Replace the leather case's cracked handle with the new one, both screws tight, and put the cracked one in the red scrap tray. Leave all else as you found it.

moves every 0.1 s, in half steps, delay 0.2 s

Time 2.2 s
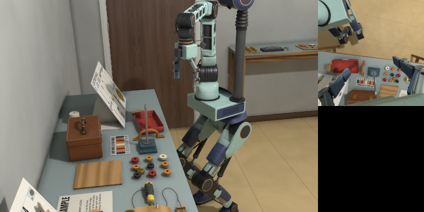C523 R524630629500600499550499414138e559561710

hold
R500498500
R500490500e500490500
R500478500e500478500
R500470500e500468500
R500462500e500462500
R500452500e500458500
R500448500e500458500
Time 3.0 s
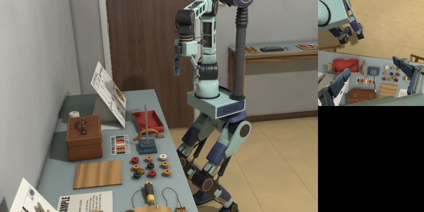C523 R524626629500600499550499414138e559557710

R500454500e500458500
R500460500e500460500
R500460500e500460500
R500458500e500460500
R500462500e500460500
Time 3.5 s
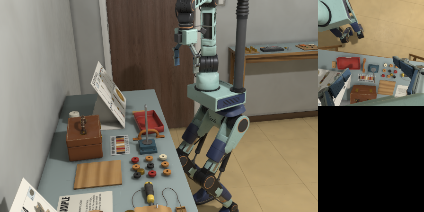C523 R524613630500600499550499414138e559546710

R500462500e500460500
R500462500e500460500
R500460500e500460500
R500458500e500460500
R500460500e500460500
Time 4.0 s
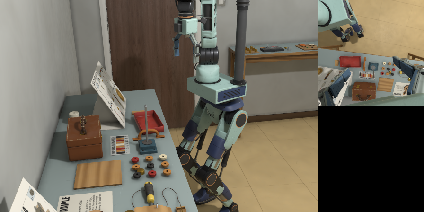C523 R524602630500600499550499414138e559535710

R500462500e500460500
R500462500e500460500
R500462500e500460500
R500460500e500460500
R500462500e500460500
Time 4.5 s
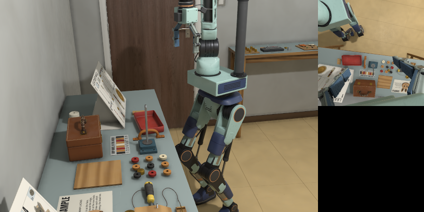C523 R524592630500600499550499414138e559523710

R500460500e500460500
R500460500e500460500
R500464500e500460500
R500470500e500458500
R500482500e500472500
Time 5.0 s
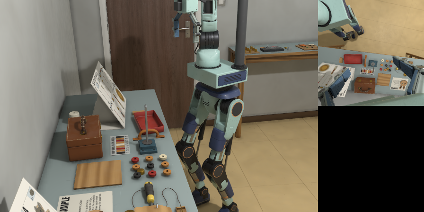C523 R524580630500600499550499414138e559512710

R500492500e500488500
hold
hold
hold
B501501499
B502504498
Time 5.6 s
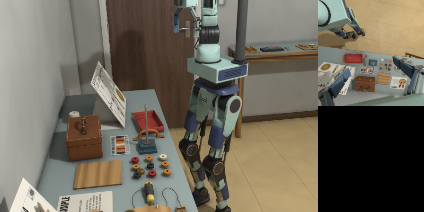C523 R524576630500600499550499414138e559506710

B503508496
B503511494
B505514492
B506517491
B507520490
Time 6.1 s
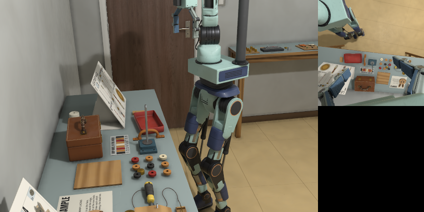C523 R523576626500600499549499413138e560506707

B508522488
B510525486
B511527485
B511529484
B512532483
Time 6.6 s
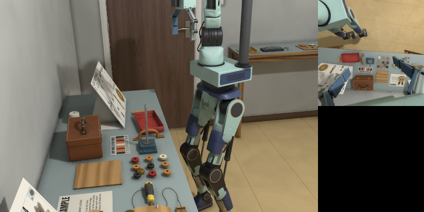C523 R521575616500600499545499411138e561506696

B513533482
B513534481
B514536480
B514538480
B515538480
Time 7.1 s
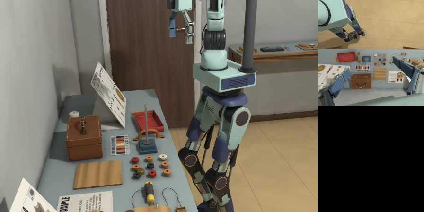C523 R516575600500600499539499408138e561506678

B515538479
B515538479
B515539479
B514538479
B514538479
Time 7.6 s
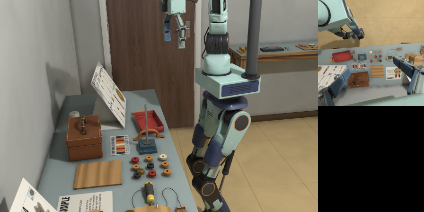C523 R509575582500600499531499405138e560506656

B514537480
B514535481
R500500500 B514534481
B513533482
B512531483
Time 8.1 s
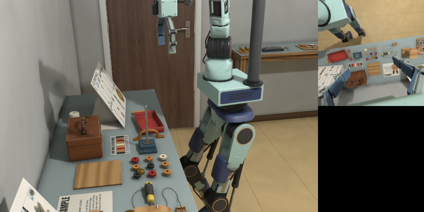C523 R501576566500600499524499403138e558506635

B511529485
B510527486
B509524487
B508521488
B507518490
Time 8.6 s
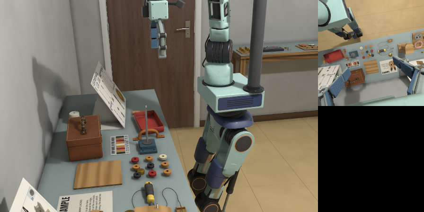C523 R494576553500600499518499402138e555506618

B506516491
B504513493
B503510495
B502506497
B502503498
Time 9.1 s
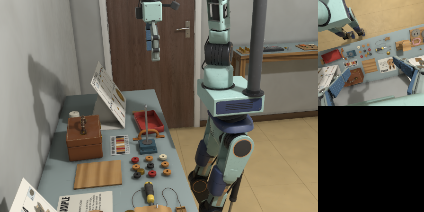C523 R490576547500600499515499401138e552506609

hold
hold
hold
R477500477
R455502452500502500460
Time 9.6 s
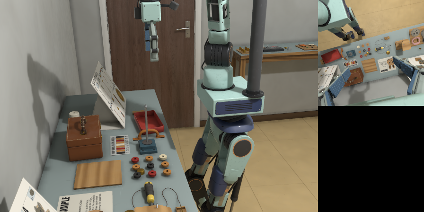C523 R489575546500600499514499401138e552506607

R446518439498508499460
R449538444492516498460
R464564459486528498460
R479588471480538497460
R493602481479544494460
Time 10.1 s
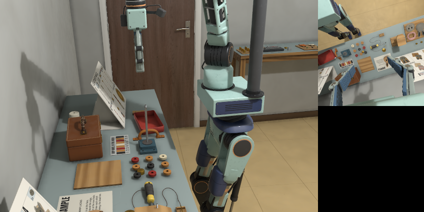C523 R478581533501600496505496400105e544510593

R499604487477548492469
R507606496478548490500
R516606502479548488500
R520606503479546486500
R520606503480546484500
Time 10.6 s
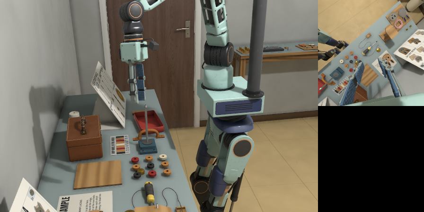C523 R477609529503597476463479409052e542511592

R515608500481546480500e473514476
R511606497481544480500
R507606496481544478500
R505604495482542476500
R505606495482542474500
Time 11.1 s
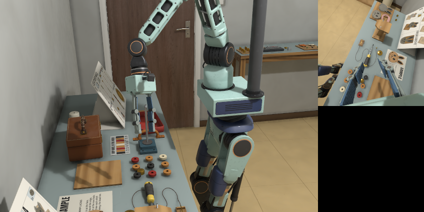C523 R481638528506590457426475438052e535514588

R506606493483542472500e413560469
R506606493481540472500e409574468
R508604494481536472500e410584473
R505596495486530475500
R503584497490520483500
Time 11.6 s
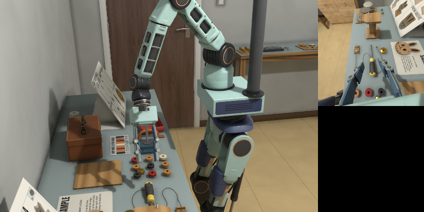C523 R482668526508579440404490474052e512530579

R504564499494510490500
R502542501
R502520501
hold
hold
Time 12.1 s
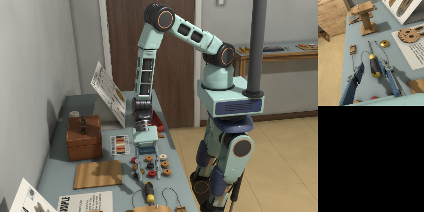C523 R482685526510574434401501486052e497548575

hold
hold
R494518498
R493538496500502500500
R495544496
R498536499
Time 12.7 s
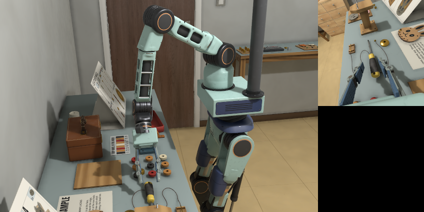C523 R482687526509574434401500486052e496550574

R499528502
R499522502
R500512500
hold
R500500500
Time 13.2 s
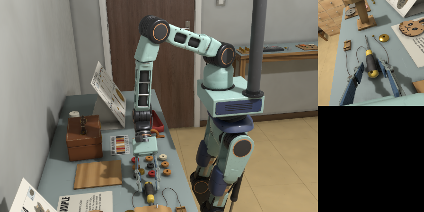C523 R481697525509574434401500487052e492559572

hold
hold
R500504500
R500506500
hold
hold
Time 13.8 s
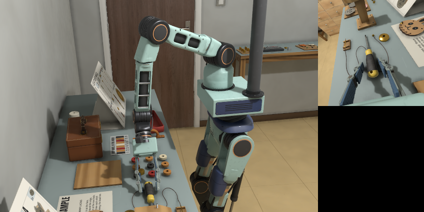C523 R481697525509574434401500487052e492559572

hold
R500500500500500500460
R500500500500500500460
R500500500500500500460
R500500500500500500460
R500500500500500500490
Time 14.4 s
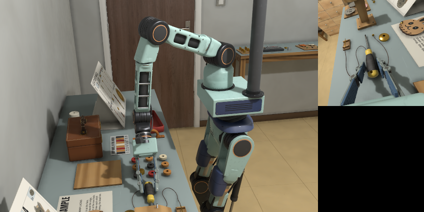C523 R481698525509574434401500487042e492560572

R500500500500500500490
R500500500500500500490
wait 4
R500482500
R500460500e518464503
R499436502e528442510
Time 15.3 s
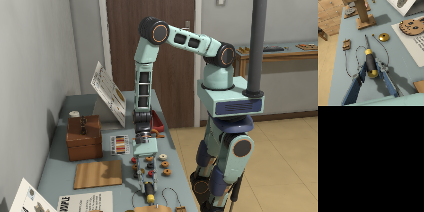C523 R481698525509574434401500487032e492560572

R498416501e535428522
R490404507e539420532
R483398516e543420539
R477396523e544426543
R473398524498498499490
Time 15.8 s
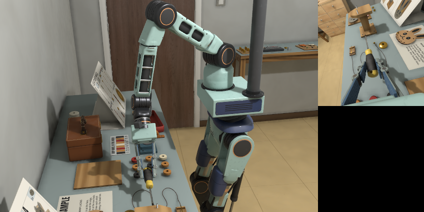C523 R481682526508575434401500487032e500543576

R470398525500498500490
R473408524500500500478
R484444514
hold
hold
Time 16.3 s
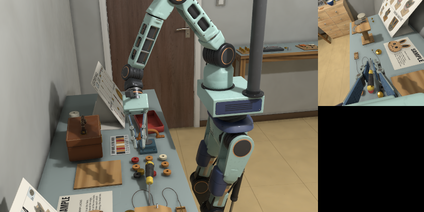C523 R474651533508575434401499487011e513525588

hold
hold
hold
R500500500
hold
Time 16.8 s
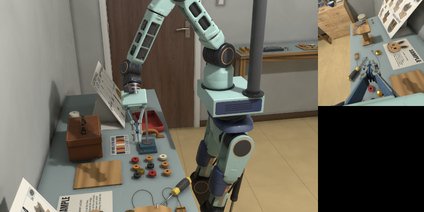C523 R473649533508574434401500487000e514524589

hold
R523514498509512496540
R547530495517524492540
R567542490524532490540
R574546489526538489540
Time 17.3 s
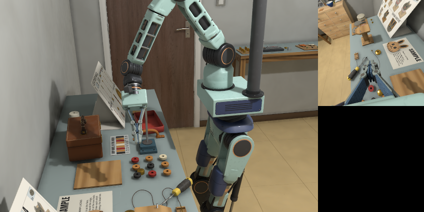C523 R473650533508575434401500488000e515523589

R579548491525544491534
R581550494525546492500
R579550493524544496500
R581552494524546496500
R574550494521544500500
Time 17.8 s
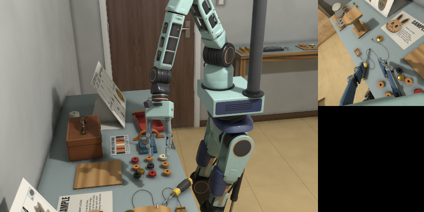C523 R495663530494588453405509529052e527521581

R570548495518542501500
R554548494512534501500
R541550495508526502500e588546431
R522542496505514504500e567544446
R509532496e537536463
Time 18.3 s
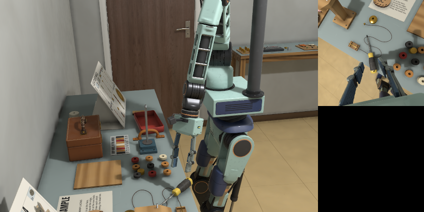C523 R513676528482595473422503562052e549527560

R500520500e514522479
Re504510493
hold
R500500500
hold
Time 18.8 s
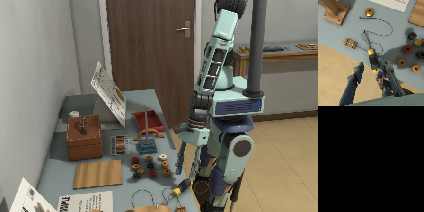C523 R517685528478595478428500569052e559535551

hold
R496520507500496500500e505522481
R490540512500494500500e515546461
R492548508e523558456
R499546504500498500500e527558462
R499538502e521548470
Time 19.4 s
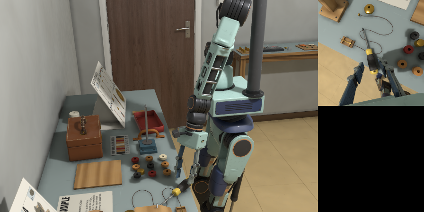C523 R516689529479595478426500567052e560540547

R500526500
R500512500
hold
R500500500
hold
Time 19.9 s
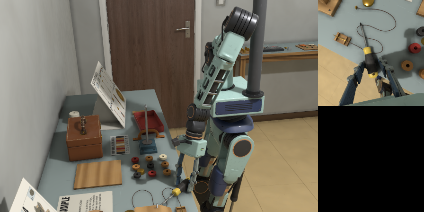C523 R516698530479595477425500567052e564551540

hold
R500504500
R500506500
hold
R500500500
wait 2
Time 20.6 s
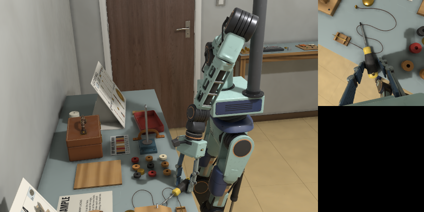C523 R516699530479595477425500566052e564551540

hold
hold
hold
R500498500
hold
R500498500
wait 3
R500500500500500500460
R500500500500500500460
R500500500500500500460
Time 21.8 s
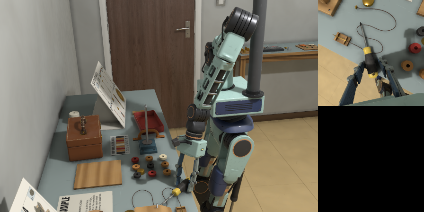C523 R516698530479595477425500566052e564551540

R500500500500500500462
hold
hold
hold
hold
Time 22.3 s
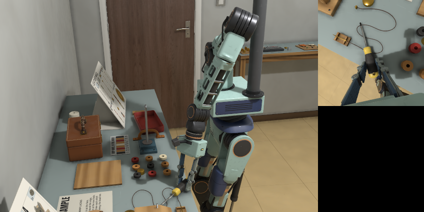C523 R516698530479595477425500566032e564551540

R500482500
R500462500
R498438499
R496420499
R488410499
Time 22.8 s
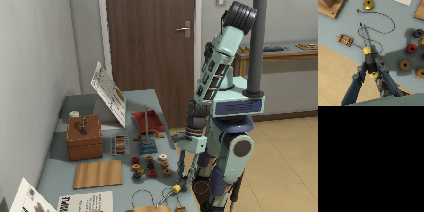C523 R516693530479595477425499566032e564547543

R477408500
R473424499
R475444499501500498500
R476452497
R474450497498500499500
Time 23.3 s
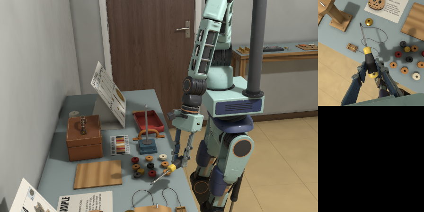C523 R511670530479595477425499566032e552524565

R474448497
R474446497
R473446499
R463442500499496502500
R446436501499488504500
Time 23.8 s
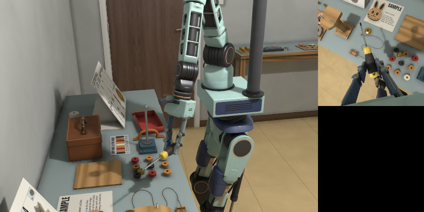C523 R504656529479595477425499567032e536515586

R425442510499472512500
R406460524500456521500
R396474537501448527500
R390480550503444532500
R393482562505444535500
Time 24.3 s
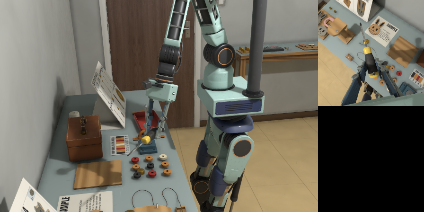C523 R484642533474593472411489545032e531512602

R399482571506446537500
R407480582506448537500
R416480591508448538500
R427480598510448540500
R440480602511450543500
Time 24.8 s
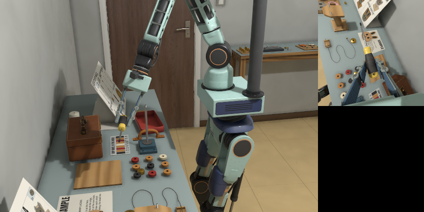C523 R457637552463584461409458495032e523513620

R452480603515452544500
R466480600517452544500e527514589
R473480596516454546500e534508565
R475480589516456546500
R469482581520456547500
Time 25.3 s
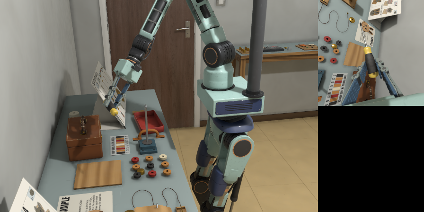C523 R444632579452573451446432450032e526517647

R453482578521458550500
R438482580521460550500
R432482579521464550500
R431482576523466552500
R428480580524468555500
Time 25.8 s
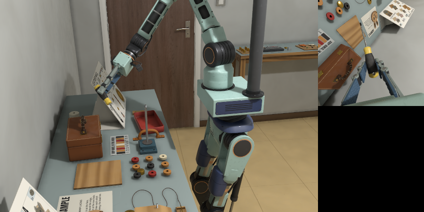C523 R434627600444561443499432427032e529521659

R430482578524468555500
R431482576524472555500
R431484576526474555500
R433488575527476553500
R443500563523482546500
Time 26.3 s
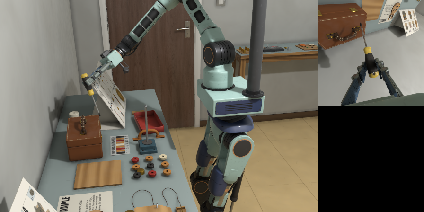C523 R414622623436543436555468423032e525534675

R461520543516490532500
R477534523507496519500
R490536507
R498528501501500502500
hold
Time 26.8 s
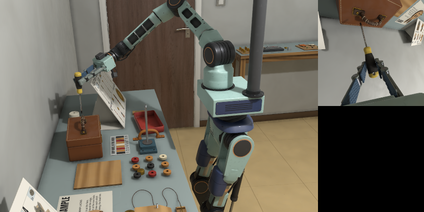C523 R402626636433533433571500429032e520551686

R502502499
hold
hold
hold
R504510501501500498500
R507522504
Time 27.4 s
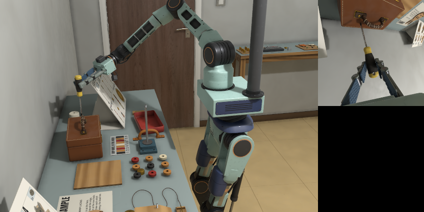C523 R402629636433533434570500429032e519554688

R509522505
R507516504499500498500
hold
R500502500500500500500
hold
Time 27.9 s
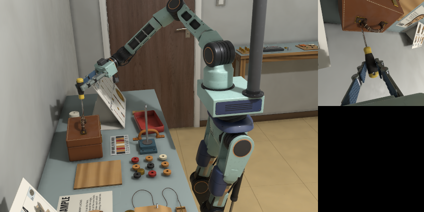C523 R404633636433534434570499429032e519556689

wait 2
R498500501
R496502501
R494506500
R494506498
R495506496
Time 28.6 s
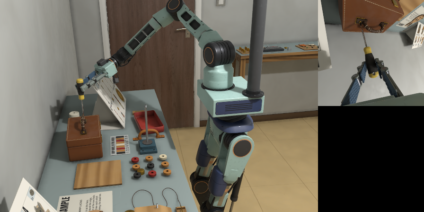C523 R403634637434534434570499429032e519557689

R500500500
hold
hold
hold
hold
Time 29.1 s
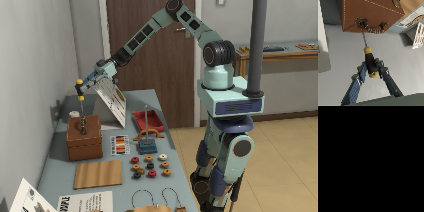C523 R403634636434534434570499429032e518557689

hold
hold
R500502500
R500504500
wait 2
R498504499502500499500
R498504499511500491500
R500504500522500481500
R501506502528500473500
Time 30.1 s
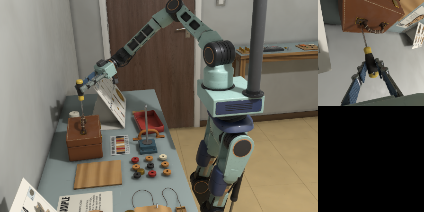C523 R403634636434534433571499429032e518557689

R503508503529502471500
R503510503529502471500
R504512501529502471500
R504512501529502471500
R502512501529500471500
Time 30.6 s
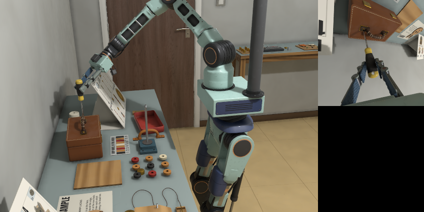C523 R402634636442557442571500429032e512540671

R502514501527500470500
R502514499527502470500
R504514499529502471500
R504514499529500471500
R502514499529500469500
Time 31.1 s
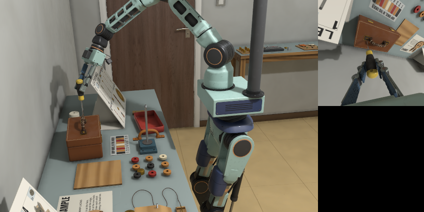C523 R402633636460583461570500429031e504532649

R502514499529500471500
R502514499529500471500
R502514501529502471500
R502512501529502471500
R502512501528500473500
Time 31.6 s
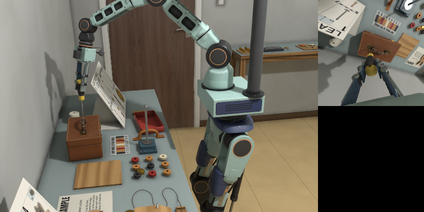C523 R402632635479596480571500429031e495535633

R502510501519500483500
R501508502508500492500
hold
hold
hold
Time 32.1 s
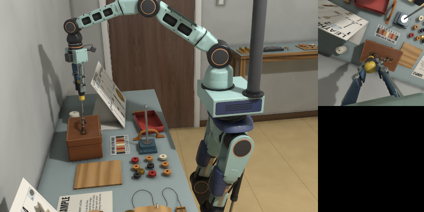C523 R401633635498600499570500429031e487543624

R501508502504460499500
R501508502502420499500
R501508502502406499500
R501508502502404499500
R502508501502402499500
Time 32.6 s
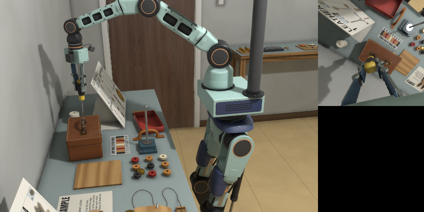C523 R401633635498600499588501452030e487543626

R502508501501404496500
R504508501501402496500
R504506501501402496500
R504506501501402496500
R503506503501402496500
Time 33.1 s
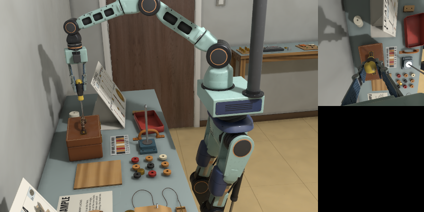C523 R401633634498600500592502540030e487543631

R505506504501404496500
R505506504501410496500
R503506503501444496500
hold
hold
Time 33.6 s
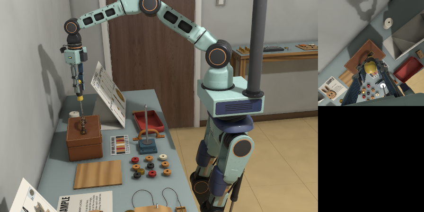C523 R400633634498600499533502594030e488545636

R505506504503498497500
hold
hold
R503498503
R503492503504508495500
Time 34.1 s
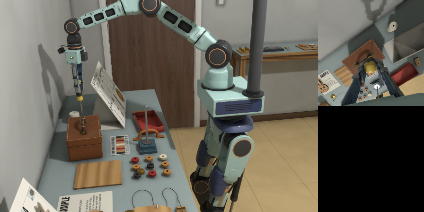C523 R400633634498600499517502599030e487545637

R503492503503548497500
R502498501501588498500
R499498498501604498500
R498498499502610499500
R500500500502610501500
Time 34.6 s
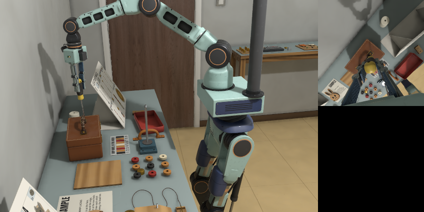C523 R401632634500600500550501587030e487545635

R500500500502610501500
R500498500500610500500
R498500499500608500500
R498500499500610500500
R498500499501610498500
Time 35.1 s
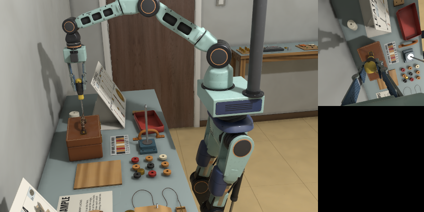C523 R401632634500600500599500511030e486544629

R498500499502610499500
R498500499502610501500
R501498498502610501500
R500498500500610500500
R498500499500610500500
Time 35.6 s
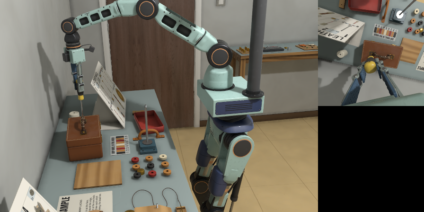C523 R400632634500600500560500420030e485545623

R498500499500610500500
R500500500502610499500
R500500500502610499500e495508474
R498500499500610500500
R498500499500608500500
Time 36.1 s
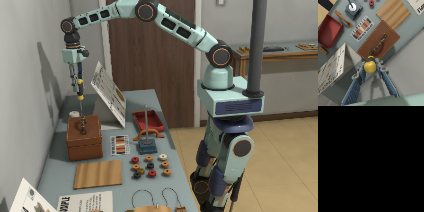C523 R400631634500600500451500413030e484546618

R500500500502608501500
R500500500502608501500
R501500498502610501500
R500500500500610500500
R498500499500610500500
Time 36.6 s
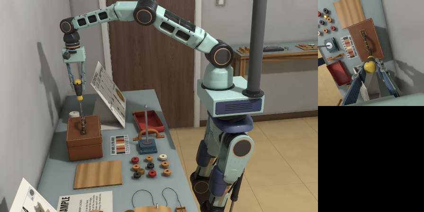C523 R399632633500600500401500488030e483548612

R498498499502612501500
R498500499502610501500
R500500500500608500500
R500500500500610500500e493516481
R498500499500602500500
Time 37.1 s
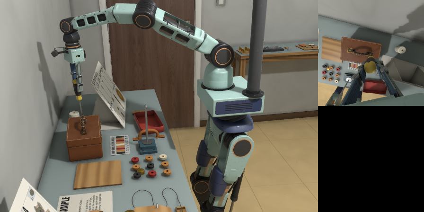C523 R399632633500600500449500586030e483550608

R499500498500564500500
hold
R501498502500504500500
hold
R500500500
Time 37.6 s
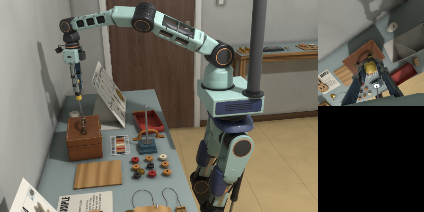C523 R399632633500600499517501599030e482553604

hold
R502500501
R504502501
R504504501
R502506501
R500508500
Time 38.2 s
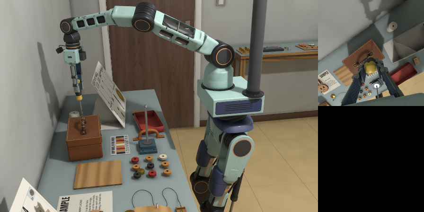C523 R400632633500600499517501599030e482552604

R500508500
R500508500
hold
hold
R499508502501454498500
R499508502501408498500
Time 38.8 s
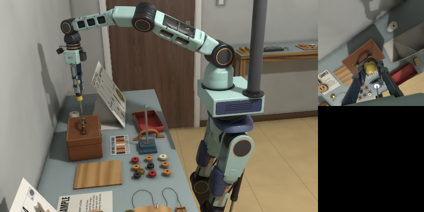C523 R400633633499600499517501599030e482552604

R499508502500390500500
R501508502500390500500
R501508504500388500500
R499508504500390500500
R499508504502390501500
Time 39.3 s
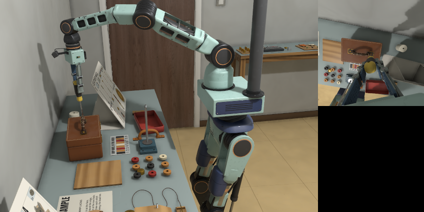C523 R400633633500600499436501577030e482551608

R499508504501390502500
R498508506501388502500
R496508505501388502500
R497508503501390502500
R497508503501390502500e504494509
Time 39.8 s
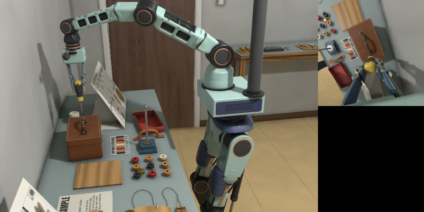C523 R400633633501600499401501483030e483548613

R497508503499388502500e504494509
R497508503499388502500e504492516
R498508501499388502500e505492518
R498508501499390502500
R498508501499390502500
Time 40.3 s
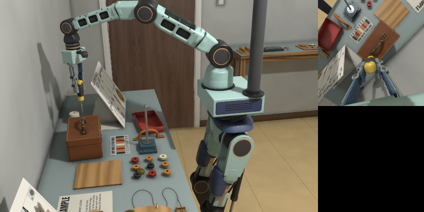C523 R400633633501600500456500410031e484547618

R498508501499390502500
R498508501499388502500
R498508501498388501500
R498508501498388501500
R498508501498388501500
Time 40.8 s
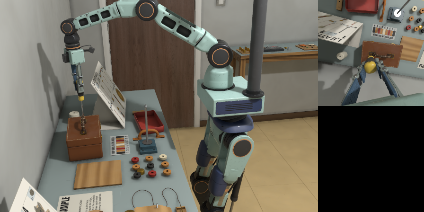C523 R400633633501600501555500417030e484546623

R498508501498388501500
R498508501498390501500
R498508499498390501500
R498508499498388501500
R500508500498388501500
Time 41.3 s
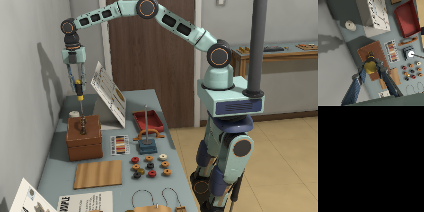C523 R400633634501600500600499506030e485546629

R500508500498388501500
R499506502498390501500
R499506502498396501500
R499506502499436502500
R498506499500476500500
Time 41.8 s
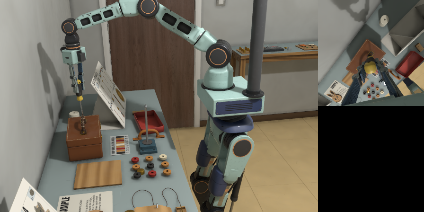C523 R400633633500600500536500593030e485547634

hold
hold
R500498500
R499492502499508502500
R499492502499546502500
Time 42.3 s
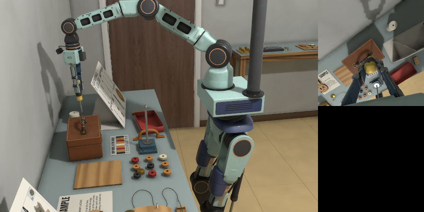C523 R400633633501600500517500598030e485548636

R502496501500588500500
R501498498502606499500
R498498499502608499500
R500500500502608501500
R502500501500610500500
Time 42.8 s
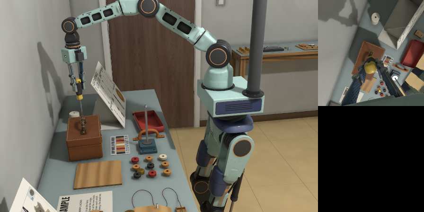C523 R400631633500600500574500567030e486546633

R502500501500610500500
R498498499502610499500
R500500500502608499500
R501500498500610500500
R502500501500610500500
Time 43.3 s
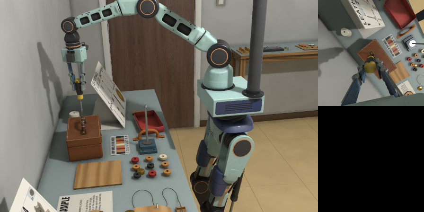C523 R400631633500600500595500470030e486545628

R500498500502610501500
R500500500502610501500
R500500500500610500500
R500500500500610500500
R500500500501610498500
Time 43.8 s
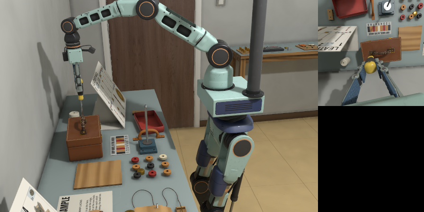C523 R400631633500600500522500402030e485545622

R500500500501610498500e495510474
R500500500502610501500
R500500500502610501500
R502498501502610501500
R500500500500610500500
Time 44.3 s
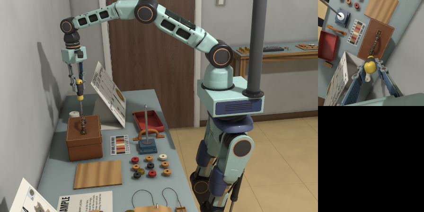C523 R400631633500600500426500432030e484546616

R500500500500608500500
R500500500502610501500
R502500501502608499500
R502500501500610500500
R500500500500612500500
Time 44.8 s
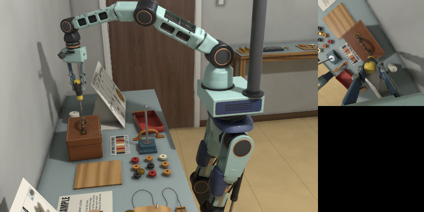C523 R400631633500600500404500530030e484548611

R500498500502612501500
R498498499502610501500
R501500498500610500500
R500500500500600500500
R500500500500562500500
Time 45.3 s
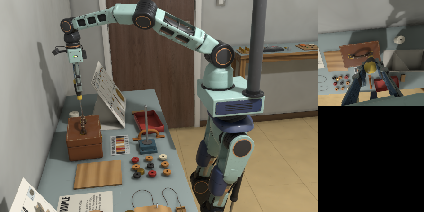C523 R400631633500600500478500598030e483550606

R500500500500522500500
hold
hold
R502502501
R502504501
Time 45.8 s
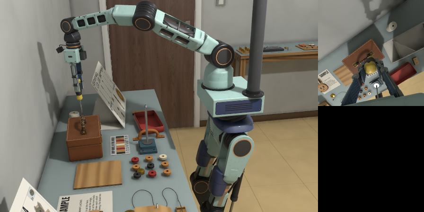C523 R400631633500600500517500599030e483551605

R500508500
R500512500500502500500
hold
hold
R500508500501452498500
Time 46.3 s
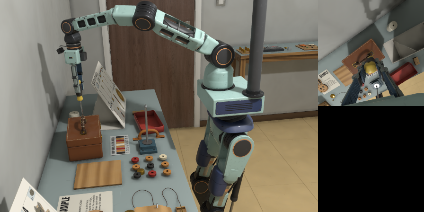C523 R400632633499600499517501598031e482551605

R500508500501406498500
R501508502500392500500
R501508504498390499500e500496515
R499508502500390500500
R499508502500390500500
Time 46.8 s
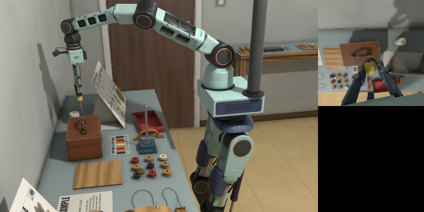C523 R400632633500600500453500588030e483550607

R499508502500390500500
R499508504500388500500
R499508502500388500500
R498508501500390500500
R497508503500388500500
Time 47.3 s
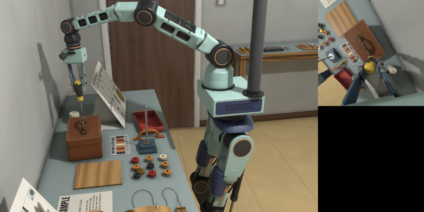C523 R400632633500600499401500514031e483548612

R499508504499388502500
R499508504499388502500
R498508501499388502500
R498508501499390502500
R498508501499390502500
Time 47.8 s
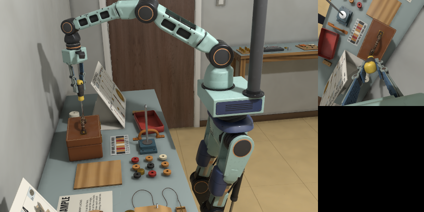C523 R400632633501600500447500415031e484546617

R498508501499388502500
R498508501499390502500
R498508501499390502500
R498508501499390502500
R498508501498388501500
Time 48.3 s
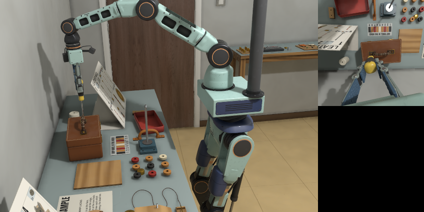C523 R400632633500600500546500411030e485546623

R498508501498390501500
R498508501498388501500
R498508499499390502500
R498508499499388502500
R498508501498388501500
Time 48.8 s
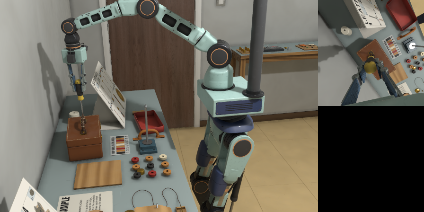C523 R400632634500600500599500485030e485546629

R498508501498388501500e501502517
R498508501498390501500
R498508499499388502500
R498506499499396502500
R498506501498436501500
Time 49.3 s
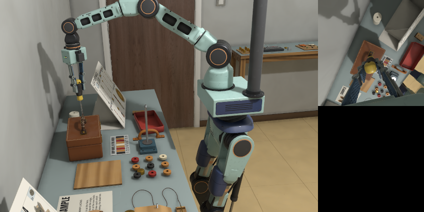C523 R400632633500600500562500578030e485547633

R498506501498478501500
hold
R498506499501498502500
hold
hold
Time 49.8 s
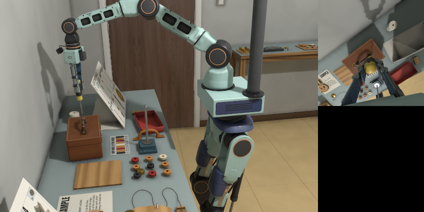C523 R400632634500600500518500598031e485548636

R498500501
R498492499500508500500
R498490499502546501500
R500494500502588501500
R502498501502606501500
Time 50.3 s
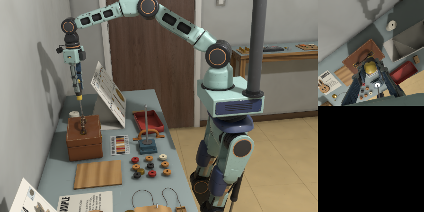C523 R399632634500600500525500597030e485548636

R500500500500608500500
R500500500500608500500
R500500500502608499500
R500500500502610499500
R501500498502610501500
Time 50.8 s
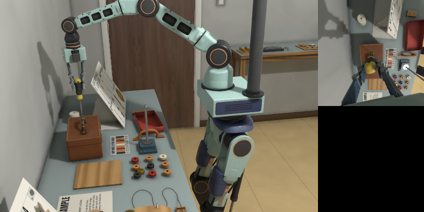C523 R400631633500600500591501541031e486545631

R502500501500608500500
R502498501500608500500
R500498500500610500500
R500500500502610499500
R500500500502610499500
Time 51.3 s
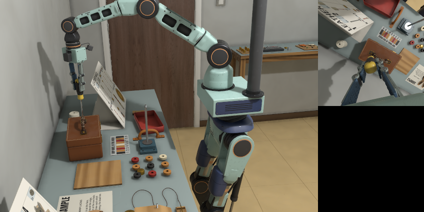C523 R400631633500600500575500434031e486545626

R500500500502610501500
R500500500500610500500
R500500500500612500500
R500500500500610500500
R502500499502610501500
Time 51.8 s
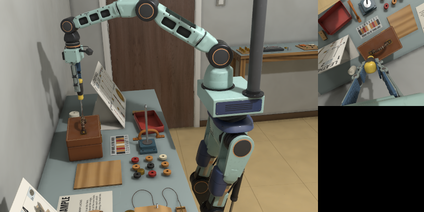C523 R400631633500600500480500402031e485545620

R502500501502610499500
R500500500500610500500
R498500501500610500500
R500498500502608501500
R501500498502610501500
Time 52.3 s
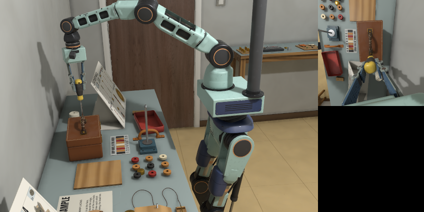C523 R400631633500600500405500468031e484547615

R502500499502610501500
R502500501500610500500
R499500502500608500500
R500500500500608500500e494514478
R500498500502610501500
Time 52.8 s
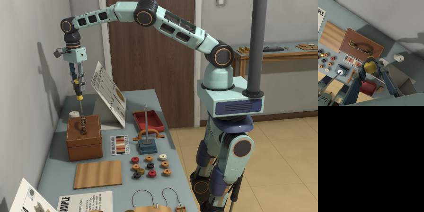C523 R400631633500600500425500566031e484548610

R501498498502610499500
R500500500501604498500
R500500500500564500500
hold
hold
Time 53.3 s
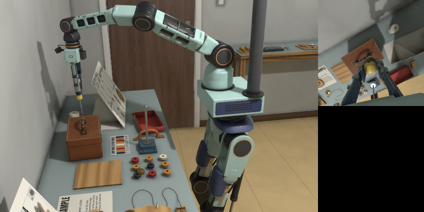C523 R400631633500600500513500599031e482552605

R500500500500500500500
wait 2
R499502502
R498504501
R498508499
R500512500
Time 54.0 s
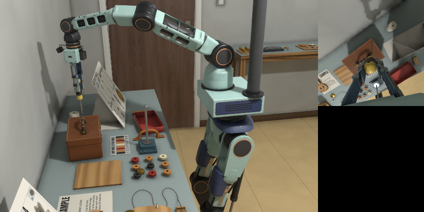C523 R400632633500600500517500599031e482552604

hold
hold
R500508500
hold
R500508500500492500500
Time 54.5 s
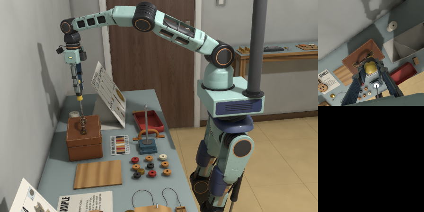C523 R400632633500600500517500599031e482552605

R500508500500454500500
R500508500500412500500
R499508502498394499500
R499508504498390499500
R499508502500388500500
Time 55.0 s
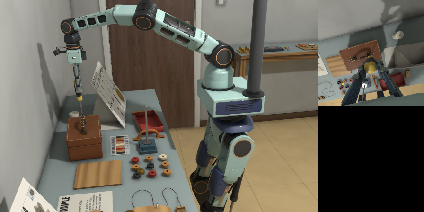C523 R400632633500600500483500599031e483551606

R499508502500390500500
R499508502500390500500
R499508504500390500500
R499508504500388500500
R497508503500390500500
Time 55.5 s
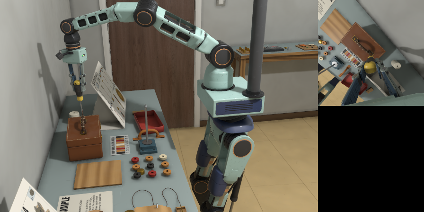C523 R400632633500600500403500525031e483549611

R497508503499388502500
R499508502499388502500
R498508501499388502500
R498508501499390502500e503494513
R497508503499390502500e503494513
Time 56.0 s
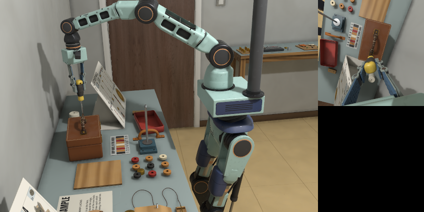C523 R400632633501600500430500428031e484547617

R498508501499388502500e503494518
R498508501499390502500e503494519
R498508501499390502500e503494519
R498508501498390501500e503496519
R498506501498388501500e502498521
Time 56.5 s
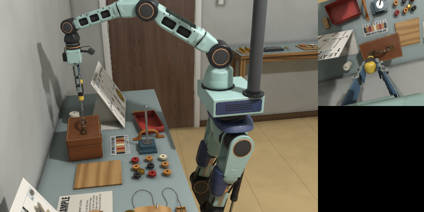C523 R400632633501600500527500404031e485546621

R498506499499388502500
R498506499499388502500
R498506501498388501500
R498506501498390501500
R498506501498388501500
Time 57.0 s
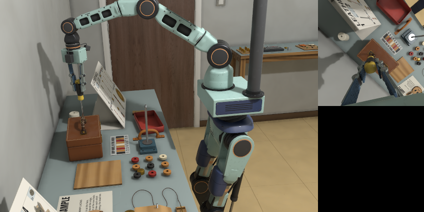C523 R400632633501600501597500475031e485546626

R498506499499388502500
R500506500498390501500
R499506502498388501500
R499506502498388501500
R498506501498396501500
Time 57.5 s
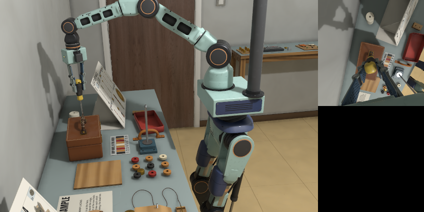C523 R400632633500600500570500571031e485546632

R498506499499434502500
hold
hold
hold
R498498501
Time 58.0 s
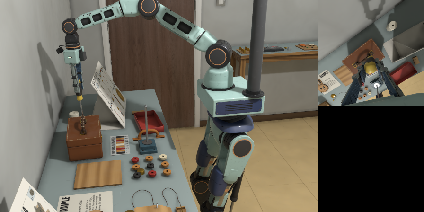C523 R400632633500600500518500598031e486547636

R498492501500506500500
R498492501500546500500
R501496498501588502500
R501498498502606501500
R502498501500608500500
R500500500500610500500
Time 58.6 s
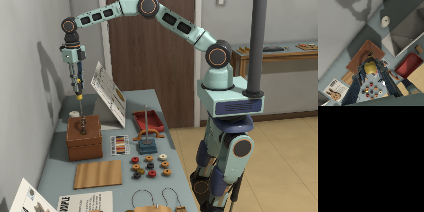C523 R400631634500600500541500591031e486546635

R500500500501610498500
R501498498502608499500
R500500500502610499500
R500500500500608500500
R500500500500608500500
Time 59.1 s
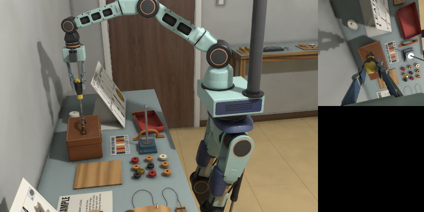C523 R400631633500600500600500501031e486545629

R502500501500610500500
R501500498502610501500
R501498498502608499500
R500498500501610498500
R500500500500612500500
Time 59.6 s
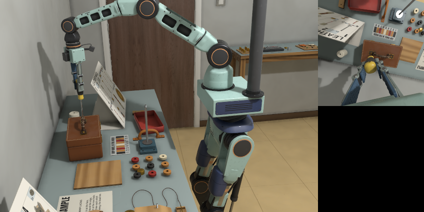C523 R400631634500600500559500419031e486545624

R500502500500610500500
R501500498502610501500
R500500500502608501500
R502500501502610501500
R502500501500610500500
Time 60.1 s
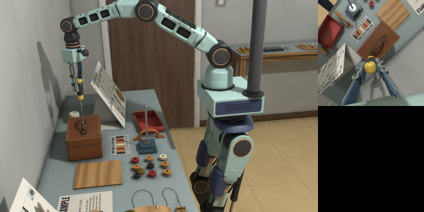C523 R400631633500600500451500413031e485546618

R500500500500610500500
R498500499500610500500
R500498500502610501500
R501498498502608501500
R502500499500610500500
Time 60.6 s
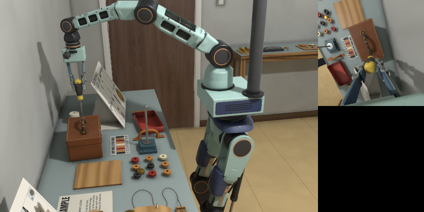C523 R400631633500600500401500489031e484547613

R500500500500610500500e494512478
R499500502500610500500
R500500500502610501500
R501500498502608499500
R500500500501602498500
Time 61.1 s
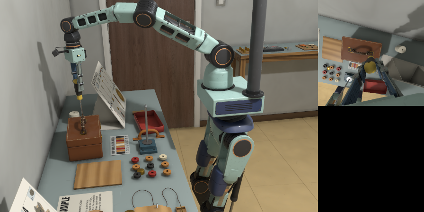C523 R400631633500600500449500586031e483549608

R500500500500564500500
hold
R500498500
R500498500500500500500
R500500500
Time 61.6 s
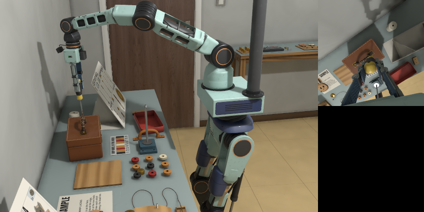C523 R400631633500600500517500599031e483551605

hold
R500502500
R499504502
R499508502
R500512500
hold
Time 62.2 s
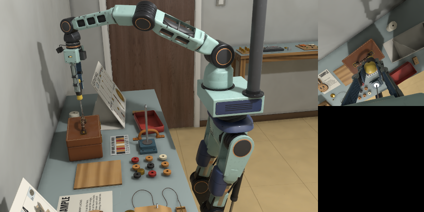C523 R400632633500600500517500599031e482551605

R500508500
hold
hold
R500508500500454500500
R500508500500408500500
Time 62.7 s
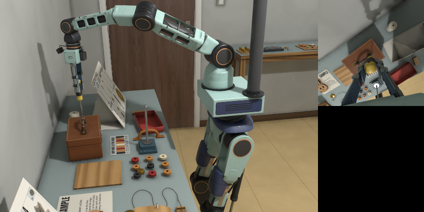C523 R400632633500600500517500599031e482552605

R499508502500392500500
R499508502498390499500
R499508502498388499500
R499508502500388500500
R499508502500388500500
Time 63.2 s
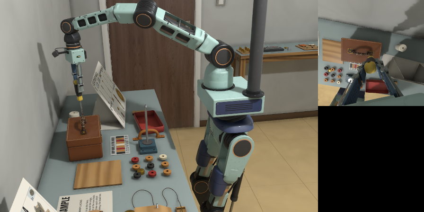C523 R400632633500600499437500577031e483549608

R498508501500390500500
R498508501500390500500
R499508502499386502500
R499508502499388502500
R498508501499390502500e503494511
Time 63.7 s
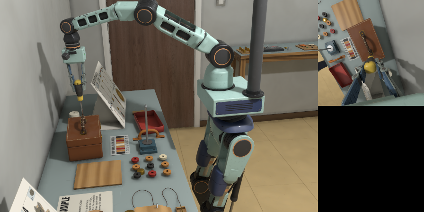C523 R400632633501600500401501484031e484548614

R498508501500390500500
R498508501499388502500
R498508501499388502500
R498508501499388502500
R498508501499388502500
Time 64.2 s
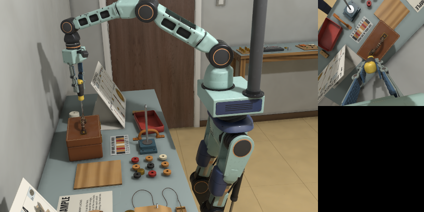C523 R400632633501600500455500411031e484546618

R498508501498388501500
R498508501498388501500
R498508499499390502500
R498508499499388502500
R498508499498388501500
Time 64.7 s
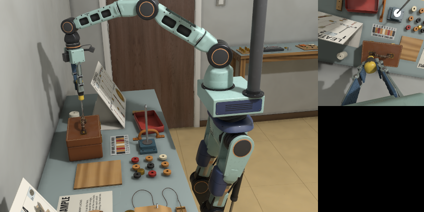C523 R400632633501600500563500423031e485546624

R498508501498390501500
R498508499498390501500
R498508499498388501500
R498508499498386501500
R498508499498388501500
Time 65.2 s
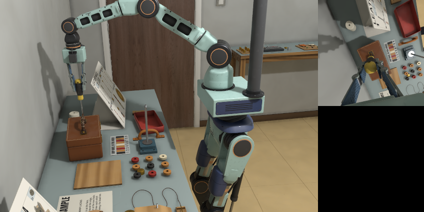C523 R400632633500600500599500516031e485546630

R500506500498388501500
R500506500498388501500
R500506500499394502500
R498506499500434500500
R498506499500476500500
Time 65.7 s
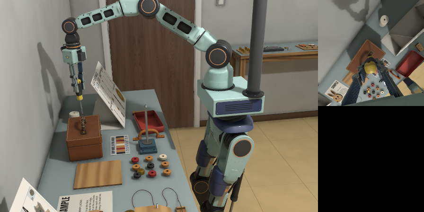C523 R400632634500600500536500593031e486547636

hold
hold
R500498500
R498492499500506500500
R498492499500544500500
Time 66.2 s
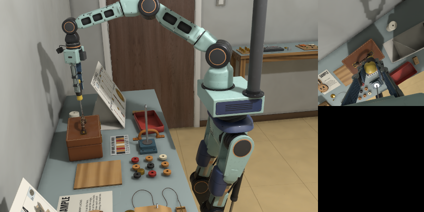C523 R400632633500600500517500598031e486547637

R500496500500582500500
R500498500500600500500
R501498498502604501500
R498500499502602499500
R498500499501600498500
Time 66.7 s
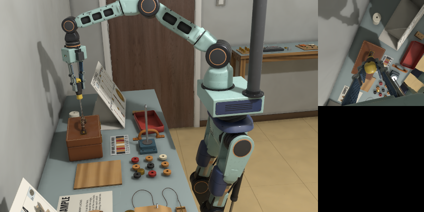C523 R400631633500600500572501570031e486546634

R500500500500602500500
R500500500502596501500
R501498498502560501500
hold
R500500500500502500500
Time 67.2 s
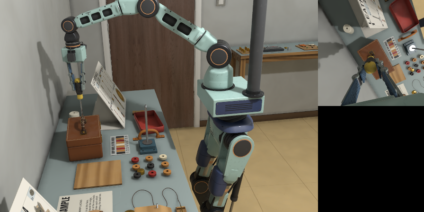C523 R400631633500600500599500486031e486545629

hold
R500500500
R504500501
R506500502
hold
hold
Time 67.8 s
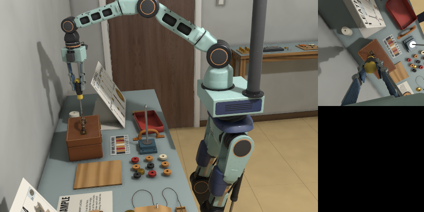C523 R400631633500600500599501483031e486545629

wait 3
R500500500
R502504501
R502508501
R500510500
R500510500
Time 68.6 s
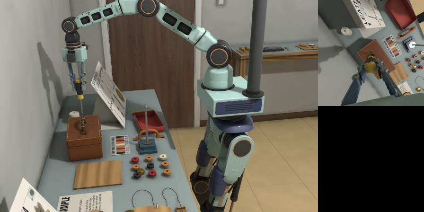C523 R400631633500600500599500483031e486544629

hold
hold
R500508500498458499500
R500508500498414499500
R499508502498396499500
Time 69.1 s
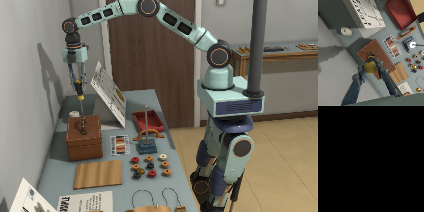C523 R400632633499600500599501487031e486545629

R498508499498396499500
R498508499500396500500
R500506500500402500500
R499506502498438499500
hold
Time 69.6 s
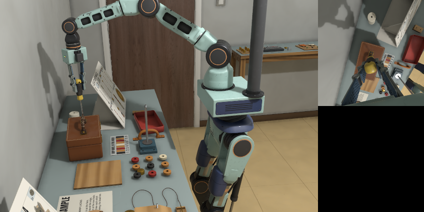C523 R400632633500600500568500574031e486546634

R500506500500496500500
hold
hold
R500500500
R500488500500504500500
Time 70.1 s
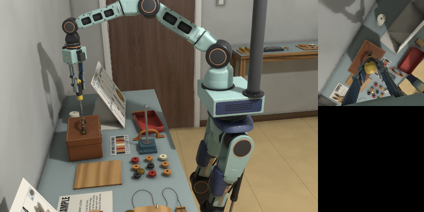C523 R400632633500600500553500585031e486546635

R500464500500524500500
R500442500500548500500
R501442496500574500500
R501450490501596498500
R505462476501606498500
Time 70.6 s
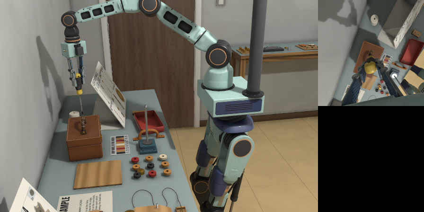C523 R400623633499600500573500568031e487544634

R508474465502608499500
R510484455502608499500
R513492447500610500500
R512498443500610500500
R513498439500610500500
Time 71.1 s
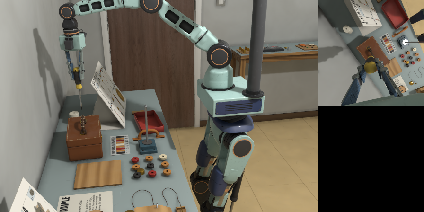C523 R402615625500600500597500474031e489540626

R513500439502608499500
R514500442502608499500
R513504447500608500500
R510508455500608500500
R508520465500610500500
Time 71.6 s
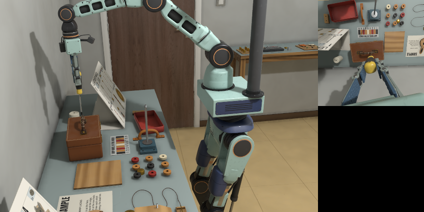C523 R405615610500600501536501407031e492536614

R505534474500608500500
R502548486500610500500e498510464
R501554496500606500500
R500546500502586501500
R499532502502562501500
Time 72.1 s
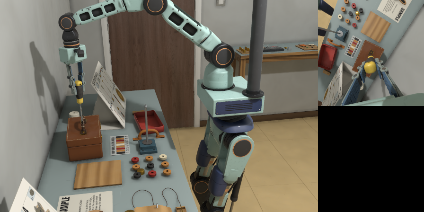C523 R407624601500600500431500428031e493537604

R502514501500532500500
hold
R500498500
hold
hold
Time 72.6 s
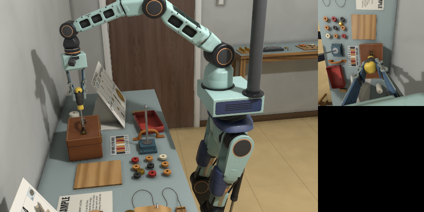C523 R407630601500600500409500460031e492539600

R499506498
R497512495
R497512495
R501508498
R502508501
R500510500
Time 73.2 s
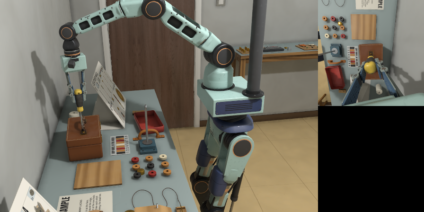C523 R406632601500600500409500459031e491540600

hold
hold
R500510500500456500500
R500510500499412502500
R500510500498398501500
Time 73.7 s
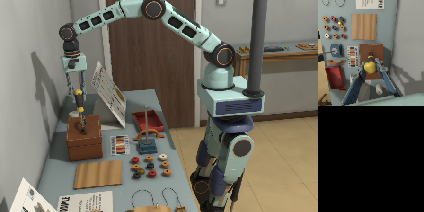C523 R407632601500600500409500459031e491541600

R498510501498396499500
R498510499498394499500
R498510499498396499500
R500510500498394501500
R500510500498392501500
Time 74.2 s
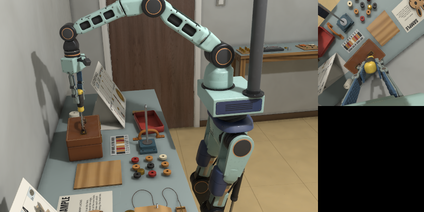C523 R407632600500600501467501406031e490540605

R498506499498394499500
R498506499498394499500
R500506500498394499500
R501506498498394501500
R501506498498394499500
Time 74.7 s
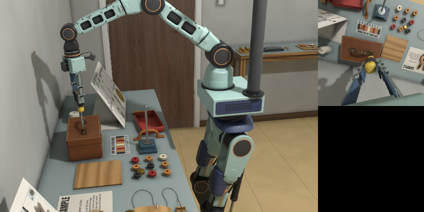C523 R407633601500600501561501421031e490539612

R498506499496396499500
R500506500496394499500
R501506498496394499500
R501506498498396499500
R501506498496396499500
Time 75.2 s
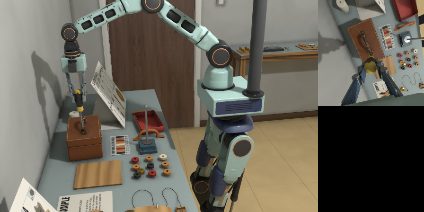C523 R407633601500600501600500508031e489540618

R500506500496394499500
R500506500496394499500
R501506498496394499500
R501504498496402499500
R501504498496440499500
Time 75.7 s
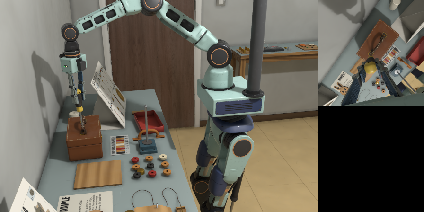C523 R407633600500600501538499593031e488542624

R501504498498480499500
R501504498498496499500
hold
hold
R501498498
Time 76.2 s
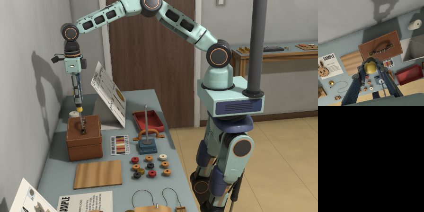C523 R407633600500600501492499600031e487543627

R501492498498508499500
R501490498498546499500
R501494498500588500500
R500500500502606501500
R499500502502608501500
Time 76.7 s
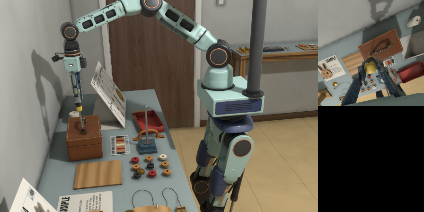C523 R406632600500600500499500600031e487542626

R499498502502610501500
R500500500500610500500
R500500500501608498500
R499498502502608499500
R500498500502610501500
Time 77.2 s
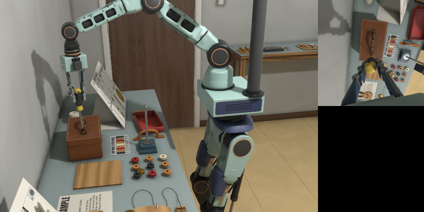C523 R406632600499600500589501545031e489540620

R500500500502608501500
R499500502502608501500
R499500502500610500500
R500500500500610500500
R500500500500612500500
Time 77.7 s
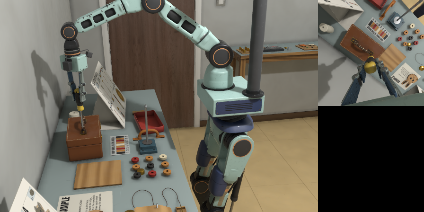C523 R406632601500600500584500446031e490539614

R500500500502610499500
R500500500502610499500
R500500500502608501500
R502500501500608500500
R502498501500610500500
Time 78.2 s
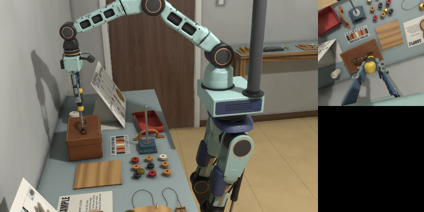C523 R406632601500600501495501400031e490539607

R500500500502610501500
R500500500502608501500
R500500500502610501500
R499500502502610501500
R498500499500610500500
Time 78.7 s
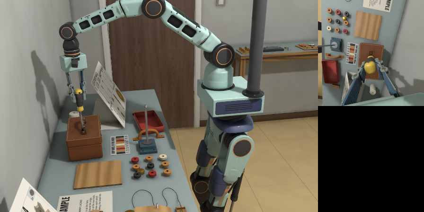C523 R406632601500600500411500454031e491540601

R500500500500608500500
R499500502502608501500
R500498500502608501500
R500498500502610501500
R501500502502610501500
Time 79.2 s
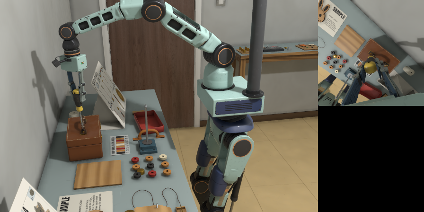C523 R406632601500600500416500554031e491542595

R500500500502602501500
R500500500500562500500
R500500500500522500500
hold
hold
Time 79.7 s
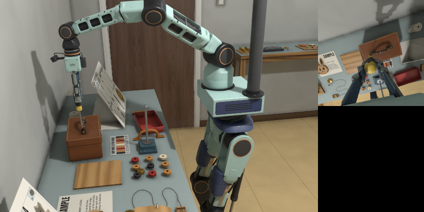C523 R406632601500600500487500599031e492544590

hold
R502500499
R502504499
R501508498
R500508500
hold
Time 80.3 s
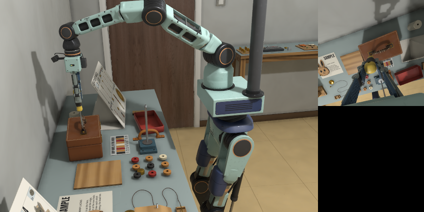C523 R407632601500600500491500600031e492544589

hold
R500504500500454500500
R500504500500408500500
R499504502500390500500
R499504502498388499500
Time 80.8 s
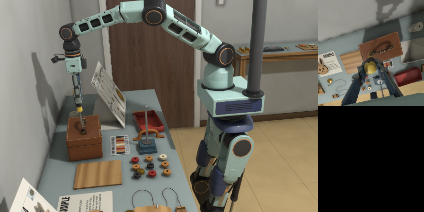C523 R407633601500600500478500598031e492544590

R499504502498390499500
R499504502500388500500e498496516
R498504499500388500500
R498504501500390500500
R499504502498388499500
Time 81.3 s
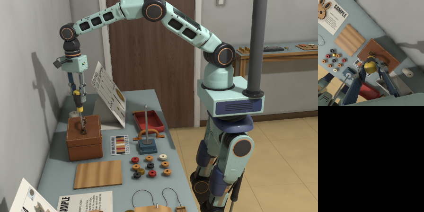C523 R407633601500600500409500541031e491541596

R499504502498388499500
R500504500500390500500
R498504499500390500500
R498504501498388499500
R497504503498388499500
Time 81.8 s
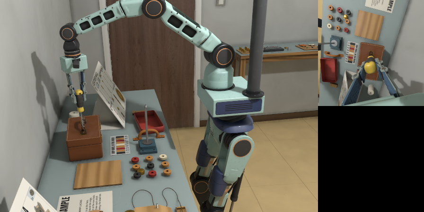C523 R407633600500600501425500433031e491540602

R499504502498390499500
R498504499498388499500
R498504501498388499500
R499504502498388501500
R500504500498390501500
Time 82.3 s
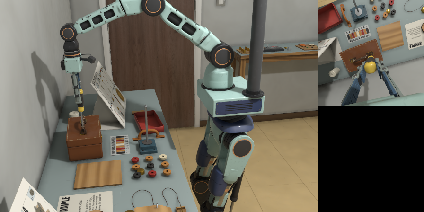C523 R407633601500600501510500401031e490539609

R500504500498390501500
R498504499498388499500
R498504499498388499500
R498504499498388499500
R500504500498388501500
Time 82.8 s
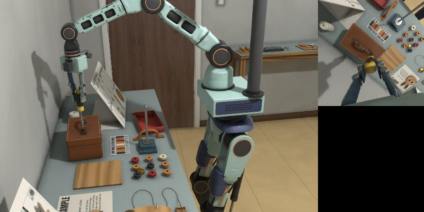C523 R407632601500600500591500459031e489539615

R499504502498388501500
R498504501498388499500
R498504501498390499500
R500504500498390501500
R500504500498388501500
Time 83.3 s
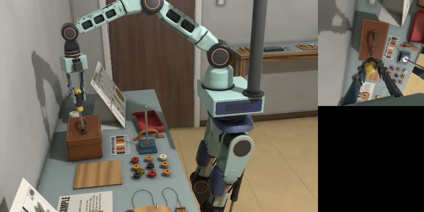C523 R406632601500600501574499567031e488541622

R498504501498396499500
R498504501498434499500
hold
hold
hold
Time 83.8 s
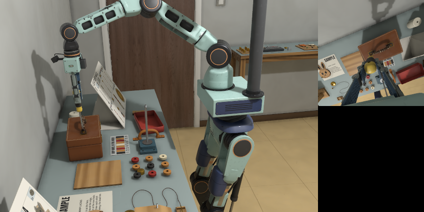C523 R406632601501600500494500600031e487543627

R498496499
R498488499500506500500
R500486500500546500500
R502494501500588500500
R500500500502606501500
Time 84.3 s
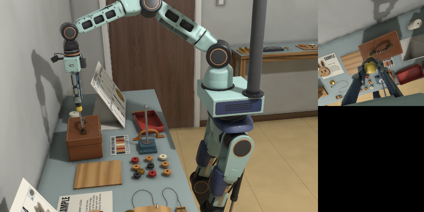C523 R406632601500600500493500600031e487543627

R500500500502608501500
R501498498502610501500
R500500500502610501500
R499500502502608501500
R500500500500610500500
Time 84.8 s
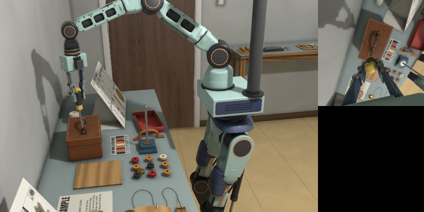C523 R406631601500600500578500562031e489540622

R500498500500610500500
R500498500501610498500
R500500500502610499500
R502502501502610501500
R502500501502610501500
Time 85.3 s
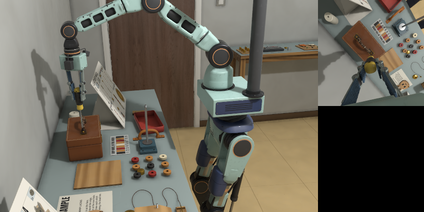C523 R406631601500600500597500475031e490539615

R500498500500610500500
R498500499500608500500
R500500500502610501500
R502500501502610501500
R502500501500610500500
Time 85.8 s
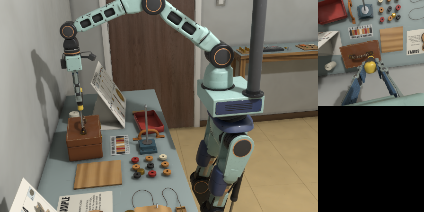C523 R406631601500600500516500401031e490539609

R500500500500612500500
R500500500502610501500
R500500500502608501500
R500498500500610500500
R500498500500610500500
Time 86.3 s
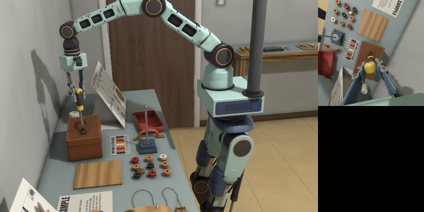C523 R406631601500600500422500437031e491539602

R500500500500608500500
R500500500502610501500
R500500500502608501500
R501500498502610501500
R502500501500610500500
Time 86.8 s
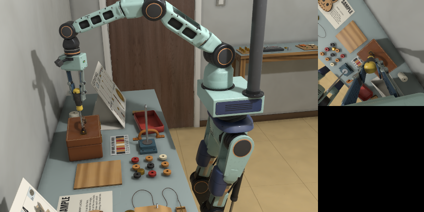C523 R406631601500600500406500535031e492541596

R500498500500610500500
R500498500500600500500
R500500500502564501500
hold
R500500500500504500500
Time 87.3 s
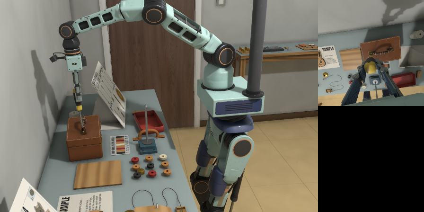C523 R406631601500600500482500598031e492543591

hold
hold
R500500500
R500502500
R502508501
R502512501
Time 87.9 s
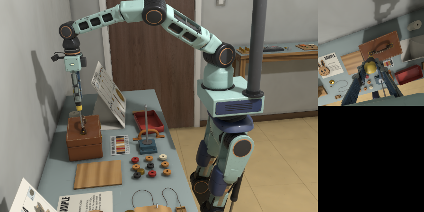C523 R407631601500600500492500600031e492544590

R500508500
R500504500
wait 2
R500504500500454500500
R500504500500408500500
R499504502499392498500
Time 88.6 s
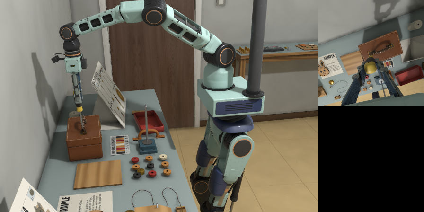C523 R407632601500600500491500600031e492544590

R498504501499390498500
R499504502498390499500
R501504502498388499500
R499504502498388499500
R499504502498390499500
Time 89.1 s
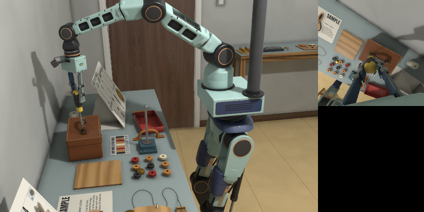C523 R407632600500600500414500550031e491542595

R499504502498388499500
R500504500500388500500
R500504500500388500500
R499504502498388499500
R499504502498390499500
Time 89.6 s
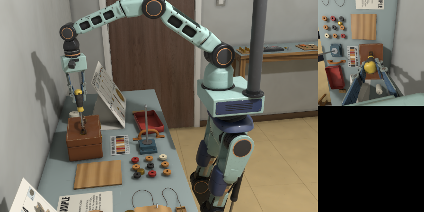C523 R407632601500600500409500459031e491540602

R498504501498390499500
R498504501498388499500
R498504501498388499500
R500504500498388501500
R500504500498390501500
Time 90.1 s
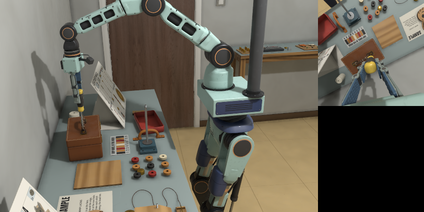C523 R406632601500600500500500400031e490539609

R498504499498390499500
R498504499498390499500
R500504500498388501500
R500504500498388501500
R498504501498388499500
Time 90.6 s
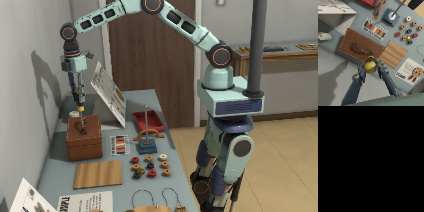C523 R406632601500600501587500450031e489540615

R498504501498390499500
R499504502498388501500
R500504500498388501500
R498504499498390499500
R498504501498390499500
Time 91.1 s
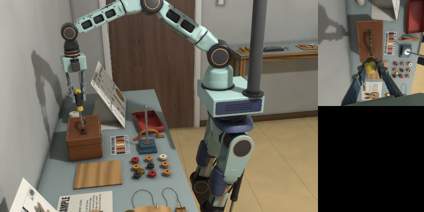C523 R406632601500600500591500541031e488541622

R499504502498388501500
R499504502498396501500
R498504501498434501500
hold
R498504499500496500500
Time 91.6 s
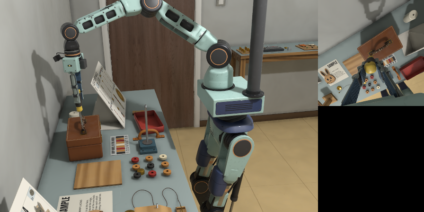C523 R406632601500600500502500600031e487543628

hold
hold
R500496500
R500488500499508502500
R500486500499546502500
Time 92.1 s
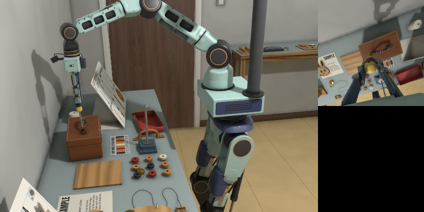C523 R406632601501600500492500600031e486544628

R500494500500588500500
R500500500501606498500
R500500500502608499500
R499498502502610501500
R500498500502610501500
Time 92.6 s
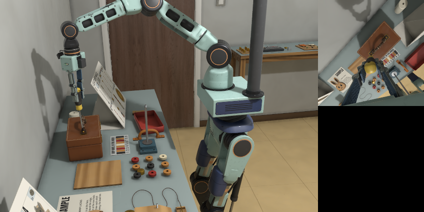C523 R406631601500600499546501589031e488542625

R500500500502610501500
R500500500502608501500
R502500501500610500500
R500500500500608500500
R500500500501610498500
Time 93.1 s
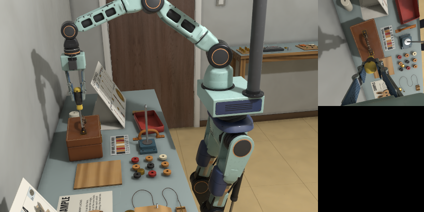C523 R406631601499600500600501505031e489539619

R500500500501610498500
R500500500502610501500
R501498498502610501500
R502498499500610500500
R500500500500608500500
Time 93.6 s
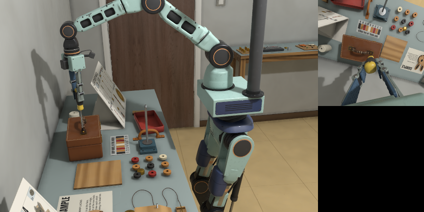C523 R406631601500600500563500423031e490539612

R500500500502610501500
R500500500502610501500
R502500501500610500500
R500500500500610500500
R500500500500610500500
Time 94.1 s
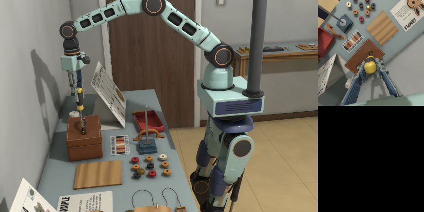C523 R406631601500600500455500411031e491539606

R501500498502610501500
R500500500502610499500
R500498500500610500500
R500500500500610500500
R502500501502610501500
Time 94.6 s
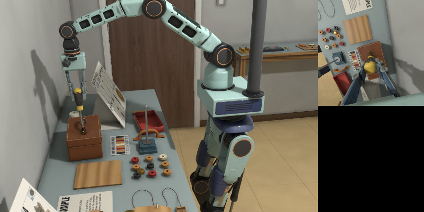C523 R406631600500600500400500494031e491540599

R500500500502610501500
R500500500502610501500
R500498500502608501500
R500498500500604500500
R500500500500564500500
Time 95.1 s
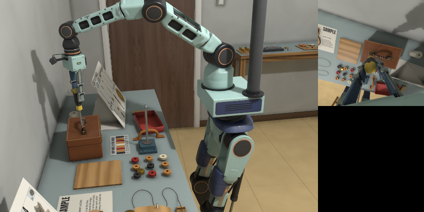C523 R407631600500600500445500583031e492542593

hold
hold
R500500500500500500500
hold
hold
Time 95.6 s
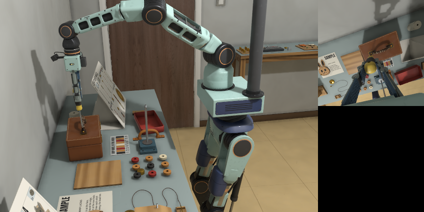C523 R406631600500600500491500600031e492543590

R502500501
R502502501
R500508500
R500512500
hold
R500504500
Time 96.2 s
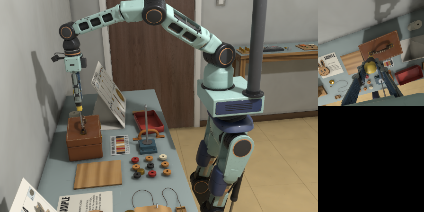C523 R407632601500600500491500600031e492543590

hold
hold
R500504500500454500500
R500504500500408500500
R499504502498390499500
R499504502498390499500
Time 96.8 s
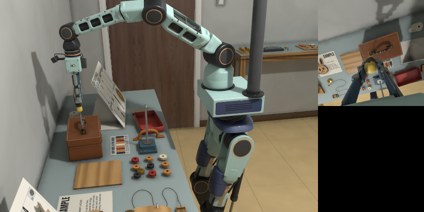C523 R407632601500600500487500599031e492543591

R499504502498390499500
R500504500500388500500e497496518
R500504500500388500500
R499504502498388499500
R498504501498388499500
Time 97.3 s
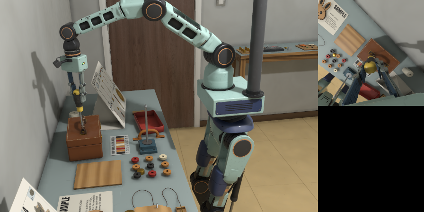C523 R407632601500600500409500541031e492541597

R498504501498388499500
R498504499500388500500
R499504502498388499500
R499504502498388499500
R499504502498388501500
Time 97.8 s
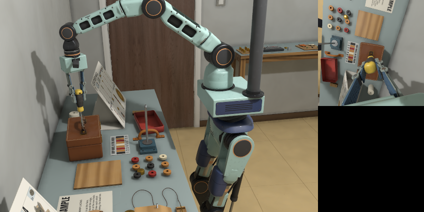C523 R407632600500600501426501433031e491540603

R500504500498390501500
R498504499498390499500
R498504499498388499500
R500504500498388501500
R500504500498386501500
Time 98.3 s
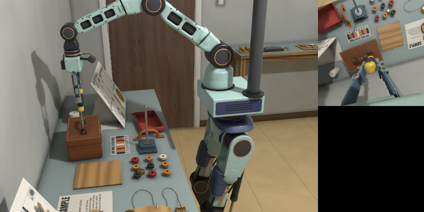C523 R406632601500600501521500402031e490539610

R498504499498390499500
R498504499498390499500
R500504500498388501500
R500504500498388501500
R498504499498390499500
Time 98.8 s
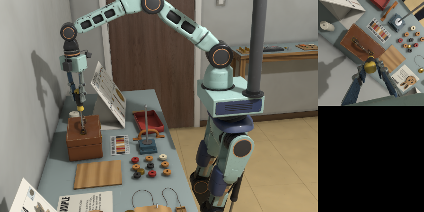C523 R406632601500600501595500469031e489540616

R498504501498392499500
R499504502498390501500
R500504500498388501500
R498504499498390499500
R498504501498390499500
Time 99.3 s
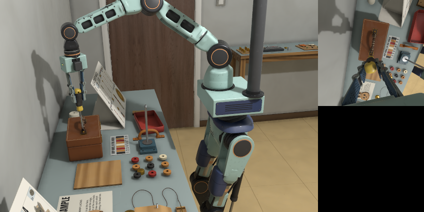C523 R406632601500600500574500567031e488541623

R499504502498398501500
R499504502498436501500
hold
R498504499500496500500
hold
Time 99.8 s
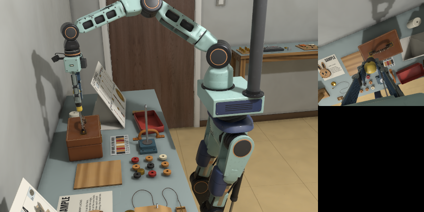C523 R406632601500600500496500600031e487543628

R498502499
R498496499
R498488499500508500500
R500486500499544502500
R502494501500582500500
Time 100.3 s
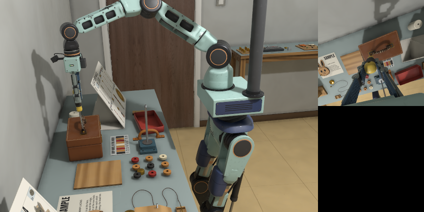C523 R406632601501600500492500600031e487544628

R501500502500598500500
R498500499502602501500
R500498500502604499500
R500500500502604499500
R500502500502602501500
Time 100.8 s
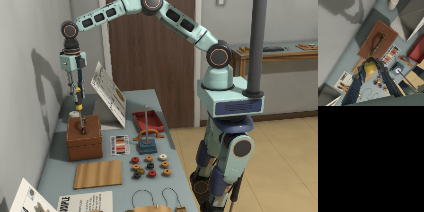C523 R406630601500600500559501581031e488541624

R500500500502604501500
R500498500500602500500
R500498500500602500500
R502500501502602501500
R500500500502602499500
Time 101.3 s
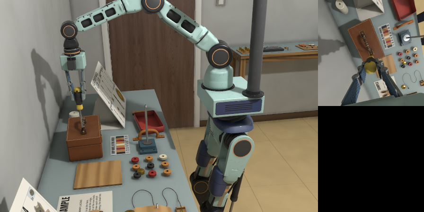C523 R406630601500600500600500505031e489540618

R500500500500602500500
R500500500500602500500
R502498501500602500500
R500500500502604501500
R500500500502604501500
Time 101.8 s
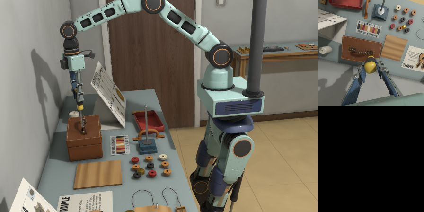C523 R406630601500600500552500415031e490539612

R500500500500602500500
R500500500500602500500
R500500500500602500500
R500500500500602500500
R502500501500602500500
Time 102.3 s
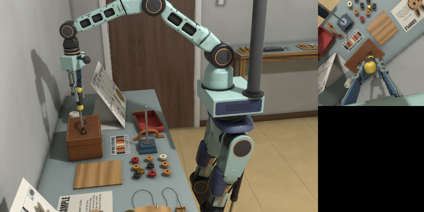C523 R406630601500600500458500409031e491539606

R500500500502604499500
R500500500502596499500
R500500500500560500500
R500498500499520502500
hold
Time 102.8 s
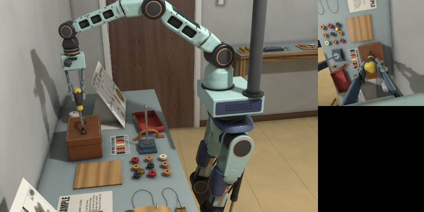C523 R406631601501600500401501483031e491540600

R500498500
hold
R502502501
R502504499
R501508496
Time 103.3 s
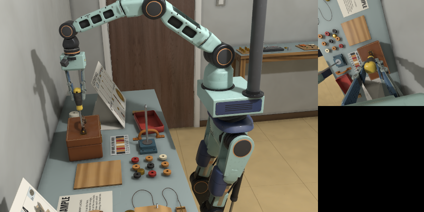C523 R406630601500600500400500492031e491540600

R501510498
R500508500
hold
hold
R498504499500458500500
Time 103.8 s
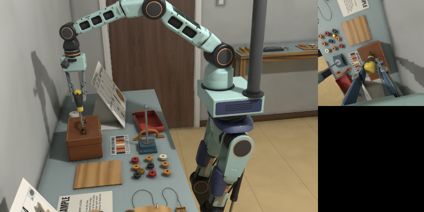C523 R407632601500600500400500491031e491540600

R498504499500414500500
R499504502498398499500
R499504502498396501500
R499504502498394501500
R498504499498396499500
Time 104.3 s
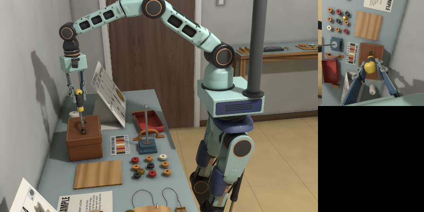C523 R407632601500600500423501436031e491540603

R498504499498398499500
R498504499498396501500
R500504500498394501500
R498504499498396501500
R498504499498394501500
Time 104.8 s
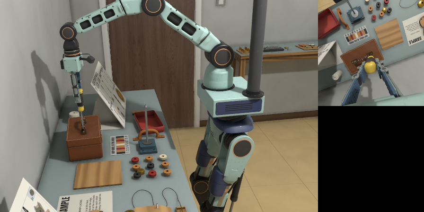C523 R407632601500600500510500400031e490539609

R498504499498396501500
R498504499498396501500
R498504499498396501500
R498504499498396501500
R498504499498396501500
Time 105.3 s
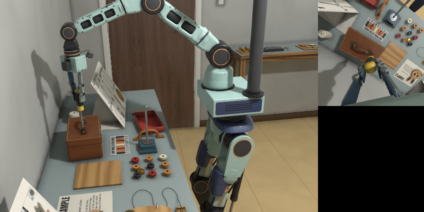C523 R406632601500600501589500453031e489540615

R498504499498396501500
R498504499498396501500
R498504499498396501500
R500504500498396501500
R500504500498396501500
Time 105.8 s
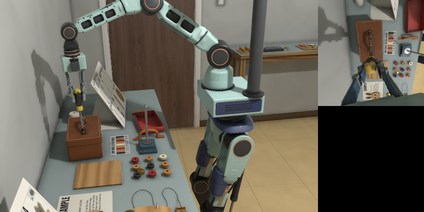C523 R406632601500600500588500548031e488541621

R498504499498394501500
R498504499498396499500
R498504499498404501500
R500504500498440501500
R500504500499476502500
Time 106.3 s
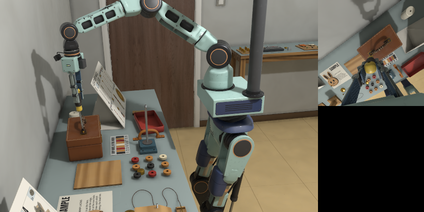C523 R406632601501600500510500599031e487543627

hold
hold
R498496499
R498484499
R498456499
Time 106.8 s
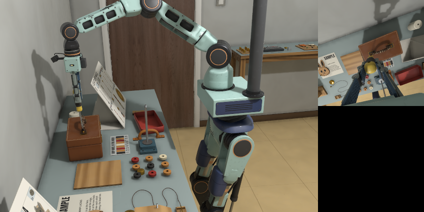C523 R406632601500600500492500600031e487544629

R502438499500504500500
R509440490496518499500
R516454480494534498500
R527478470493552496500
R534500462491566495500
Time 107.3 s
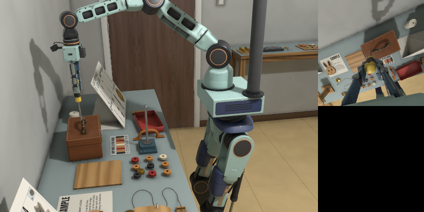C523 R407620599500600498501502600031e489540628

R537512458491570493500
R537512456490572491500
R537512456491572489500
R539512457489574489500
R539512457489574487500
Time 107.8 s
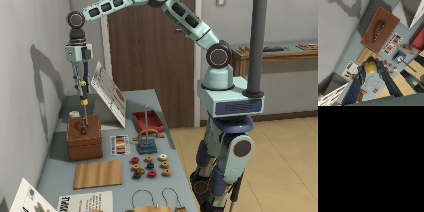C523 R415620590501599490555508583031e495533625

R537510458492572485500
R537512456492572483500
R537512456491572481500
R537512456491572481500
R537512458491570479500
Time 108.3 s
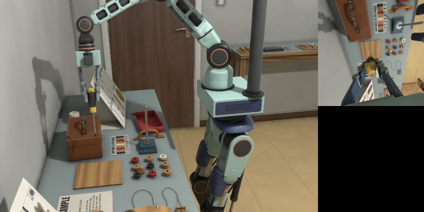C523 R427624576503598478598502521031e501527622

R537512456492570477500
R537512458492570475500
R537510458492568475500
R539510457493568473500
R539512457494568471500
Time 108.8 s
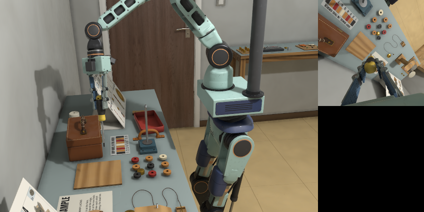C523 R436627566504595468591483462031e506523617

R537512458494566471500
R537512458492566469500
R537512458493566467500
R537512458495566465500
R537512456495564465500
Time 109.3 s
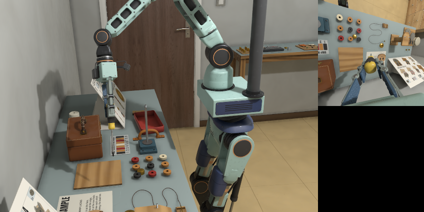C523 R447631552506590457536458417031e510521613

R537512456494564463500
R537512458494564461500
R537510458494562461500
R537510456495562459500
R539512459493560459500
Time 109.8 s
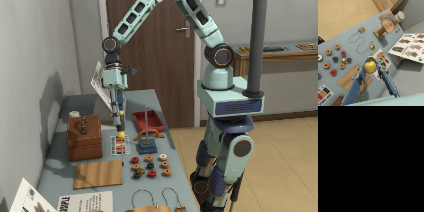C523 R457635540507585448466453419031e512520609

R539514459493558457500
R537512458496558455500
R537512456496556455500
R537516456495552457500
R537524458496546462500
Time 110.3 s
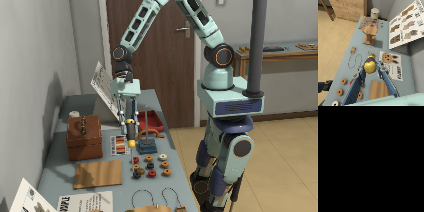C523 R467638528508579439413476457031e512520605

R539544457497532472500
R542564456498516485500
R540578455498506493500
R537584458
R526582472
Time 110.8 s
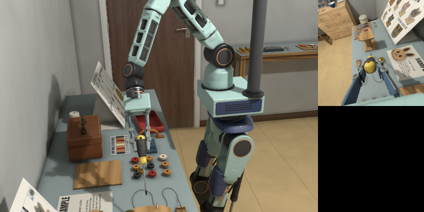C523 R478650516509575434401500486031e507525600

R516576486499500502500
R506558493
R501540498
R499520502
hold
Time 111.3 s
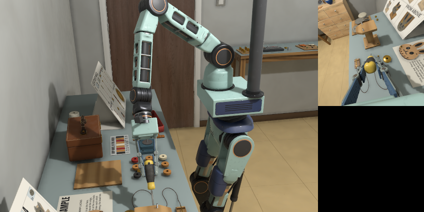C523 R483670510509574434401501487031e491541597

hold
hold
R498508506
R498520514e492512498
R495530524
R495540532
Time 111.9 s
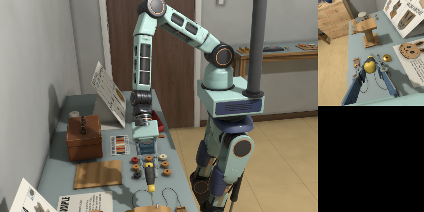C523 R483672511509574434401500487031e489544597

R497550534
R497554532
R498556529
R497556524
R499554518
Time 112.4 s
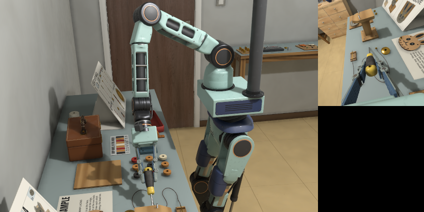C523 R482681518509573432401500487031e484551599

R498546514
R500534508
R500526506
hold
R499506502
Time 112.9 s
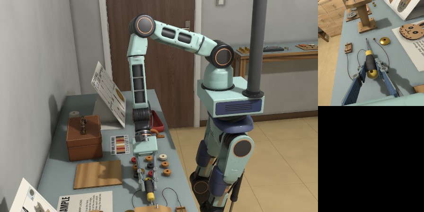C523 R481695523509573433401500487031e479562599

hold
hold
hold
R500504500
R500508500
R500510500
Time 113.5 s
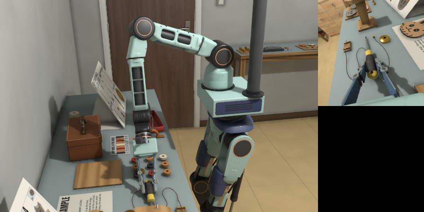C523 R481697524509573433401500486031e478563598

R500510500
R500510500
R500500500500500500500
R500500500502500499500
hold
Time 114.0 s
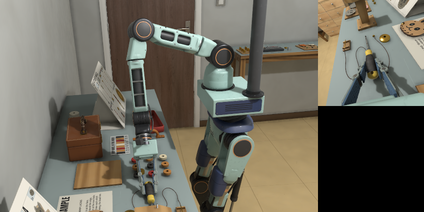C523 R481699524509573433401500487031e478565598

hold
hold
hold
R500500500502500501520
hold
hold
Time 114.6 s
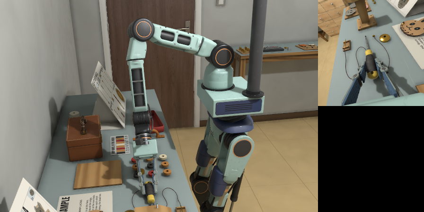C523 R481699524509573433401500487031e478564598

R499502498502500501500
hold
R499482498
R500454500
R499428504
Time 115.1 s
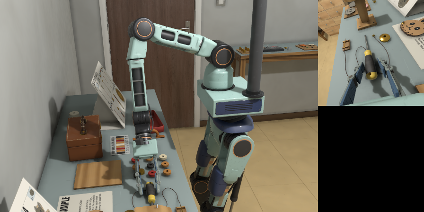C523 R481698524509574434401500487051e478564597

R494414507502500501485
R481422522506500502500
R465442542510498501500
R450462561512498501500
R439474570516498502500
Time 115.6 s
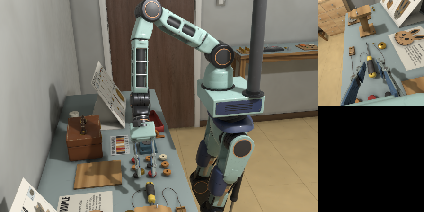C523 R479680526508576435401499487038e486547602

R435480577518498503500
R435482577518498503500
R432482581518498503500
R432482579518498503500
R435482577520498503500
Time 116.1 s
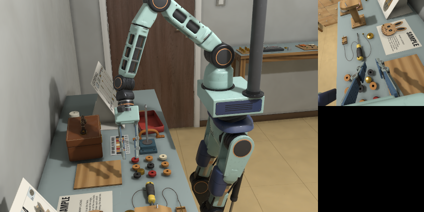C523 R462672548507585448401499485036e495536602

R435482577520498503500
R432480579519498505500
R434480579517498505500
R435480577518498503500
R435482577518498503500
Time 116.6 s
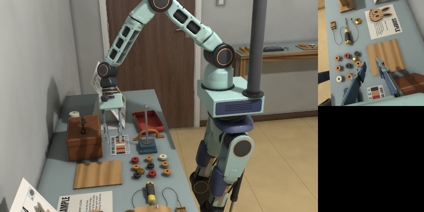C523 R444666570504593464401498483036e497534599

R435482575520498503500
R435482577520498503500
R435482577518498503500
R432480581517498505500
R434480579517498505500
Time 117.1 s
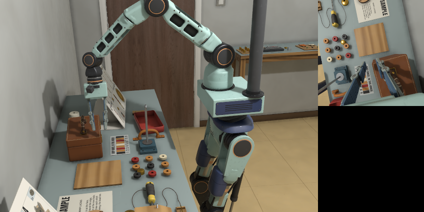C523 R426661591503598480402499481036e494538599

R435480575518498503500
R438484572518498503500
R447488564515498504500
R462494547512500503500
R478504527508500502500
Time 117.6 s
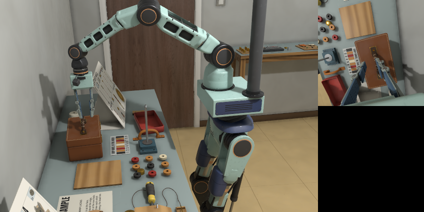C523 R409655612501600496402500479036e487546601

R491508510
R495504503
hold
hold
hold
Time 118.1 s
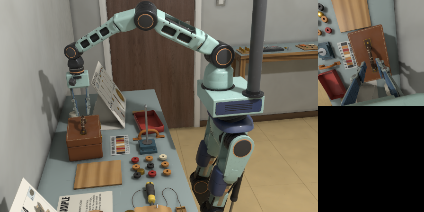C523 R404656618500600501402500479036e483551603

R500502500
R497518497500502500500
R493536494
R495538495500502500500
R499526498
R500512500
hold
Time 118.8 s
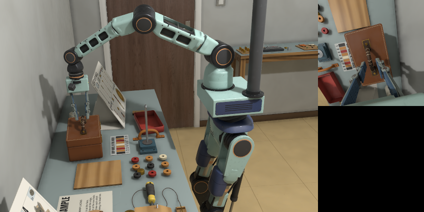C523 R403662617500600501402500480036e481554602

hold
R500500500500500500464
hold
hold
hold
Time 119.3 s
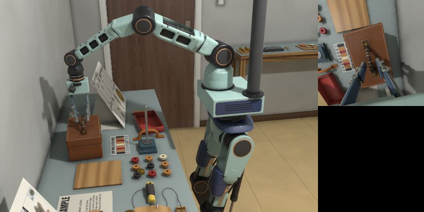C523 R403663617500600501402500480035e481555602

hold
hold
hold
hold
R500496500
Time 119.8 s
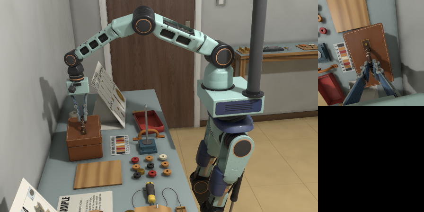C523 R403663617500600501402500480012e481555602

R500492500
R500490500
R500490500
R500492500
hold
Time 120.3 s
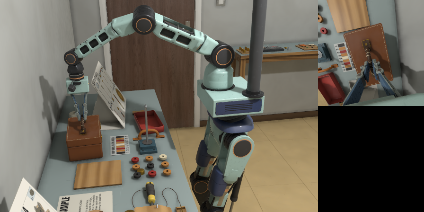C523 R403662617500600501402500480012e481554602

R500498500
hold
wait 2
R509472507
R519444514
R536428527e535444500
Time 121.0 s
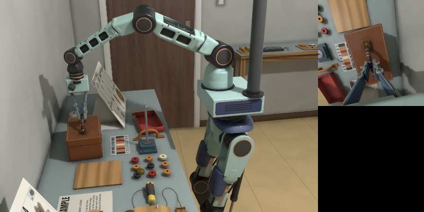C523 R403660617500600501402500480012e482554602

R549428539e545434504
R562436546
R570452555501498498500
R577474559
R580490562501498498500
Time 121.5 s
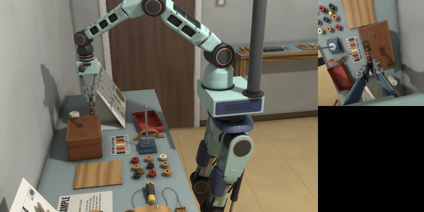C523 R416642626499600501402499480012e492538604

R584498565
R586500565502498499500
R584500565
R584498563501498498500
R586498565501496498500
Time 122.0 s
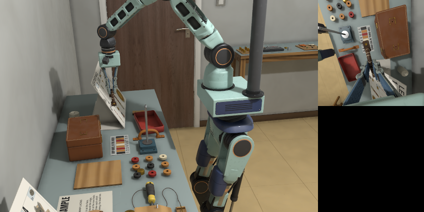C523 R439641644498600502402499478012e506524611

R584502565
R578512561
R572528553501498498500
R558554543
R546576536
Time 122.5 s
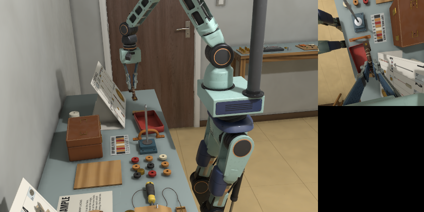C523 R462642661498600502403499476012e516516619

R539592530
R536592527
R533586524
R526574520
R514556510
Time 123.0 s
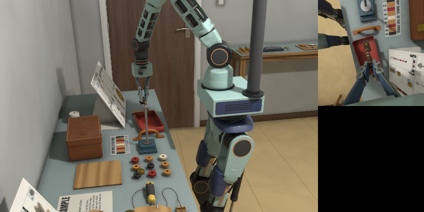C523 R474665670500600502403500475012e508522628

R505538504
R502518501
hold
hold
hold
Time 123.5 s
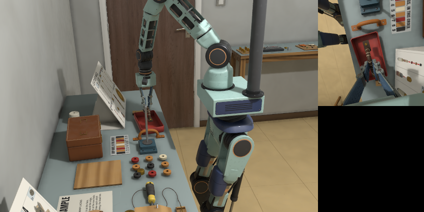C523 R477676672499600502403500475012e501529637

hold
R501518504
R500536506500498500500
R501540504
R501532504
R502526501
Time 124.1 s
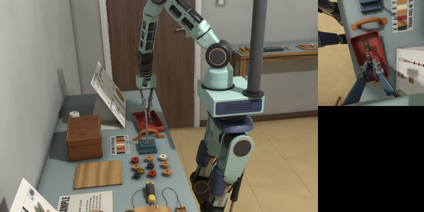C523 R477680673500600502403500475012e499532639

R500516500499500502500
R500508500
R500502500
hold
hold
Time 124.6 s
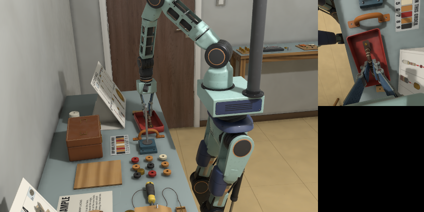C523 R477686673499600502403499474012e497536644

hold
R500504500
R500508500
R500510500
R500510500
R500510500
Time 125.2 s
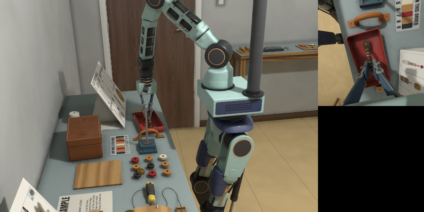C523 R477687673499600502403499474012e497536644

R500508500
R500508500
R500510500
R500510500
R500500500
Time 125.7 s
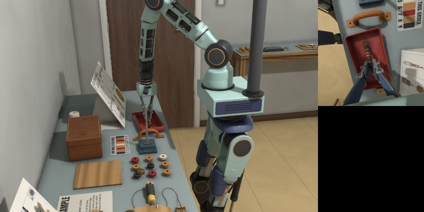C523 R477690673499600502403499474012e496538646

hold
hold
hold
hold
hold
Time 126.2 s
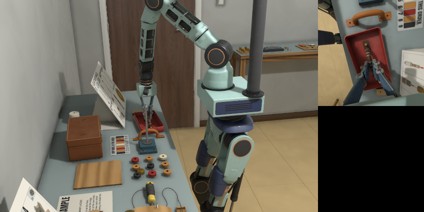C523 R477690673499600502403499474012e495539646

R500500500500500500520
hold
hold
hold
R500494500
R500472500
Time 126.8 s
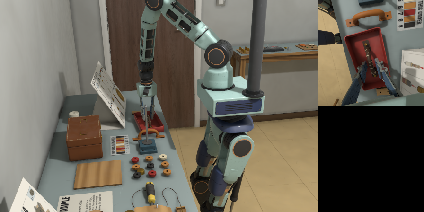C523 R477690673499600502403499474030e496539646

R501448496500504500505
R500444484500520500500
R502456471500536500500
R501476459501552498500
R502490449499566498500
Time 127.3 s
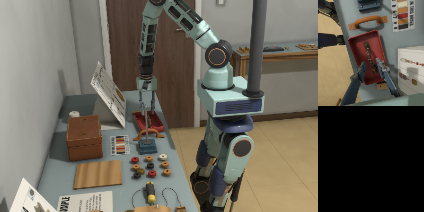C523 R477681672498600502402499481037e499532640

R501496444498572499500
R501498444500572500500
R504498443500572500500
R502498442498572499500
R503498445498570499500
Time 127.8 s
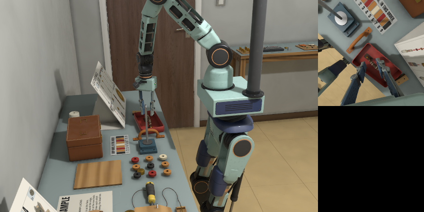C523 R477678658499600501408499540037e499529624

R502498447500570500500
R504500443500570500500
R502502447500566500500
R502510457500556500500
R500518469498542499500
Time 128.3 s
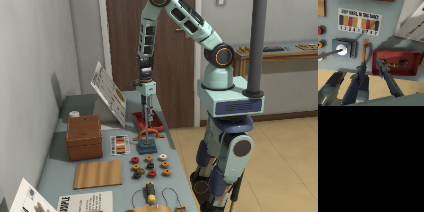C523 R478677644500600500448500585037e499530607

R501526482498524499500
R500526494
R500516500
R500506500
hold
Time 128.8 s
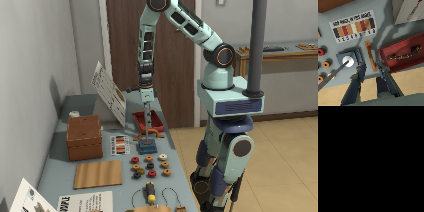C523 R478682635500600500485500599037e497533602

hold
hold
R499520502500498500500
R501538504
R501538504500498500500
R499526502
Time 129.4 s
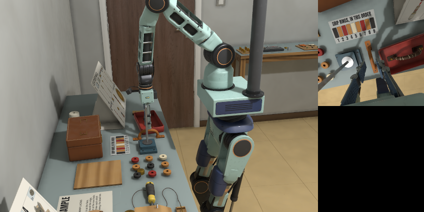C523 R478683635500600500484500599037e495535603

R500514500500500500500
hold
hold
R500498500500500500463
hold
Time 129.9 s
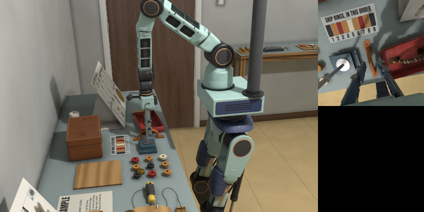C523 R478691635501600500483500599037e490539607

hold
hold
hold
hold
hold
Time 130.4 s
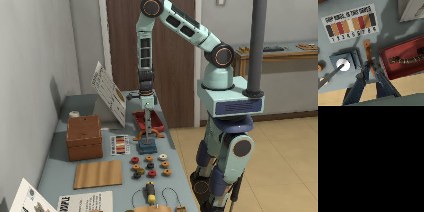C523 R478691635501600500483500599013e490539607

hold
R500482500
R500462500
R500438500
R498420499
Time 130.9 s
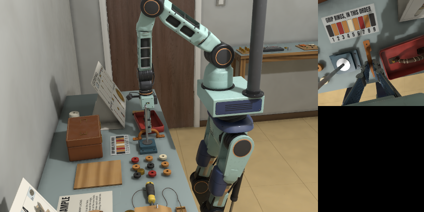C523 R478689636500600500483500599012e492538606

R490412497500494500500
R479414494500488500500
R453436489501472498500
R428460484502456499500
R406476478501444498500
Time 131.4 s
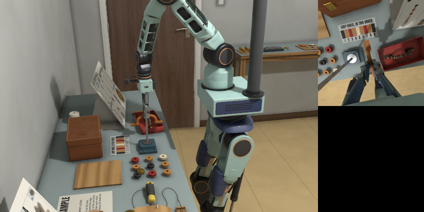C523 R476668635499600499479501598012e507525598

R399484476500440500500
R394486477499438502500
R399488476499438502500
R397486475498436501500
R397486473498438501500
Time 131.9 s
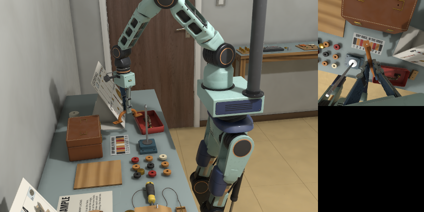C523 R452661629501600501434500575012e503530594

R397486475499438502500
R397488475499438502500
R399488476498438501500
R401488476498440501500
R413494478499448502500
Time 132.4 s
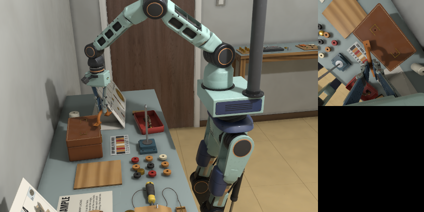C523 R423657623501600501403501524012e492540597

R432506483499460502500
R459516491499476502500
R484524498498490501500
R496516499
R501504498499500502500
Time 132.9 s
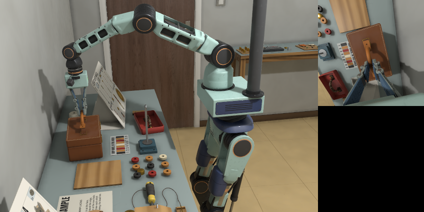C523 R403657618502600501402502481012e482554602

hold
R500500500
hold
hold
hold
R503504497
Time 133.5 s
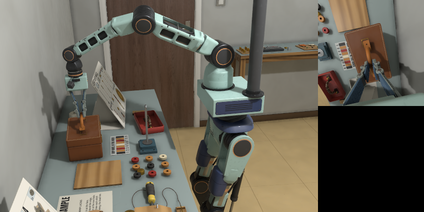C523 R402659618500600501402500480012e481555602

R505510495500502500500
R506512493
R505510495
hold
hold
R500500500
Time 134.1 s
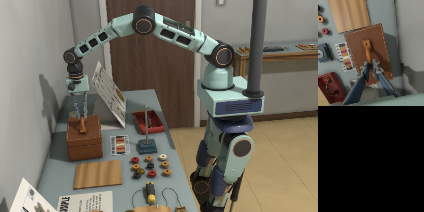C523 R403661617500600501402500481012e481555601

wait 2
R500502500
R500504500
R500506500
R500508500
R500510500
R500500500
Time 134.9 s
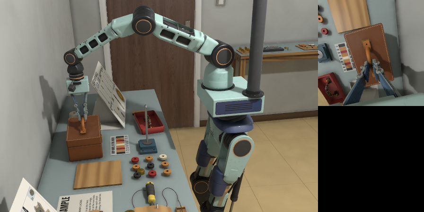C523 R404662617500600501402500481012e481555601

hold
hold
hold
hold
hold
R499494502
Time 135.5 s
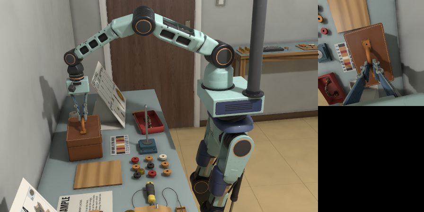C523 R404663617500600501402500481012e481555601

R498488506
hold
hold
hold
hold
hold
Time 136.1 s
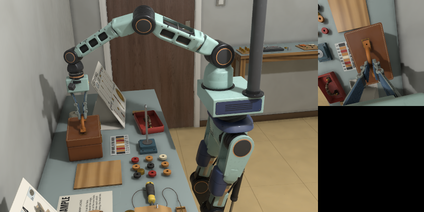C523 R403661618500600501402500481012e481555602

R501500496
R502502492
hold
hold
hold
hold
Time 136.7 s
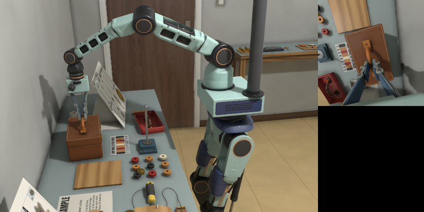C523 R404661617500600501402500481012e481555601

R500502500
R500504500
R500508500
R500508500
R500508500
R502508501
R500500500
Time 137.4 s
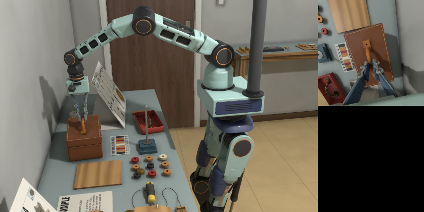C523 R404663617500600501402501481012e481555601

hold
hold
hold
hold
hold
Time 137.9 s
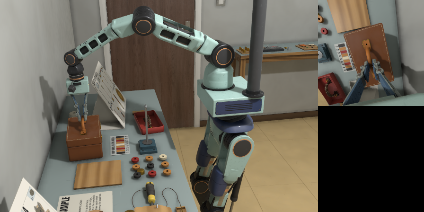C523 R404663617500600501402501481012e481555601

R500500500500500500517
hold
hold
hold
R503494503500498500491
R508476508
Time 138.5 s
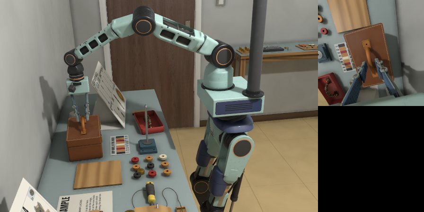C523 R404663617500600501402500481030e481555601

R517464519
R537474539
R556494559
R565510572500498500500
R570516578
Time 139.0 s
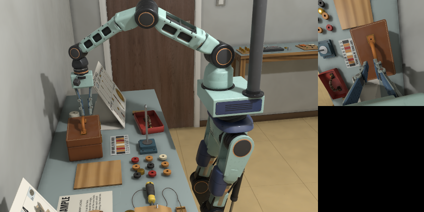C523 R410657623500600501402500480020e484549602

R572518578499498498500
R572518578
R572518578501498498500
R570518576
R570518576500498500500
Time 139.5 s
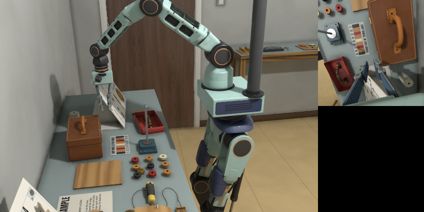C523 R427662642500600500402500478020e490539612

R572518576
R570518576501498498500
R572520578501498498500
R572520578500498500500
R572518578500498500500
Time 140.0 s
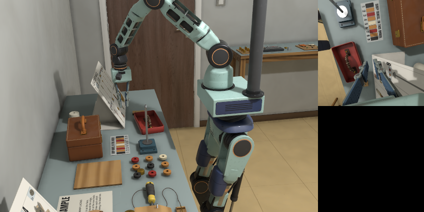C523 R449667665500600500403500476020e494534625

R570518576
R565522572501498498500
R557536562
R541552545
R523566523
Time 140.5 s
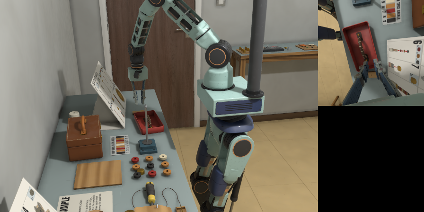C523 R468673686500600500403500474020e498533641

R508568508
R502556501
R500536500
R500516500
hold
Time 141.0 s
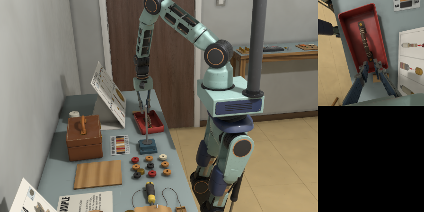C523 R472689690501600500403501474020e494543652

hold
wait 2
R502514499
R502528499
R502528499
R501518498
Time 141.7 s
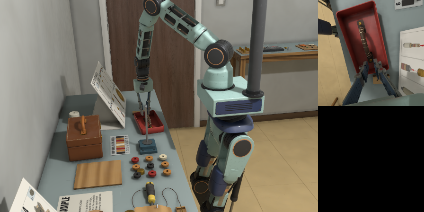C523 R473692690501600500403501474020e493545653

R500508500
hold
hold
R500500500499500502479
hold
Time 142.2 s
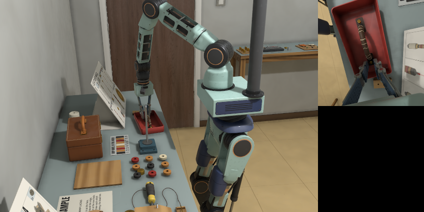C523 R473696690501600500403501474020e492548655

hold
hold
hold
hold
hold
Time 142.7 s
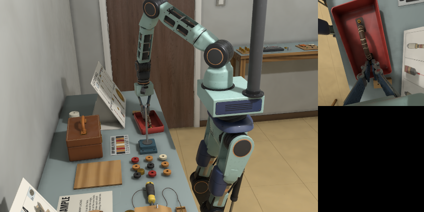C523 R473696690500600500403500474008e493548656

hold
R500484500
R500462500
R500440500
R499426496501496498500
R488426484501484498500
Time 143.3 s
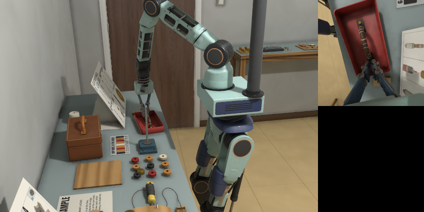C523 R473694690500600500403500474008e494545654

R478436469501470498500
R464456450499452498500
R454474435498436499500
R448484427500428500500
R448486425500428500500
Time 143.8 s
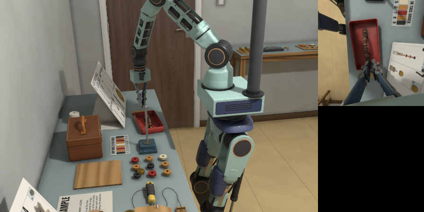C523 R468675684500600500412500453008e499533644

R446486425498428499500
R446486425498428501500
R446486427498428501500
R448486425500428500500
R447486423500426500500
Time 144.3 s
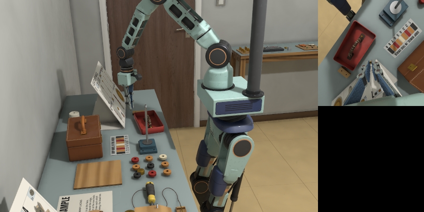C523 R453670663500600500462501408008e499531636

R446486425498428501500
R446486425498428501500
R446486425498428501500
R446486425499428502500
R448486425499428502500e481516478
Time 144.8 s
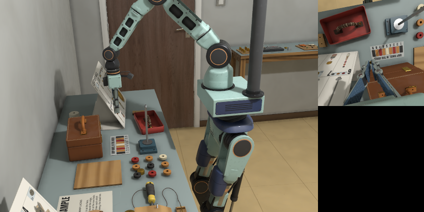C523 R439666643500600500531500405008e497532630

R446484425499426502500
R446486425500426500500
R446486425500428500500
R446486425498428501500
R446486425498428501500
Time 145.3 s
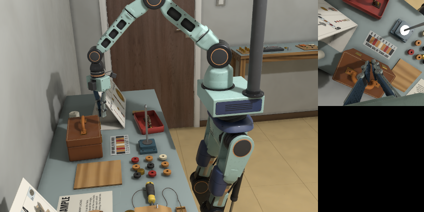C523 R424662622500600501585500447008e491537625

R451490430499432502500
R457500440499442502500
R469512454499456502500
R484522475498476501500
R496526493
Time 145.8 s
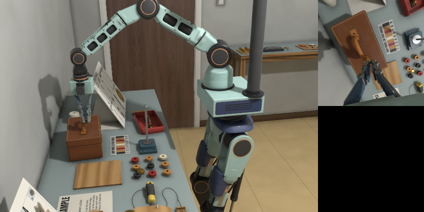C523 R410659603500600500600500509008e484547621

R498518499
R499508502500500500500
R500500500
hold
hold
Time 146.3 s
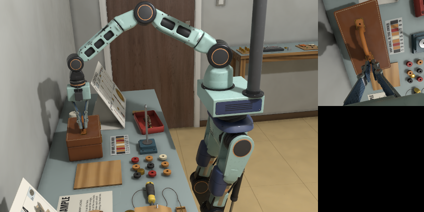C523 R408664600499600499598501520008e481551620

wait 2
R497510503
R493518504
R495516505
R498510501
R500506500
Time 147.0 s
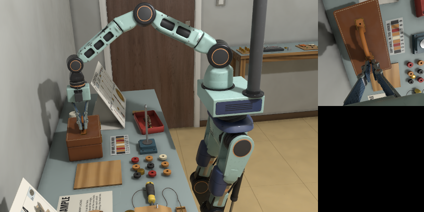C523 R407665600500600500598501520008e480553621

R500502500
hold
hold
hold
R500502500
R500504500
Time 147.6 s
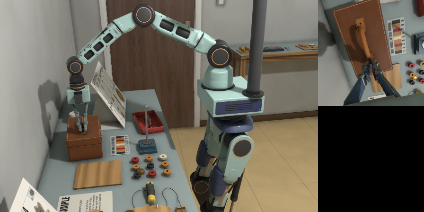C523 R407667600499600499598501520008e480554621

R500506500
R500506500
R500508500
R500500500
hold
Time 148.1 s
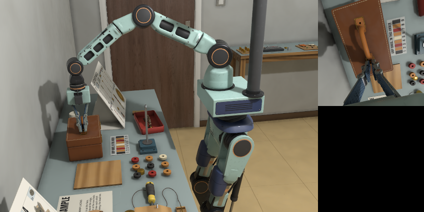C523 R407668600499600499598501520008e480554621

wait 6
R500502500
R500504500
R500506500
hold
R500504500
hold
hold
R501504502
R502504501
R501504498
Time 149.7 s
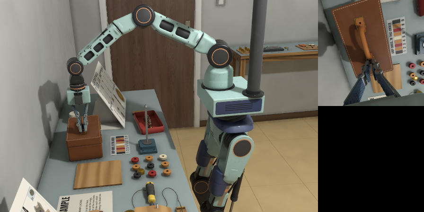C523 R407668600499600500598501520008e480554620

hold
hold
R498504499
hold
hold
R498504501
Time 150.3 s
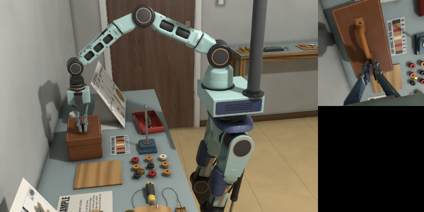C523 R407668600499600500598501520008e480554620

R501502502
hold
R502502501
R500504500
R500506500
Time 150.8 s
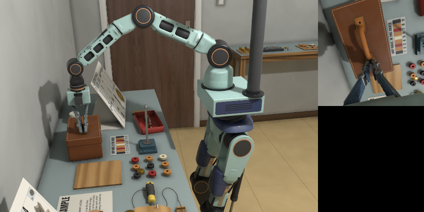C523 R407669600499600499598501520008e479555621

hold
R500506500
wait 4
R500504500
hold
R499504502
R502504501
R502504499
R501504498
R499504498501500498500
hold
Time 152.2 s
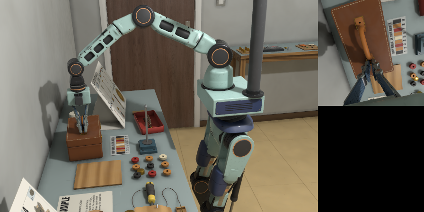C523 R407669600499600499598501520008e480554621

R498506499
R499504502
R502502501
hold
R500502500
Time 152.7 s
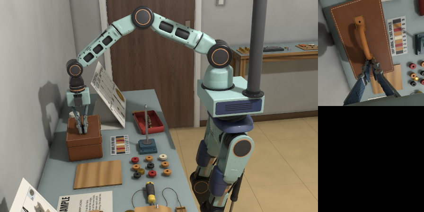C523 R407670600500600500598500520008e479556620

R500504500
R500506500
hold
R499504502
R499506502
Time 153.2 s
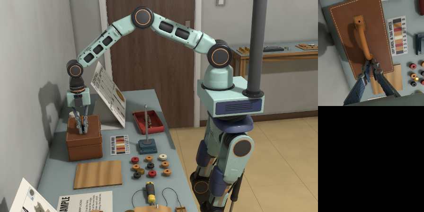C523 R407671600500600500598500520008e479556620

hold
R500506500
hold
hold
R500504500
hold
R500500500
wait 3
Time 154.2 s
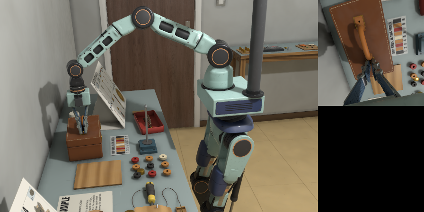C523 R407671600500600500598500520008e479556620

hold
R500500500500500500513
hold
hold
hold
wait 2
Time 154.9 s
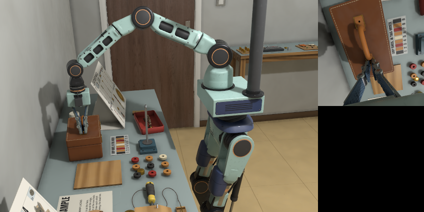C523 R407671600500600500598500520008e479556620

R498502499
hold
R500490500
R500460500
R501432502
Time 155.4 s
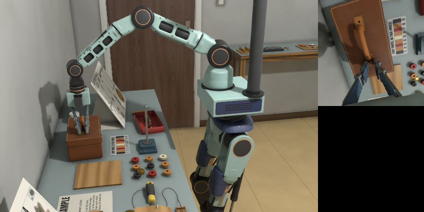C523 R407670600500600500598500520021e479556620

R509418507
R524424519
R550452537
R568478552500498500500
R580492562
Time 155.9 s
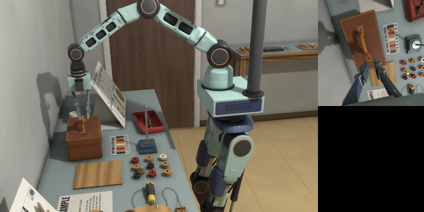C523 R410653603499600500598501520021e485545622

R584496565501498498500
R586498565501496498500
R586500565
R586500565501498498500
R586500565
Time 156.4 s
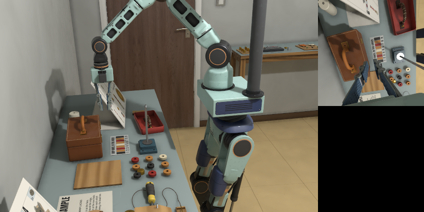C523 R431651618499600500598501522021e500529631

R586500565501498498500
R587500568501496498500
R585500567
R580508562
R572526553501498498500
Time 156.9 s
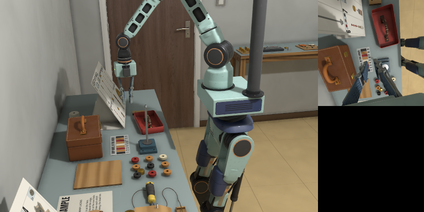C523 R455651636499600500597501524021e517519638

R560548546
R547572538
R539590532501500498500
R538598527
R535596524
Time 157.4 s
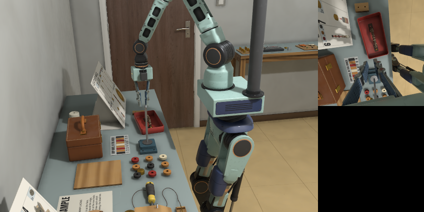C523 R474664651500600500597500526021e521518644

R528586520
R517574513
R507554506
R501534502
R502514501
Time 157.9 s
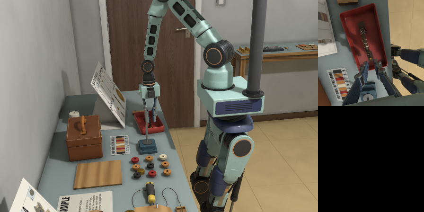C523 R481688657500600499597500526021e505532653

hold
hold
hold
hold
R498516499
R496528501
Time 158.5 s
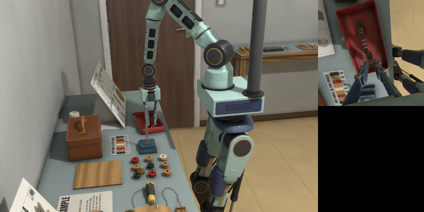C523 R482691657500600500597500526021e501536652

R498528501
R500518500
R501508498
hold
hold
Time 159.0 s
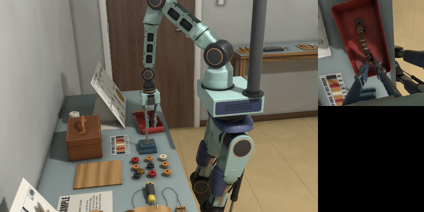C523 R481696657500600500597500526021e497540653

R500500500500500500479
hold
hold
hold
hold
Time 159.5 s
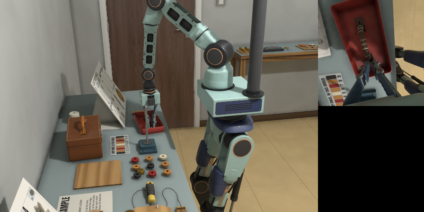C523 R481696657500600500597500526009e497540653

hold
hold
hold
R500482500
R500462500
R500438500
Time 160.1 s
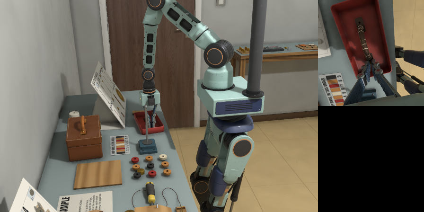C523 R481696657500600500597500526008e497540653

R496422499500504500500
R485424496498518499500
R469438491498534499500
R452460487501552498500
R438476483501568498500
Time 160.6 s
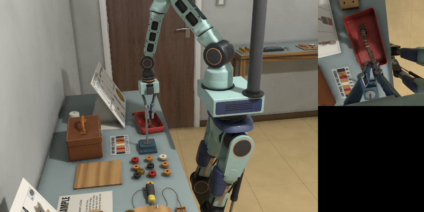C523 R480681656499600501597501523008e510528651

R433486481500574500500e471506456
R433488481500576500500
R435486482500574500500
R433486481502574501500
R433486481502574501500
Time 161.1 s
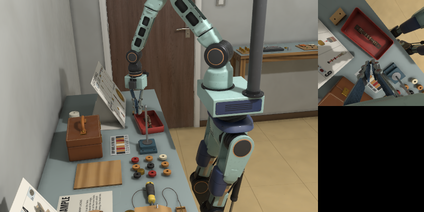C523 R466673652500600500594500466008e506527641

R433486481502574501500
R433486481499576502500
R435486482499576502500
R435486482502576501500
R433486479502576501500
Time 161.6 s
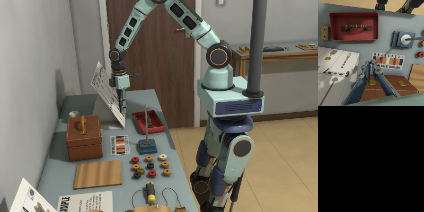C523 R447668647500600500549500413008e498531630

R433486479500576500500
R433486481499574502500
R432488483501574502500
R435488482502576501500
R435486480500576500500
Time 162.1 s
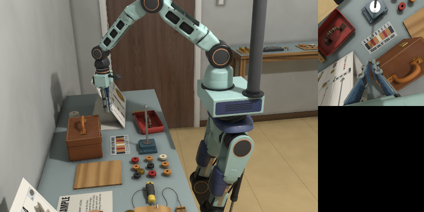C523 R427664641500600500472500404008e490538619

R433486481499574502500
R433486481499576502500
R435490482502574501500
R446500485502560501500
R460512489499546502500
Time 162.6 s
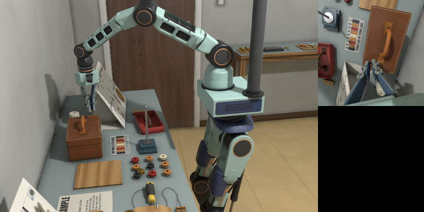C523 R410660637500600500419500441008e482550612

R478522496499526502500
R492528500499510502500
R498520499
hold
hold
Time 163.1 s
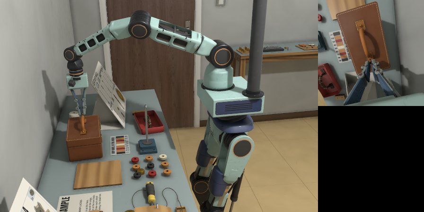C523 R399663634500600500402500480008e477561610

hold
hold
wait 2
R503510503
R507520504
R506518502
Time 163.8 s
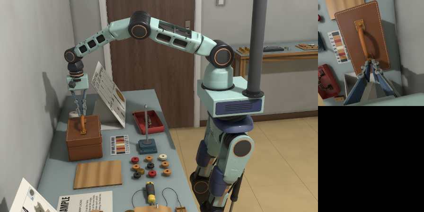C523 R399664634500600500402500480008e477561610

R502510501
hold
R500502500
hold
hold
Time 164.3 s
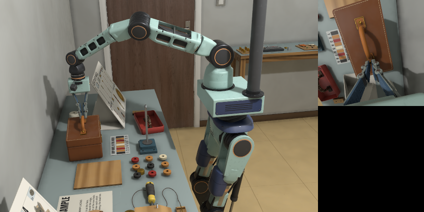C523 R400668634500600500402500480008e477562610

hold
R498504499
hold
R500504500
R500506500
R500510500
R500512500
R500510500
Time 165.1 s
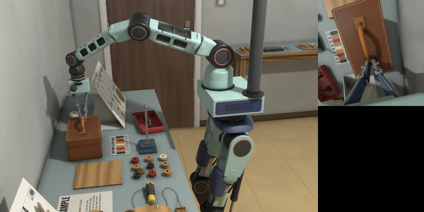C523 R400669634500600500402500480008e476563610

R500508500
R500500500
hold
hold
hold
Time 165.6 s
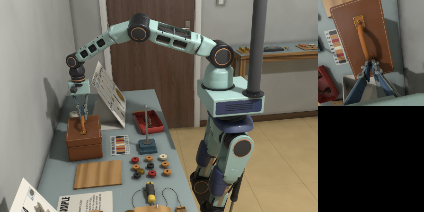C523 R400670634500600500402500480007e476563610

hold
hold
R500500500500500500513
hold
hold
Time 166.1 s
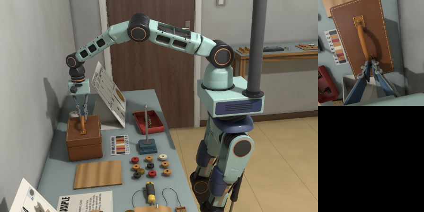C523 R400670634500600500402500480007e476563610

hold
hold
hold
R500486500
R500456500
R503430497500500500531
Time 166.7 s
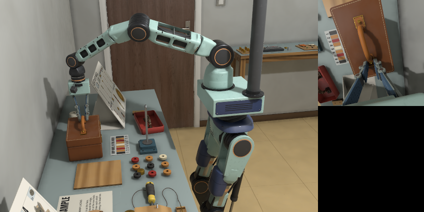C523 R400670634500600500402500480021e476563610

R507418490498500499500
R520428472494500498500
R539456449490502497500
R553480428488502497500
R561492417487502496500
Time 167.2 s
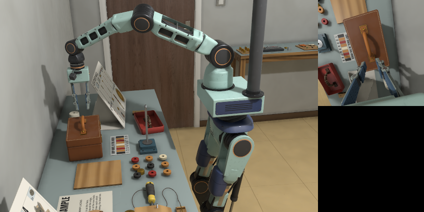C523 R401655632499600499402499480036e481553609

R565498414485502496500
R566500413485500496500
R566500413485500496500
R567500411483502495500
R565498414485502496500
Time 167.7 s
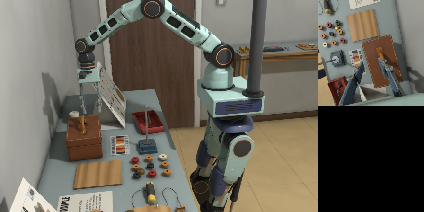C523 R419651609502599485402499482052e492539603

R565498414484502498500
R564498414484502498500
R566500413483502495500
R566500413483500495500e528480487
R565500414485500496500
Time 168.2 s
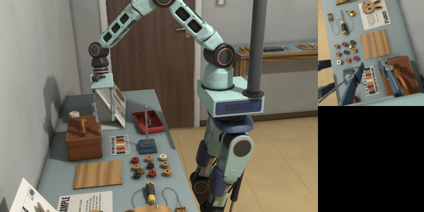C523 R437651585503595470401498484052e502529600

R566498413485502496500
R566498413485502496500
R565498414482502497500
R564498414482502497500
R563504416485500496500
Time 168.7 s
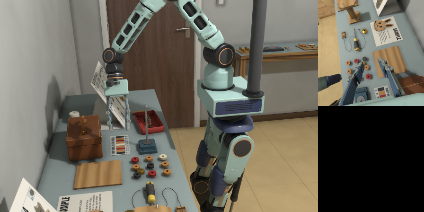C523 R455651560506590457401500486052e510524597

R560512419487500496500
R556528426488502497500
R546554440492502498500
R536578452
R532590459
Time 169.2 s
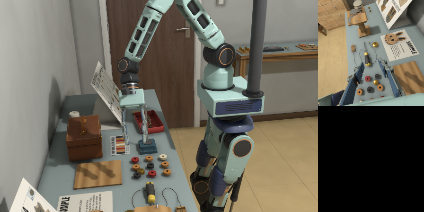C523 R470653539507584446401500487052e512523595

R529594464e446562470
R523588471e450564471
R516572480e459556476
R507552490e471542486
R502532499e483526493
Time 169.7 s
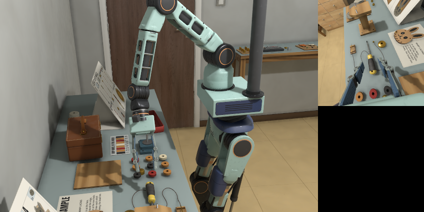C523 R480677526508582444401501487052e498538587

R499514502e493512496
hold
hold
R500500500
hold
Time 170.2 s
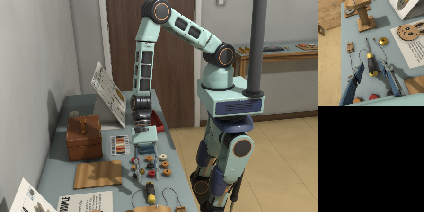C523 R481685525508582444401501487052e494544585

hold
R504520499
R509542498500502500500
R507548498
R502542501499502502500
R499534502
R500526500
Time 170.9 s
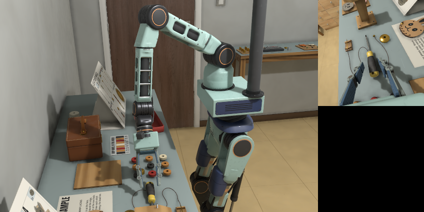C523 R482692524507582444401501488052e491550582

R500514500
hold
hold
hold
R500504500
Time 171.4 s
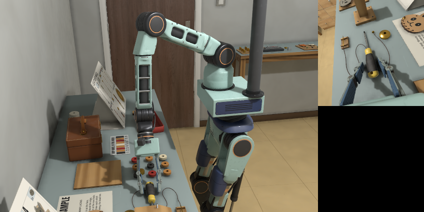C523 R482698525507582443401500488052e489555580

R500506500
hold
R500500500
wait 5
R500498500
hold
R500498500
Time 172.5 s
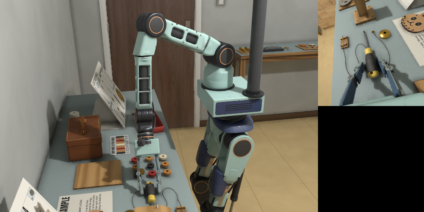C523 R482698525506582443401500489052e489556580

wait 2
R500500500500500500460
R500500500500500500460
R500500500500500500460
R500500500500500500460
R500500500500500500467
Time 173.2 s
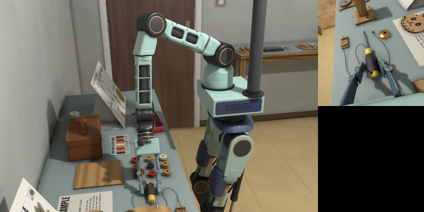C523 R482698525506582443401500489044e489555580

hold
hold
hold
R500482500
R500462500
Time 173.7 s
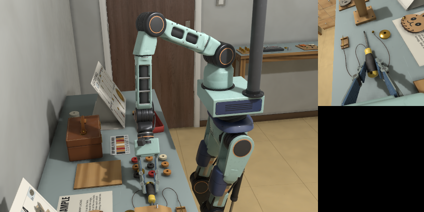C523 R482698525506582443401500489032e489555580

R498436499
R497418503
R493404510
R489400518
R483400524
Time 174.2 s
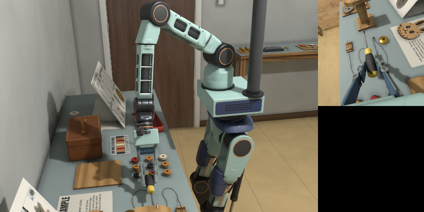C523 R482688525506582443401500489032e494544585

R477400529499500498500
R476400533
R474402532500498500500
R471410538498494506500
R464424548498486514500
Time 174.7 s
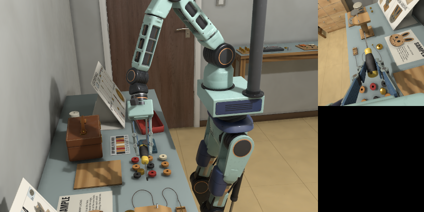C523 R477658532506582443401500489032e510524595

R453446564499476527500
R442464573497468539500
R438474580498462545500
R437478584499460548500
R437478584501460548500
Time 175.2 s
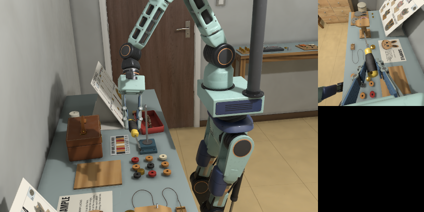C523 R468640545501582443404484475032e521515605

R436478586505460549500
R437480584507462550500e501498527
R438480582507462550500e497500526
R438478582509462550500
R436478586511462551500
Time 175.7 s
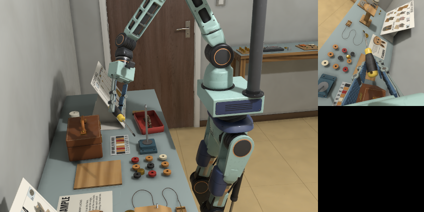C523 R449633571484580442441445441032e521514615

R439478585511462549500
R439478585513464549500
R437478584515464550500
R437478584517464550500
R437478584520466549500
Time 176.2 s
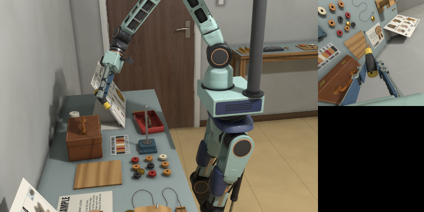C523 R432627594468575442495437422032e518516624

R437480584521468550500
R437478584521468550500
R439478585521468550500
R439482583524470548500
R445490578523474546500
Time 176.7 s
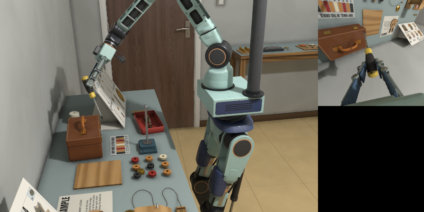C523 R415621618454568443546463419032e513520635

R460510555517482534500
R473528536512490522500
R487536515507496512500
R497534503e484516506
R502522501500500500500
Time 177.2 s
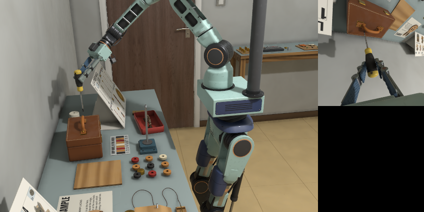C523 R403622636444560443570498429032e506528646

hold
hold
hold
hold
R504510501
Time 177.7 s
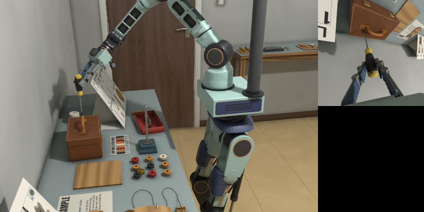C523 R402627636443560444570500429032e504530646

R508520502
R508520502
R503514503502500499500
R501506502
R502502501
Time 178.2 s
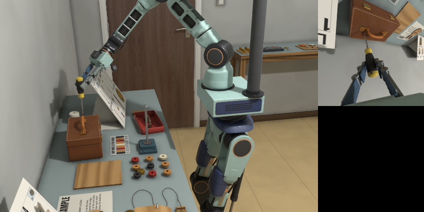C523 R403630636443560444570500429032e503531647

hold
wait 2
R498500499
R497502497
R497504495
R495506495
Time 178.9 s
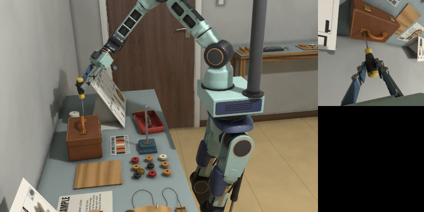C523 R404631637443561444570500429032e503531647

R495506496
R495508496
R500500500
hold
hold
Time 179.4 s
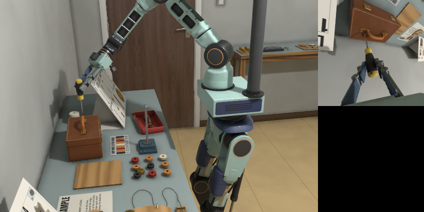C523 R402632636444561444571500429032e502532647

hold
hold
hold
R500502500
R500504500
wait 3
R503500503
R507496504
R505494505500500500500
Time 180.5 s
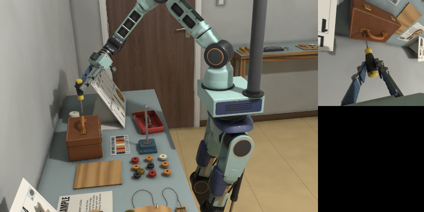C523 R403632636443561444570500429032e502532647

R503496503
hold
hold
hold
hold
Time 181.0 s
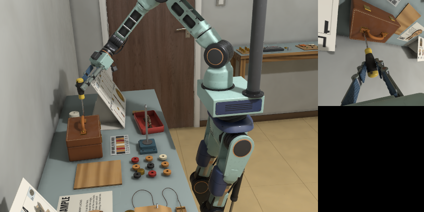C523 R404631636443560444570500429032e503532648

R498502499
R497504497
R495506495
R500500500
hold
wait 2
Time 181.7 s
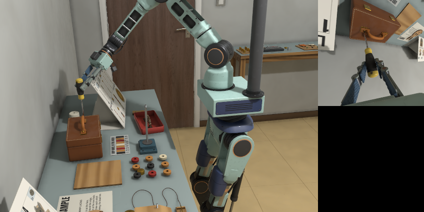C523 R403631636443561444571501429032e503532647

hold
hold
R500502500
R500504500
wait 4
R501504498506500493500
R501506498515500483500
R500506500523500475500
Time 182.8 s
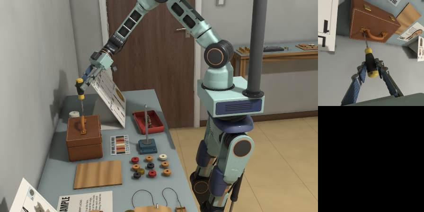C523 R403631636443561444571501429032e503532648

R497498497525500476500
R497500497525500476500
R498502499525500476500
R498504499525500476500
R497504497525500476500
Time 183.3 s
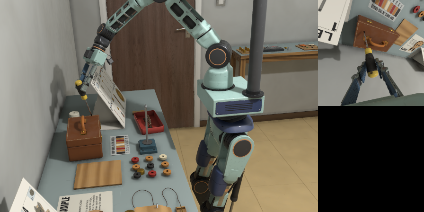C523 R403632636459582459571500429032e501530636

R497504497523500475500
R499504498523500475500
R499506498525500476500
R497506497525500476500
R497506497525500476500
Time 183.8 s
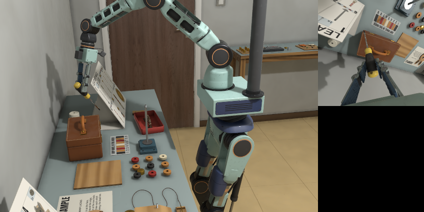C523 R403633635481596480571499429032e494534623

R497506497525500476500
R499506498519500483500
R500508500
hold
hold
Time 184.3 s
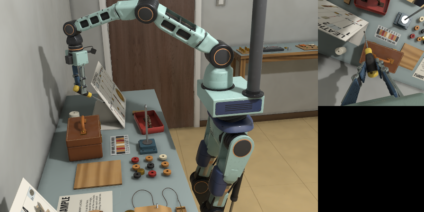C523 R402635635500600500570500429032e485546613

R500500500
hold
hold
R502496501491500510500
R501492502480500519500
R505486505474500526500
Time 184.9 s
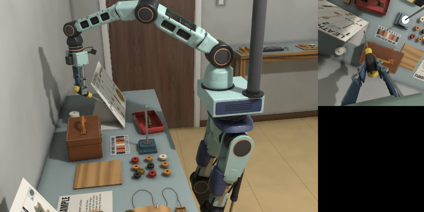C523 R402636635500600500570500429032e485546613

R505486504472500527500
R503486503469500529500
R503486503469500529500
R505486504469500529500
R505486504469500529500
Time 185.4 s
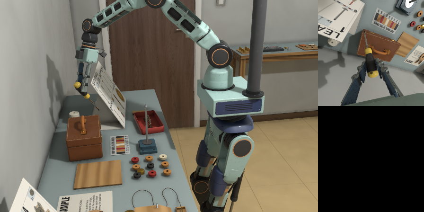C523 R403633636474593474570500429032e495533624

R503486505471500529500
R503488505472500527500
R503496503472500525500
R500502500477500523500
R498506499483500516500e498514531
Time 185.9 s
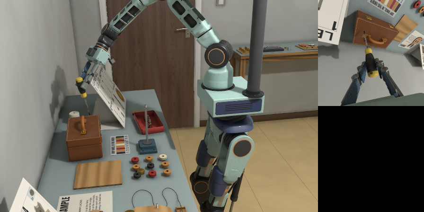C523 R404629637451572451570500429032e504528641

R500504500489500509500
hold
hold
R501500498
hold
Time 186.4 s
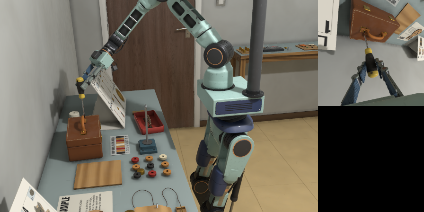C523 R404630637443561444570500429032e504531649

R500500500499500502500
hold
hold
hold
R498500499
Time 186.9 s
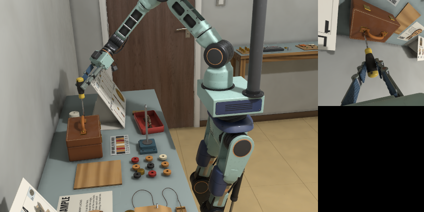C523 R404631637443560444570500429032e504531649

R496502499
R494504498
R495504496
R497504497
R497506497
R495506496
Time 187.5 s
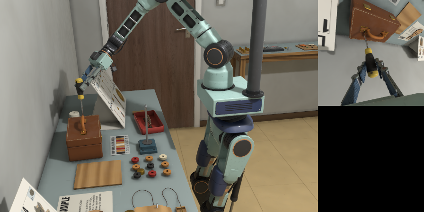C523 R403631636443560444570500429032e503532649

R500500500
hold
hold
hold
hold
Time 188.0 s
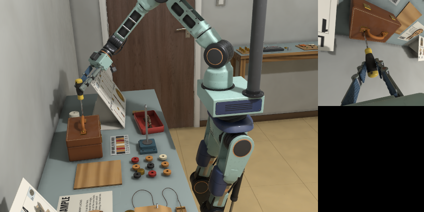C523 R403632636443560444570500429032e503532649

hold
R500502500
R500504500
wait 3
R500504500505498495500
R498504499515498483500
R500506500523500475500
R502508501528502475500
R501510502530502475500
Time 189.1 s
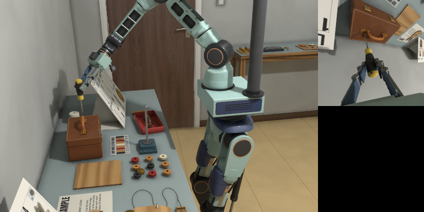C523 R402632636447565445571499430032e502532647

R499510504528500473500
R497512503528500473500
R499512502530502475500
R501512502530502475500
R499512502530500473500
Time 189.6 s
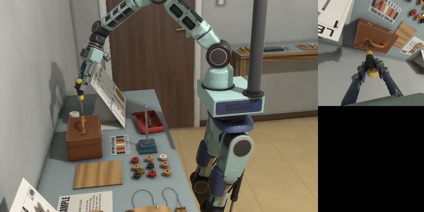C523 R402631635463584460571498430032e498531632

R498512501530500473500
R498512499530500475500
R498512499530500475500
R498512501528500473500
R499512502523500477500
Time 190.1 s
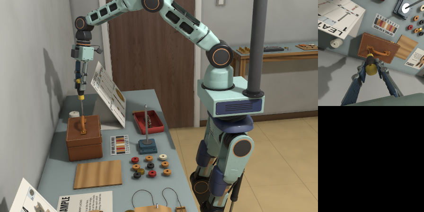C523 R401631635484597482571499429031e491537620

R501510502515500490500
hold
hold
R501508504
hold
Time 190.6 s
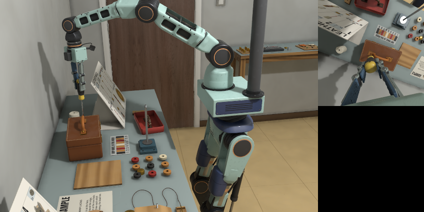C523 R401631634499600499571500429031e485545615

hold
R501508504502544499500
R499508504503588497500
R499508502503602497500
R499508502504604499500
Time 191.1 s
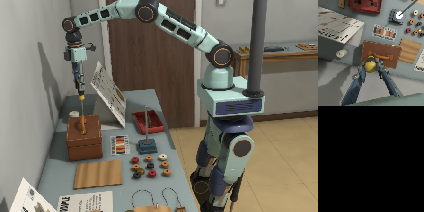C523 R401631634500600498553499415031e485545614

R501508502504604499500
R499506502504606499500
R499506504505604497500e495514472
R499506504504604499500
R499506504504602499500
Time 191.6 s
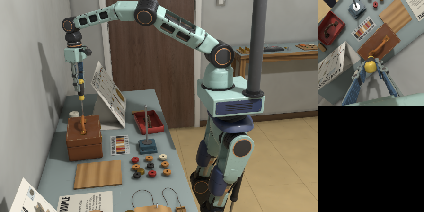C523 R401631634500600498469498405031e484547610

R499506502505604497500
R499506502505604497500
R501506502504604499500
R501506502504602499500e495518474
R499506504502606499500
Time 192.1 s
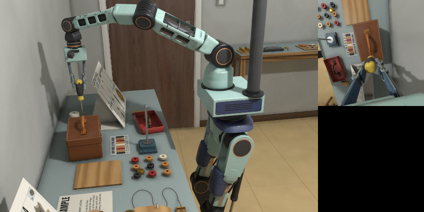C523 R401631634499600498404499473031e483550605

R499506502503604497500
R499506502504604499500
R500506500504604499500
R499506502504604499500
R499506502502604499500
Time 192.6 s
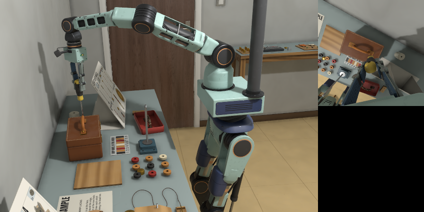C523 R401631634499600499430500571031e482554601

R499506502502604499500e493522481
R500506500504604499500
R498506499505598497500
R499506502502560499500
hold
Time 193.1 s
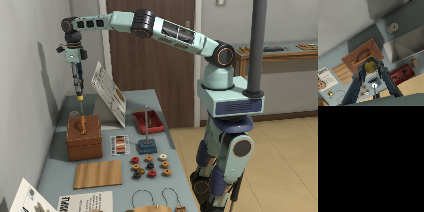C523 R401631634499600499511501599031e481558597

hold
hold
R499498502e498510493
R499492502502494499500
R500492500502454499500
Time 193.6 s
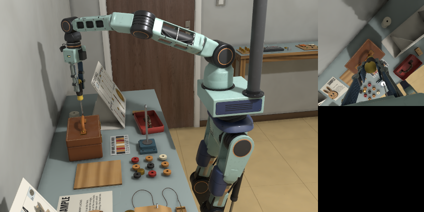C523 R401631633500600499537501593031e480559597

R502494501502412501500
R501498498499394502500
R498498499499390502500e502486507
R500500500500390500500
R500500500500390500500
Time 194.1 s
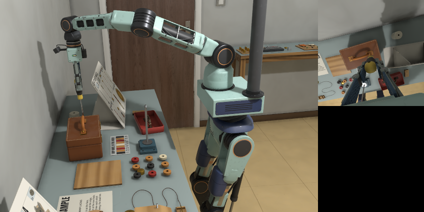C523 R401630634499600500473499596031e481557598

R500498500498390499500
R500498500498390499500
R498500499498392499500e503492511
R501500498500392500500
R501500498500390500500
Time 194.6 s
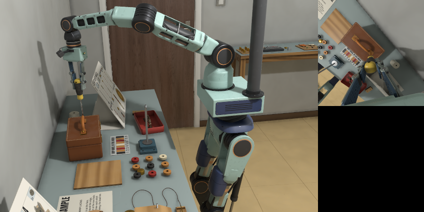C523 R400630634499600500406500534031e482553601

R500498500498390499500
R500498500498390499500
R500500500498390499500
R501500498500390500500e503492511
R500500500499390502500
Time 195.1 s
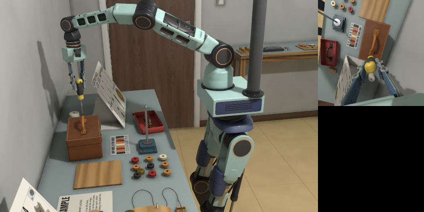C523 R400630634500600499423500436031e483550606

R500500500498390499500
R500498500498390499500
R500498500498390499500
R501500498500390500500e503494511
R500500500499392502500
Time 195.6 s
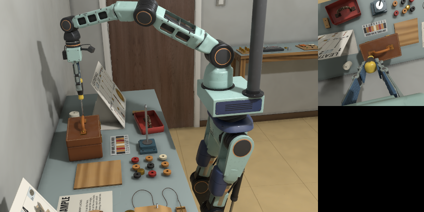C523 R400630633500600499527499404031e484548610

R501500498498392499500
R500498500498392499500
R500500500499390502500
R500500500499390502500e505494512
R501498498500390500500
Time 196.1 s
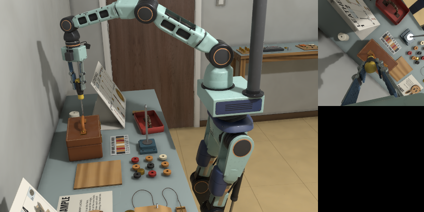C523 R400630633501600500597499475031e484546615

R498500499500390500500
R499500502498392499500
R500498500498392499500
R501498498498396501500
R501500498499438502500
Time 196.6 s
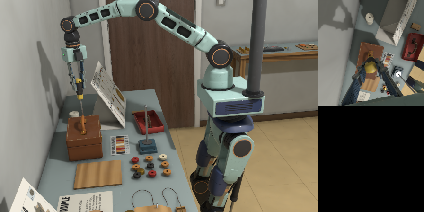C523 R400630633501600501570499572031e485545620

R500500500500478500500
R500500500
hold
R500500500500500500500
R500500500
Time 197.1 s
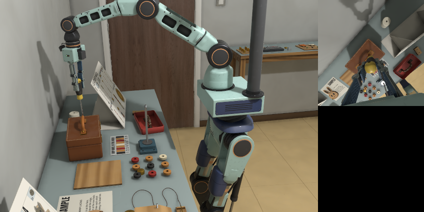C523 R400630633500600500538500593031e486545623

R499504502
R499510502
R500512500
R500510500
hold
hold
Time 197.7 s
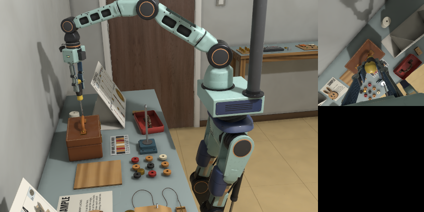C523 R400631633500600500537500593031e485545623

R500510500500546500500
R500510500502592501500e496502476
R500510500502608499500e496504470
R498510499502612499500
R500510500502612499500
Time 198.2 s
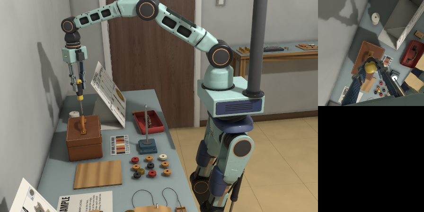C523 R400631634500600500566500575031e485545621

R500510500502610501500
R500508500502612501500
R498508499502612499500
R498508499501612498500
R500508500502612501500e497508474
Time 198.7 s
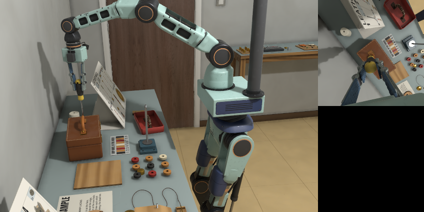C523 R400631633500600500596500471031e484546616

R500508500502610501500e497510472
R498508499502612501500e494510476
R498508499502612499500
R498508499502610501500
R498508499502612501500
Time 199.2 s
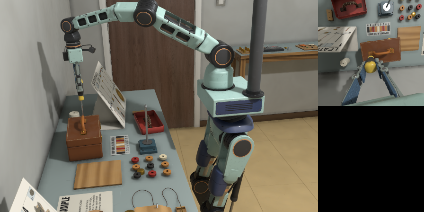C523 R400631633500600499522499403031e483548610

R498508499502612501500
R498508499502612501500
R498508499502612501500e496512476
R498508501502612501500e498514477
R498508499502610501500e498514477
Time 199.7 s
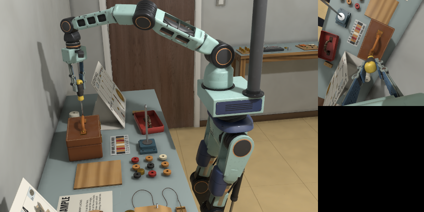C523 R400631633500600499426500432031e483551606

R498508499502612501500
R498508499502612501500
R498508499502610501500
R498508499502610501500
R498508499504610501500e496516478
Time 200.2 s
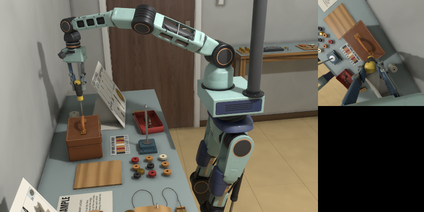C523 R400631633500600499405500530031e481554602

R498508501502612501500e496520478
R498508501502612501500
R498508499504612501500
R498508499504610501500
R498506501502604501500
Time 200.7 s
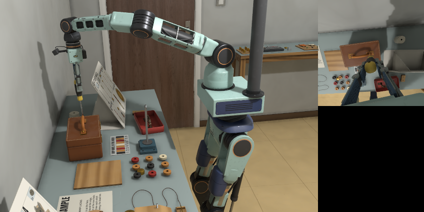C523 R400631633500600499468501595031e480558598

R498506501502564501500
R498506499502524501500
hold
hold
R498498501e500508494
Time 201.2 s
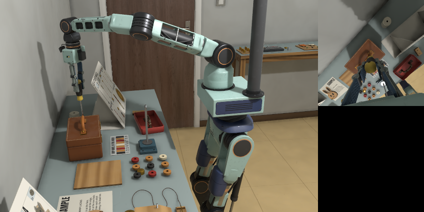C523 R400631633500600500536500593031e480560597

R498492501502494501500e500506494
R499490502502454501500e502494499
R502494501499412502500e506484502
R500500500498394501500
R500500500500392500500
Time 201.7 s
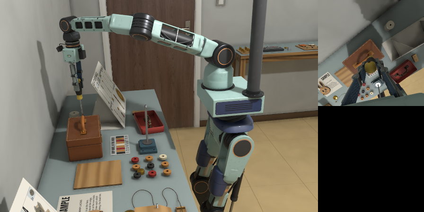C523 R400630633500600501513499599031e480561596

R500500500500390500500
R501498498500390500500e500490508
R500500500498390499500
R500500500498390499500
R499498502500390500500
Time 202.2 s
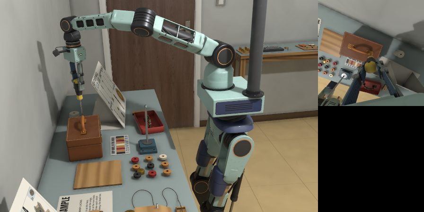C523 R400630633500600501421499562031e481556598

R500498500500392500500
R500498500498392499500e503492511
R502500501498392499500
R500502500498390499500
R500500500500388500500
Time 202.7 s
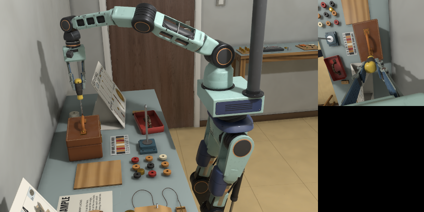C523 R400630634500600500407500463031e482553602

R500498500500390500500
R502498501498390499500
R500500500498390499500
R500500500498392501500e503492511
R501500498499390502500
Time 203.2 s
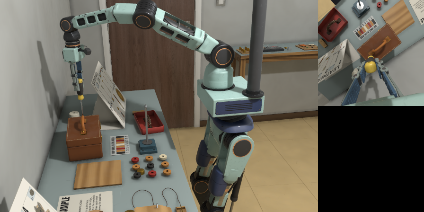C523 R400630633500600500476500403031e483550607

R502500501500390500500
R502498501500392500500
R499498502498392499500
R500500500500390500500
R500500500500390500500
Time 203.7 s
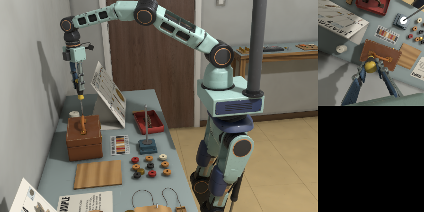C523 R400630634500600500578500438031e484547612

R500498500498392499500e503496513
R500498500498388501500
R500500500498390501500
R500500500500390500500
R500500500500390500500
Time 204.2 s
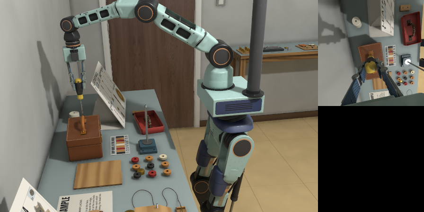C523 R400630634500600500593500537031e485546616

R501500498500396500500
R500498500498436501500
hold
R500500500500496500500
hold
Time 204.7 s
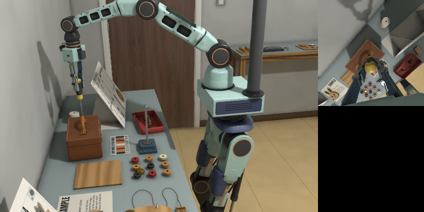C523 R400630634500600500539500592031e485544622

hold
hold
R501504498
R501508498
R501512498
hold
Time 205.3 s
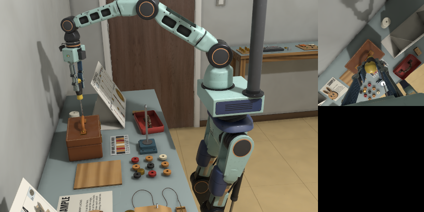C523 R400631634500600500537500593031e485544622

R500508500
hold
hold
R499508502500546500500e498506485
R499508502500594500500e496506476
R500508500502608499500
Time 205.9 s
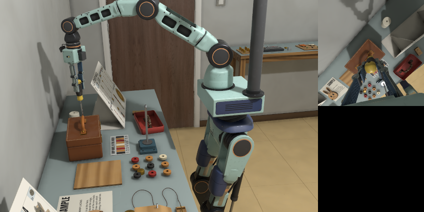C523 R400631633500600500537500593031e485545621

R499508498502610499500
R500508500502612499500
R498508499502612499500
R498508499502612499500
R500508500502612501500
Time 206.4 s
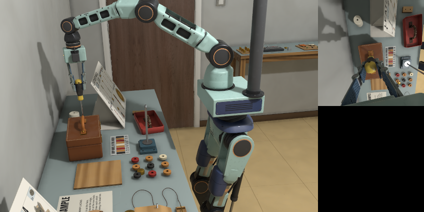C523 R400631633500600500598500522031e484546616

R500508500502610501500e499508475
R500508500500612500500e495512474
R498508499502612499500
R499508498502610501500
R498508499502610501500
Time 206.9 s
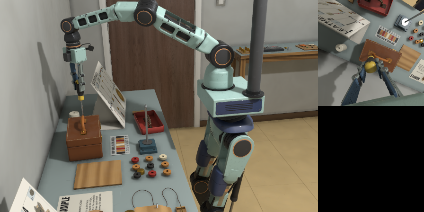C523 R400631634500600499575499434031e483548611

R498508499500612500500
R498508499502612501500
R498508499502612501500
R498508499502612501500e496514476
R498508499502610501500e497514474
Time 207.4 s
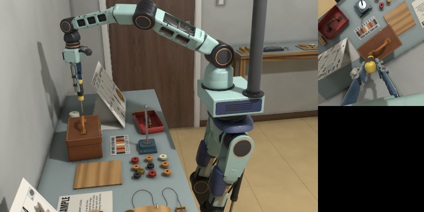C523 R400631633501600499481499402031e483551607

R498506499502612501500e498512477
R498506499502612501500
R498506501502612501500
R498506499502610501500
R498506499502612501500
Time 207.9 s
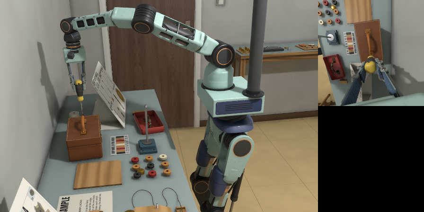C523 R400631633500600499402500478031e481554602

R498506499502612501500e498516479
R498506501502610501500
R498506499504612501500
R498506499504612501500
R498506501502612501500
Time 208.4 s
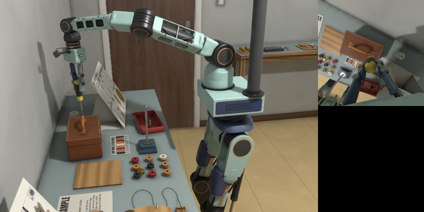C523 R400632633500600499425501566031e480558599

R498506501502612501500e496520486
R498506501502604501500
R498506499504564501500
R498506499502524501500
hold
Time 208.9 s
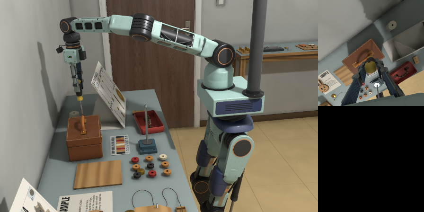C523 R400632633501600499519500598031e479561597

hold
R498498499
R500492500501492502500
R500490500501454502500
R499494502499412502500
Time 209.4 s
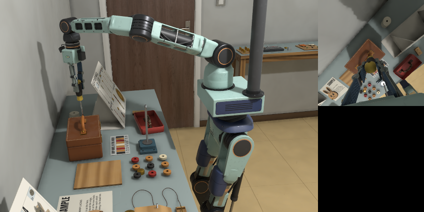C523 R400632633501600500537500593031e479562596

R499498502500394500500e500492508
R500500500500392500500
R501500498500392500500
R500498500500390500500
R499500502498390499500
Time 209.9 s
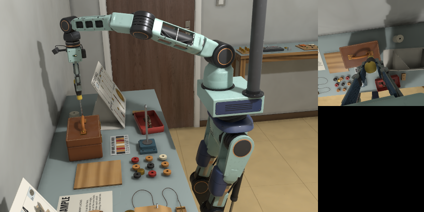C523 R400630634500600501473499596031e481559597

R500500500498390499500e501490511
R502498501498392499500
R502500499500390500500
R500500500500390500500
R500498500500390500500
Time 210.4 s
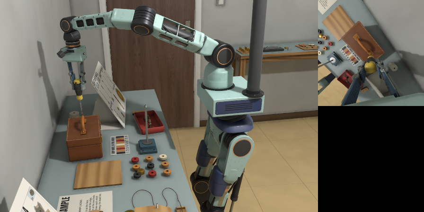C523 R400630633500600500403500524031e481555600

R500498500498390499500e503494513
R499500502498390499500
R500500500500392500500
R502500501499392502500
R502500501498390499500
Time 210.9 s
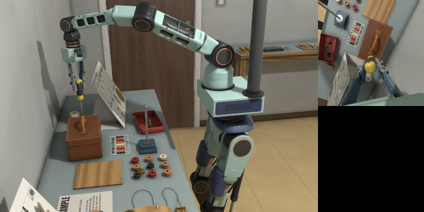C523 R400630633500600500438500421031e482552605

R500498500498388499500
R500500500500392500500
R500500500500392500500e503494511
R500498500500390500500
R500500500498390499500
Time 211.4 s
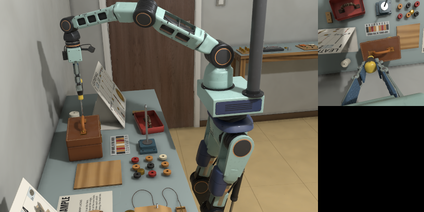C523 R400631633500600500537500407031e483548610

R502500501498390499500
R500500500498390501500
R500498500499390502500e503494511
R500498500500390500500
R502500501500390500500
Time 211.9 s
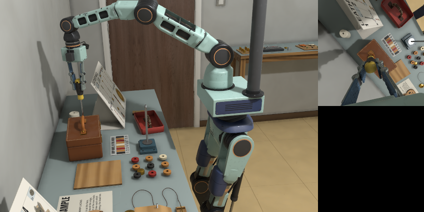C523 R400631633500600500599500485031e484547615

R500500500498390499500
R500500500498390499500
R500500500499398502500
R500498500499438502500
hold
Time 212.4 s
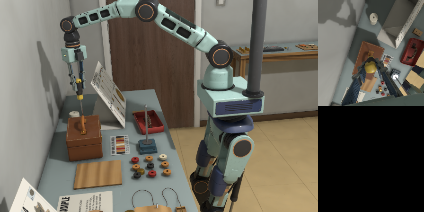C523 R400631633501600500562499579031e485546619

hold
R500500500500500500500
hold
hold
R501502498
R502504499
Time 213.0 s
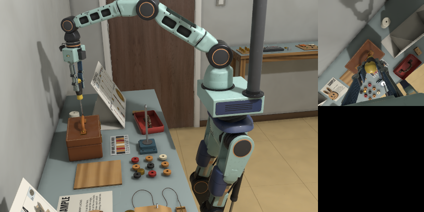C523 R400630634500600500538500593031e485545621

R502508499
R501510498
R500510500
hold
hold
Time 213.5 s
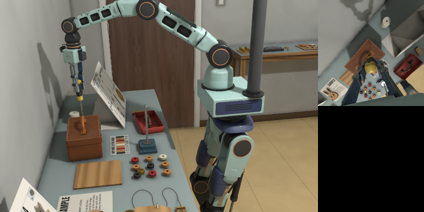C523 R400632633500600500538500593031e486545621

R500508500501546498500e496506484
R500508500501592498500e494508478
R500508500501608498500e494508478
R500508500502612499500
R501508498502612499500
R500508500502612499500
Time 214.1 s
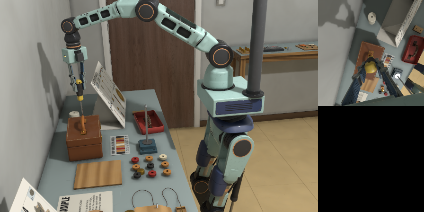C523 R400632633500600500580500560031e485545618

R500508500501612498500
R500508500500612500500
R498508499501612498500e496514476
R498508499501610498500
R499508498502610499500
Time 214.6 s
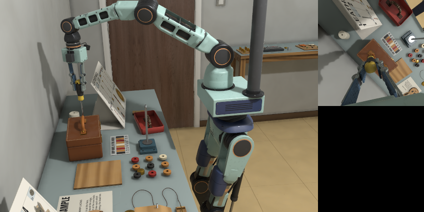C523 R400632633500600500592500460031e484547613

R501508498502612501500
R500508500502612501500
R498508501500612500500
R498508499500610500500e496514478
R498508499502612501500e497514474
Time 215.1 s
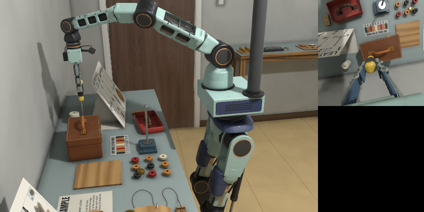C523 R400632633500600500511500401031e483549608

R498508499502610501500e496514478
R498508499502612501500
R498508499502612501500
R498508499502612501500
R498508501502612501500
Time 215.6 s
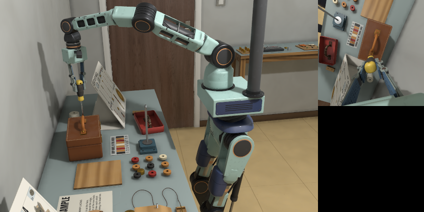C523 R400632633500600499427499432031e482553603

R498508501502610501500
R498506499502612501500e496518478
R498506499502612501500
R498506499502612501500
R498506499502612501500
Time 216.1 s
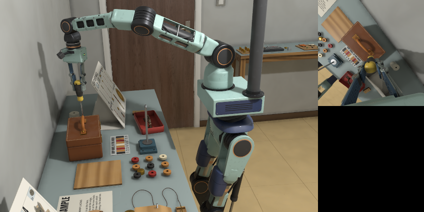C523 R400632633500600499408500539031e481556600

R498506501502612501500
R498506501502610501500e494520484
R498506501502612501500
R496506499504604499500
R498506499504566501500
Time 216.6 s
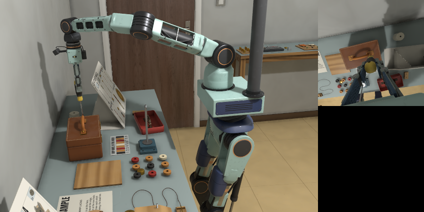C523 R400632633500600499488501599031e480560597

hold
hold
hold
R498498501
R498492501500494500500
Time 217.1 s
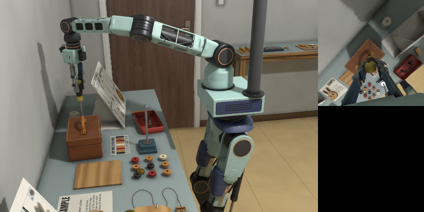C523 R400632633500600500537500593031e480562595

R498490501500454500500
R500496500499412502500e504490501
R500498500499394502500
R501500498500392500500
R499498502500390500500
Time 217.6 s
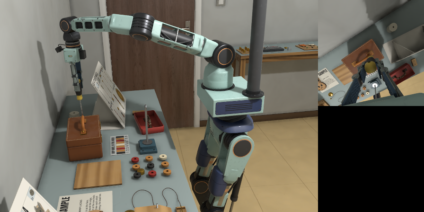C523 R400631634500600500503500600031e480560596

R500498500500392500500
R500498500500390500500e502488507
R502500501500392500500
R500500500498390499500
R500500500498390499500
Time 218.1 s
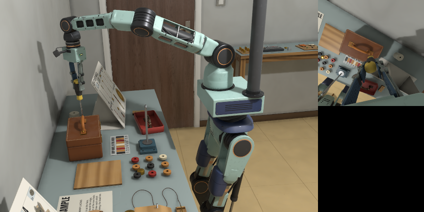C523 R400630633499600501416499554031e481556599

R500500500498390499500e503492513
R500498500500390500500
R501498498500392500500
R502500501500390500500
R501500502498390499500
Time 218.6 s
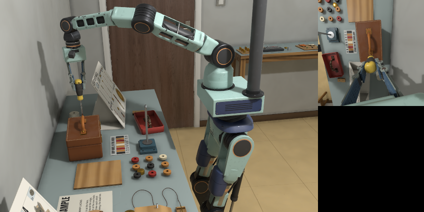C523 R400631633500600500407500463031e482553602

R500500500498392499500e502494515
R500500500498392499500
R501500498500390500500
R500498500500390500500
R499498502498392499500
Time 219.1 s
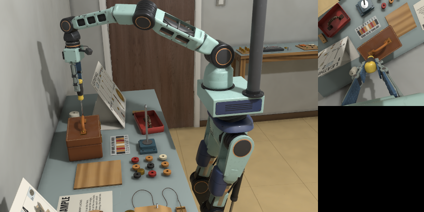C523 R400631633500600499496499400031e483550607

R500500500498390499500e502494515
R500500500498390501500
R502498499499390502500
R502498501500390500500
R500500500500390500500
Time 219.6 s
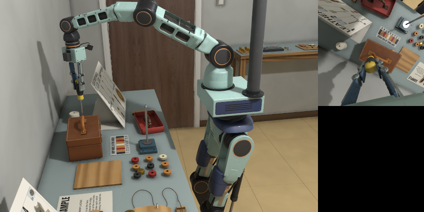C523 R400631633501600500578499438031e484548612

R498500499498390499500e502496515
R500500500498390499500
R502500501498392501500
R502498501499390502500
R500498500499398502500
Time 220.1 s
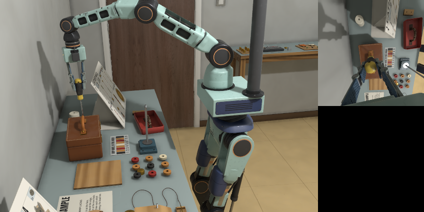C523 R400631633501600500589499546031e484546617

R498500499500438500500
R500500500500478500500
hold
hold
R500500500
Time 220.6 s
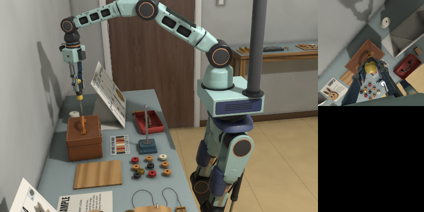C523 R400631633500600501537499593031e485544620

R500504500
R501510498
R501512498
R500508500
hold
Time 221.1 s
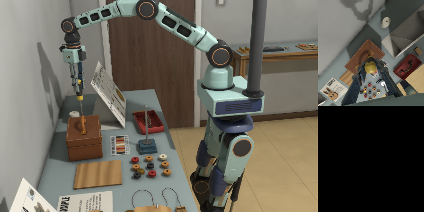C523 R400632633500600500538500593031e485544620

hold
R498508501501542498500e496510486
R498508501501586498500e496512478
R500508500502602499500e496508478
R501508498502600501500e498504479
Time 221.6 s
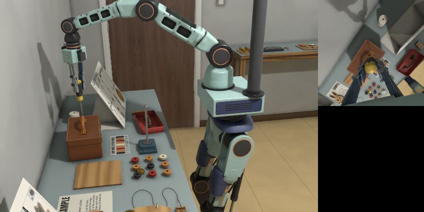C523 R400632634500600500557500582031e485545620

R500508500502602501500e498506479
R498508499502604499500e495510480
R498510499502602499500e495510482
R498510499502602501500e495508480
R498510499502600501500e497508481
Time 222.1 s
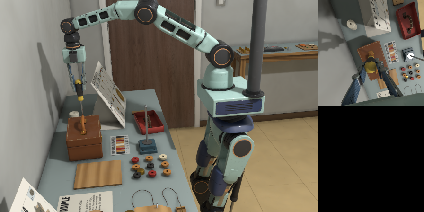C523 R400632633501600500600499500031e484547615

R498510499502604501500e497508481
R498510499502604501500e497508481
R498510499502602501500e497508481
R498510499502602501500e497508481
R498510499502602501500e498508479
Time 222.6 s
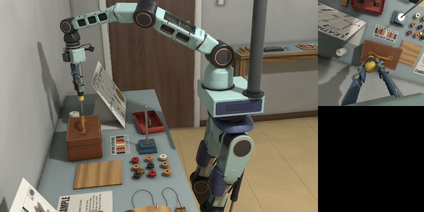C523 R400632633501600500565499424031e483549610

R498510499502604501500e498510479
R496510499502596501500e497510481
R496510501502560501500
hold
hold
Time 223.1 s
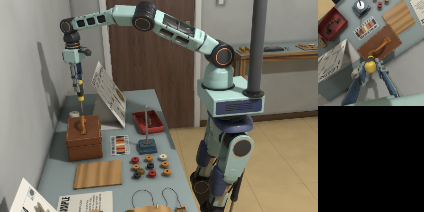C523 R400632633501600499472500404031e482552606

R498510499501502502500
hold
hold
R498510501501546502500
R498510501501590502500
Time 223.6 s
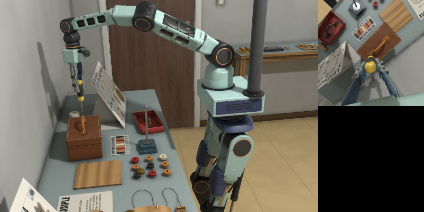C523 R400632633501600500468500405031e482552606

R498510499502606501500
R498510499502600501500
R498510499502564501500
R498510499501528502500
hold
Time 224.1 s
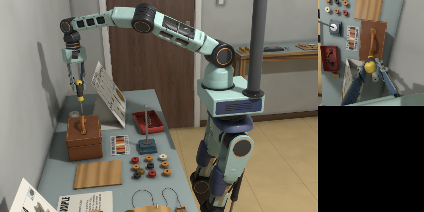C523 R400632633500600500413500451031e482553603

hold
R498510501500536500500e496512491
R498510501500564500500e498514485
R498510499501548502500
R498510499501522502500
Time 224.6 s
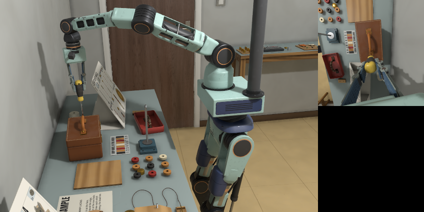C523 R400632633500600499405500470031e481554602

R498510499
hold
R498510499500502500500
R498510499500482500500
R498510499499462502500
R500500500499470502500
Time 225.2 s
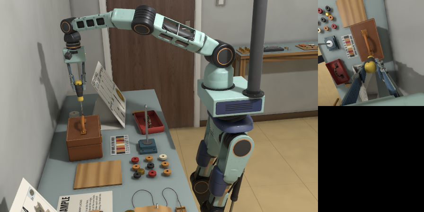C523 R400632633500600500401500483031e481555601

R498492499
hold
R498492499
hold
hold
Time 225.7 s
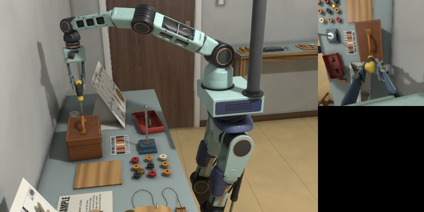C523 R400631633500600500406500465031e482554602

R500468500500488500500
R501436498500474500500
R504430495500462500500
R504444485500452500500
R507460469500446500500
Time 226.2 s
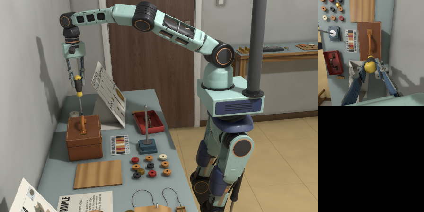C523 R400624633499600500410499456031e483551603

R509476455501446498500
R512490441501446498500e514490471
R513498433498446499500
R516500430498446499500
R515498432500448500500
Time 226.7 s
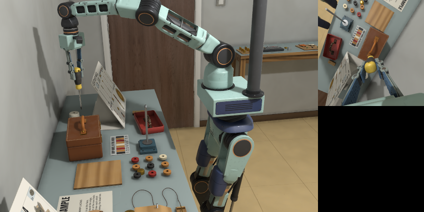C523 R402614623500600500441500419031e487546600

R514502435500448500500
R513506439500446500500
R510518451498446499500
R508528465499446498500
R503542480498448499500
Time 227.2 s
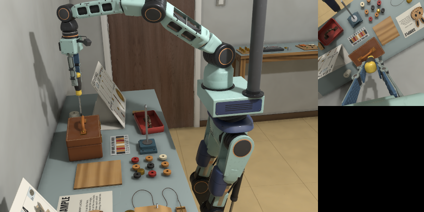C523 R406615605500600500489500401031e493541593

R503552490500450500500e498506491
R501546498500458500500e496510491
R500534500500470500500e497506497
R500518500500484500500
R500504500
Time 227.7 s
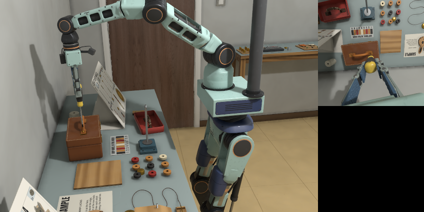C523 R407625600501600500533499406031e492543591

hold
hold
hold
R499504504
R496508505
R496506505
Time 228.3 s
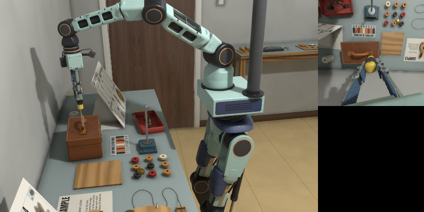C523 R407629600501600500543500410031e492543591

R498502501
hold
R500502500
hold
hold
hold
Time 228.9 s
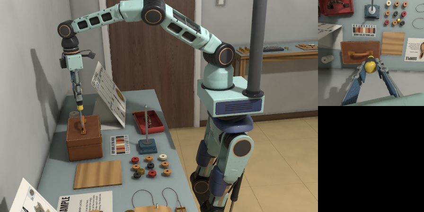C523 R406630600501600500543500410031e491544591

R502500501
R502502501
R500508500
R500512500
R500510500
hold
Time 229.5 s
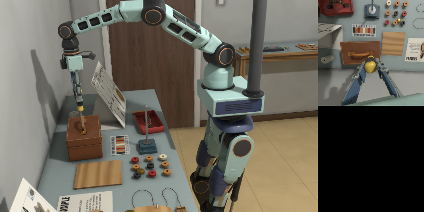C523 R406631601501600500543500410031e491544591

hold
R500510500500542500500
R499510502500584500500
R500510500502600501500
R501510498502600501500e504512472
R500510500502602501500e504514472
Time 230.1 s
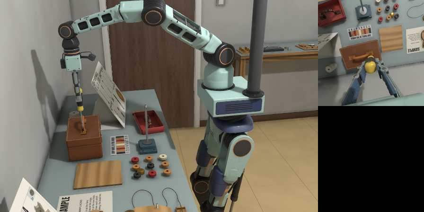C523 R406631601501600499522499403031e491544590

R500510500502600501500e503514476
R500510500502600501500e502514478
R500510500502602501500e502514478
R500508500502604501500e502516478
R500506500502600501500e502516480
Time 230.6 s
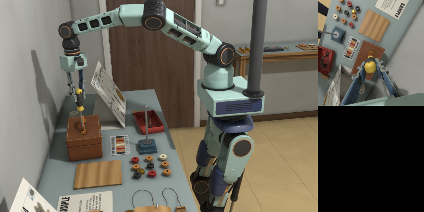C523 R406631601500600499434500424031e491548584

R500506500502600501500
R500506500502600501500
R500506500502600501500
R500506500502600501500e500520479
R500506500502602501500
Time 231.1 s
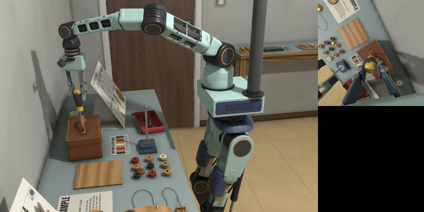C523 R407631601500600500402500520031e491551580

R500506500502602501500
R500506500502600501500e499522481
R499506502502600501500
R500506500502602501500
R501506502502596501500
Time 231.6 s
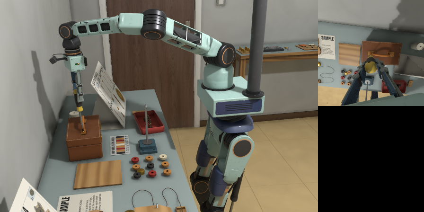C523 R407631601500600500459500591031e491556576

R499506502502558501500
R499506502502520499500
hold
hold
R499498502
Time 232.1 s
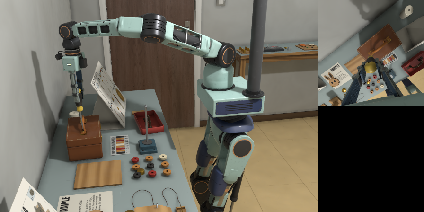C523 R407631601500600500522500598031e491559574

R499492502502492501500
R501492502502454501500e502494501
R502494501500412500500e503490503
R499498498500394500500
R498500499500390500500
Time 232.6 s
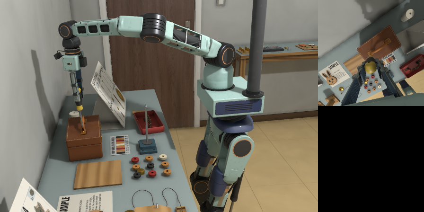C523 R407630601500600500515500599031e491558574

R500500500498390499500
R500498500498392499500e503484513
R500498500500390500500
R501500498500390500500
R500500500498390499500
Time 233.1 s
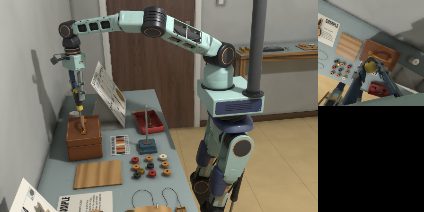C523 R407630601500600500425500566031e492553578

R500500500498392499500
R500498500498390499500e502486515
R500498500500390500500
R501500498500390500500
R500500500498390499500
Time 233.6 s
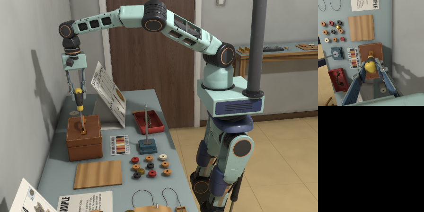C523 R407630601500600499409500459031e492548583

R500498500498392499500
R500500500500390500500e500490516
R501500498500390500500
R500500500498392499500
R499498502498390499500
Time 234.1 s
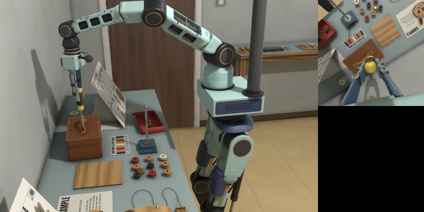C523 R407630601500600500491500400031e492544588

R500498500500392500500e501492519
R501500498500392500500
R501500498498390499500
R499498502498392499500
R500498500498390501500e500492516
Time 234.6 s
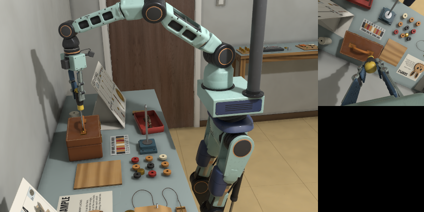C523 R407630600501600500582500442031e492542594

R501500498498390501500
R502500501500392500500
R499500502500392500500
R498500499500390500500
R501500498498388499500
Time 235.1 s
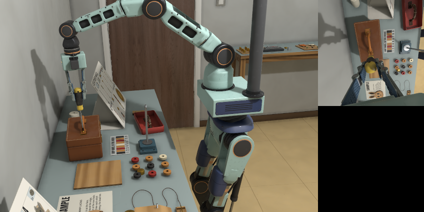C523 R407630601500600500591500541031e492540600

R501498498498398499500e500494516
R500498500498438501500
R500500500499478502500
hold
hold
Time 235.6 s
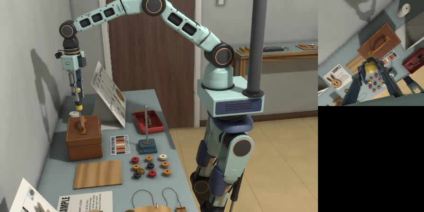C523 R406630600500600500524500597031e491538605

R499502502
R501504504
R501508502
R500512500
hold
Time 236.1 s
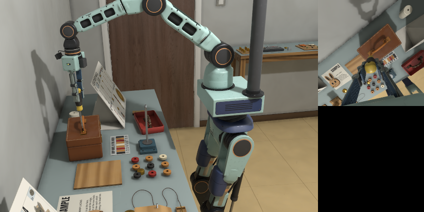C523 R407631601500600500523500597031e491538606

hold
R498508499502546499500
R498508499502592499500
R500508500502608501500
R500508500502610501500
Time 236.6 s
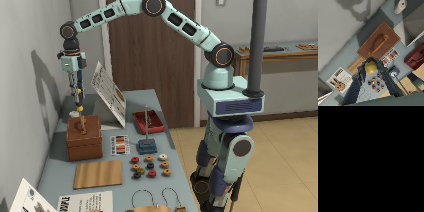C523 R406631601500600500545500589031e491539605

R500508500502612501500e500510471
R498508499502612499500e500512469
R500508500502610499500e500510471
R500508500502612501500e502508471
R500508500502612501500
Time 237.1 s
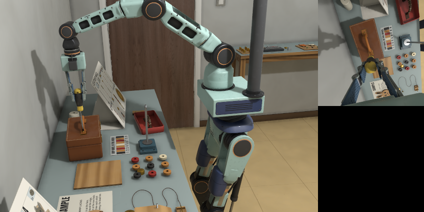C523 R406631601501600500600499506031e491541599

R498508499502610499500
R498508499502612499500
R500508500502612501500
R500508500502610501500e504512470
R500508500502612501500
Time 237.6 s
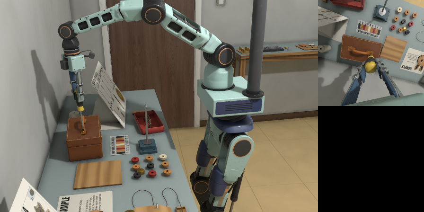C523 R406631601501600499556499417031e491543593

R499508498502612499500
R499508498502612501500
R500508500502612501500
R500508500502612501500e501518473
R498508499502612501500e500520471
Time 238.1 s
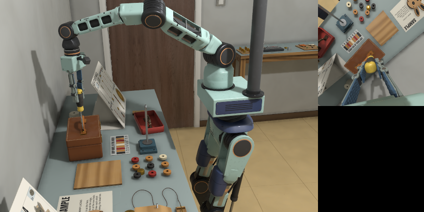C523 R406631601500600499456499410031e491546587

R499508498502612501500e499520473
R499508498502612501500
R498506499502610501500
R498506499502612501500
R498506499501612502500
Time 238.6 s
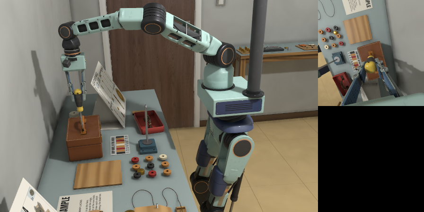C523 R406631601500600499401500483031e491551581

R498506499501612502500e501522475
R498506499502612501500
R497506497504612501500
R499506498503612503500
R498506499501612502500e499522481
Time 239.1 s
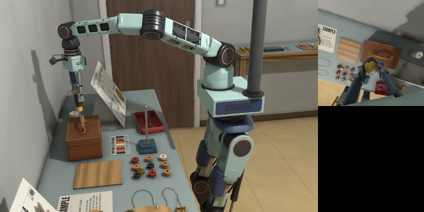C523 R406631601501600500444501583031e490556577

R498506499501604502500
R496506499502564501500
R498506499501524502500
hold
R498506499
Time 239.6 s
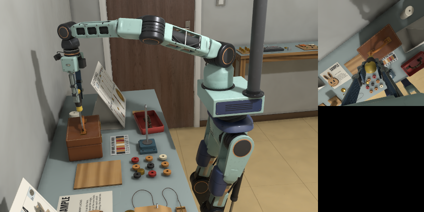C523 R406631601501600500521500598031e490560574

hold
R496498499
R498492499499492502500
R498492499499454502500
R500494500499414502500
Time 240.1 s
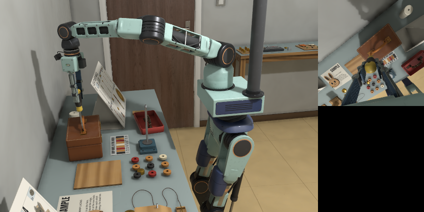C523 R406631601501600500522500597031e490560574

R499498502500396500500e504486507
R499500502500392500500
R500500500500392500500
R502498501500390500500
R502498501498388499500e503484513
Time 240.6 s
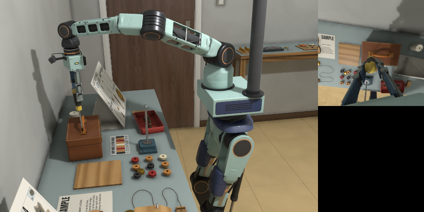C523 R406630601500600500449500586031e491556576

R500500500498392499500
R500500500500392500500
R500500500500390500500
R500498500498390499500
R500498500498390499500e499488518
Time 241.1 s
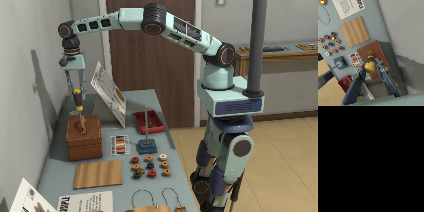C523 R406630601499600500401499488031e492551580

R500498500500390500500
R500500500500392500500
R500500500498392499500
R500500500498390499500
R500500500500390500500e500490515
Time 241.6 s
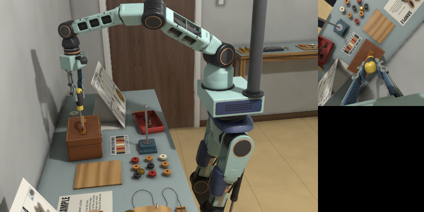C523 R406630601500600500451500413031e492547586

R500498500500390500500
R502500499498392499500
R501500502498392499500
R500498500498392499500
R501498498500390500500e500492516
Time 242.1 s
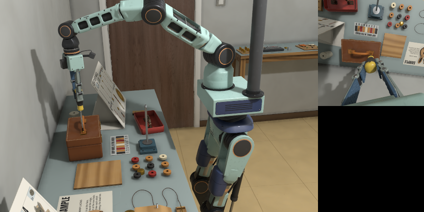C523 R406630601501600500559499419031e491543592

R500500500499390502500
R500500500499390502500
R499498502498392499500
R502500501498390499500e497496518
R500500500500390500500
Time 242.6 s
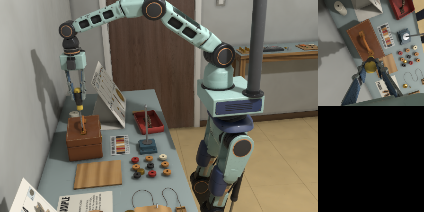C523 R406630601500600500600500501031e491540598

R500500500500392500500
R500498500498390499500
R499500502498396501500
R500498500499436502500
R502500501500478500500
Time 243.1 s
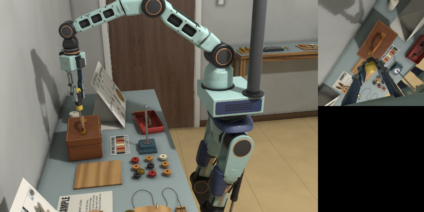C523 R406630601500600500541500591031e491539604

hold
R500500500
R501500498500500500500
hold
R502504499
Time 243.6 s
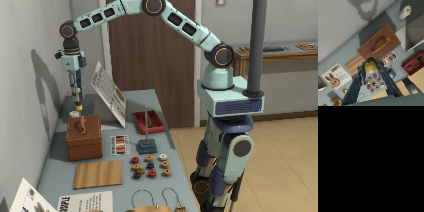C523 R406630601500600500523500597031e491539606

R502508501
R502512501
hold
R500508500
hold
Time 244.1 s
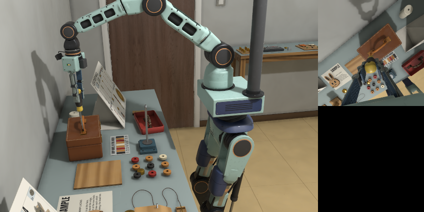C523 R407631601500600500523500597031e491538606

hold
R500508500501546498500
R498508499501592498500e499508473
R498508499502610499500e500510469
R501508498502610499500e500510471
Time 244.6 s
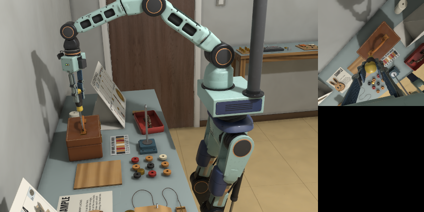C523 R407631601500600500545500589031e491539605

R500508500502610501500
R500508500502610501500
R498508499502614499500
R498508499502612499500
R500508500502612501500
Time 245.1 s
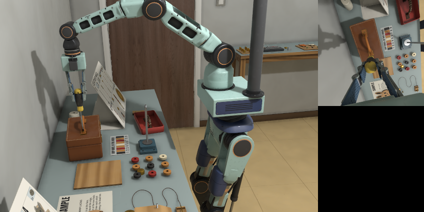C523 R407631601500600500600500507031e491541598

R500508500502612501500e502510471
R498508499502610501500e500514471
R498508499502612499500e499516473
R500508500502612501500e501514473
R500508500502612501500e503512476
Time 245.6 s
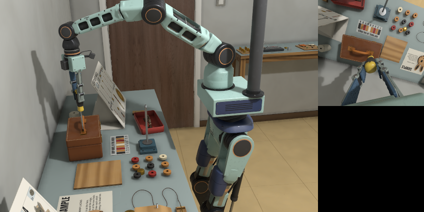C523 R406631601501600500556499417031e491543592

R498508499502610501500e501514475
R498508499502612501500e499516475
R498508499502612501500e500516477
R498508499502610501500e501518475
R498508499502612501500
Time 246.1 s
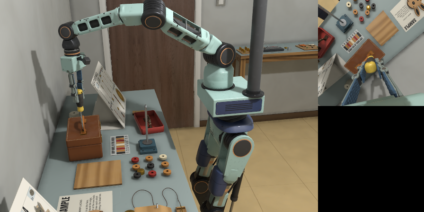C523 R406631601500600499456500410031e491547586

R498508499502612501500
R498508499502610501500
R498508499501610502500e500518477
R498506499501612502500e501520473
R498506499502612501500
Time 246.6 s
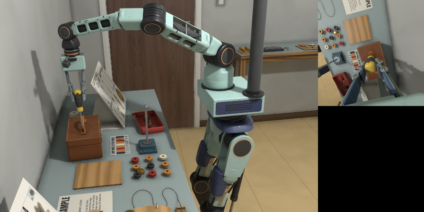C523 R406632601500600499400500493031e491551582

R498506499502612501500
R498506499501612502500
R498506499501612502500e500522479
R496506499502612501500
R496506499504612501500
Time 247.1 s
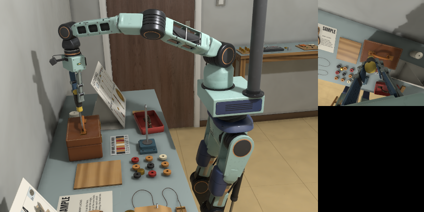C523 R406632601500600500444500583031e491555577

R498506499504604501500
R498506499501564502500
hold
hold
hold
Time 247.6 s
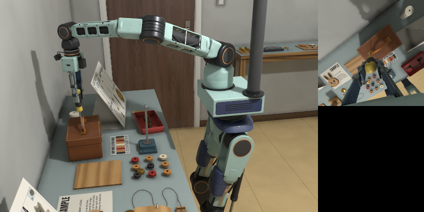C523 R406632601501600500522500598031e490560574

R498498501
R498492501499494502500
R498490501499456502500e502494501
R500494500499412502500e504490501
R501500498500392500500
R500500500500392500500
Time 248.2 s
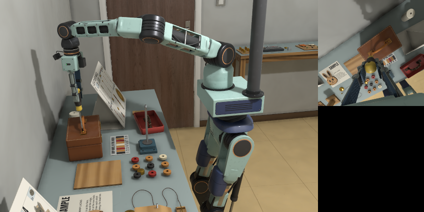C523 R406631601500600500516500599031e490559575

R499498502500392500500
R499498502500390500500
R500500500498392499500e503486513
R500500500498390499500
R502500501500390500500
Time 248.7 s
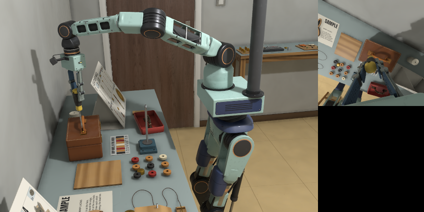C523 R406630601500600501418499558031e491554578

R502498501500392500500
R500498500498392499500e500486516
R500500500498390499500
R500500500498390499500
R502498501500388500500
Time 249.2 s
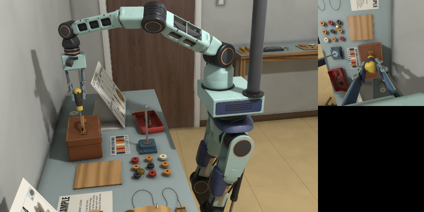C523 R406630601500600500409500459031e492549582

R500500500500390500500e501488517
R500500500498392499500
R500500500498390499500
R500498500500390500500
R502498501500390500500e500490516
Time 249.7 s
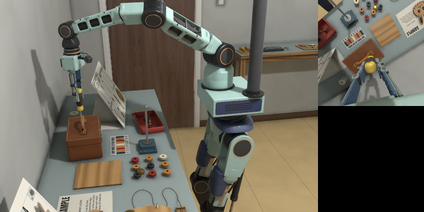C523 R406631601500600499491500400031e491545588

R500500500498392499500
R500500500498390499500
R500500500500390500500
R502500499500390500500e501492517
R500498500498390501500
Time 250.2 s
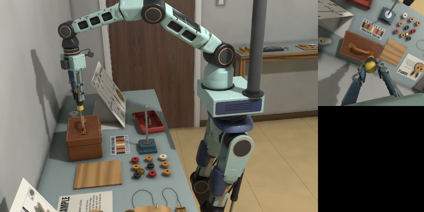C523 R406631601501600500581499442031e491542594

R499498502498392499500
R501500502498390499500
R500500500498390499500e501492517
R500498500499390502500
R500500500499390502500
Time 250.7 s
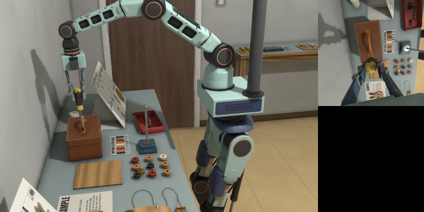C523 R406630601501600500595499532031e491540600

R502500501500398500500
R500500500498438499500
R501500498498480499500
R500500500500496500500
hold
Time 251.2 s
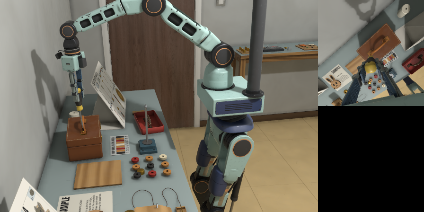C523 R406630601500600500524500597031e491538605

hold
R500500500
R501502498
R501508498
R500512500
R499510502
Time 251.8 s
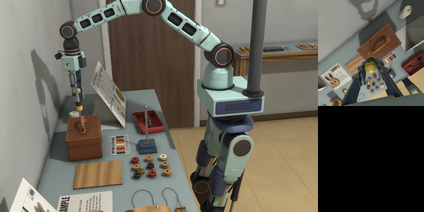C523 R406631601500600500523500597031e491539605

hold
hold
R500508500502546499500
R500508500502594499500e501508473
R500508500502610501500e502508469
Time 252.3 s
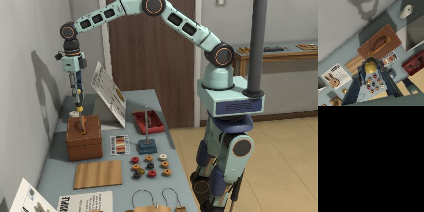C523 R406631601500600500527500596031e491539606

R500508500502610501500e502508471
R500508500502612499500e499510473
R498508499502612499500e499510473
R498508499502612499500e501510473
R500508500502612501500e501510475
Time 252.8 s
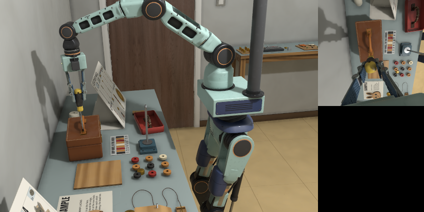C523 R406632601500600500596500527031e491541599

R500508500502612501500e503510476
R500508500502610501500e501510475
R498508499502612501500e501510473
R498508499502612501500
R498508499502612501500
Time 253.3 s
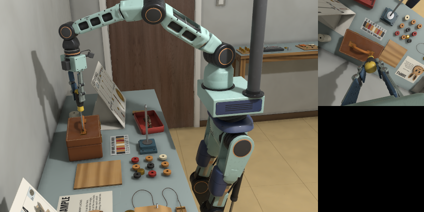C523 R406632601501600499572499430031e491543593

R498508499502610501500
R498508499502610501500
R498508499502610501500e502516471
R498506499502612501500e502518469
R499506498504610501500
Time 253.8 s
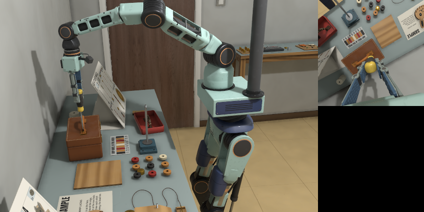C523 R406632601501600499475499403031e491546588

R498506499504612501500
R498506501502612501500
R498506501501612502500e501518475
R498506499501612502500
R499506498504610501500
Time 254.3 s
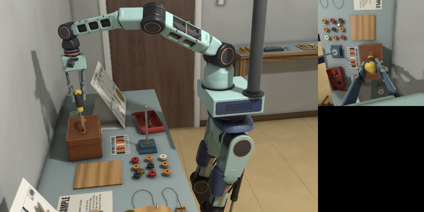C523 R406632601501600499404500473031e491550582

R498506499504610501500
R498506501502612501500e500524479
R498506501501612502500
R498506499504612501500
R498506499504612501500
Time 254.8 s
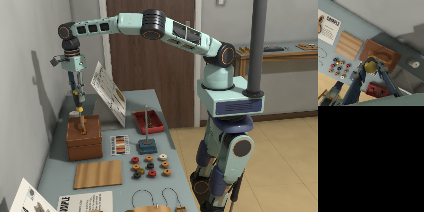C523 R406632601500600499428501570031e490555578

R498506499502612501500e503520482
R498506499501604502500
R498506499502564501500
R498506499502524501500
hold
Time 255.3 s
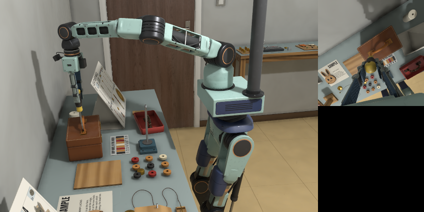C523 R406632601501600500518500598031e490560574

hold
R498498499
R498492499501492502500
R499490502499454502500
R499494502499412502500e505486505
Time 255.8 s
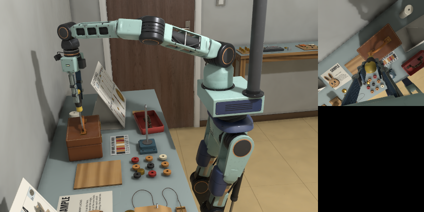C523 R406632601501600500522499598031e490560574

R500500500500394500500
R501500498500392500500
R502498501498390499500e501482511
R501498502498392499500
R500500500500390500500
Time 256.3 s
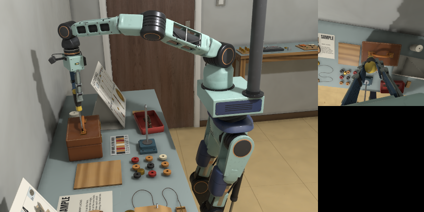C523 R406631600499600501448499586031e491556576

R500500500500390500500
R500500500500390500500
R500498500498390499500e500486516
R501498498498392499500
R500500500500390500500
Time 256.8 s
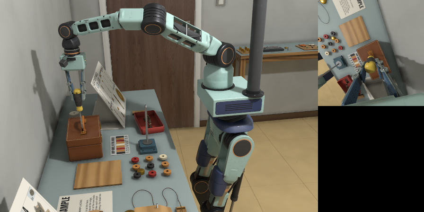C523 R406631601499600500401499488031e491551580

R499500502500390500500
R500498500498390499500e499488518
R502500501498392499500
R502500501500392500500
R500498500500392500500
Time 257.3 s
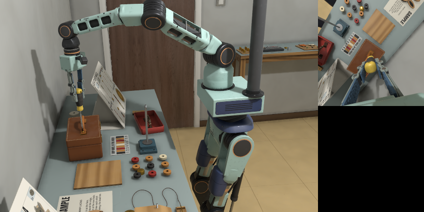C523 R406631601500600499461499408031e491547585

R501498498500390500500
R500500500498390499500e499492518
R502500501498390499500
R499500502500390500500
R500498500500392500500
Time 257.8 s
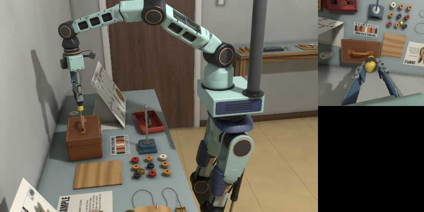C523 R406631601501600500560499420031e491544591

R500500500498390499500
R500500500498390499500e501492519
R500498500498390501500
R501498498499390502500
R501500502500390500500
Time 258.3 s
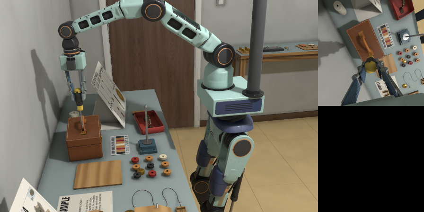C523 R406631601501600500599499511031e491541597

R500500500500390500500
R500500500498392499500e499496518
R502500501498400499500
R500500500500438500500
R500498500500478500500
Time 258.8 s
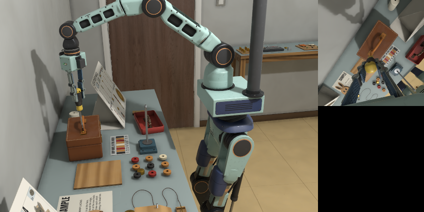C523 R406631601500600500540500591031e491539603

hold
R500500500
hold
R500502500
R501504498
R501508498
R500512500
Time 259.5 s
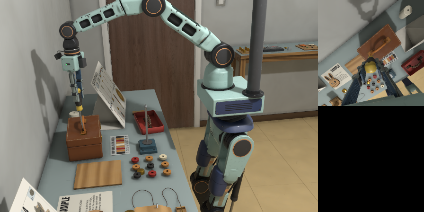C523 R406631601500600500523500597031e491539605

hold
hold
R500508500500544500500
R500508500502588501500
R500508500502602501500
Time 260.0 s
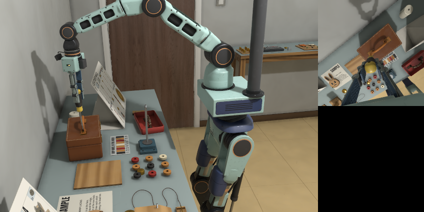C523 R406632601500600500523500597031e491539605

R498508499502606499500e500512471
R498508499501606498500e500514469
R500508500502608501500
R501508498502608501500
R498508499502606501500
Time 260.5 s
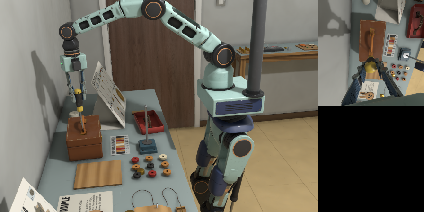C523 R406632601501600500591500542031e491541599

R496508499502604499500
R498508499502604501500
R500508500502606501500e502510471
R498508499502608501500e500514471
R498510499502608501500e501514473
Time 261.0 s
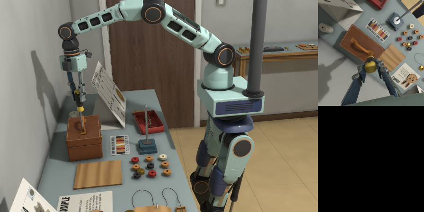C523 R406632601501600500584499446031e491543594

R498510499502604501500e503514476
R498510499502604501500
R496510499502606501500
R498510499502606501500
R498510499501598502500
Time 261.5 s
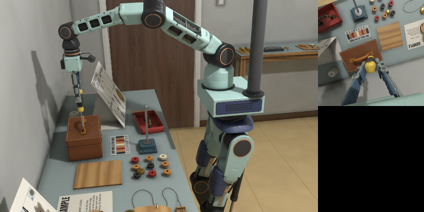C523 R406632601501600499501499400031e491546588

R498510499501562502500
R496510499502522501500
hold
hold
R499510502501542502500e503508482
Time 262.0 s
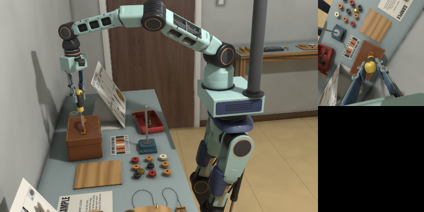C523 R406632601501600499439500421031e491548585

R498510501501582502500e503514474
R498510499502596501500e503516476
R498510499502598501500e502516478
R498510499502600501500e503516480
R498510499502596501500e502518480
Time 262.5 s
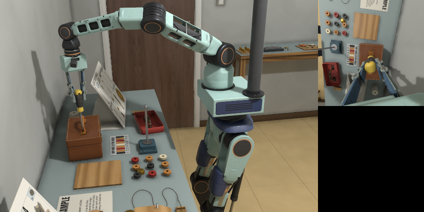C523 R406632601500600499409500458031e491551582

R498510499502560501500e502512484
R498510499502524501500
hold
hold
R500510500501536502500
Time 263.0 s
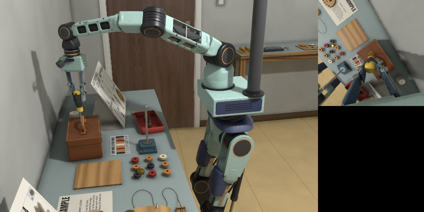C523 R406632601500600500402500517031e491554579

R500510500501560502500
R498510499502546501500
hold
hold
hold
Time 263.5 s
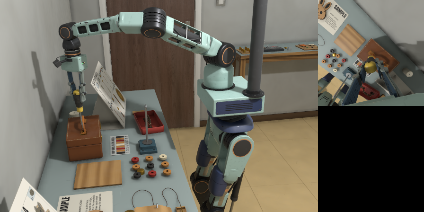C523 R406632601500600500409500542031e491554578

R499510502499484502500
R498508501500464500500
R498500499500470500500
R498492499
R500490500
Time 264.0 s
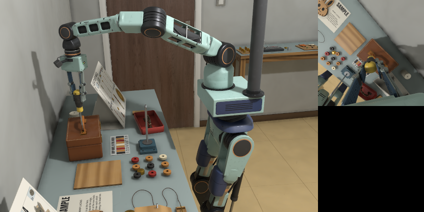C523 R406632601500600500405500531031e491553578

hold
hold
hold
R500470500
R502444499
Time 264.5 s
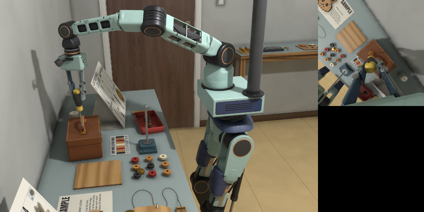C523 R406631601500600500403500526031e491552579

R514440485496498501500e516476500
R528456468492496500500
R544484448486492498500
R557506431482490497500
R564518427480490497500
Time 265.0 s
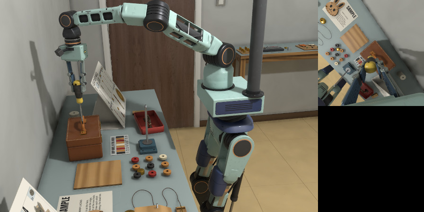C523 R408620599499600498403500525031e495547579

R567520425480488497500e548468478
R567522423480488498500e547470480
R565522425480490498500e545470488
R567522423480490498500e543470493
R565520425480488498500e540474497
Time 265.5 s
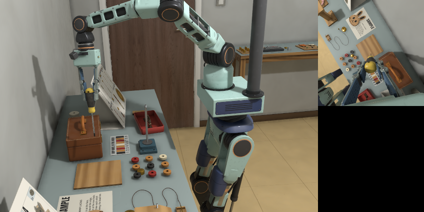C523 R426624577502598479401505514031e509537573

R567520425479488500500e538476498
R567520423479490500500
R567520425479490500500
R564522427479490500500
R565522425479490502500
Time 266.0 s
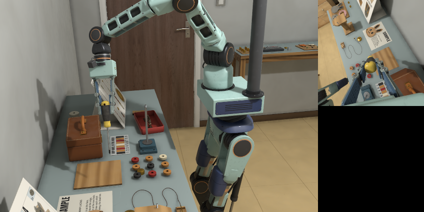C523 R444630556504591460400506503031e520529572

R565520425479490502500e523488498
R566520427479490502500e521494493
R564522427479490502500
R561528430481492503500
R560538434484494504500
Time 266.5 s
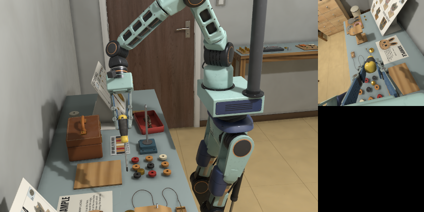C523 R461635537507583445400504493031e527526572

R554556440489496501500
R545568450e496536455
R537580458
R535584464
R523578475
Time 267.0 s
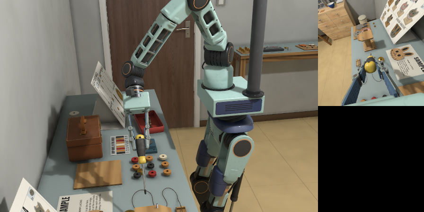C523 R477649517509574434401500487031e528530566

R514572487499500502500e484550462
R505556495
R502536499
R500516500
R500504500
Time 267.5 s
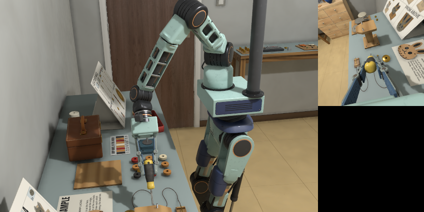C523 R483669511508574434401499487031e524543555

hold
R499500502
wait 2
R498510506
R498520516
R497534526
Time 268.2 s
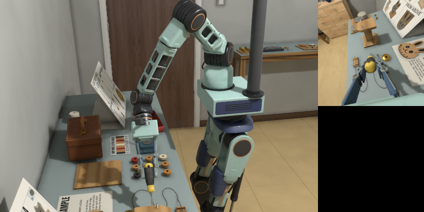C523 R483672511508574434401499487031e523545554

R495542532
R497552534e479540488
R497554532e479544486
R498556529e474546489
R497556526e471548492
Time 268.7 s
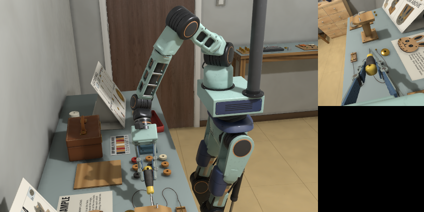C523 R482680518508574433401499487031e516552553

R497552520e477548492
R498546514
R500536508
R498526506
R499514504
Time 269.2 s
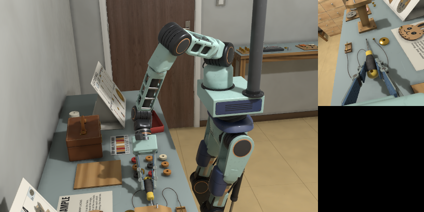C523 R481694524509574433401499487031e510565550

hold
hold
R500502500502500499520
hold
R500500500
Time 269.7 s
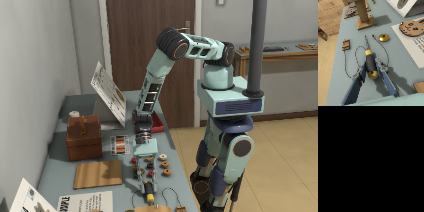C523 R481698524508574433401499487031e508568550

hold
R500494500
R500472500
R500444500
R502420499e532430513
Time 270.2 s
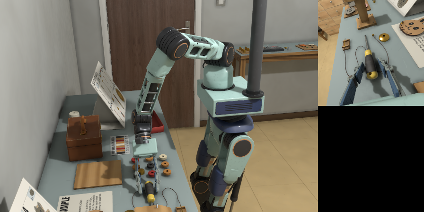C523 R481698525509574434401500486051e508567550

R504408499e541420518
R508404500500500500500e542416526
R508400500e544414535
R511402499e547416540
R513406499502498501529e552422544
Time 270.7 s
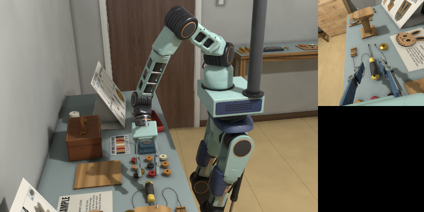C523 R482676525508574434401499487051e517548555

R514424502510498501500e558432539
R518446503518500501500e562444532
R518472503528500504500e564460518
R520490503536498504500e567474504
R522500504540498505500e567488492
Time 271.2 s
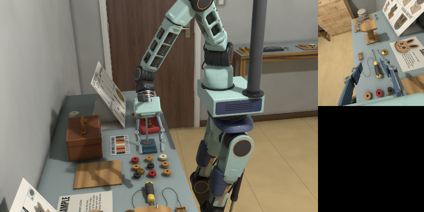C523 R486654525507579439401499487071e532528566

R522502504542500506500e568500480
R520502503543500508500e571512468
R520502503542500507500e572526458
R519502505538500506500e564532456
R517502505534500505500
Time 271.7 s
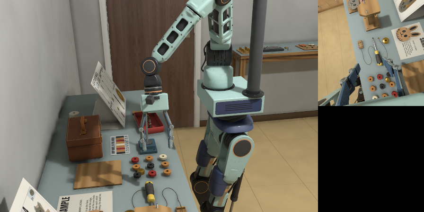C523 R491653527504595468401500486080e551525563

R512502503524500503500
R508502502516500502500
hold
R502500501
hold
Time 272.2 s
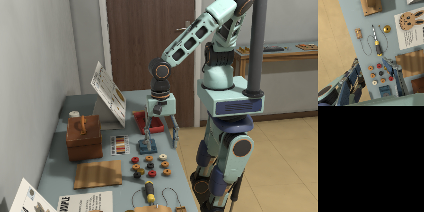C523 R496653528500600497401499486080e563532554

hold
hold
hold
hold
hold
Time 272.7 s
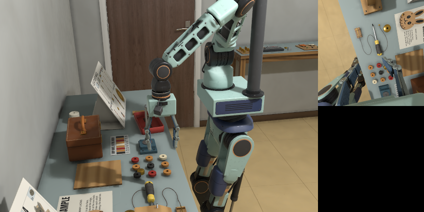C523 R496653528499600499401499486080e564533554

hold
hold
hold
hold
hold
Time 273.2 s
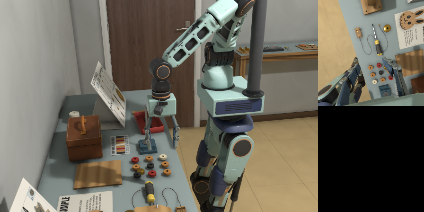C523 R496653528499600499401499486080e564533554

done
